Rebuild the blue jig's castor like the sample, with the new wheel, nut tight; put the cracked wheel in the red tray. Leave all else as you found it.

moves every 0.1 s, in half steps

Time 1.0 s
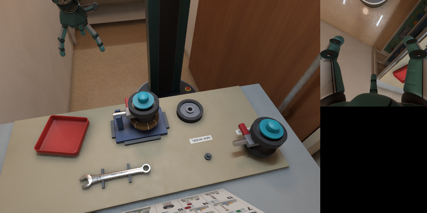C551 R425620425500600500521500402148t500416653i573542653m427542653e478564450

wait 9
R504500497
R515502485498492500500t500506500i495497500m505497500
R534506469496484503500t500512500i490494500m510494500
R561508451495472503500t500511500i490494500m510494500
R585510436493462504500t500509500i491495500m509495500
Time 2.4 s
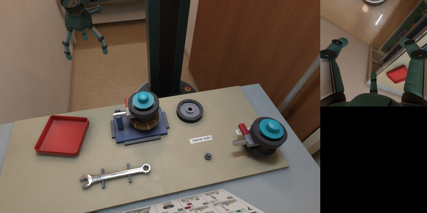C551 R431621418499600498532498405131t500426653i564537653m436537653e484567450

R599508433493458504500t500506500i491495500m509495500
R604506438491458504500t500505500i491495500m509495500
R606504448490456502500t500505500i491495500m509495500
R609502455492456502500t500507500i491495500m509495500
R613500465492454502500t500508500i491495500m509495500
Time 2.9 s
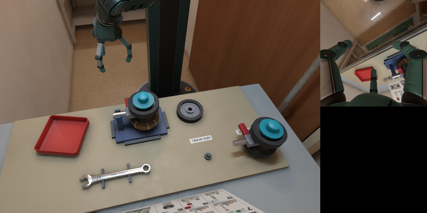C551 R458623403498599490566494425105t500436653i551529653m449529653e502576452

R616498470492454502500t500508500i490494500m510494500
R616496478494454499500t500508500i490494500m510494500
R617492484494452499500t500508499i490494495m510494495
R617490493494450499500t500508500i490494490m510494490
R618490500494450501500t500508500i490494486m510494486
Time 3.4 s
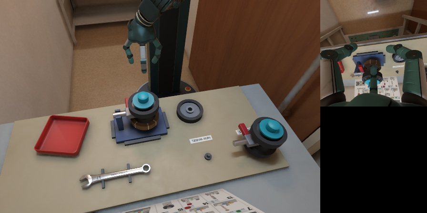C551 R489621397502599484591491460072t500448652i535520648m465520648e516582461

R618488509496450501500t500512495i491495488m509495488
R617486515496448501500t500512490i497498493m504498493
R614486520496448499500t500511487i497498497m503498497
R613486526498446498500t500511489i500500499m500500499
R613486532498444500500t500509498i494496497m506497497
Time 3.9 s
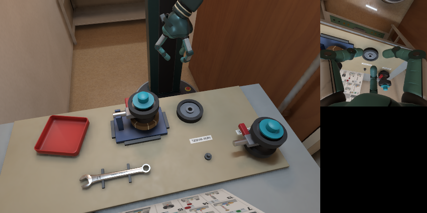C551 R520618401509598483599492507048t500466640i527516637m473516637e524585472

R612484538498442502500t500497504i499499500m501499500
R609484543498442502500t500498500
R608486548500440502500t500500495
R606488552500440502500t500503496i498499499m502499499
R603488555501440504500t500507496i490494495m509495495
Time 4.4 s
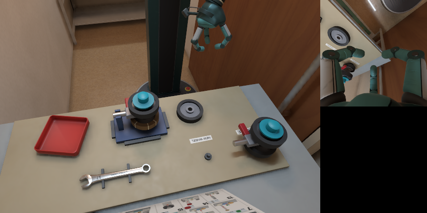C551 R549614413513598488582496557043t500469637i525515636m475515636e526586481

R600490561503438505500t500500499i499500500m501500500
R599492566503436505500t500500499i503502501m497502501
R598492570503436505500
R595494575502438508500m497502501
R590494580502438508500
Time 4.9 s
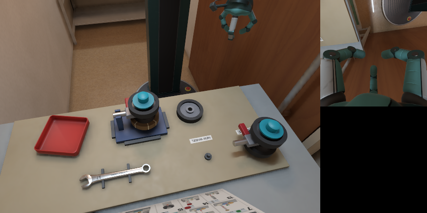C551 R575611431510599496539499592042t500470636i525515636m475515636e529586483

R587496584502438510500
R581498590502438510500
R573498589502442510500
R553500571502456508500
R534500546501470506500
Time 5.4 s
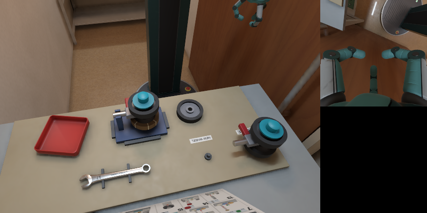C551 R594611453501600500489501599043t500470636i526515636m474515636e535585485

R515500522
hold
hold
R500500498500500500500
hold
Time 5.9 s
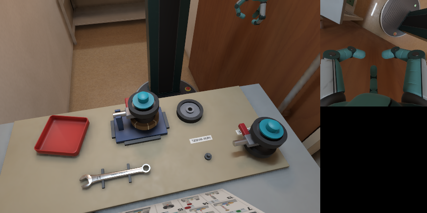C551 R595611455500600500482500598043t500470636i526515636m474515636e536585485

B500500496
B501500488
R500500500 B501500478
B501500469
B501500461
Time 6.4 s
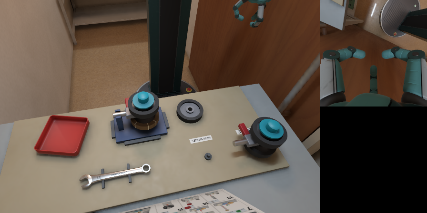C551 R592611450500600500489500599043t500470636i526515636m474515636e535585484

R498500499 B502500453
B503500445
B503500438
B503500432
B503500428
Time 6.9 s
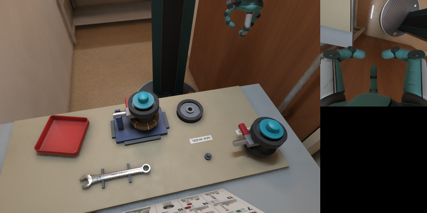C551 R577611434500600500511500599043t500470636i526515636m474515636e530585480

B504500424
B504500420
B504500417
B503500415
B504500414
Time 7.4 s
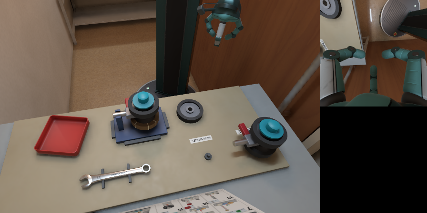C551 R553611417500600500540500592043t500470636i526515636m474515636e521585475

B504500414
B504500415
R498500499 B503500418
B504500421
B504500425
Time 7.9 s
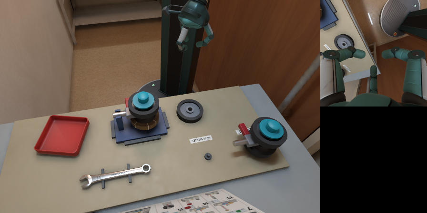C551 R525611409500600500565500576043t500470636i526515636m474515636e511585474

B503500430
B503500436
R502498501 B503500443
B502500450
B502500458
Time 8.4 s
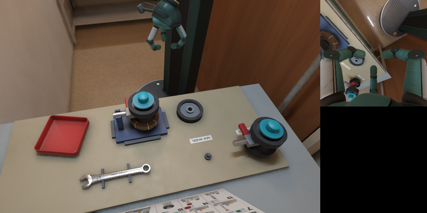C551 R504611408500600500580500560043t500470636i526515636m474515636e504585475

R502500501 B502500465
B501500474
B501500483
R502500500 B501500493
B505500499
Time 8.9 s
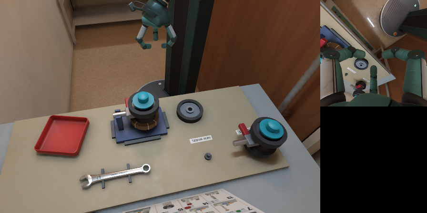C551 R497611409500600500584500555043t500470636i526515636m474515636e501585475

B514500501
B527500500
B540500500
B550500499
B558500499
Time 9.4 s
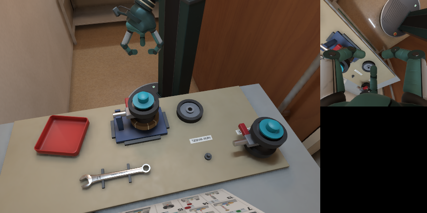C551 R483610399500600500584500555043t500470636i526515636m474515636e489585466

B563500499
B567500500
B567500500
B564500500
B559500500
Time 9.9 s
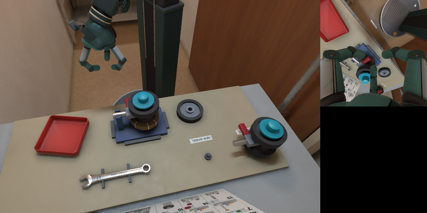C551 R454611378500600500584500555043t500470636i526515636m474515636e461585447

B553500500
B543500500
B532500500
B520500500
B509500501
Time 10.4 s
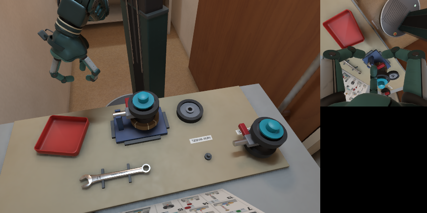C551 R439611368500600501584500555043t500470636i526515636m474515636e444585435

B503500508
B504500520
B509500534
R498502498 B514500546
B517501555
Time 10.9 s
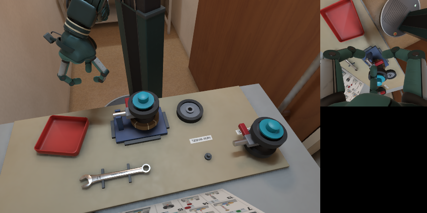C551 R446611365500600500578500563043t500470636i526515636m474515636e443585431

R497502495 B519501564
B521501571
B523501576
B524501579
B524502580
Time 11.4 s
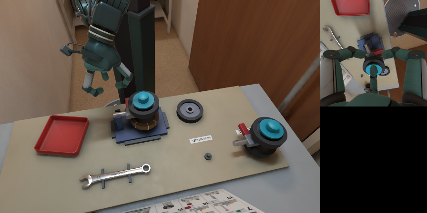C551 R464611357500600500558500581043t500470636i526515636m474515636e443585421

B523502578
B522501574
R502500501 B520501567
B518501560
B515501551
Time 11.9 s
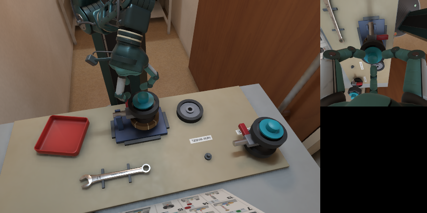C551 R481611354500600500536500593043t500470636i526515636m474515636e446585411

B512501539
B508500527
B504500514
R498498501
R498498501
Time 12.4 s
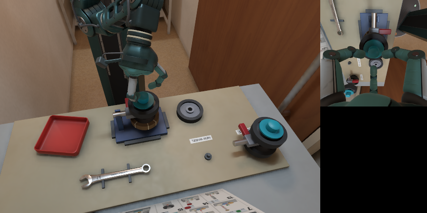C551 R486611354500600500529500596043t500470636i526515636m474515636e447585408

hold
hold
hold
E503500
E518502
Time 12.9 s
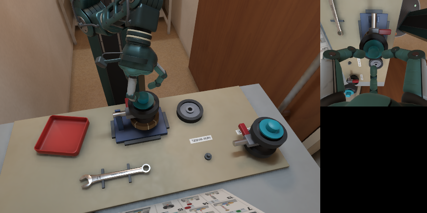C551 R486611354500600500529500596043t500470636i526515636m474515636e447585408

E545505
E579509
E611512
E635515
E647516
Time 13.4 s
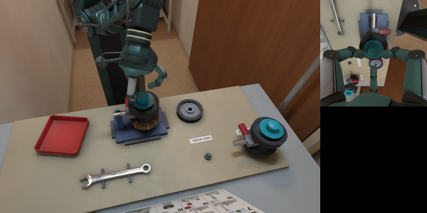C551 R486611354500600500529500596043t500470636i526515636m474515636e447585408

E647516
E634515
E609512
E574508
hold
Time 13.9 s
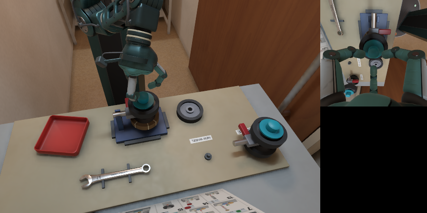C551 R486611354500600500529500596043t500470636i526515636m474515636e447585408

hold
hold
hold
hold
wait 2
R504522500t500499500i501501500m498501500
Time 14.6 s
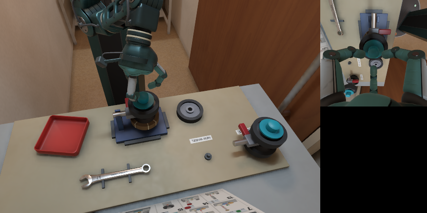C551 R486611354500600500529500596043t500470636i526515636m474515636e447585408

R511542501500502500500
R511550501
R506544501500502500500
R502526501
R500510500
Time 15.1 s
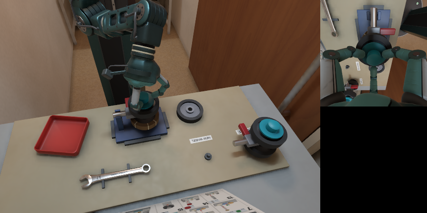C551 R488621354499600500531500595046t500469636i527515636m473516636e445585410

hold
R500500500
hold
R500504500
R500508500
R500510500
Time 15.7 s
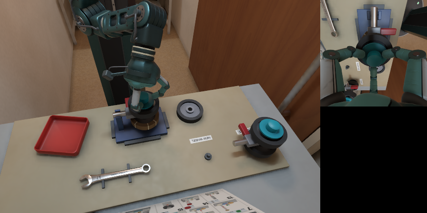C551 R488622354500600500531500595046t500469636i527515636m473516636e445585410

R500510500
R500512500
R500512500
R499514502i501500501m500500501
R500500500t500499501
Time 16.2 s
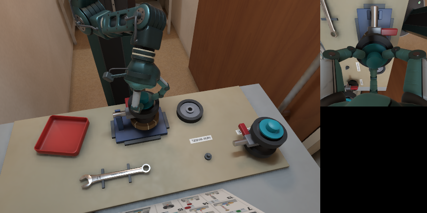C551 R488623354500600500531500595044t500470635i526515635m474515635e444585410

hold
Ri501501502m499501502
hold
hold
hold
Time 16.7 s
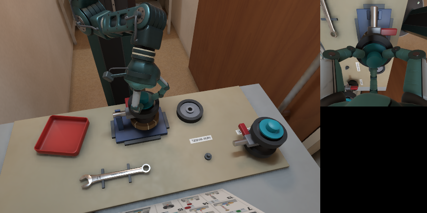C551 R488623354500600500531500595046t500469636i527516637m473515636e445585410

R500500500
R499496502t500502500i498499500m502499500
Rt500504500i495497500m504497500
Rt500504500
Rt500505500i495497500m505497500
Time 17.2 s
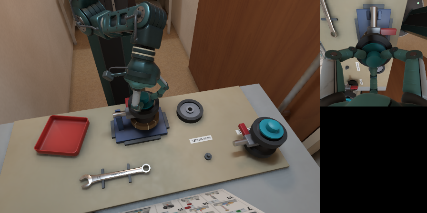C551 R488622355500600500531500595037t500472636i523513637m477513637e444585410

Rt500504500i495497500m504497500
Rt500504500i500500499m504497500
Rt500503500m505497500
Rt500498500
Rt500501499i495497498m503498498
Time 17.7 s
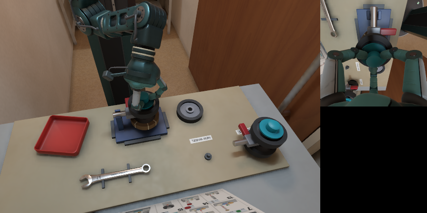C551 R488622355500600500531500595032t500475637i523513636m482511637e444585410

Rt500507495i487492493m510494492
Rt500509495i486492492m511493491
Rt500510495i486492491m513493491
Rt500510495i485491491m513492491
hold
Rt500511493i483490489m515491489
R499498497t500510494i484491490m514492490
R499490497i485491490m513492491
R499480497i484491489m514492490
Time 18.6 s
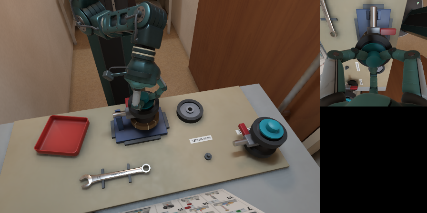C551 R488622355499600500531500595028t500476636i521512636m483510636e445585410

R500472500t500512492i482490487m516491488
R500472500t500513492i481489486m517490487
R504466500500498500500
R513466497500494500500
R533484492500490500500
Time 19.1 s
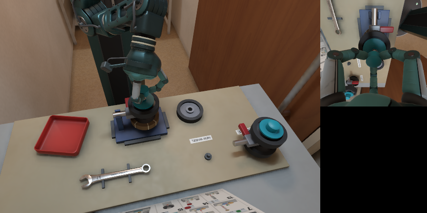C551 R489614354500600500529500596028t500477636i521512636m483510636e448585408

R556510485500488500500
R576536482500488500500
R588554479500488500500t500514491i480489485
R592564476501488498500i479488484m518489486
R592570476499490497500
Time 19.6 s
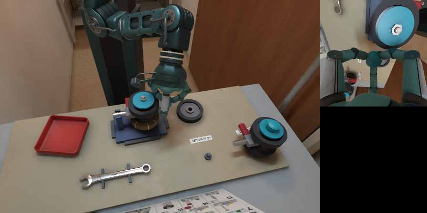C551 R508623349499600501519500598028t500477636i521512636m483510636e459581402

R587576478499490497500
R581582480498490499500
R570586481498490499500
R559588485499490497500
R541584489499490497500
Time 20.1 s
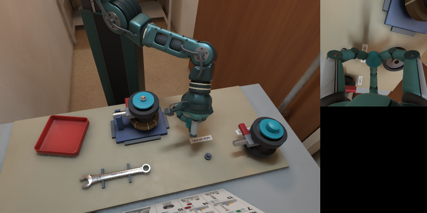C551 R528645344499600500510500600028t500477636i521512636m483510636e475573394

R523576494499492497500
R510556498499494497500
R502534501t500512492i482490486m516491488
R500516500t500505497i491495495m507496496
R500506500t500499500i500500501m500500501
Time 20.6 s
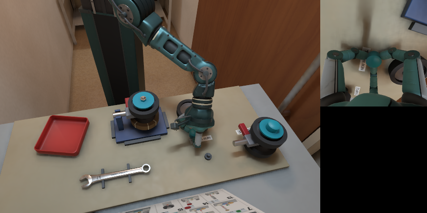C551 R531658343500600500505500600028t500476636i521512636m483510636e483566390

Ri501500500m499500500
Rt500498500i502501500m498501500
Rt500498500i502501499m498501499
Rt500495500i504502499m496502499
Rm494504500
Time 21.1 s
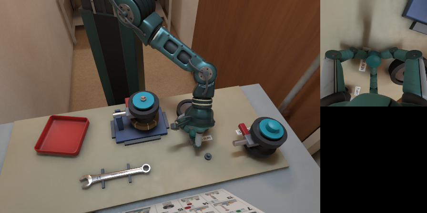C551 R531658343500600500505500600035t500473636i524514636m480511636e483566390

Rt500498500i502501500
hold
R500482500
R498458499t500498500i499499500m501499500
R493434501500504500500t500503500i494497500m504498500
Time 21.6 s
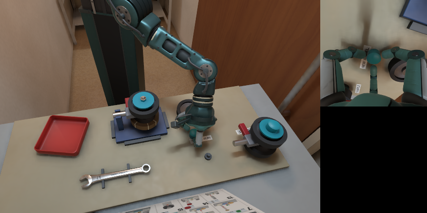C551 R531654343500600500505500600042t500470636i525515636m475514636e480569391

R482418505500508500500t500507500i496498500
R463410511500510500500t500506500i496498500m504498500
R444410515502510501500t500504500i496498500m504498500
R427416517502512501500t500502500i496498500m504498500
R417420519500512500500t500503500m503498500
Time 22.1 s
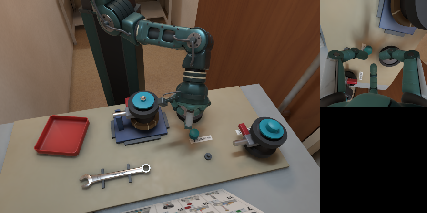C551 R520631346501600500514500599028t500477636i519511636m481511636e466578398

R411428523500510500500t500503500i498499500
R408436524501510503500t500501499i497498498m503498498
R403446524501512503500t500499500i499500500m501500500
R403458524501514503500t500501499i498499499m502499499
R417478519502514501500t500505498i494497497m506497497
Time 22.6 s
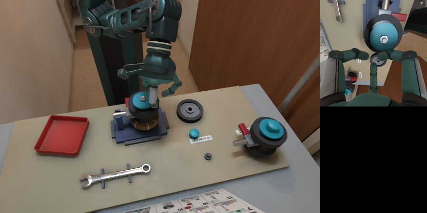C551 R496616353501600500524500597023t500479636i516510636m483510636e451584406

R437500514502512501500t500500501i500500501m500500501
R462522508499510502500t500500502i502501502m498501502
R485536504499508502500
R497536501i502501501m498501501
R500528500
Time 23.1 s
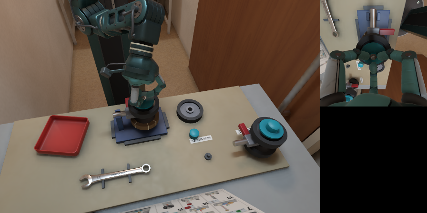C551 R487620355500600500531500595022t500480637i517510637m483510637e444585410

R500516500
R500506500
hold
hold
R486500515
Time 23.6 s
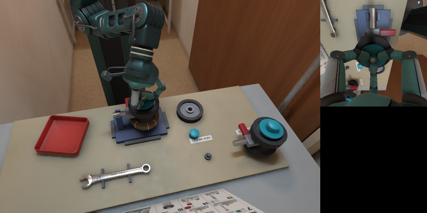C551 R487623355500600500531500595023t500480637i517510637m483510637e444585411

R480500528
R513500513
R550498485t500500499
R530498457
R486502451
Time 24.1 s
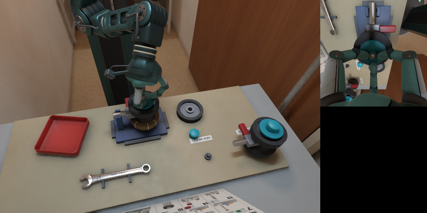C551 R489622354501600500532500595024t500479637i518510637m483510637e446585409

R463502497
R475500546
R515500541
R546498503
R528498462
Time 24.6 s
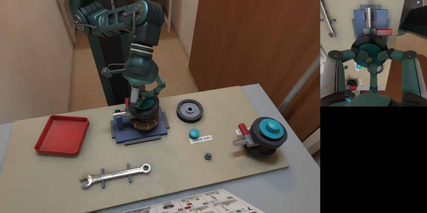C551 R488622357501600499532501595026t500477638i517510637m483510637e444585411

R484502452t500504499
R464502496
R475498546
R514498540
R546500503
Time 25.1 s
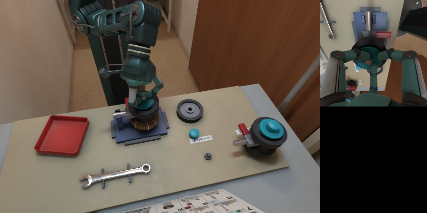C551 R486622358500600500531500595024t500480637i517510637m482510637e442586413

R528500462
R484502452t500504498
R464500496
R475498546
R515498541
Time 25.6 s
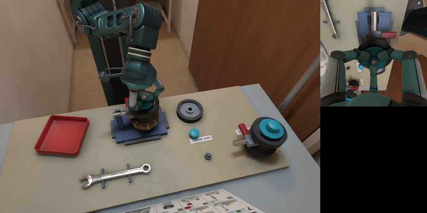C551 R485622355500600500531500595024t500481637i517510637m481511638e441586412

R547500501
R528498462t500500499
R483502454t500503498
R463502497
R475498546
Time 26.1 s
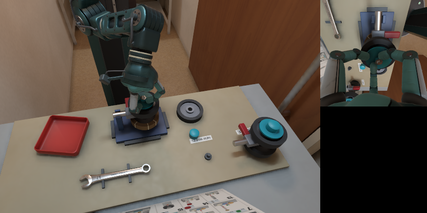C551 R486623352500600500531500595024t500480636i518510637m483510637e443585411

R515498541
R547498501
R528498462
R485502453
R464502496
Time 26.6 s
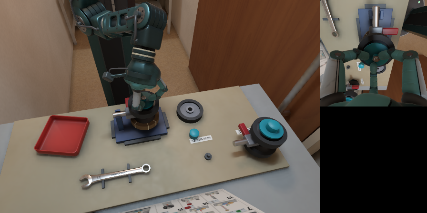C551 R487622352500600500531500595025t500480636i519511638m483510637e445585409

R475498546
R515498541
R546500503
R526498461
R484502452
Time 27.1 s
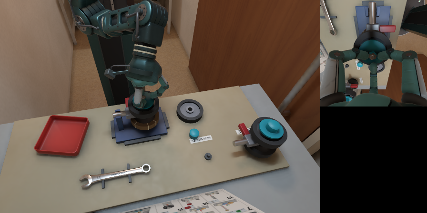C551 R489622354501600500531500595024t500479637i518510637m483510637e446585409

R464502496
R475498546
R515498541
R547500503
R525498463
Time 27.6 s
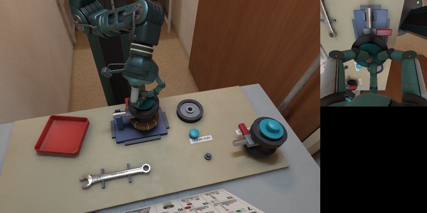C551 R488622357500600499532501595025t500477638i517510637m483510637e444585411

R483502454
R462502497
R476498544
R516498539
R548498502
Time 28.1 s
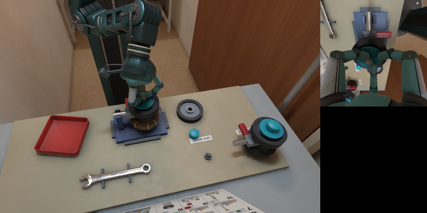C551 R486622357500600500531500595024t500480637i517510637m482510637e442586412

R525498463
R483502454
R462502497
R474500543
R514498540
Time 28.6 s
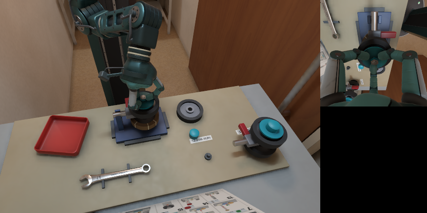C551 R485622356500600500531500595025t500480636i518510637m481511638e442586412

R548498502
R526498461
R484502452
R462502497
R473500545
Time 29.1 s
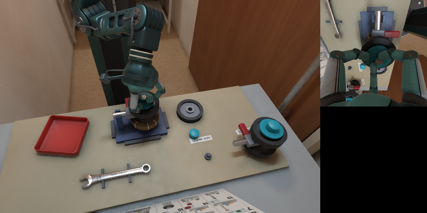C551 R486622352500600500531500595024t500480636i518510637m483510637e443585410

R515498541
R548498502
R526498461
R481502453
R462502497
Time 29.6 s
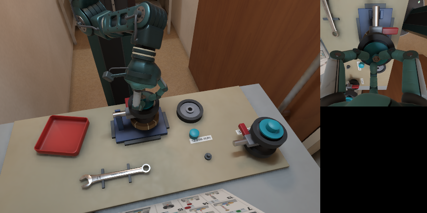C551 R487622352500600500531500595025t500480636i519511638m483510637e445585409

R475500546
R516500539
R547498501
R526498461
R480502454
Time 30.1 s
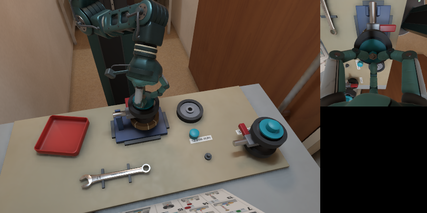C551 R489622354500600500531500595024t500479637i518510637m483510637e446585409

R461502498
R475498546
R515498541
R549500500
R527500460
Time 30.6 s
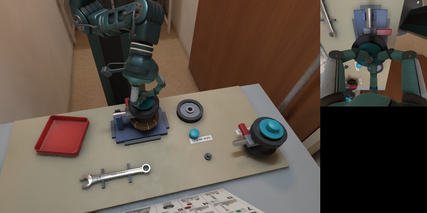C551 R488621357501600499532501595026t500477638i517510637m483510637e445585411

R481502453
R461502498
R471500546
R495498538
R515498496
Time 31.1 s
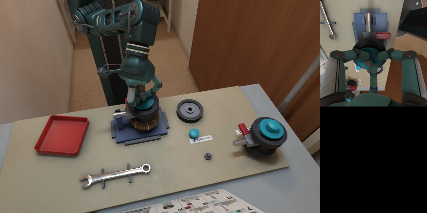C551 R484622357500600500531500595024t500480636i517510637m482510637e441586413

R521500479
hold
hold
hold
hold
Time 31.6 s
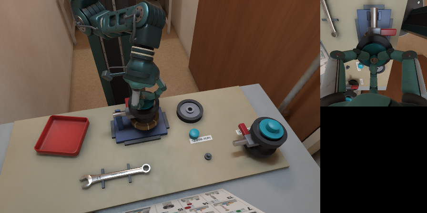C551 R487622354500600500531500595023t500480636i517510637m483510637e444585411

hold
R500500500500510500500
R504500497500522500500
R503500499500534500500
R500500500500540500500
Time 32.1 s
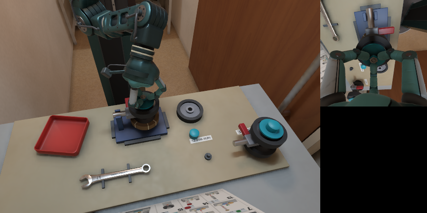C551 R487622355500600500544500590023t500480636i517510637m483510637e446585409

R499500502500534500500
R500500500502524501500t500502500i497498500m503498500
R500498500502514501500t500505500i495497500m505497500
hold
R500498500500500500500t500504500i495497500m505497500
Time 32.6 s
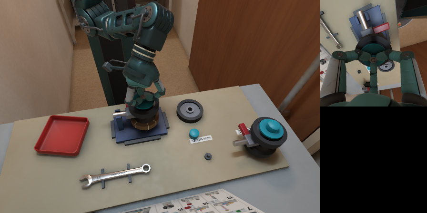C551 R487621355500600500561500579015t500484636i514508637m486508637e448585407

Rt500499500i499499499m501499499
Rt500505496i491495493m508495493
Rt500511491i484491486m515491486
Rt500515489i481489482m519489482
Ri482489484m518489484
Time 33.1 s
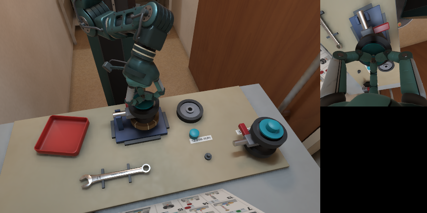C551 R487621355500600500561500580011t500486635i511507635m488507635e448585407

Rt500513491i482490485m518490486
hold
R498500499500498500500
R498498499500488500500
R500494500500476500500
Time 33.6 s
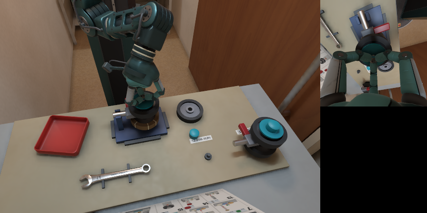C551 R487621355500600500558500582011t500486635i511507635m488507635e448585407

R500482500500472500500
R498472499500474500500
R496466496
R489466490500498500500
R476484477500504500500
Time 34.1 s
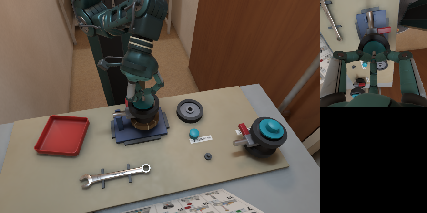C551 R486614354500600500544500590011t500486635i511507635m488507635e448585407

R460510463500506500500
R445538448500506500500
R437556442500506500500
R434568440498506499500
R435574441497506501500
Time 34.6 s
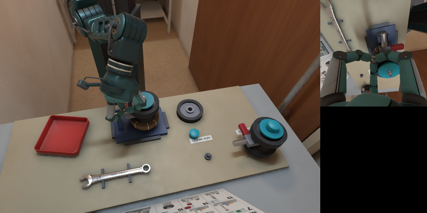C551 R472624341501600501548499588011t500486635i511507635m488507635e443585407

R439580443497506501500
R444582446498506499500
R447588449498506499500
R453590455497506501500
R467582468
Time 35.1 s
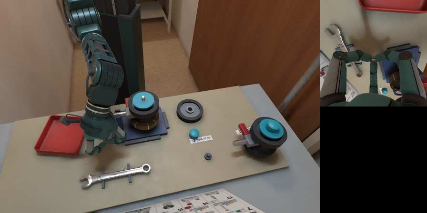C551 R458646327501600501553499585011t500486635i511507635m488507635e441585403

R482568482497504501500
R492548494
R498528499t500510493i487492490m513492490
R501512498t500503498i495497497m505497497
R500506500500500500500t500499500i499500500m501500500
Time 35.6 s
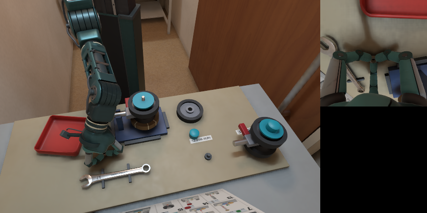C551 R455658325500600500555500584011t500485635i512507635m488507635e442584400

R500502500t500499500i501500500m499500500
Rt500498499i501501499m499501499
Rt500498499i501501499m499501499
Rt500495500i505503499m496503499
Rt500495501i506503500m494503500
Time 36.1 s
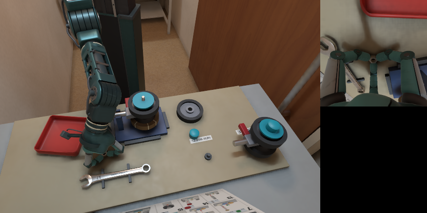C551 R455658325500600500555500584018t500481635i514508635m486508635e442584400

Rt500497501i504503501m495503501
R500496500t500498501i503502501
R500478500t500493501i506504501m494504501
R500458500t500489502i511506503m489506503
R500450500t500487508i514508511m486508511
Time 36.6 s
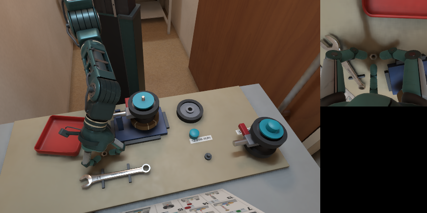C551 R455654325500600500555500584038t500472637i523513636m477513636e442584401

R501452503500498500500t500483515i515508515m485508515
R503456504t500481514i513507511m488507511
R504458504500496500500t500481508i516509507m484509507
R506458505t500483502i517510503m483510503
R508458506500496500500t500485500i515509501m484509501
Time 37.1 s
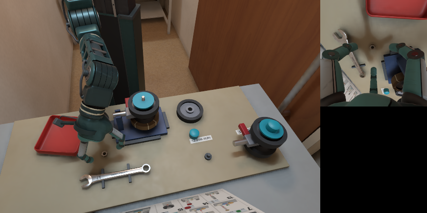C551 R456642326500600499553500585092t500445653i547527652m453527653e441585403

R511460510502496501500
R513462511502496501500
R514462512500496500500i502501500
R515464514500496500500
R518466518
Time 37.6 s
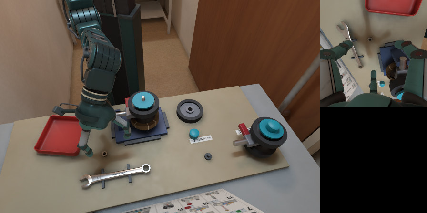C551 R459631329500600499549501587113t500436653i556532652m444532652e442585404

R520466519501496498500
R520468519
R522470520500496500500
R522472522502496501500
R524474523502496501500
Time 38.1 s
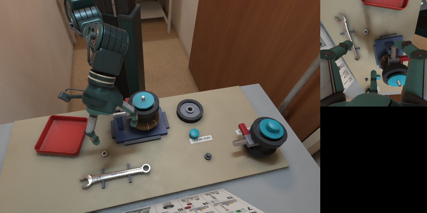C551 R465623334500600500547500588113t500436653i556532652m444532652e442585405

R526476524500496500500
R526478524500496500500
R525478526500496500500
R528480525501494498500
R530484526
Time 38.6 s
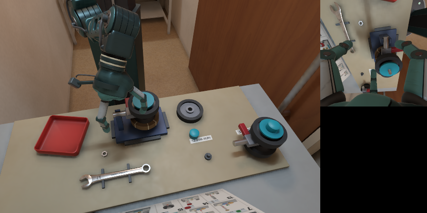C551 R472617340500600499543501590113t500436653i556532652m444532652e444585406

R529486528502496501500
R531486529500494500500
R531488529500494500500
R531494529500494500500
R531496529500494500500
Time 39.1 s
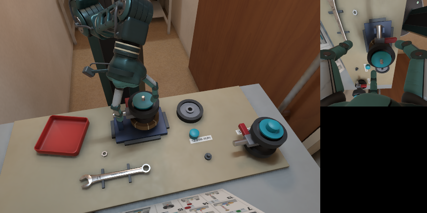C551 R480614348500600499539501592113t500436653i556532652m444532652e445585407

R531502529503494499500
R529508528503494499500
R524520523500492500500
R518530518500490500500
R511542510
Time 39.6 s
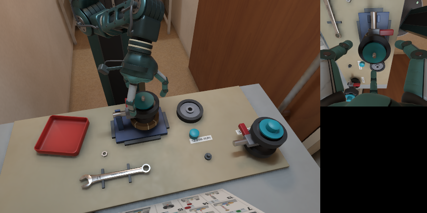C551 R487618354500600500532500595113t500436653i556532652m444532652e445585410

R504548504
R500542500
R500528500t500504500i497498500m503498500
R500514500t500506500i495497500m505497500
R500506500
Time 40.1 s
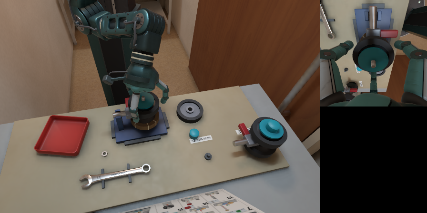C551 R487627355500600500531500595107t500439653i554531652m446531652e443586411

Ri495497500m505497500
Ri495497500m505497500
Ri495497500m505497500
Rt500502500i495497500m501500500
Rt500503500i500500501
Rt500504500
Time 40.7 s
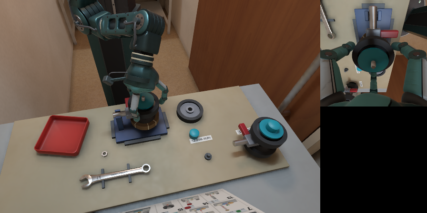C551 R487627355500600500532500595098t500442653i549528652m450529652e443586411

Rt500504500i493496500m508495500
Rt500512499i480488497m520489498
Rt500521497i469482493m530483494
Rt500524497i468482492m531482493
Rt500523497
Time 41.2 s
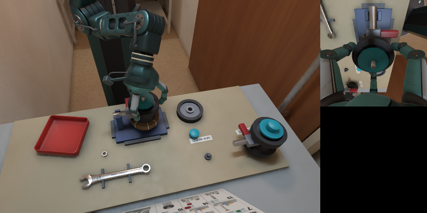C551 R487627355500600500532500595094t500444652i547527652m452528652e443586411

R500496500i470483493
R500478500
R500458500
R500446500
R501440498
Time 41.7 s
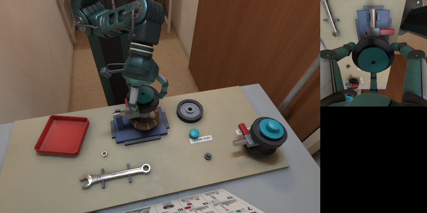C551 R487618355500600500532500595093t500444652i547527652m452528652e444585410

R502438496
R504444493
R511458483
R520476470
R530504452
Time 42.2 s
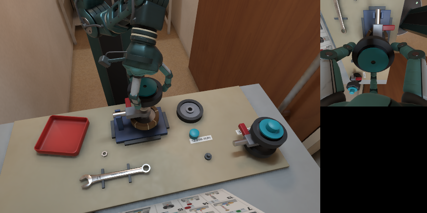C551 R490608350500600500531500595093t500444652i547527652m452528652e451584404

R540528437
R545548431
R546560429
R544570433
R541574435
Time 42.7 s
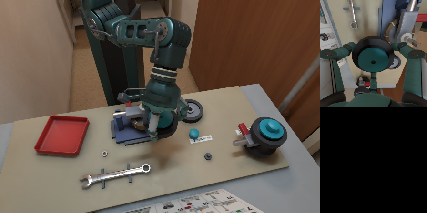C551 R502623332500600501531499595093t500444652i547527652m452528652e460579394

R538580441
R536584444
R530590452
R527590460
R516580477
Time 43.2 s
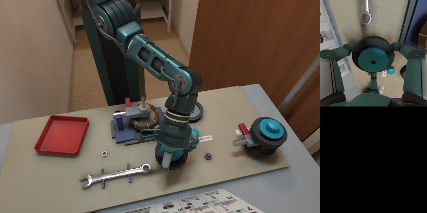C551 R510645319500600501532499595093t500444652i547527652m452528652e470571383

R508562488
R501542498
R502524501t500517498i477487496m524487496
R500512500t500506500i492496500m508496500
R500506500t500499500i501500500m499500500
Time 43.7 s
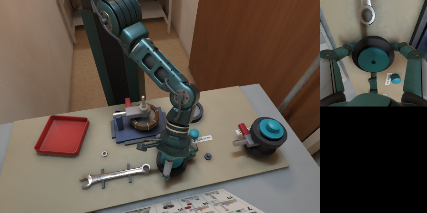C551 R510653319500600500532500595095t500443652i548527653m452528652e474566377

Rt500499500
Rt500498500i501501500m499501500
Rt500498500i501501500m498501500
Rt500495500i505503500m495503500
Rt500494500i508505500m494504500
Ri506504500
Rt500498500i503502500
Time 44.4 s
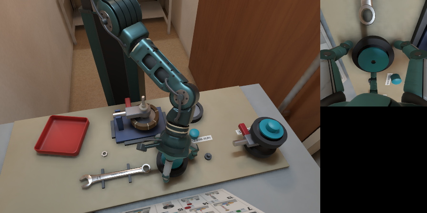C551 R510654319500600500532500595111t500436652i555532653m445532652e474566377

R500496500m499500500
R500478500
R500456500t500506500i498499500m503498500
R498440504t500511500i493496500m508496500
R497434505t500512500i490494500m511494500
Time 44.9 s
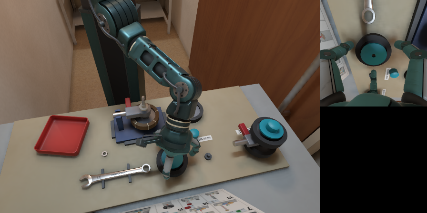C551 R510646319500600500532500595105t500441653i554531653m447531652e471569381

R496434509i490494500m511494500
R491438513t500504500i490494500m511494500
R486442520t500503500i490494498m511494496
R485444526t500504500i490494494m510494492
R483444530t500508497i490494489
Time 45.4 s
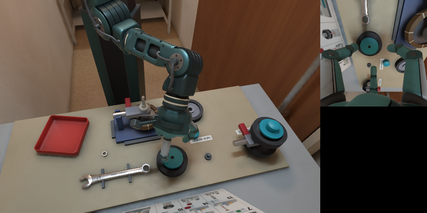C551 R508629323501600500532500595073t500450652i538522650m464521649e466574387

R479448534t500512491i495497493m504498493
R475452537t500511490i496498494m503498495
R476456539t500506494
R475460541t500503497i499500500m501500500
R473464545t500503501i495497499m505497499
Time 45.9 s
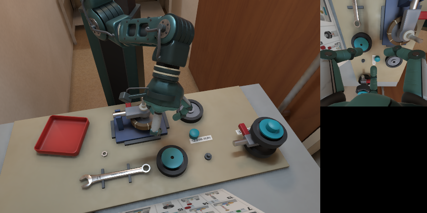C551 R502617333501600500532500595055t500463643i531518641m469518641e461579393

R470470548t500499500i500500499m500500499
R468476551t500501499i499499499m501499499
R467486553t500505498i495497497m505497497
R467496553t500501498i501501500m499501500
R468512551
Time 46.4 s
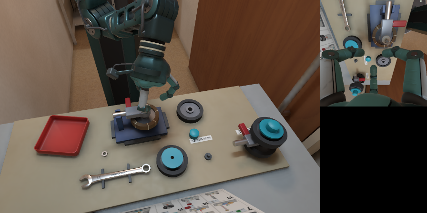C551 R493612346501600499532500595046t500467641i527515640m474515639e453583402

R472530547
R479546534
R484556523
R491562513
R497566505
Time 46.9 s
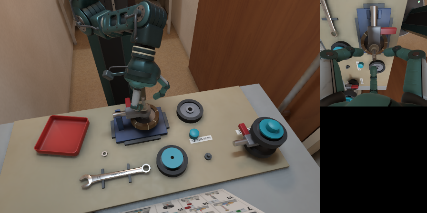C551 R488623355500600500532500595053t500465641i530517641m470517640e444585410

R499570502
R500568500
R500550500
R500530500t500502497i498499496m502499496
R500514500t500505496i496498496m504498496
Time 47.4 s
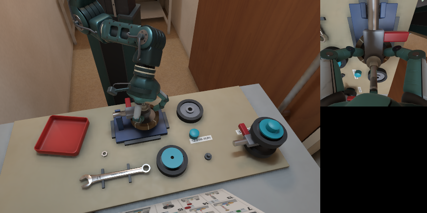C551 R488638355500600500532500595052t500466640i530517640m470517640e442586412

R500506500m504498497
Rt500503498i496498499m504498499
Ri496498499m505497499
Ri495497500m505497500
Rt500502500i500500499
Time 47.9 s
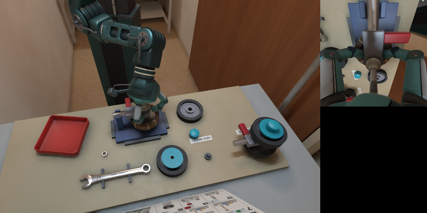C551 R488639355500600500532500595040t500470637i525514637m477513636e442586412

Rt500498500m504498500
Rt500504498i495497497m504498498
Rt500510496i487493494m510494494
Rt500510496
Rt500510496i487493493m511494493
Rt500511494i485491491m513493491
R500496500t500512494i484491490m513492490
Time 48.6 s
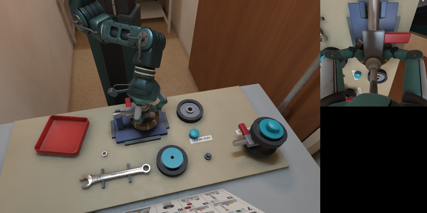C551 R488639355500600500532500595036t500471636i524514636m480512636e442586412

R500478500m513492491
R500458500
R498442499t500513493i483490489m514492491
R498434499t500514492i481489487m516491489
R498432499t500516490i479488485m517490487
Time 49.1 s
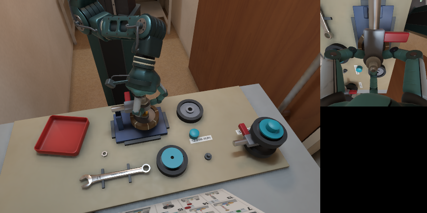C551 R488628355501600500531500595036t500471637i524514636m480512635e443586411

R498432499t500517490i478488485m518490487
R499438497
R494448495
R479464483
R463482471
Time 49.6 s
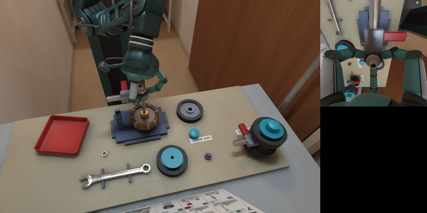C551 R486614354501600500532500595036t500471637i524514636m480512635e446585409

R443502454
R424518442
R416530436
R416536436
R417540437
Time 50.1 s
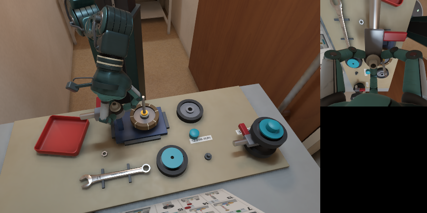C551 R468619339501600501531499595036t500471637i524514636m480512635e441585408

R417544437
R419546438
R419548438
R419550438
R422552437t500517489i478488484m518490489
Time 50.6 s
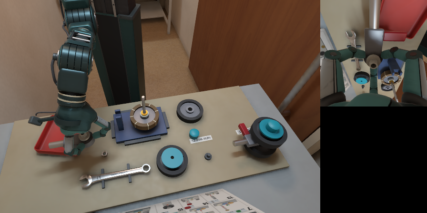C551 R446632323501600501531499595036t500471637i524514636m480512635e438585403

R423556439
R425560440
R432562444
R440564450
R459560466
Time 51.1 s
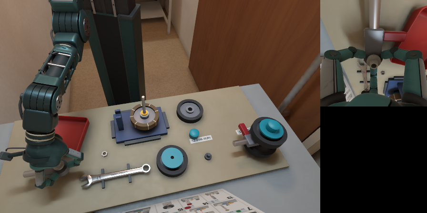C551 R427648308501600501532499595036t500471637i524514636m480511636e435582390

R478550482
R494536495
R500524500t500514492i482490489m514492492
R502514501t500505497i493496497m505497497
R502514501t500499500i500500501m500500499
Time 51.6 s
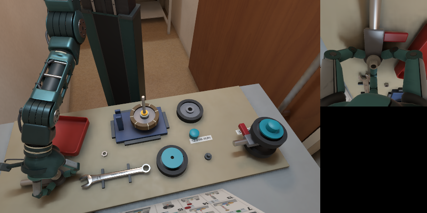C551 R424655306500600499532501595036t500471637i524514636m480511636e434580385

Rt500499500i501501501m499501500
Rt500498500i502501500m498501500
Rt500498500i502501500m498501500
R501502503t500495501i505503501m494504500
Rt500496502i505503502m493504501
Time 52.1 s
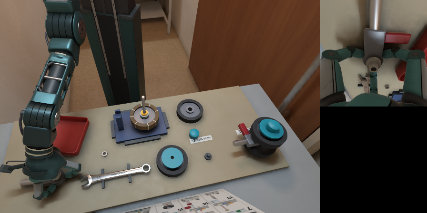C551 R424657306500600500532500595043t500467637i527515637m477513636e434580385

Rt500499500i502501500
R500496500
R501476498t500502499
R500454500t500504499i497498499m502499500
R500440500t500506500i495497500m504497500
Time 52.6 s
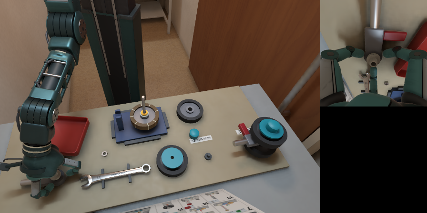C551 R424652305500600500532500595049t500467637i528516637m472516637e434581387

R503436504
R518436513t500502500i496498500m504498500
R536440527t500502499i499500499m501500499
R555442543t500504498i497498498m503498498
R570442557t500502500i499500500m501499500
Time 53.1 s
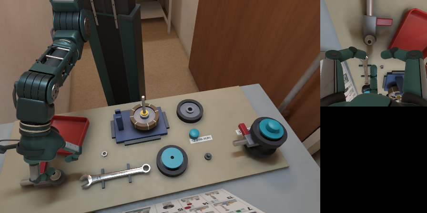C551 R431636311500600499532500595037t500473636i523513636m477514636e436583394

R582444565t500501499i497498499m503498499
R585450567t500502499i495497498m505497498
R585454567t500499501i501500501m499500501
R585458567t500499501i502501501
R587462568
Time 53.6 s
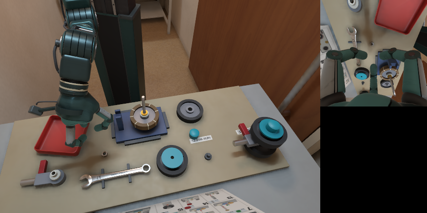C551 R453623328500600499532501595033t500474636i521512636m479512636e439585405

R589464569
R591468569
R592472570
R591480569
R586488565
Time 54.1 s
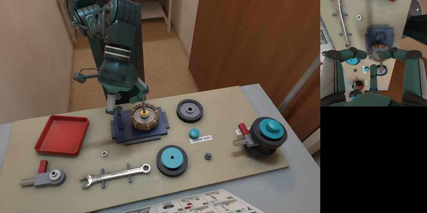C551 R476615346500600499532501595036t500474636i522513636m477513637e443585409

R570504552
R548518537
R526538520
R508556506
R500572500
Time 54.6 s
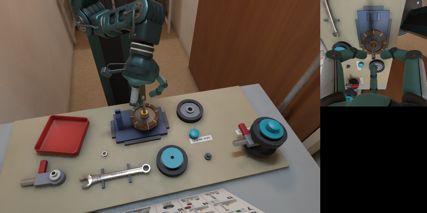C551 R487621355500600500532500595036t500474636i523513636m477513637e444585410

R500580500
R500580500
R500574500
R500554500
R500532500t500503500i498499500m503498500
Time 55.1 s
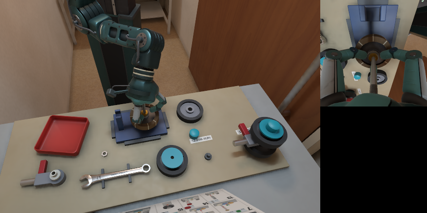C551 R487640355500600500532500595036t500474636i523513636m477513637e441586413

R500516500t500506500i496498500m505497500
hold
Rt500504500i496498500m505497499
Rt500503500i496498500m502499499
Rt500498500i498499500m500500499
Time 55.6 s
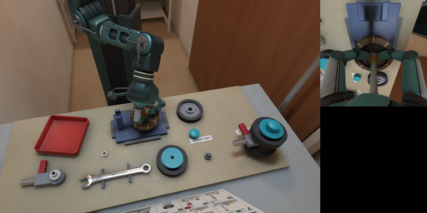C551 R487642355500600500532500595025t500480637i518511637m482511637e441586413

Rt500501498i497498497m504498497
Rt500504497i493496495m509495495
Rt500507495i491495493m511493493
Rt500506496m510494494
hold
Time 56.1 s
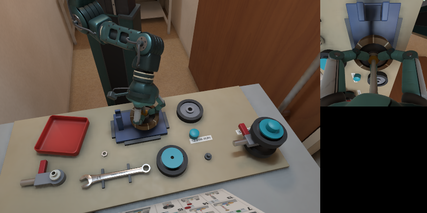C551 R487642355501600500532500595024t500480635i518510635m483510636e441586413

hold
R498482499t500506497
R498460499
R498442499t500505497i493495495m508495495
R498436499i492495495m509494495
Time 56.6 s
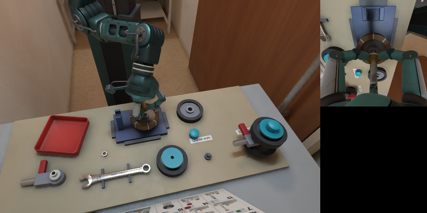C551 R487634355500600500532500595024t500480635i518510635m483510636e441586413

R498434499t500506496i491494494m509494494
R500436500m509494494
R500436500t500505497i492495495m508494495
R500438500t500504498i493495496m507495496
R502442501i494496496m506496496
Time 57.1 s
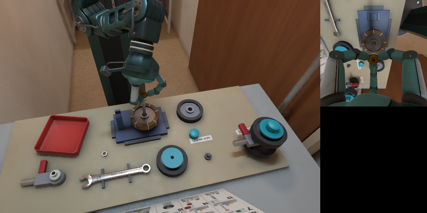C551 R487617355500600500532500595024t500480636i518510636m483510636e445585410

R507452504i493495496m507495496
R525476508i494496496m506496496
R542502514i494496496m506495496
R562530519i494496496m506495496
R575550524
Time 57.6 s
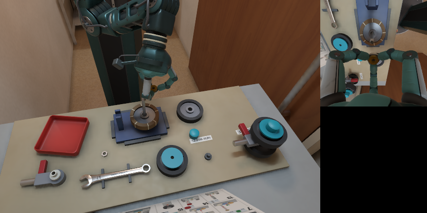C551 R497616358500600500532500595024t500479636i518510636m483510636e451584407

R582564527i494495496m506495496
R582570529t500505497i493495495m508494495
R582574529i492494494m509494494
R579574526t500506497i491494494m509493494
R575572524i491494494m509493494
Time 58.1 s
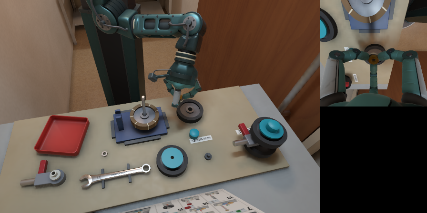C551 R519635365500600500532500595024t500480636i518510636m483510636e462581406

R569566523i491494494m509493494
R553552519i491494494m509493494
R534536512i491494494m509493494
R517518506i491494494m509493494
R504506502t500505497i493494495m507494495
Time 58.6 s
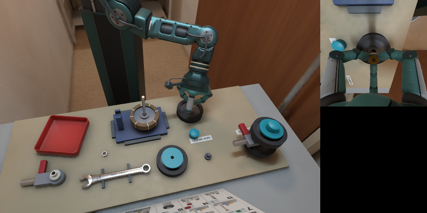C551 R529645369500600500532500595024t500480636i518510636m483510636e473577405

Rt500503498i494495496m506495496
Ri494495496m506495496
Ri495495496m505495496
Rt500504498i495495496m505495497
Ri495495496m505495497
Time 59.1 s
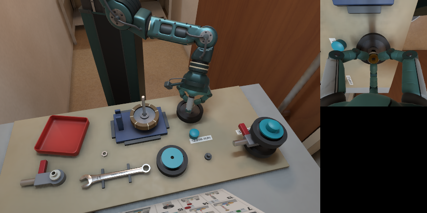C551 R529645369500600500532500595024t500479636i518510636m483510636e472577405

Ri495495496m505495497
Ri495495496m505495497
R500500500503500499500t500505497i494494495m506494496
R501506498512500495500t500506496i493493494m507494495
R501514498521500493500i493493494m507494495
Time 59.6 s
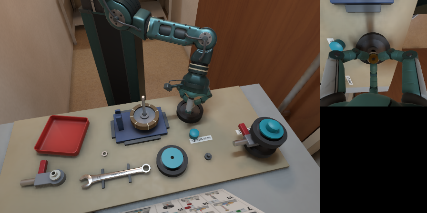C551 R529646369503600505532494595024t500479636i517510636m483510636e472577405

R501518498523500494500i493493494m507493495
R501514498519500494500i493493494m507493495
R499510497i493493494m507493495
R499508497i493493494m507493495
R497506496i493493494m507493495
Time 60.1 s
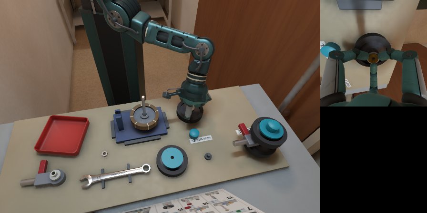C551 R529650368506599516531483594024t500479636i518510636m483510636e472576401

R497504496495500502500i493493494m507493495
R498506499484500505500i493493494m506493495
R503508504476500508500i493493494m506493495
R502510505479500507500i493493494m506493495
R503510504487498505500i493493495m506493495
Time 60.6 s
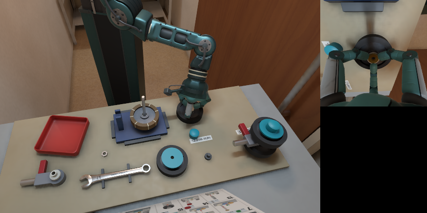C551 R529652368501600502531498595024t500479636i517510636m483510636e474576404

R502508501493498501500t500507496i493493495m506493495
R500502500497500501500i493493495m506493495
Ri493492494m507493494
Ri493493495m506493495
Ri493493495m506493495
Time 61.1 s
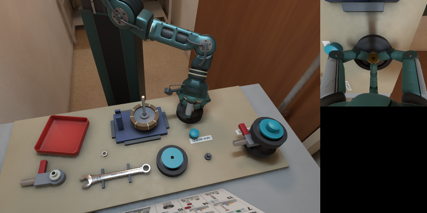C551 R529652368500600500531500595024t500479636i518510635m483510636e474576405

Ri493492495m506493495
Rt500504498i497496498m503496498
Rt500501500i499500500m501500500
Rt500499500i501500500m499500500
Rt500498500i502501500m498501500
Rt500497500i503501500
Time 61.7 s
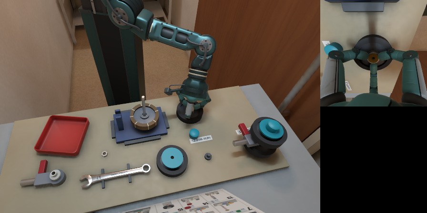C551 R529652368500600500531500595026t500478636i518510635m482510637e474576405

Rt500497500i503502500m498501500
R500500500i502501500m497502500
hold
Ri501500501
hold
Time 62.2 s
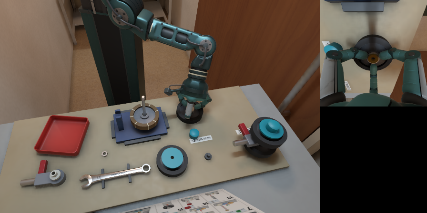C551 R529652368500600500531500595033t500475636i521512636m479512637e474576405

hold
R498496499
R496492498t500504500i498499500m503498500
Rt500506500i496498500m504497500
Ri496498500
Rt500504500i496498500m505497500
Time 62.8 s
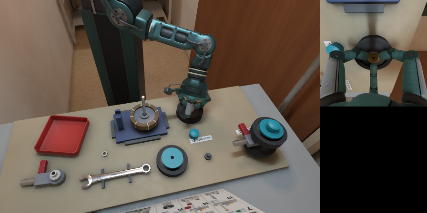C551 R529651368500600500531500595025t500480636i518511636m482510637e474576405

Rt500503500i496497500m502499500
Rt500498500i496497500m500500499
Rt500500499i497498498m503498498
Rt500502498i496498497m505497497
Rt500502499i498499498m504498498
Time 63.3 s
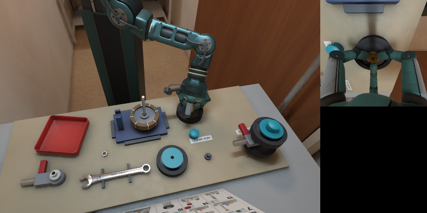C551 R529651368500600500531500595023t500479637i516509637m482510637e474576405

Ri497499497m505497497
Rt500502498
hold
hold
hold
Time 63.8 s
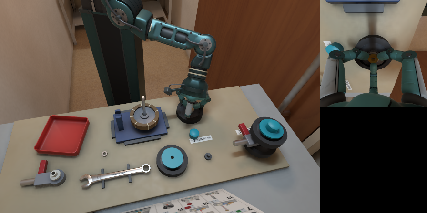C551 R529651368500600500531500595023t500479636i517510636m483510637e474576405

Rt500501499i498499499m502499498
Rt500500501i500500501m501500500
Rt500499500i501501500m499501500
R500496500
R500494500
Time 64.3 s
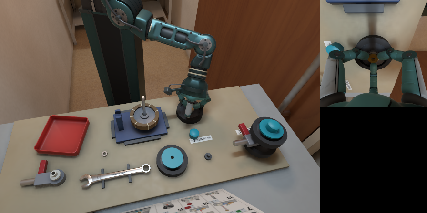C551 R529651368500600500531500595025t500479636i517510636m482510637e474576405

R499494502i501501500
R499496502
hold
hold
Rt500503500i498499500m503498499
Rt500505500i496498500m505497499
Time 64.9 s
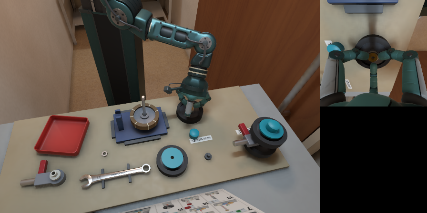C551 R529650368500600500531500595024t500480636i518510636m483510637e473576405

Rm505497500
Rt500504500i496498500m504498500
Rt500503500i496497500m504498500
Rt500499500i499499499m501499499
Rt500501498i496498497m504498497
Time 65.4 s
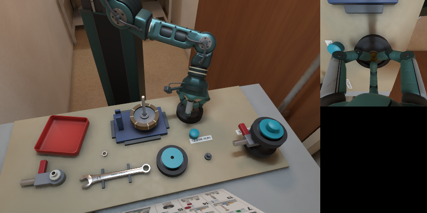C551 R529650368500600500531500595017t500483637i515509637m486508637e473576405

Rt500503497i494497495m505497495
Ri495497496m505497496
Rt500503498m505497497
hold
hold
R503500499
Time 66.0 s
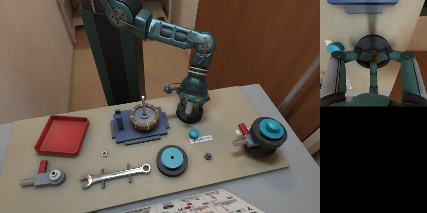C551 R529650368500600500531500595017t500483636i515508636m486508636e473576405

hold
R503500499
hold
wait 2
R500498500
R500496500
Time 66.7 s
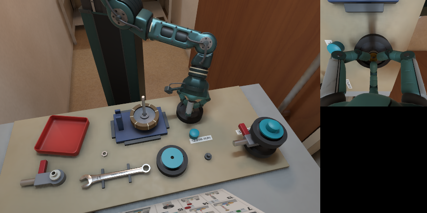C551 R529650368500600500531500595017t500483636i515508636m486508636e474576405

R502496501
R503498499
R503502499
R500504500t500502499i496497498m504498498
Rt500501499i499499499m501499499
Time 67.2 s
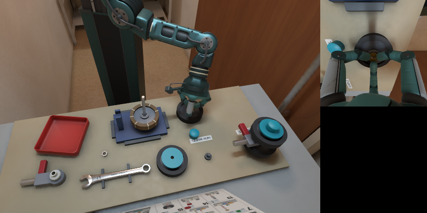C551 R530650368500600500531500595017t500483636i515508637m486508637e474576405

Rt500499500i501500500m499500500
Rt500498500i501501500m499501500
Rt500497500i502501500m498501500
Rt500497500i503502500m495503500
Rm496502500
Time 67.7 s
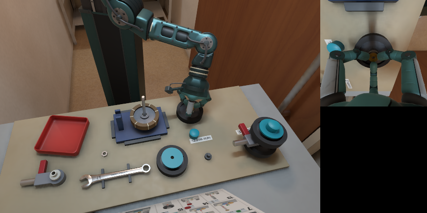C551 R530650368500600500531500595021t500480636i516509637m484509636e474576405

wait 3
Rt500500501
hold
hold
R500482500t500495500i505503500m495503500
R498466499t500489501i510506500m491505500
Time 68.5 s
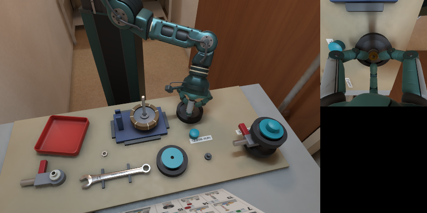C551 R530648368500600500531500595030t500476637i520512637m480512637e474576405

R495462497t500486505i514508507m486508507
R488466496t500484513i515509514m485509514
R484468496t500484513i515509514m484509514
R482470496t500483509i516509509m484509509
R479472494t500483504i515509504m485509504
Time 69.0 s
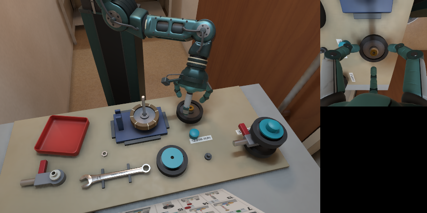C551 R526639367500600500531500595083t500451652i543525652m457525652e470578405

R478474491t500483501i515509501m485509501
R477476493t500488500
R475476492t500492500
R475476492
R475478492
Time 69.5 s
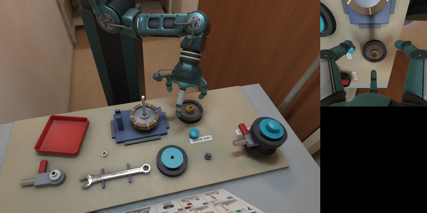C551 R520633365500600500531500595113t500435653i556532652m444532652e464580406

R473478491
R473478491
R473480491
R473480491
R471480490
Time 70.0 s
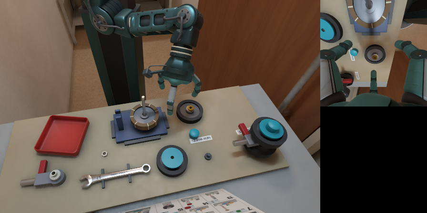C551 R513627363500600500531500595113t500435653i556532652m444532652e460582406

R471482490
R471482490
R470482492
R470482492
R471482490
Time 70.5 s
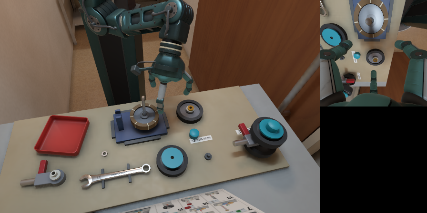C551 R505622360500600500531500595113t500435653i556532652m444532652e455583407

R471484490
R471484490
R470484489
R470484489
R469486491
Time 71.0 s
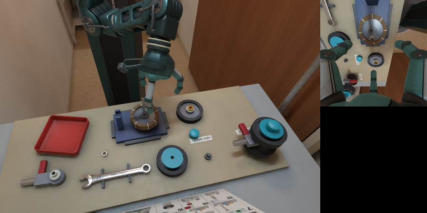C551 R497618358500600500531500595113t500435653i556532652m444532652e451584407

R469488491
R467490490
R468492488
R470496489
R471506490
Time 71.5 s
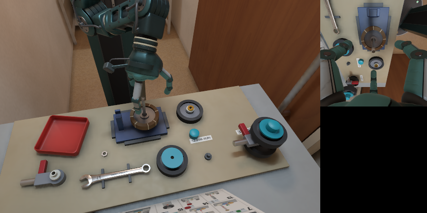C551 R489616355500600500531500595113t500435653i556532652m444532652e447585409

R480528495
R492548498
R500566500
R502578501
R500578500
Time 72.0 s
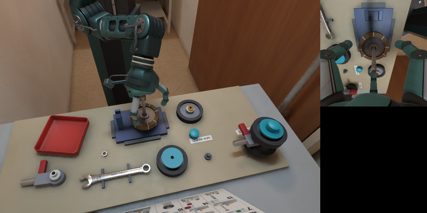C551 R487631355500600500531500595113t500435653i556532652m444532652e443586412

R500570500
R500552500
R500532500t500505500i498499500m502499500
R500514500t500507500i496497500m504497500
R500504500
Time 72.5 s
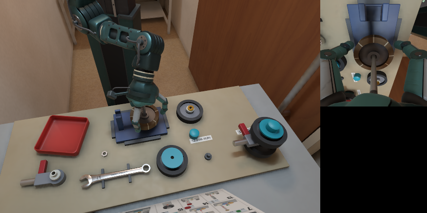C551 R487641355500600500531500595106t500440653i554531652m446531652e441586413

Rt500502500i496497500m504497500
R500500500i495497500m504497500
Rm504497500
Rt500502500i496497500m505497500
Rt500503500i500500501m501500500
Rt500504500i501500500
Ri494497500m506497500
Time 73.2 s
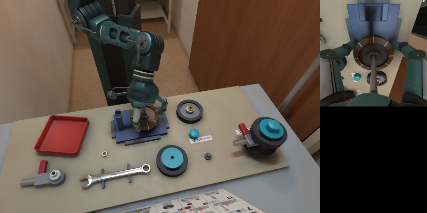C551 R487641355500600500531500595098t500443653i550529653m451528652e441586413

Rt500512499i480489497m519489498
Rt500522497i469482493m531482493
Rt500526496i466481492m534481492
R500496500
R500478500
R500456500
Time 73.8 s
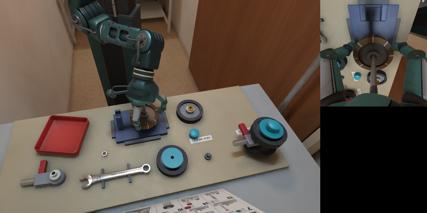C551 R487639355500600500531500595093t500444652i547527652m453527652e441586413

R500440500
R500432500
R500430500
R500432500
R500432500
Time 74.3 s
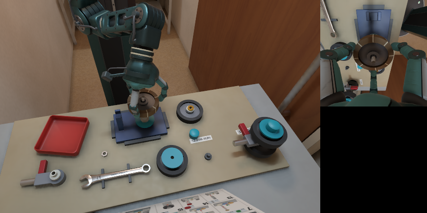C551 R487621355500600500531500595093t500444652i547527652m453527652e443585411

R500434500
R498440499500504500500
R492450498500508500500
R475466497500512500500
R453484490502516501500
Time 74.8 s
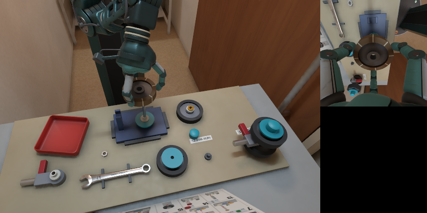C551 R484609354500600500537500593093t500444652i547527652m453527652e447585407

R427502486502520501500
R406518482500522500500
R395530482500520500500
R396536480499518502500
R398540481499516502500
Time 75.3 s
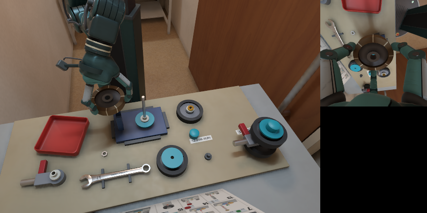C551 R459615349501600500553499585093t500444652i547527652m453527652e438586414

R400544482499516502500
R400546482499516502500
R401550480499516502500
R402552481499516502500
R404554482497516501500
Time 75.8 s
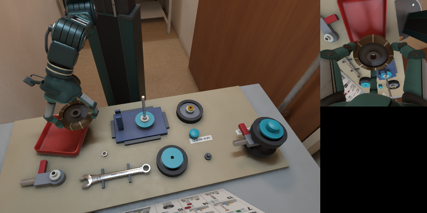C551 R433628345501600501565499576093t500444652i547527652m453527652e435586421

R410556482497518501500
R421556483499520502500
R444546488499518502500
R464536491499516502500
R485520495499510502500
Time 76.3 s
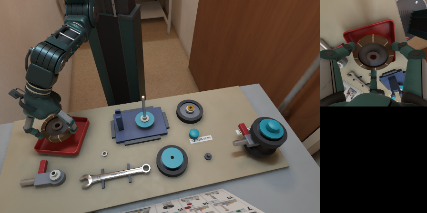C551 R417640342501600500576499565093t500444652i547527652m453527652e436586419

hold
hold
hold
hold
R494512490
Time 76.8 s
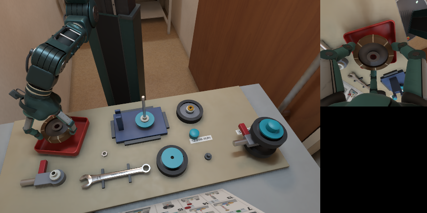C551 R417640341500600500576500565093t500444652i547527652m453527652e436586419

R488524483
R491536487
R496540494
R500534500
R500524500t500519498i475485496m525486496
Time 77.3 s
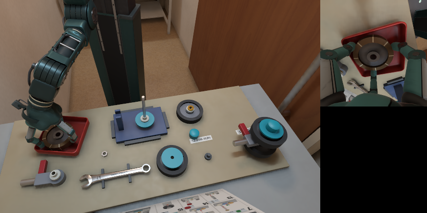C551 R416649339500600500576500565093t500444652i547527652m453527652e435586416

R500512500t500507500i491495500m509495500
R500506500t500499500i501500500m499500500
Rt500499500
Rt500498500i501501500m499501500
Rt500498500i501501500m499501500
Rt500495500i505503500m495503500
hold
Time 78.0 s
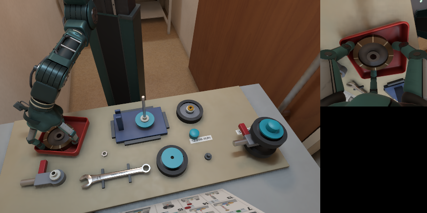C551 R416651339500600500576500565101t500440653i551529652m450529652e435586416

Rt500498500i503502500
R500496500
R500476500t500498500i502501500m497502500
R502452501
R508428502500496500500i502501500m498501500
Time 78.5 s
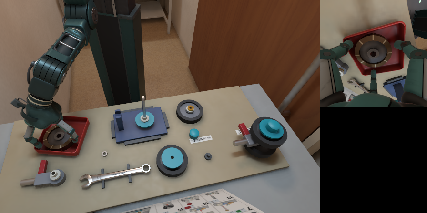C551 R416646339500600500576500564111t500436653i555532652m444532653e435586416

R520414505500490500500
R541408511500486500500
R563412518501486498500
R580424519503486499500
R591436523502486501500
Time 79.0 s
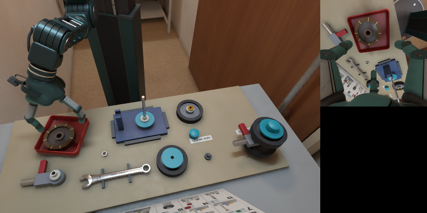C551 R428624342500600500569500572112t500435653i556532652m444532653e435586418

R599448525500488500500
R603458526501488498500
R607468526501488498500
R610476526501490498500
R612482526501490498500
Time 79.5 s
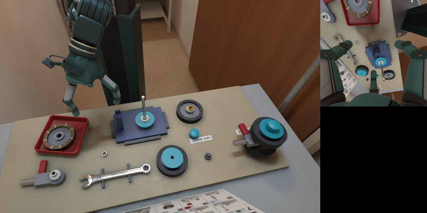C551 R455613349499600499561501579112t500435653i556532652m444532653e437586415

R614488527501490498500
R614494527503490499500
R612500526503490499500
R612506526501488498500
R611510528501488498500
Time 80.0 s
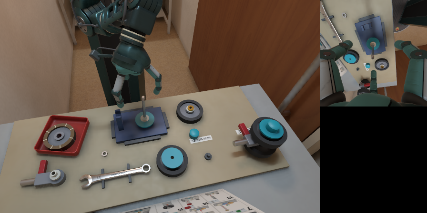C551 R484612356500600500553501585112t500435653i556532652m444532653e448585408

R610516530501490498500
R608524529501490498500
R606534526501488498500
R601542526501486498500
R595554525501486498500
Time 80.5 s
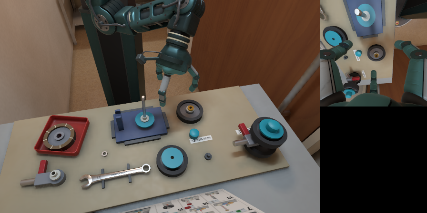C551 R512619364499600500544500590112t500435653i556532652m444532653e463581405

R587566523501486498500
R570578517499486497500
R552584512499486497500
R528572507499490497500
R512552504501494498500
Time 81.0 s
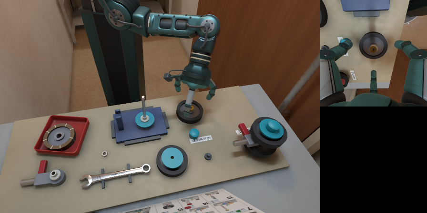C551 R529638368499600500533500595112t500435653i556532652m444532653e472577405

R503528499501496498500
hold
hold
hold
hold
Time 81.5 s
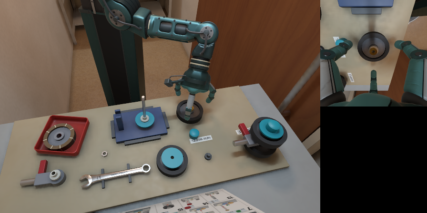C551 R529642368500600500531500595112t500435653i556532652m444532653e472577405

R498514499
R499530497
R501538498
R501536498
R500528500
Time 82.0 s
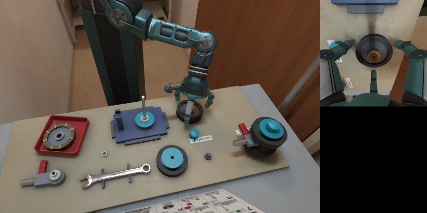C551 R529650367500600500531500595112t500435653i556532652m444532653e473576405

R500518500t500504500i498499500m502499500
R500510500t500507500i496497500m504498500
Rt500506500
R500502500t500503500i496497500m504497500
Ri496497500m504497500
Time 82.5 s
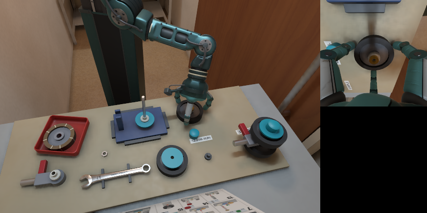C551 R529652367500600500531500595101t500442653i551529652m448530652e474576404

Ri496497500m504497500
Rt500502500i496497500m504497500
Rt500503500i499500500m504497500
Rt500503500m501500500
Rt500503500
Rt500499500i498499500m502499500
Rt500509500i486492499m515492499
Rt500519498i473485495m527485495
Rt500526495i466480491m534480491
R500496500
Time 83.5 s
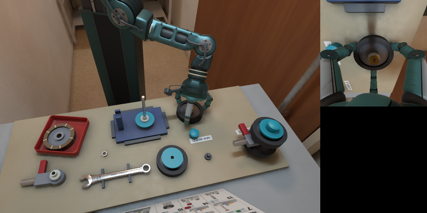C551 R529652368500600500531500595091t500446652i547527652m453527652e474576404

R498478499t500525496
R498454499
R490428497t500524496
R480410495
R467402490
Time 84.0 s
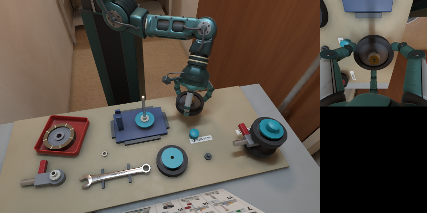C551 R526635367501600500531500595091t500446652i547527652m453527652e470578405

R453406486
R442412482
R433420478
R425430476
R419436473
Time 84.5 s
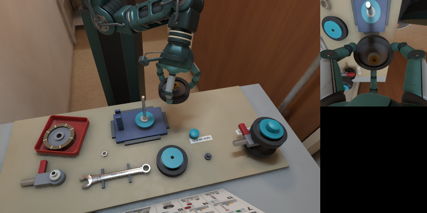C551 R509614362501600500531500595091t500446652i547527652m453527652e461581405

R413448473
R410460471
R417480474
R433498478
R456514485
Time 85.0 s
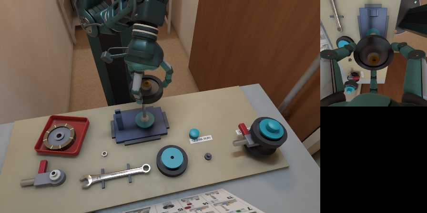C551 R489608355501600501531499595091t500446652i547527652m453527652e450584406

R479522494
R492516498
R498506499
hold
hold
R500514500
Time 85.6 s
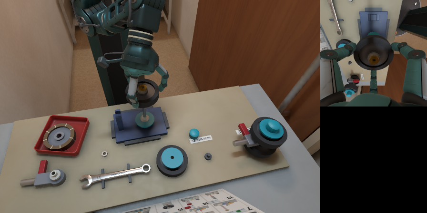C551 R487611355500600500531500595091t500446652i547527652m453527652e447585408

R500528500
R500530500
R500520500
R500510500
hold
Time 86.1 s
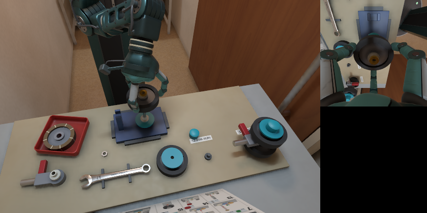C551 R487617354500600500531500595091t500446652i547527652m453527652e445585409

hold
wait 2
R500506500
R500514500
R500520500
R500518500
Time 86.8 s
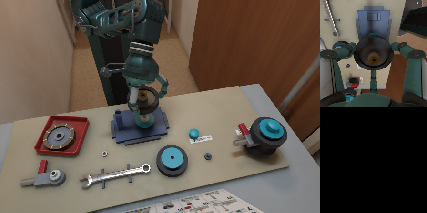C551 R487619354500600500531500595091t500446652i547527652m453527652e445585410

R499510502
hold
hold
hold
hold
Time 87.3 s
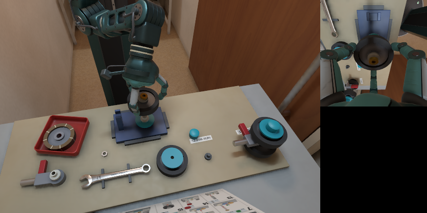C551 R487621355500600500531500595091t500446652i547527652m453527652e444585410

R502498501
R504498502
hold
R500496500
R500494500
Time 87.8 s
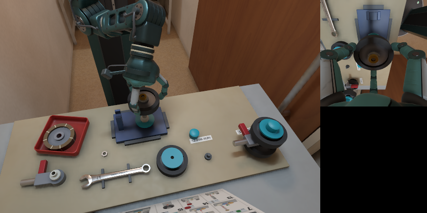C551 R488621355500600500531500595091t500446652i547527652m453527652e444585410

R500492500
hold
hold
R496498498
R494498499
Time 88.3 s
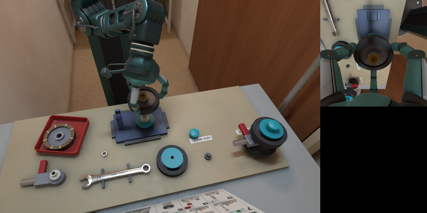C551 R487620355500600500531500595091t500446652i547527652m453527652e445585410

hold
R500500500
R500500500
hold
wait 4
R501498503
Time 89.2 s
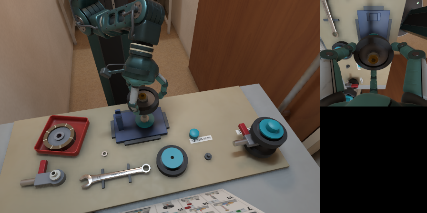C551 R487620355500600500531500595091t500446652i547527652m453527652e444585410

R501500503
R502502501
R500506500
R500506500
hold
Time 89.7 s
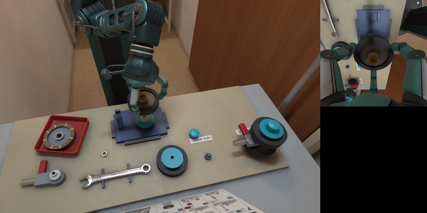C551 R487621355500600500531500595091t500446652i547527652m453527652e444585410

hold
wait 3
R500510500
R501522498
R500536500
R500544500
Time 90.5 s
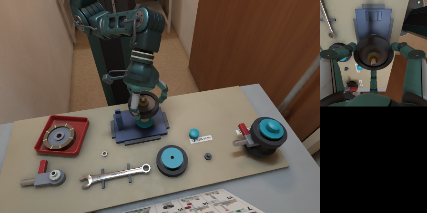C551 R487627355500600500531500595091t500446652i547527652m453527652e443586411

R500554500
R500558500
R498546499
R498528499
R500516500
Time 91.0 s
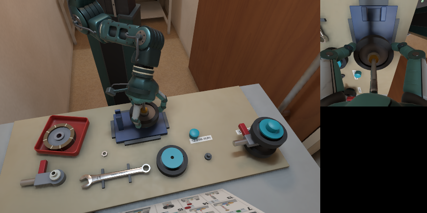C551 R487638355500600500531500595091t500446652i547527652m453527652e441586412

R500512500
R500506500
R500502500
hold
hold
R500504500
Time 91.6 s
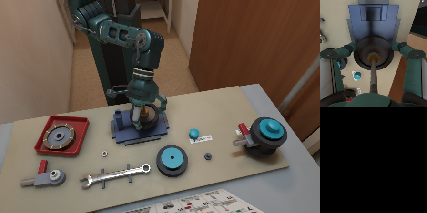C551 R487640355500600500531500595091t500446652i547527652m453527652e441586413

R500512500t500518498i475485495m525486495
R500510500t500506500i491495500m509495500
R500504500t500499500i501500500m499500500
Rt500499500
Rt500499500i501501500m499501500
Rt500498500i501501500m499501500
Rt500495500i504503500m496503500
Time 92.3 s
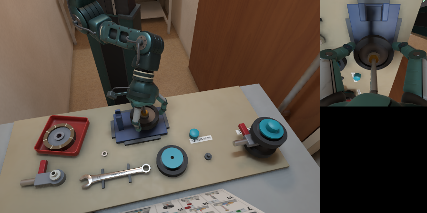C551 R487641355500600500531500595097t500443652i549528652m451528653e441586413

Rt500492500i507504500m493504500
Rt500494500i505503500m495503500
Rt500497500
R500496500
R500478500
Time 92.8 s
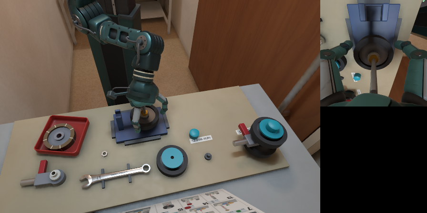C551 R487641355500600500531500595110t500436653i555532652m446531653e441586413

R500456500
R500438500
R500430500
R500426500
R500428500t500505500i497499500m502499500
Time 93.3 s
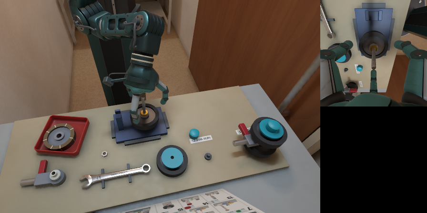C551 R487625355501600500531500595110t500436653i555532652m446531653e443586411

R500434500t500511500i493496500m507496500
R496442498t500513500i489494500m510494500
R484460488i489494500m510494500
R469478476i489494500m510494500
R451498460t500503500i490494495m510494496
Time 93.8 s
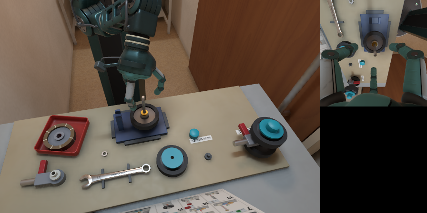C551 R484613352501600500531500595083t500450653i543525652m457525653e446585408

R437514451t500505500i490494491m510494492
R431524446t500510495i489494486m510494487
R431528446t500512489i496498493m504498493
R433532447t500511487i496498493m504498493
R434534449t500509493i497498498m503498498
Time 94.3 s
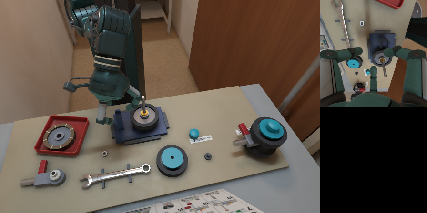C551 R467619339501600501531499595055t500463643i530517640m469518641e441585408

R434534449t500507501i490494495m510494495
R435536447t500499501i500500499m501499498
R436536448t500499496
R436538448t500498496
R435538447
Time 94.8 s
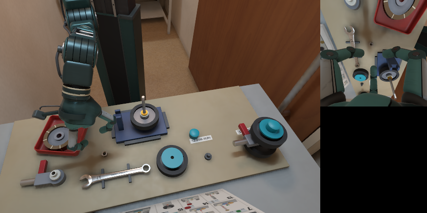C551 R450628325501600501531499595048t500467639i528516637m472516637e439585404

R435538450t500500499
R435538450
R435538450t500501499
R436538448
R439538452
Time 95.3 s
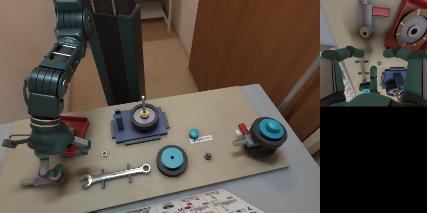C551 R433639312501600501531499595049t500467637i528516637m472516637e436583394

R450532462
R464522473
R480510486
hold
hold
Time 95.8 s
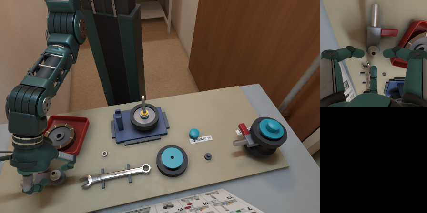C551 R424644305500600500531499595049t500467637i528516637m472516637e434581388

R502500501
hold
hold
hold
R500522500500504500500
R499542497500506500500
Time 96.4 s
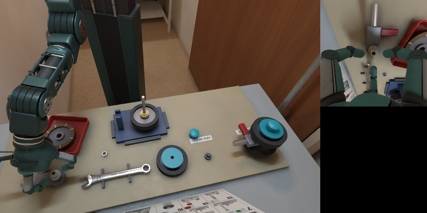C551 R424645305500600500532500595049t500467637i528516637m472516637e434581388

R499552497500506500500
R499548497
R500540500
R500528500t500502499i498499499m502499499
R500516500t500504499i496498499m504498499
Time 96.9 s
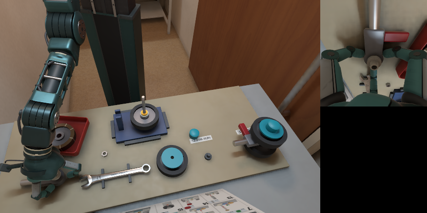C551 R424656305501600501534499594048t500468637i528516637m472516637e434580385

R500506500
R500502500t500503500i496497500m505497500
Rt500497501i500500501m504497500
Rm504497500
Rt500497500i501500500m505497500
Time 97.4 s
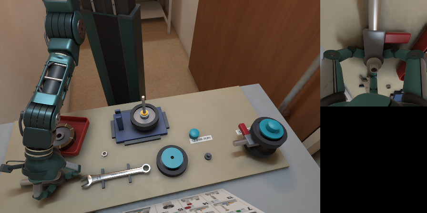C551 R424657305500600500534500594041t500469637i526515637m478513637e434580384

Ri499499499m501500499
Rt500506497i491495495m508496495
Rt500513494i483490489m515491489
Rt500517492i478488485m520489485
R500496500t500515492
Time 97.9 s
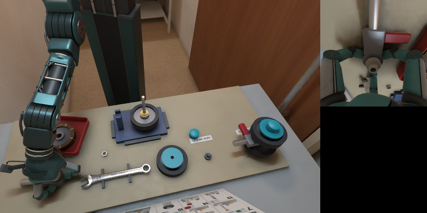C551 R424658305500600500534500594036t500470636i523513636m481511635e434580384

R500480500
R504462502
R512448508
R522440518499500502500
R540434531
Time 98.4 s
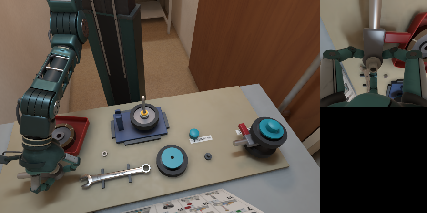C551 R428646307500600500535500594036t500470636i523513636m481511635e435581389

R555436543
R562440551502498501500
R567446553
R569450554
R571454555
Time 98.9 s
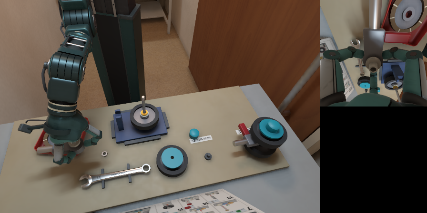C551 R444632321500600500534501594036t500470636i523513636m481511635e438584401

R573456556
R574460557499498502500
R575462560
R575464560
R575466560
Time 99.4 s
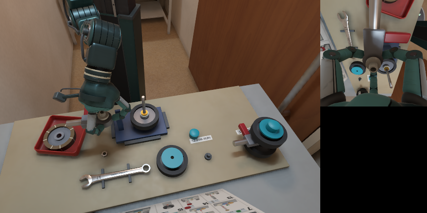C551 R464622336499600499533502594036t500470636i523513636m481511635e440585408

R576470558
R578472559502498501500
R578474559t500515491m518490487
R572482553
R560490545
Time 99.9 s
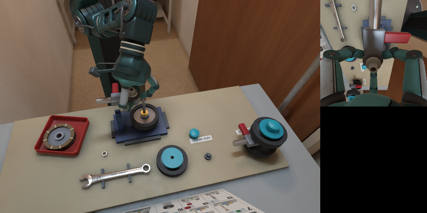C551 R483616351498600499532502595036t500470636i523513636m481511635e444585409

R544498533502498501500
R530504521
R513506511
hold
R500500500
hold
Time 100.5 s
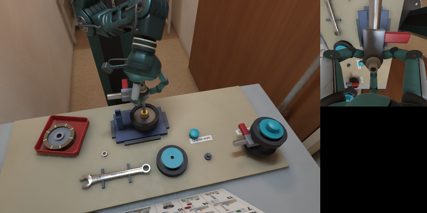C551 R488617355498600500532501595036t500470636i523513636m481511635e447585409

R500498500499500502500
hold
R500498500
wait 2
R500502500500498500500
R501508503500496500500
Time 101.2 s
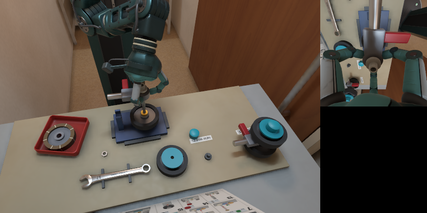C551 R488617355498600499531501595036t500470636i523513636m481511635e447585409

R501510503
R501510503500498500500
R500508500
R500510500499498502500
R500510500
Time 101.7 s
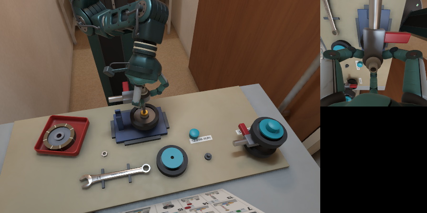C551 R489620355498600499529501596036t500470636i523513636m481511635e445585410

R500510500
R500508500
R500508500
R500510500
R500510500
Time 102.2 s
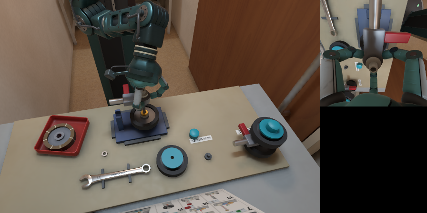C551 R489623355498600499529502596036t500470636i523513636m481511635e445585410

R500510500
R500508500
R500504500
hold
hold
Rm518490488
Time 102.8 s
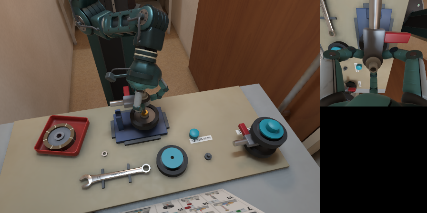C551 R489625355498600499529502596036t500470636i523513636m481511635e444585411

hold
hold
R500506500
R498512499
R498514499
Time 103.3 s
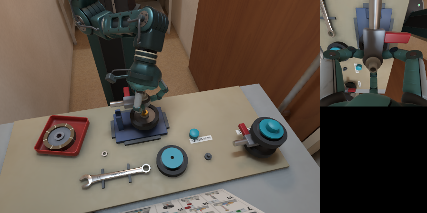C551 R488626355498600499529502596036t500470636i523513636m481511635e444585411

R500512500
R500514500500498500500
R500514500
R500512500
R500512500
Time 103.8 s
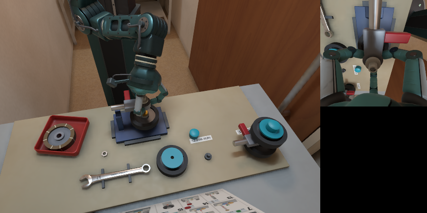C551 R488630355498600499528501596036t500470636i523513636m481511635e443586412

hold
hold
hold
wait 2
R500510500
R500522500
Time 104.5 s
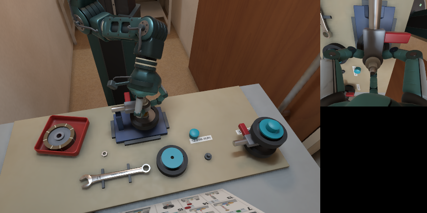C551 R489632355498600499528502596036t500470636i523513636m481511635e443586412

R500528500
R500526500
R500520500
R500516500t500512493i484491490m514492492
Rt500504498i494497497m505497498
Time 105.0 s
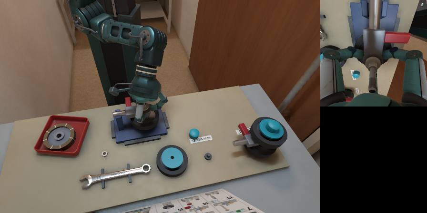C551 R488639355498600499528501596036t500470636i523513636m481511636e442586412

R500504500t500500501i501500500m499500500
Rt500499501
Rt500498503i502501500m498501500
Rt500498505i502501500m498501500
Rt500495507i503502500m497502500
Rt500497504
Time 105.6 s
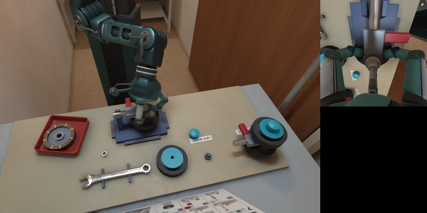C551 R489639355498600499528502596043t500466642i526515636m478512636e442586412

Rt500499500i503502503m493504502
Rt500502495m493504503
Ri502501502
R500496500t500500497i501501501m496502502
R500478500t500496505i506503508m493504509
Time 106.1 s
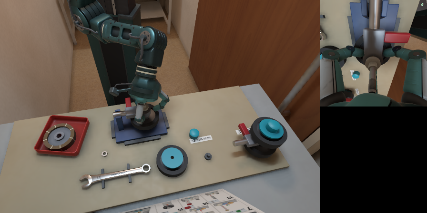C551 R488638355498600499528502596051t500466639i529517639m471517639e442586412

R500458500t500490513i507504512m491505513
R500440500t500486512i510506510m490506510
R500432500t500483507i515509506m485508506
R500430500t500483502i517510503m484509503
R500432500t500485500i515509501m485508501
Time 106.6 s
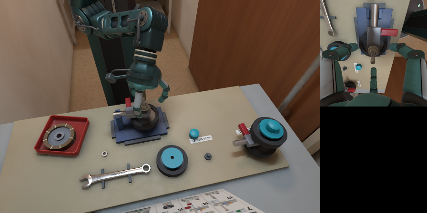C551 R488624355498600499528502596092t500446653i547527652m453527652e444585411

R501438498t500489500
R504446493
R514458476
R526474457503502499500
R536496440
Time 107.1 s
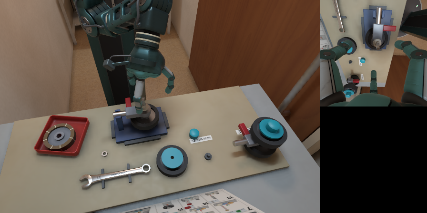C551 R491611351498600499528501596112t500435653i556532652m444532652e452584404

R543512427
R544526426498502499500
R543534427499502497500
R540544433
R538550436
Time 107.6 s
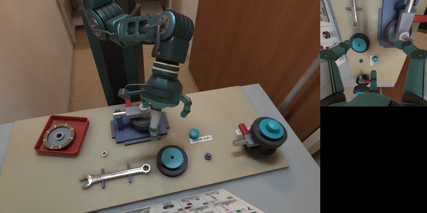C551 R502618332499600501530500596113t500435653i556532652m444532652e462578392

R536560442
R530568448497502496500
R525576459
R518576469
R512564481498502499500
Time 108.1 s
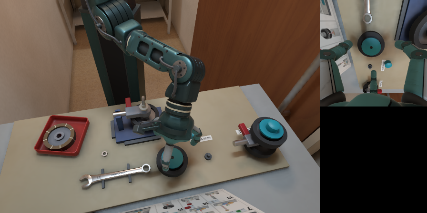C551 R509636320500600500530500595113t500435653i556532652m444532652e469572383

R505548494
R503526499
hold
R500500500
hold
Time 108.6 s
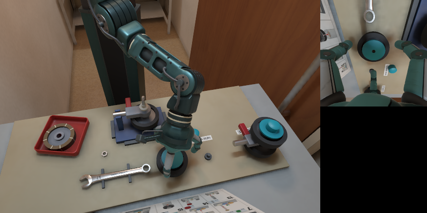C551 R510642319500600500531500595113t500435653i556532652m444532652e471570381

hold
hold
R498518499
R498536499
R498542499
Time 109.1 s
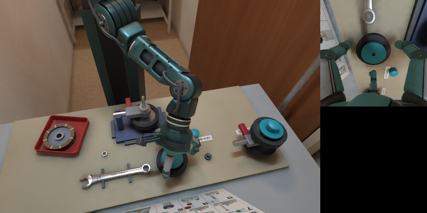C551 R510647318500600500531500595113t500435653i556532652m444532652e471569380

R500540500
R501532498
R500522500t500504500i497498500m503498500
R500510500t500507500i495497500m505497500
R499506502t500506500
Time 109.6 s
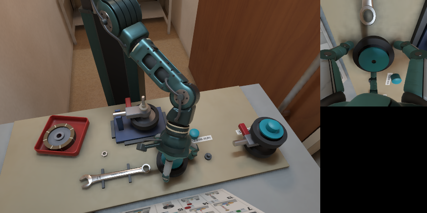C551 R510653318500600500531500595105t500440653i553530652m447530652e474566377

Rt500503500i495497500m505497500
Ri495497500m505497500
Ri495497500m505497500
Rt500502500i495497500m501500500
Rt500503500i499500500
Rt500504500
Ri493496500m507496500
Rt500512499i481489498m519489498
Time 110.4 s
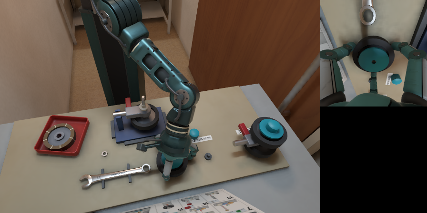C551 R510653318500600500531500595096t500443653i548528652m451528652e475565377

Rt500521497i470483494m530483494
Rt500524497i469482493m531482493
R501496498
R501482498
R500462500
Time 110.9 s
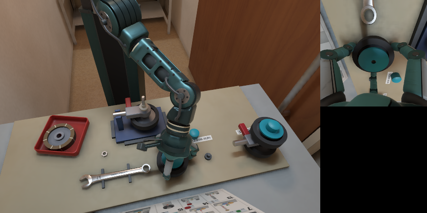C551 R510651318500600500531500595093t500444652i547527652m452528652e474566378

R495440506
R492422512
R487414522
R480412530
R473414540
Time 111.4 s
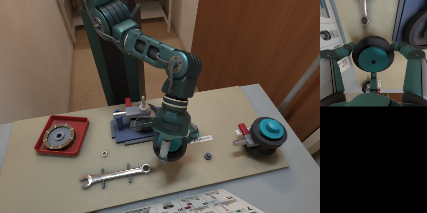C551 R507631323500600499531500595093t500444652i547527652m452528652e466574386

R470420548
R466426555
R461434561
R458442566
R455450569
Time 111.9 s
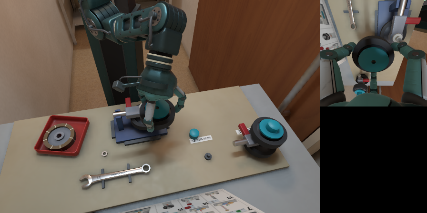C551 R497613339500600499531500595093t500444652i547527652m452528652e458580396

R455462569
R457476568
R465492556
R472506542
R483518525
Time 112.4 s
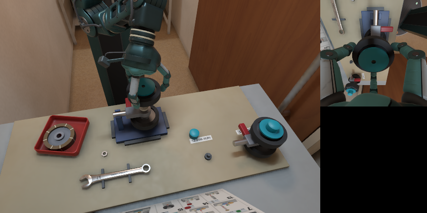C551 R488610354500600499531500595093t500444652i547527652m452528652e449584406

R491522513
R497514505
hold
R500500500
Ri469484493m531483493
Ri469484493m531483493
Ri469484493m531483493
Ri469484493m531483493
Ri469484493m531483493
R500502500i469484493m531483493
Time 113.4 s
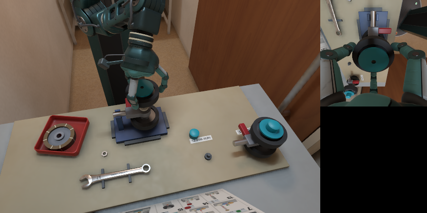C551 R487613355500600500531500595093t500444652i547527652m452528652e446585409

R501514498i469484493m531484493
R501526498i469484493m531484493
R500526500i469484493m531484493
R500518500i469484493m531484493
R500510500i469484493m531484493
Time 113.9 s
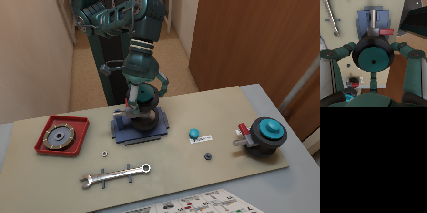C551 R487618355500600500531500595093t500444652i547527652m452528652e445585410

Ri469484493m531484493
Ri469484493m531484493
Ri469484493m531484493
Ri469484493m531484493
Ri469484493m531484493
Ri469484493m531484493
Ri469484493m531484493
R500500500i469484493m531484493
R500506500i469485493m531484493
R500514500i469485493m532484493
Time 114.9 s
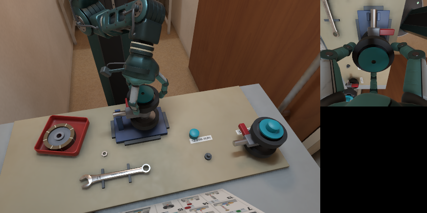C551 R487620355500600500531500595093t500444652i547527652m452528652e445585410

R499518502i469485493m532484493
R500518500i469485493m532484493
R500518500i469485493m532484493
R500516500i469485493m532484493
R500510500i469485493m532484493
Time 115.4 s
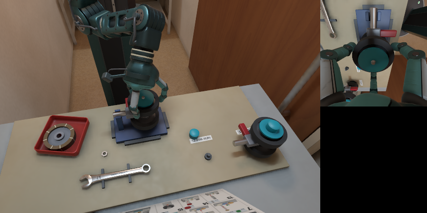C551 R487624355500600500531500595093t500444652i547527652m452528652e443586411

Ri468485493m532484493
Ri468485493m532484493
Ri468485493m532484493
Ri468485493m532484493
Ri468485493m532484493
Ri468485493m532484493
Ri468485493m532484493
R500500500i468485493m532485493
R500506500i468485493m532485493
R500512500t500517498i476489496m524488496
R500510500t500506500i492496500m508496500
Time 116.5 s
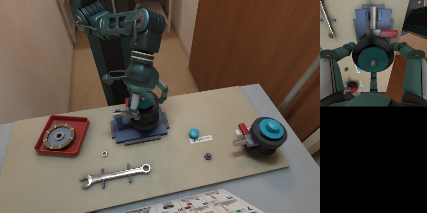C551 R487626355500600500531500595094t500444652i547527652m452528652e443586411

R500506500t500499500i501500500m499500500
Rt500499500
R499500502t500498500i501501500m499501500
Rt500498500i501501500m499501500
Rt500495500i505503500m495503500
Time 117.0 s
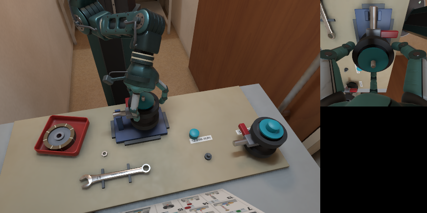C551 R487627355500600500531500595099t500441652i549529652m450529652e443586411

Rt500494500i506504500m494503500
Rt500496500i505503500m496502500
hold
R500496500
R500476500
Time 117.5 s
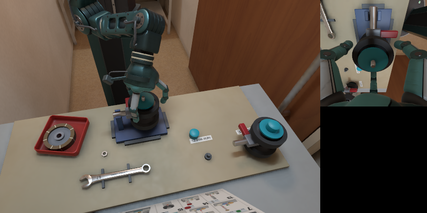C551 R487626355500600500531500595110t500436652i555532653m445532652e443586411

R500456500t500507500i498499500m503498500
R497448496500502500500t500512500i493496500m508496500
R495450493500504500500t500514500i490494500m511494500
R485460486500508500500t500508500i490494500m511494500
R474474476500508500500i490494500m511494499
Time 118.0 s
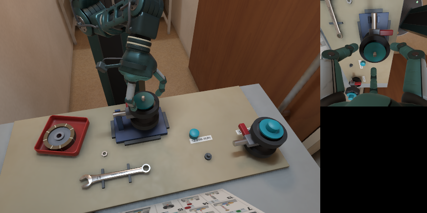C551 R485614353500600499535500594085t500450653i545526652m456525652e446585409

R469488469500508500500t500502500i490494496m510494494
R465498467500508500500t500505500i490494492m510494490
R465504467500506500500t500510493i490494488m511494486
R467508468500506500500t500512489i489494487m510494489
R466512470500506500500t500511487i490494492m510494494
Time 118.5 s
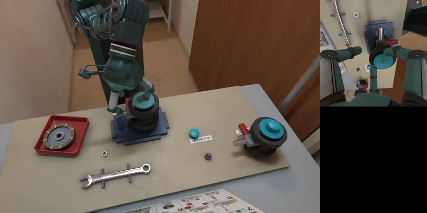C551 R476614344501600500541500591051t500462644i528516639m473516637e445585406

R468516471500506500500t500512490i491495496m509495498
R468518471499506502500t500509494m505497500
R469520469499504502500t500506497i495497499m504498499
R469522471500504500500t500504499m502499500
R471524472500504500500t500505500
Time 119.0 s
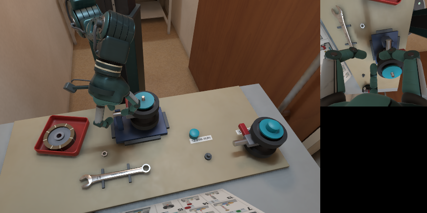C551 R468620337501600500545499589031t500474636i520511636m481511636e443585405

R472526475500506500500t500500499i497498499m503498499
R474530476t500501498i493496497m507496497
R474532476497504501500t500500499i499500500m501500500
R476534477497504501500t500505499i497498498m503498498
R478536478500506500500t500503502i503502502m496502502
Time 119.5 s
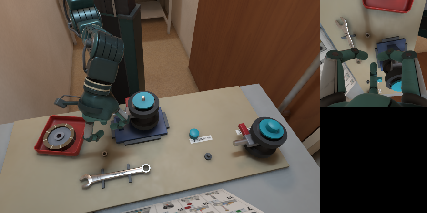C551 R461628330500600500548500588023t500477635i516509635m484509635e442585404

R481536480t500502501m497502501
R482538482500504500500t500500501
R483540485497504501500
R485542486497504501500
R487544489500504500500
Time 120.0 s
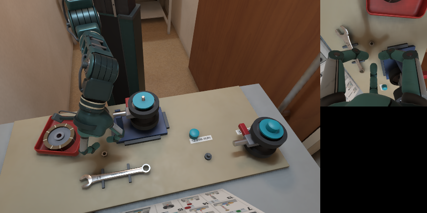C551 R457639326500600500552500586027t500478636i518511637m481511636e441585403

R491544491500504500500
R493544492498504499500
R496542496498504499500
R498538499500504500500
R500522500
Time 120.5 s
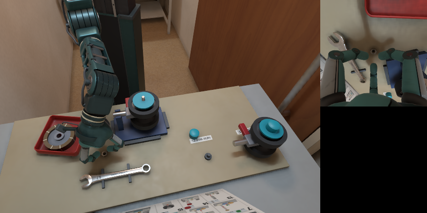C551 R455649325501600500555499584027t500478636i518511637m481511636e442584401

hold
hold
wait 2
R498520499
R498540499
R498540499
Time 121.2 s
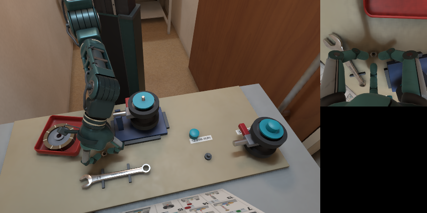C551 R455654325500600500555500584027t500478636i518511637m481511636e442584400

R500528500t500503500i497499500m502499500
R500514500t500506500i496497500m504498500
R500506500
R500502500t500504500i495497500m504498500
Rt500503500i495497500m504498500
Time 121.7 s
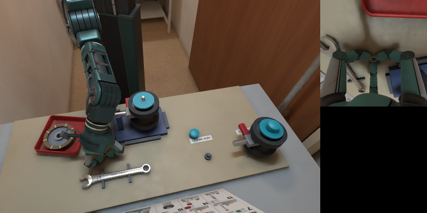C551 R455658325501600500555500584017t500484636i514508637m485509636e442584399

Rt500504500m504498500
Rt500499500i499499499m501500500
Rt500503496i493496494m506496495
Rt500508493i487493489m512493490
Rt500512491i484491486m516491486
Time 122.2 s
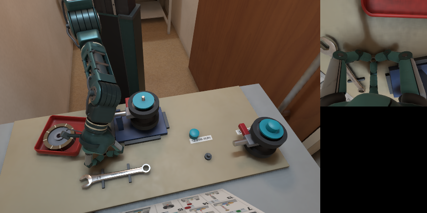C551 R455658325501600500555500584012t500485635i512507636m487507636e442584399

Rt500509494i486492489m513492490
Rt500507496i489494492m510494493
hold
R500496500
R502476501500498500500m510494492
R503452504
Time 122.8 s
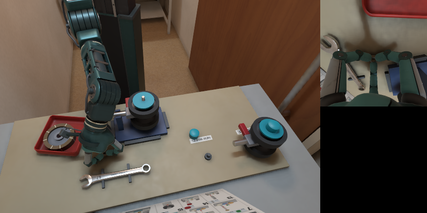C551 R455654325501600500554500584012t500485635i512507636m487507636e442584400

R513426511500496500500
R524410523500496500500t500508495i488493491m511493491
R538406537500494500500t500509494i487492489m513492490
R548412546500494500500t500510493i485491488m514491488
R557420555502494501500t500511493i485491487m515491488
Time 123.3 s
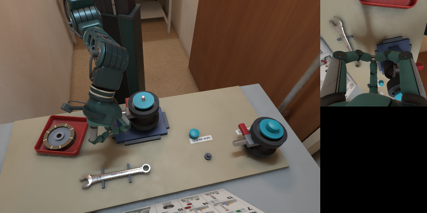C551 R464632333500600499551501586012t500485635i512507636m487507636e442585406

R562428560502494501500i485491487
R568434565502494501500i485491487
R570444566502494501500
R570456566503494499500
R564470561501494498500
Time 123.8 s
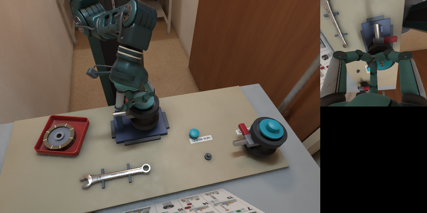C551 R481617350500600499546500589012t500486635i512507636m487507636e445585408

R548488544501494498500
R531504527503494499500
R514508512t500509494i487492489m513492489
R504504504t500507496i489493492m510493492
Ri489493492m510493492
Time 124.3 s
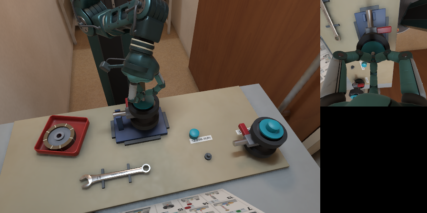C551 R487617355500600500543500590012t500485635i512507636m487507636e447585408

Ri489493492m510493492
Ri489493492m510493492
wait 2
R498504499
R498506499
R500508500
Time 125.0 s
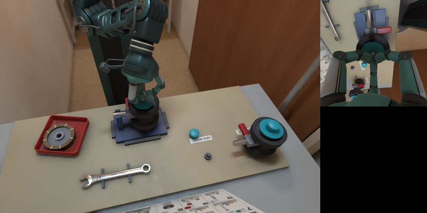C551 R487618355500600500543499590012t500485635i512507636m487507636e446585409

R501508498
R501508498
R501506498
R500504500
R499502502
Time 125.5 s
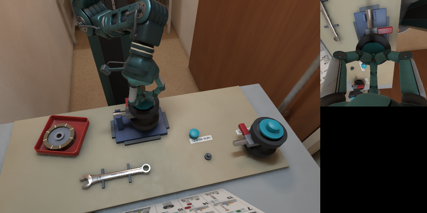C551 R487620355500600500543500590012t500486635i512507636m487507636e446585409

hold
R498500499
R501500498
R503502499m510493492
R502506501i490493492m510493492
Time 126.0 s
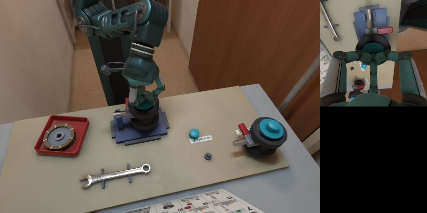C551 R487620355500600500543500590012t500486635i512507636m487507636e446585409

R500508500i490493491m510493492
R498506499i490493491m510493492
Ri490493492m510493492
Rt500508495i488492490m512492490
Rt500507496i489492491m511492491
Rt500505497i492494494m508494494
R500502500t500502499i497498498m503498498
Rt500499500i501500500m499500500
Rt500498500i501501500m499501500
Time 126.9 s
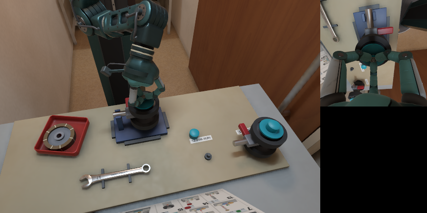C551 R487621355501600500543500590014t500485636i512507636m486508636e446585409

R496502503t500498500i502501500m498501500
R487502518t500497500i502501500m498501500
R479502525t500497500i503502500m497501500
R483502489i502501500
R502500447
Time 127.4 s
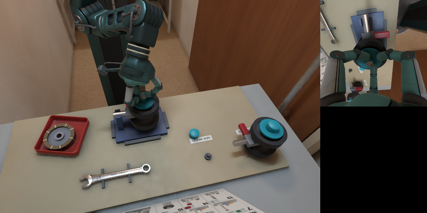C551 R485622355501600501542499591024t500481636i515509636m479512638e443586411

R536498464
R550502511m505497497
R514502540i499500499m503499499
R463500533498500499500
R458500490i500500499
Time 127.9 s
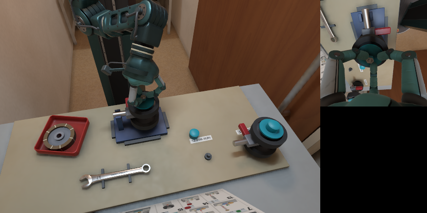C551 R485622357500600500543500590022t500479636i516509636m484509636e444585411

R487500454t500503499
R529498468
R548502511
R514502538
R463500535
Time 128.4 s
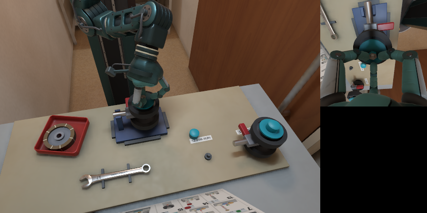C551 R489622356501600499542500591024t500479637i518510636m484509636e447585409

R455498491
R485498454
R529498468m501499499
R550504511
R514502538
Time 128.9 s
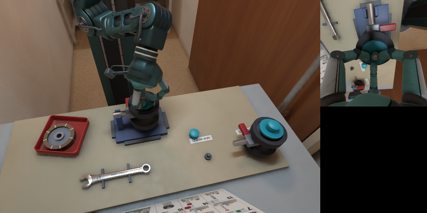C551 R491622355501600500542500591024t500481636i519511637m483510636e448585408

R463500533
R454500493
R484500456
R529498469m501499500
R548502511m504498498
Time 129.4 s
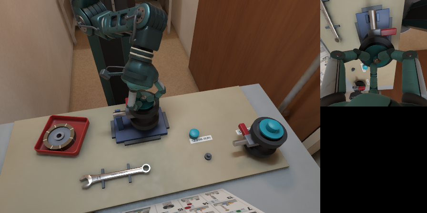C551 R488622353500600500543500590024t500481636i519511637m482510636e446585408

R514502536
R463500533m501500500
R454500493
R484500456
R529498469
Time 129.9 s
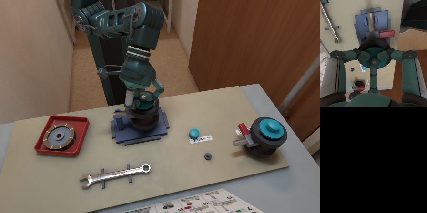C551 R485622352501600500543500590024t500481636i517510636m480511638e445585409

R550502511
R514502536
R463500533
R454500493t500501500
R485500454
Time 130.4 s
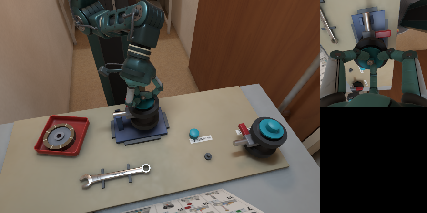C551 R485622355501600500542500591025t500480636i517510636m480512638e443586411

R529498469
R550502511
R513502538
R463500533
R454500493
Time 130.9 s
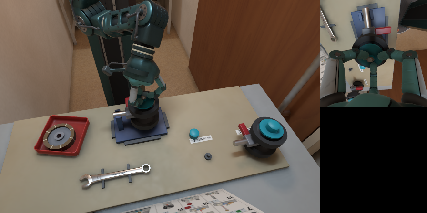C551 R486622357500600500543500590024t500479637i517510636m483510636e444585411

R483500454t500503498
R528498467t500501499
R550502511
R514502538
R463502535
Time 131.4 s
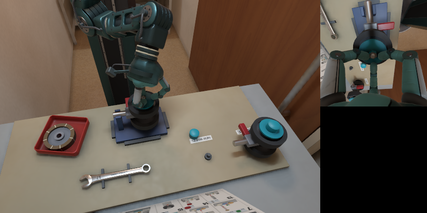C551 R489622356501600499542500591025t500478637i518510636m483510636e447585409

R454500493
R485500454
R528498467
R550502511
R514502538
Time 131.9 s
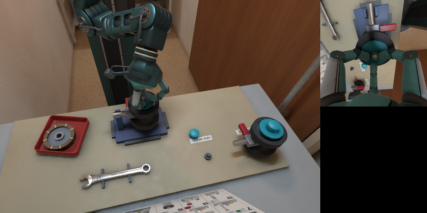C551 R491622355501600500542500591024t500481636i519511637m483510637e447585408

R463500533
R454500493
R482500455
R527498469
R548502511
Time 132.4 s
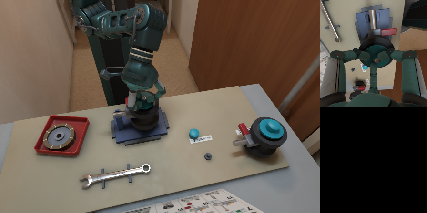C551 R488622353500600500543500590024t500481636i518511637m482510637e446585408

R513504538
R463500533i498499500
R452500494
R479500456
R526498470
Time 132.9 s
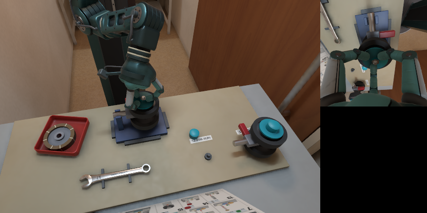C551 R485622352501600500543500590024t500481636i517510637m481511637e445585409

R549504513
R514504538
R463500533i498499499
R453498492t500501500
R479500456
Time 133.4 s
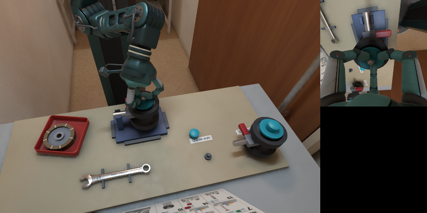C551 R485622355501600500542499591026t500480636i517510637m479512638e443586411

R526498470
R550502511
R515502537
R463500533
R453500492
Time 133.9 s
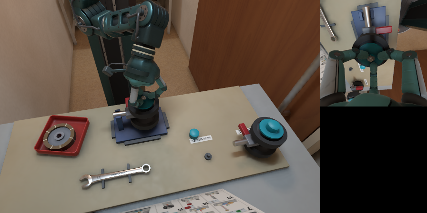C551 R486623357500600500543500591024t500479637i517510637m483510636e444585411

R479500456t500503498
R527498469
R552502508
R526502520
R487500509
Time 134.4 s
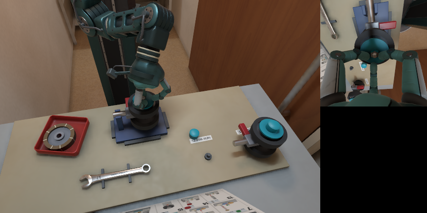C551 R490623354500600500543500590023t500480636i518510637m483510636e448585408

R472500502i498499499
R483498503
hold
hold
R504502497
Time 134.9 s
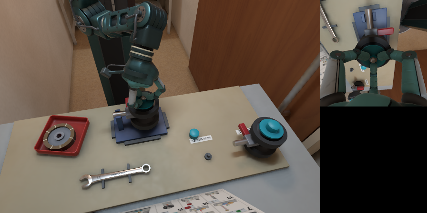C551 R487622355501600500543500590022t500480636i517510636m483510636e445585410

hold
R500500500500498500500
R497498501500490500500
R498498499500478500500
R500500500500464500500
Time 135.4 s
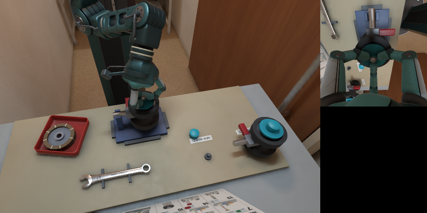C551 R487622355500600500533500595022t500480636i517510636m483510636e444585410

R500502500500452500500
R500500500500442500500
R500500500498438499500
R500500500498442499500
R497500501500452500500t500502500i498499500m502499500
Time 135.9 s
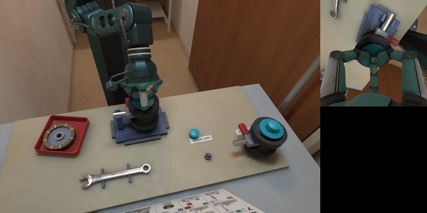C551 R487622355500600500482500598022t500480636i517510636m483510636e439586414

R500500500500464500500t500504500i496498500m504498500
R500500500500476500500t500504500m504498500
R500500500500488500500t500504500i496498500m504498500
Rt500504500i496498500m502499500
Rt500502498i496498497m504497497
Rt500507494i489493490m512493490
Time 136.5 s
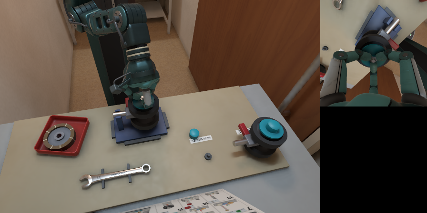C551 R487622355500600500468500595014t500485637i513507637m486508637e437586415

Rt500513489i482490483m519489483
R500500500500502500500t500514489i481489483m520489482
R500500500500512500500
R500500500500524500500
R500500500500540500500
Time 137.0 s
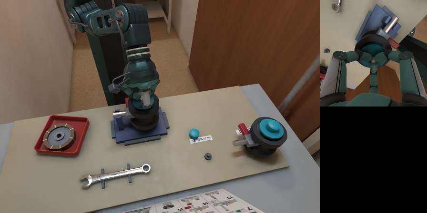C551 R487623355500600500476500597013t500485636i512507636m487507636e438586415

R500500500500552500500m519489483
R501500498500560500500
R501500498500564500500
R501500498500564500500
R501500498500564500500
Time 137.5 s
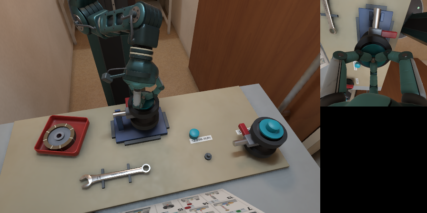C551 R487623355500600500528500596012t500485635i512507636m487507636e443586411

R501500498500562500500
R501498498500556500500
R499500497500542500500
R498500499500530500500
R498500499500518500500
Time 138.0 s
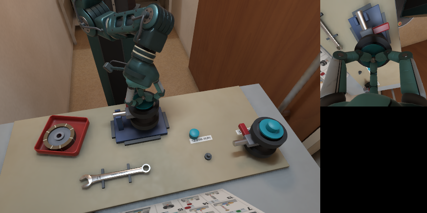C551 R487622355500600500564500576012t500485636i512507636m487507636e449584407

Rt500510493i486492488m515491488
R499500497500496500500t500504497i495497496m506497496
R499500497500488500500t500500499i501500500m499500500
R499500497500490500500t500499500
Rt500498500i502501500m498501500
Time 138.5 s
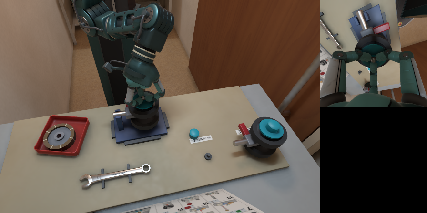C551 R487622355500600499562500579014t500485635i513507636m487508636e448585407

Rt500497500i502501500m498501500
Rt500496500i504502500m496502500
Ri504502500
hold
Rt500499501
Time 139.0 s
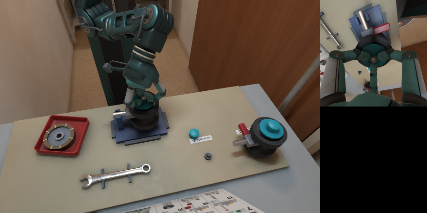C551 R487622354500600500562500579023t500480635i517510636m483510636e448585407

hold
R500496500t500497501i502501500m498501500
R500480500t500492500i507504500m493504500
R500462500t500491500i507504500m492504500
R495460491500502500500t500494500
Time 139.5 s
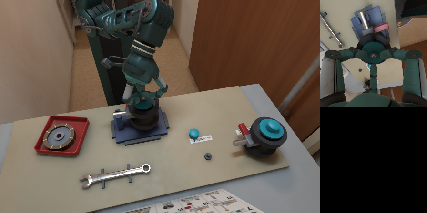C551 R487617354500600499562500578038t500472636i523513636m476514636e449584407

R491472478500506500500
R482496455500508500500
R471518437502508501500
R466538421502506501500
R463550412500506500500
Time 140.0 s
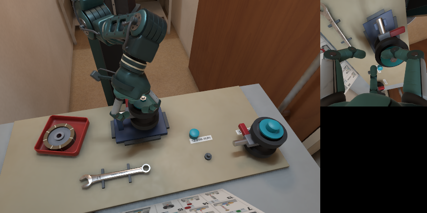C551 R481620340500600501567499575042t500471637i525514636m475515637e451583400

R464556411498506499500
R463560412497506501500
R464562415497506501500
R464564415498506499500
R467562419498506499500
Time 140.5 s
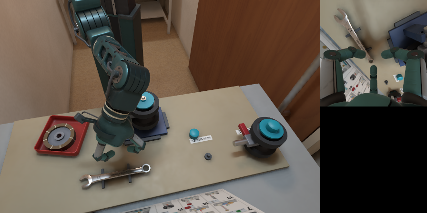C551 R471636317500600501571499571042t500471637i525514636m475515637e452580389

R470558425497508501500
R477546442497508501500
R486530462498506499500
R492516480498504499500
hold
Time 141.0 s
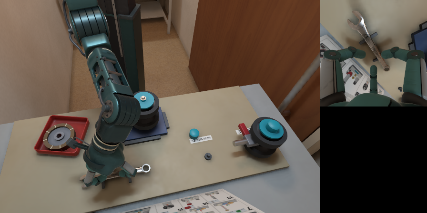C551 R466645306501600501574499567042t500471637i525514636m475515637e453574377

hold
hold
hold
hold
R499518502
R501538503
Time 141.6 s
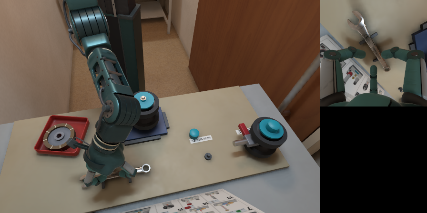C551 R466646306500600500575500567042t500471637i525514636m475515637e453574377

R501548503
R501546498
R501538498
R500528500
R500514500
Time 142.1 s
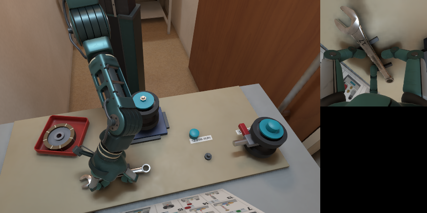C551 R466657306500600500575500567041t500472636i525514636m475515637e455571372

hold
hold
Rt500503501i498499500m503499500
Rt500505501i496498500m504497500
hold
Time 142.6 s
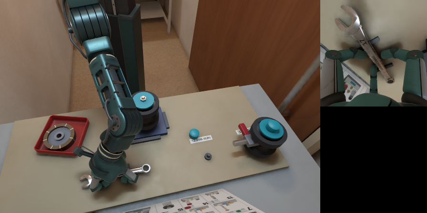C551 R466657306500600499574500567036t500475635i523514636m476514637e456570372

Rt500503501i496498500m504497500
Rt500502501i496498500m504497500
Rt500502501i496498500m504497500
Rt500502501i496498500m504497500
Rt500503501i500500501m505497500
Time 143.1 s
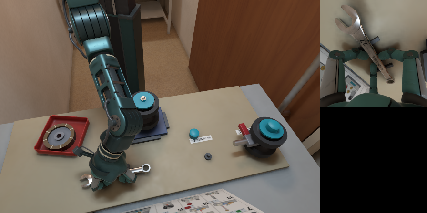C551 R466657306500600499574500567026t500479636i519511637m482510637e456570372

Rt500503501i501500500
Rt500499500m505497499
Rt500500499i497498498m502499498
Rt500503498i492495496m505497496
Rt500506496i488493493m508495493
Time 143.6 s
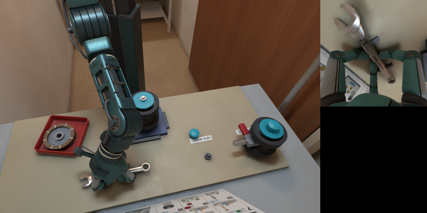C551 R466657306500600500574500567022t500481636i519511637m486508636e456570372

Rt500507496i488493492m509495493
hold
Rt500504498i489493493
hold
hold
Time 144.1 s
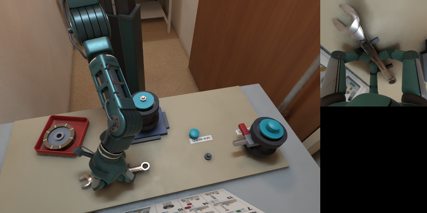C551 R466658306500600500574500567018t500484634i519511636m488507634e455570372

R501486503
R499470502500498500500
R500458500500494500500m507496496
R503448504500490500500t500501500i492495495m504498498
R507432517500482500500t500502499i491495494m505497497
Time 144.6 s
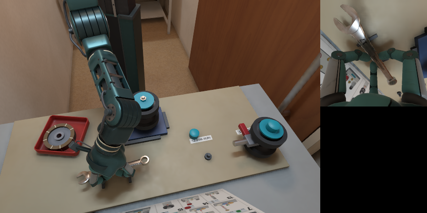C551 R467648307500600500571500571018t500484634i519511637m488507634e453574377

R512416530500476500500i489494494
R518410549500472500500t500504498i488493493m507496496
R524412563500472500500
R528422574500474500500
R530428579500474500500t500503498m507496495
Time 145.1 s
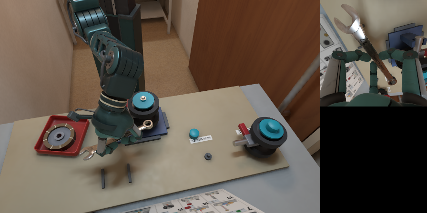C551 R472626322500600499552501585017t500485634i519511637m488507634e449581392

R533436586502474501500
R534442588503476499500
R536450594501476498500
R537456596501476498500
R538462599502474501500
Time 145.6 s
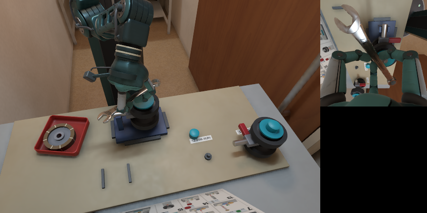C551 R481613346500600499531501595017t500485634i519511637m488507634e446585405

R540468600502474501500
R542478601502472501500
R542488601501472498500
R540504600501470498500
R536522594503468499500
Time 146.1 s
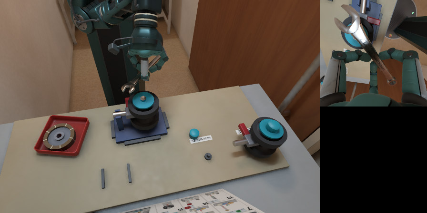C551 R492610373500600499505501600017t500485634i519511637m488507634e442586414

R530542575503466499500
R523554554501470498500
R514554531501476498500
R506546514501484498500
R503528504501490498500
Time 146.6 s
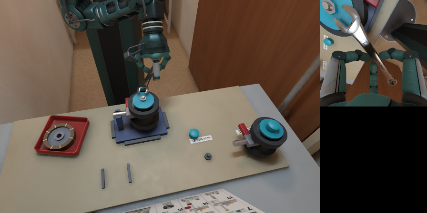C551 R495622383500600500483500599017t500485634i519511637m488507634e433586418

hold
R500500500500500500500
R502498501
hold
hold
hold
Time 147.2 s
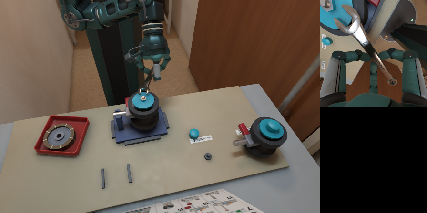C551 R496623383500600500483500598017t500485634i519511637m488507634e432586418

R499500497500500504500
R501504494499500511500
R502506492499500515500
R504508493500498518500
R504506493499500515500
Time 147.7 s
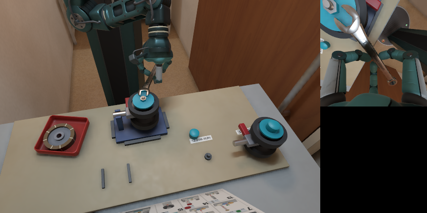C551 R496624382489599500482498598017t500485634i519511637m488507634e437586417

R503502490
R498500490
R495498493
hold
R504498497
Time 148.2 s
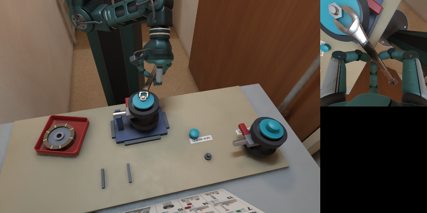C551 R495624380487599500483498598017t500485634i519511637m489507634e439586416

hold
R500500496
R496500494
R497498492
R499498488
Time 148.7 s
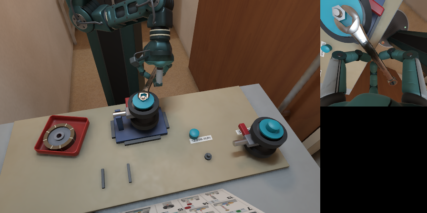C551 R495624378487599500483498598017t500485633i519511637m489507634e440586416

R502498487
R501500489
R499500488
R498500490
hold
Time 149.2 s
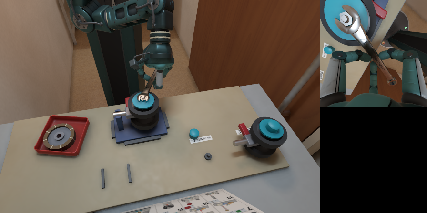C551 R495624376487599500483498598017t500485633i519511637m489507634e441586415

R499498497
hold
hold
R510498494500512500500t500503498i486492491m508495495
R521498490500524500500t500506496i482490487m511493491
R527500486500530500500m512493491
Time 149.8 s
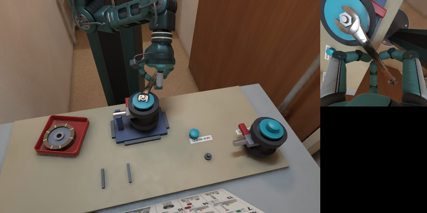C551 R497624375487599501491498600015t500486633i519511637m490506633e444586414

R530498484500530500500t500506496i481489486
R532496480500530500500
R533498478498530499500t500503498m507496494
R534498477499530497500
R532498476499532497500
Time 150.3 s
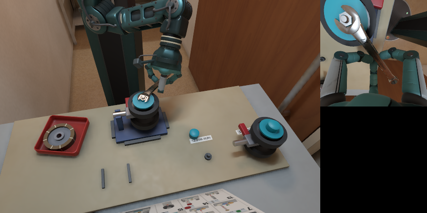C551 R502624372487599504517498598011t500490631i521512638m493504631e454584410

R531496473501532498500
R530496470498530499500
R531496469498530499500
R528498469498530499500
R523496476499520497500
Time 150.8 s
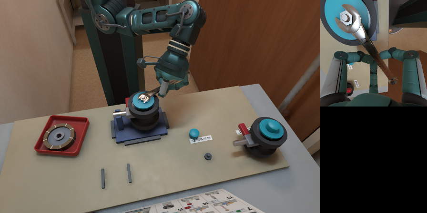C551 R507624367489599508543498590011t500490631i521512638m494504631e463581405

R517496484
hold
R514496489498500499500
hold
hold
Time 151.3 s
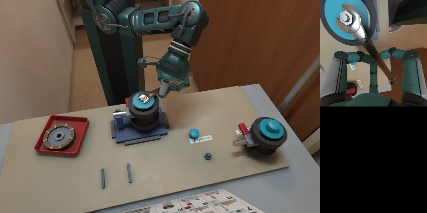C551 R507624366489599508546498589011t500490631i521512638m494504631e464580404

R510498494499498497500
R504498500499496497500
R499498506500494500500
R496498509500494500500
R496498507500496500500
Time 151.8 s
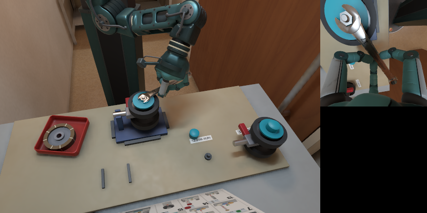C551 R506624367490599507543498590011t500490631i521512638m493504631e461581405

R497498505
hold
hold
hold
R507500508
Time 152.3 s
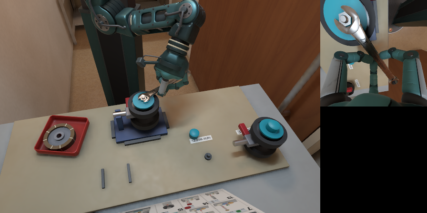C551 R506624367490599507542498591011t500490631i521512638m493504631e461581406

R512500517
R514498521
R513498520
R513494518499498497500
R510490516499496497500
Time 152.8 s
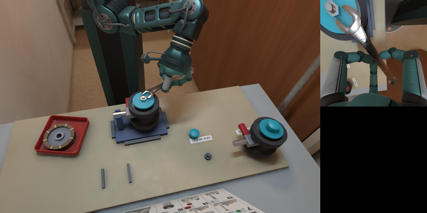C551 R509624372490599507542498591011t500490631i521512638m493504631e462581407

R497492521501486498500m507496495
R481496524502474501500
R472498524502466501500
R471498523500466500500
R469498522499464497500
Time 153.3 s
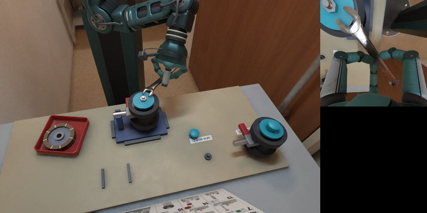C551 R505623378489599505521497598011t500490630i520512638m494504630e455584411

R470500521501464498500
R468500520501464498500
R467498517501466498500
R464498514501464498500
R465498512501464498500
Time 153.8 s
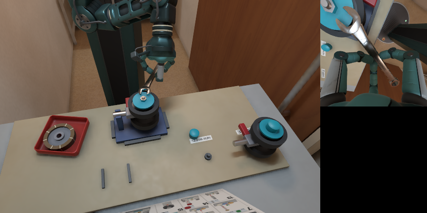C551 R497622382490599502488497599011t500490630i520512638m494504630e441586416

R464500509501464498500
R463498506498466499500
R462498504498466499500
R463498502501464498500
R462500499501464498500
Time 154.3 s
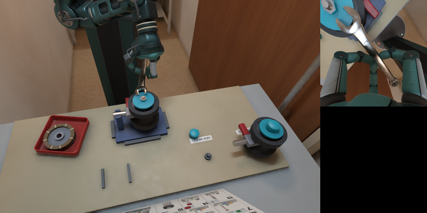C551 R487622384491600498457498590011t500490630i520512638m494504630e426585420

R465500498501468498500
R479500498501480498500
hold
R500500500500498500500
hold
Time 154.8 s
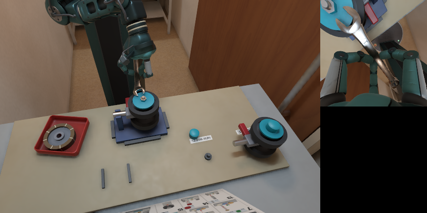C551 R483622384493600497443498582011t500490630i520512638m494504630e419584424

hold
hold
R500500500499500502500
R502502496496500504500
R504506496492500507500
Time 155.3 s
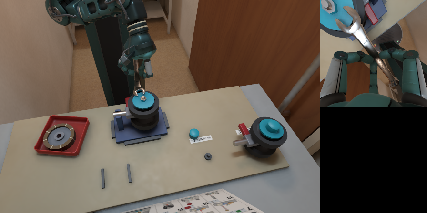C551 R483623383491600496443498582011t500490630i520512638m494504630e420584424

R507508495491500509500
R507506495490500511500
R505504494491500509500
R505502494
R504500493
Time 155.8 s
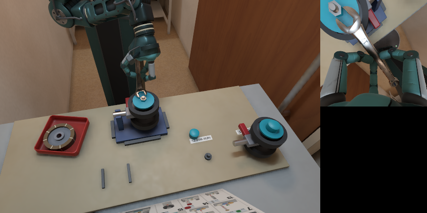C551 R484624381484598489443500582011t500490630i520512638m494504630e422585421

R499498493
R500500496
R505500498
R505500498
R501498494
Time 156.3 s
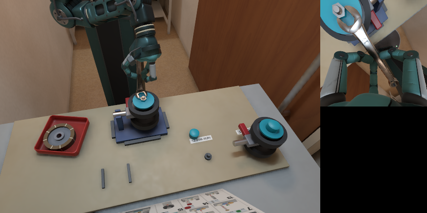C551 R485624381484598489443500582011t500490630i520512638m493504630e423585421

R500498491
R503498490
R505500489
R506500487
R506500487
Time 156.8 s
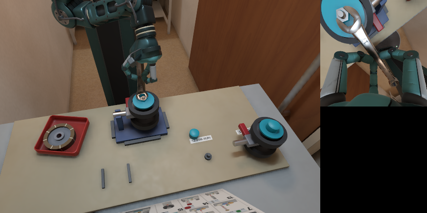C551 R485624379484598489443500582011t500490631i521512638m493504631e425585421

R507498486
R506498487
hold
hold
hold
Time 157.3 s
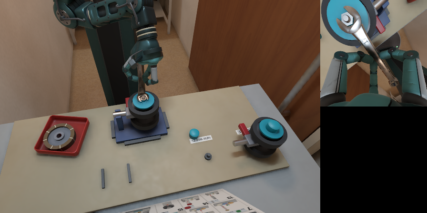C551 R486624377484598489443500582011t500490631i521512638m493504631e426585421

R513498497500512500500t500504498i477487483m509495493
R522498495500524500500t500504497i477487482m510494492
R531498495501530498500
R538498494501532498500i476486481
R544498493499532497500
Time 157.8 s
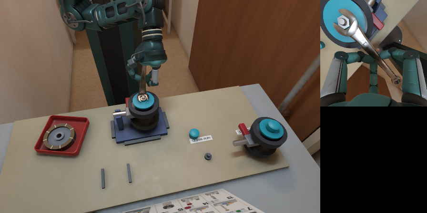C551 R489624377482598493462499593010t500490631i521512638m494503630e433586418

R545498491498532499500
R546496489500532500500
R545496486501532498500
R544496484499532497500
R546496480499532497500
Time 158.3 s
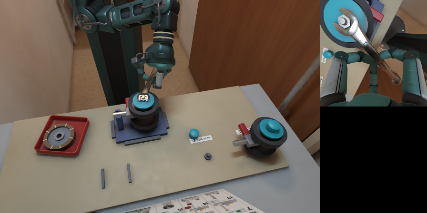C551 R495625375480598498489500599010t500490631i521512638m494503630e444586414

R546496478499532497500
R543496477499530497500
R537496480498520499500
hold
hold
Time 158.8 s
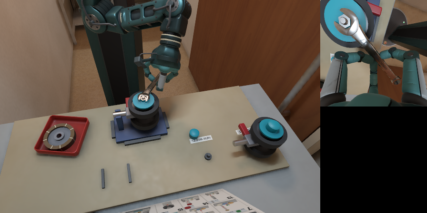C551 R499625374480598501506500600010t500490631i521512638m495503631e452584411

hold
R526496484501508498500
R531496478501514498500
R535496475499518497500
R535496475499518497500
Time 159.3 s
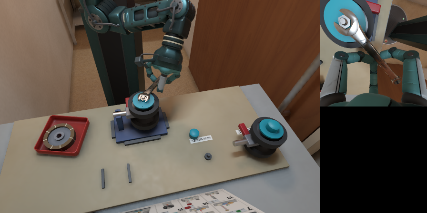C551 R500625373480598504515500599011t500490631i522512638m495503631e455583410

R531496478
R525496481499504497500
hold
hold
hold
R526496479499506497500
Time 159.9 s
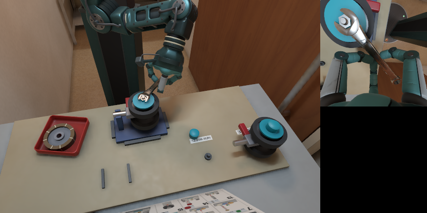C551 R501625372480598504519499598011t500490631i522512638m495503631e457583409

R530496475499512497500
R531496473499514497500
R529496472498512499500
R529496474498508499500
hold
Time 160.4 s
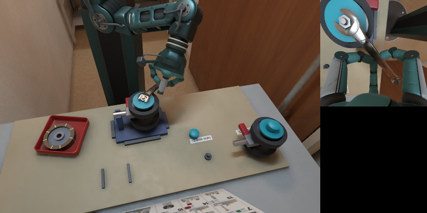C551 R503625370480598506527500596011t500490631i522513638m495503631e460582407

hold
hold
R517496488499496497500
R509496495499490497500
R501498503501486498500
R496498507500488500500
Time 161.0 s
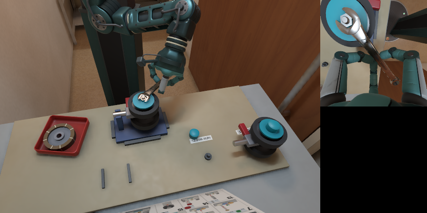C551 R502624371481598504522500598010t500490631i521512638m495503631e457583409

R495498506500492500500
hold
R499498502
hold
hold
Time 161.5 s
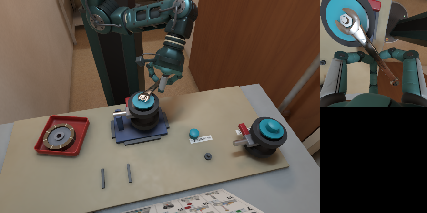C551 R502624372481598504518500598010t500490631i521512638m495503630e456583409

hold
hold
R505500513
R510498525
R514492531
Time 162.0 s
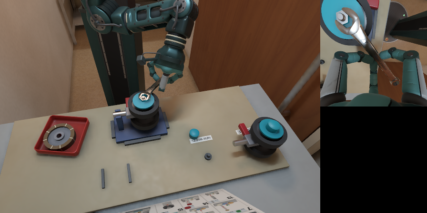C551 R503624374481598504518500598010t500490630i521512638m495503630e456583410

R511482528
R502472510497506496500
R491466487496514494500
R474464454497522492500
R461468425496526494500
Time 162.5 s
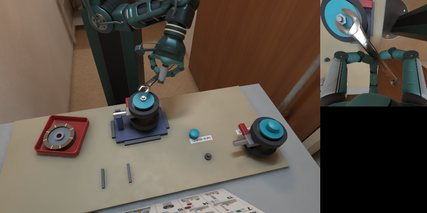C551 R502617373485599503527501596010t500490630i521512638m495503630e457583410

R452478407497526496500
R449488401499526497500
R448496398497522496500
R450504399496520498500
R449514401496518498500
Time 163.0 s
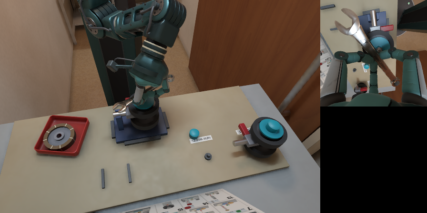C551 R489615348490599505547501588010t500490630i521512638m495503630e456582400

R447520400496518496500
R449528401496518496500
R452534403496518496500
R454546408496518496500
R456556413496518496500
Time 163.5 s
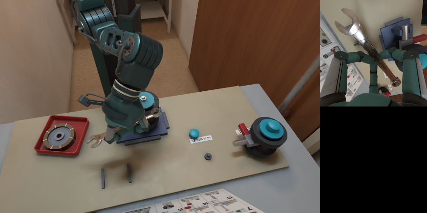C551 R476623322494600504561501579010t500490630i521512638m495503630e454579389

R461568421496520496500
R466580429496520496500
R471592446496520496500
R479598461496518496500
R490590479495514497500
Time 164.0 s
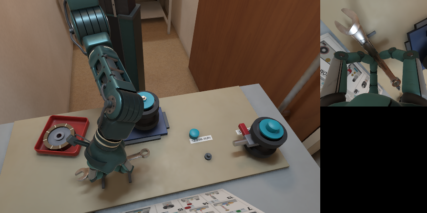C551 R467644306499600502575500567010t500490630i521512638m495503630e454573376

R498574490496510498500
R501552498
R502532501498502499500m508495493
Rt500499501i482490487m502499497
Rt500490505i493496494m491505503
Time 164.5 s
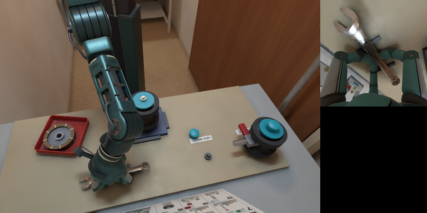C551 R466657304500600500578500563010t500490630i521512638m495503630e457568369

Rt500483506i502501498m483510506
Rt500483506i503502498m482511506
Rt500487504i504502500m484509505
Rt500495501m493504502
R500502500t500499501m499501501
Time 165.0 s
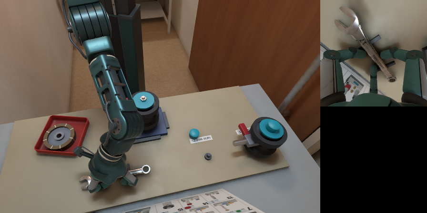C551 R467657304500600500578500563040t500471637i523514636m474515637e457568369

Rt500501500
hold
R499502502
hold
hold
hold
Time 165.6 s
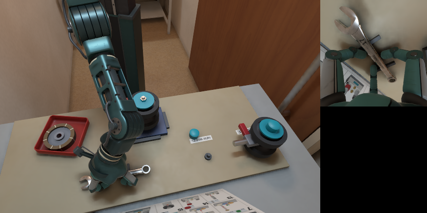C551 R466657304500600500578500563039t500473636i524514636m476514637e457568369

R500480500t500498500i501501500m499501499
R500456500
R507434504500492500500
R516426512500482500500
R539428526500476500500
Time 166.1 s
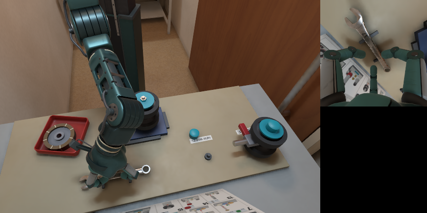C551 R468645305500600500574500568042t500471636i525514637m475515636e454573376

R562432537500474500500
R578444545500474500500
R586458552502476501500
R591470556502476501500
R592480557501478498500
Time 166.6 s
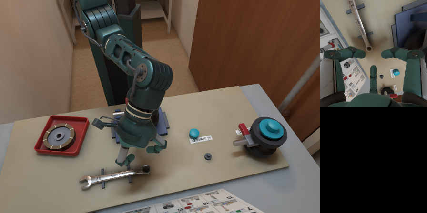C551 R488631317499600499557501582042t500471636i525514637m475515636e459576385

R594490558501478498500
R594496558501478498500
R594504558500478500500
R594512558502478501500
R593524555503476499500
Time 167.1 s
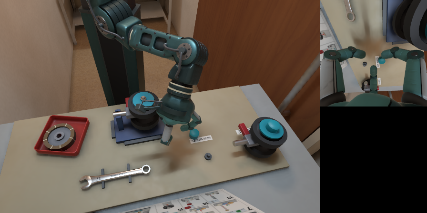C551 R513631333499600500539501592042t500471636i525514637m475515636e469575391

R586536552501476498500
R572550544501474498500
R558558536501474498500
R534556521501478498500
R515544510499484497500
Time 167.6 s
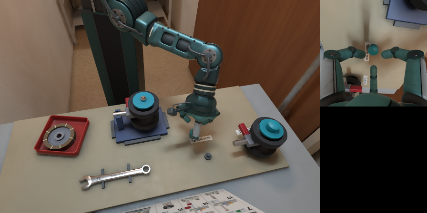C551 R530644343499600500518500598042t500471636i525514637m475515636e478571393

R504526502
hold
R500500500500500500500
hold
hold
hold
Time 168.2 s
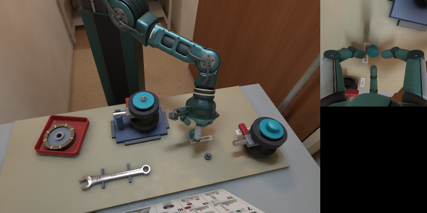C551 R530647343500600500514500599042t500471636i525514637m475515636e478570393

R500516500
R501532498
R501538498
R501536498
R501530498
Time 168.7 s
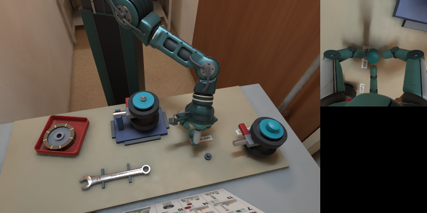C551 R531654343500600500514500599042t500471636i525514637m475515636e482567390

R500520500t500504500i497499500m502499500
R500510500t500506500i496497500m504498500
R498504499
R500502500t500504500i496497500m504498500
Ri496497500m504498500
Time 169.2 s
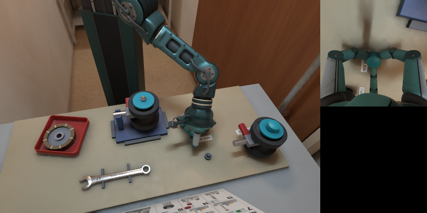C551 R531657343500600500514500599032t500476636i521512637m478513636e485564389

Rt500499500i498499500m504498500
Rt500501498i496498497m504498498
Rt500507494i488493491m511494492
Rt500513492i482490486m517490487
Rt500509495i486492491m513492491
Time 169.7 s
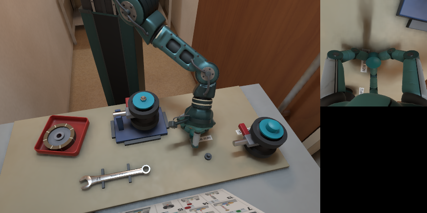C551 R531657343500600500514500599028t500477635i519511635m480511635e485564389

hold
R500496500
R498474499
R496450500500502500500t500509495m513492491
R487428503500504500500i486491490m514492491
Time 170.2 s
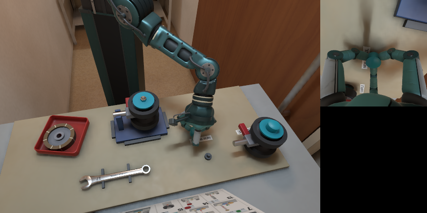C551 R530652343500600500515500599028t500477635i519511635m480511635e480569391

R479416507500506500500t500511494i484490488m516490489
R462410510500506500500t500513493i482489487m517489488
R446408514500506500500t500513492i481489486m518489486
R429412518502506501500m518489486
R418420522502508501500m518489486
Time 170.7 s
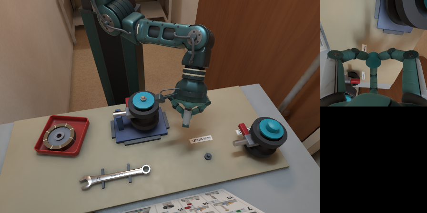C551 R519629346501600500520500598028t500478635i519511635m480511635e466578398

R408434524501508503500
R401444525499508502500
R400458526499508502500
R403472525501510503500
R420490521502510501500
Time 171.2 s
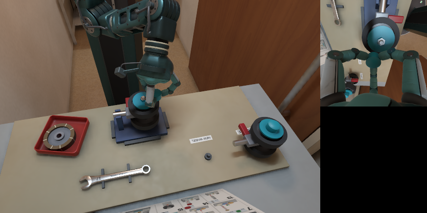C551 R495616353500600499527501596028t500478635i519511635m480511635e450584407

R446508514502508501500
R472514506501506503500
hold
hold
R501500498
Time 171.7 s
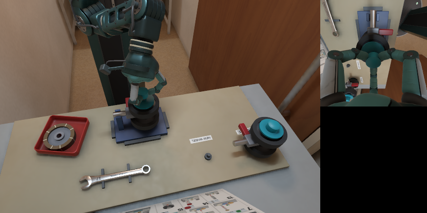C551 R487618355500600500531500595028t500478635i519511635m480511635e445585410

hold
hold
R500502500
R501514498i482488486m518488486
R501526498i482488486m518488486
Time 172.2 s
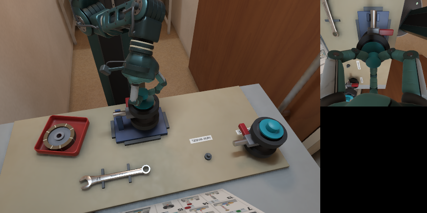C551 R487619355500600500531500595028t500478635i519511635m480511635e445585410

R501528498i482488486m518488486
R500522500i482488486m518488486
R500518500i482488486m518488486
R497520501t500513493i482488486m518488486
R498520499i482488486m518488486
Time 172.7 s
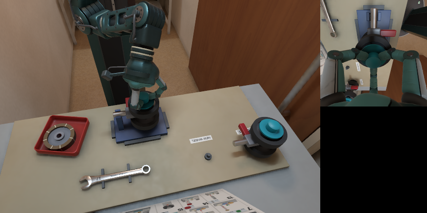C551 R487622355500600499531501595028t500478635i519511635m480511635e444585411

R498518499502500501500
R498516499
R498510499
R498502499
R498494499
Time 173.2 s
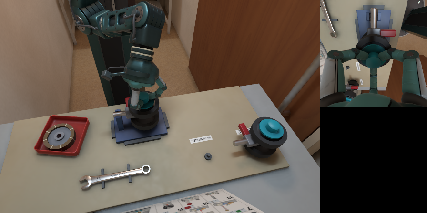C551 R487622355500600500531500595028t500478635i519511635m480511635e444585411

R498494499
hold
hold
R498498499t500507496i489494493m510494494
R498500499t500500499i499500500m501500500
Rt500499500i501500500m499500500
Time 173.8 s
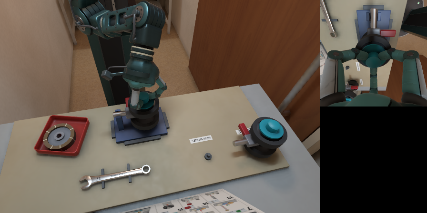C551 R487622355500600500531500595029t500477635i519511636m480512636e444585411

R498498499t500498500i502501500m499501500
R500482500t500498500i502501500m499501500
R500464500t500497500i502501500m498501500
R499452497t500493500i507504500m493504501
R495448491t500493501
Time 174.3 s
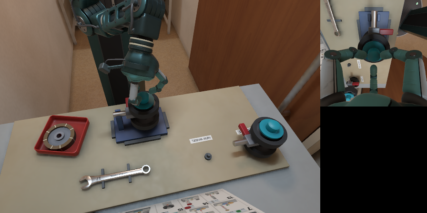C551 R487615354500600500531500595040t500471635i524514636m475515636e446585409

R491442478m496502500
R484436465
R482434460
R482438460
R486452469
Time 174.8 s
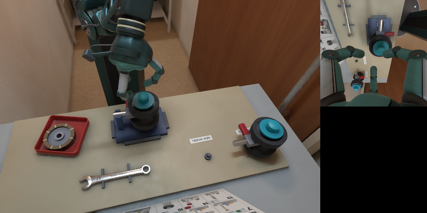C551 R483598345500600500531500595047t500468636i528516636m472516636e452583400

R491466478
R495482488
hold
hold
hold
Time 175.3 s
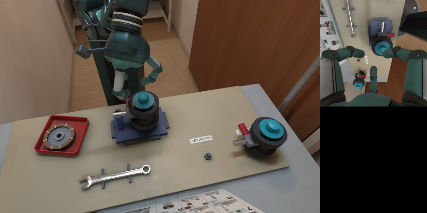C551 R482595343500600500531500595047t500468636i528516636m472516636e454581396

hold
hold
hold
hold
hold
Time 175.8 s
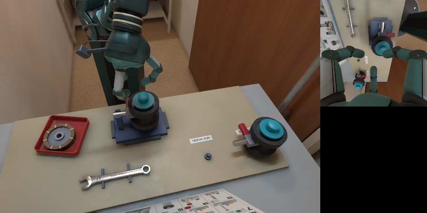C551 R482595343500600500531500595047t500468636i528516636m472516636e454581396

done
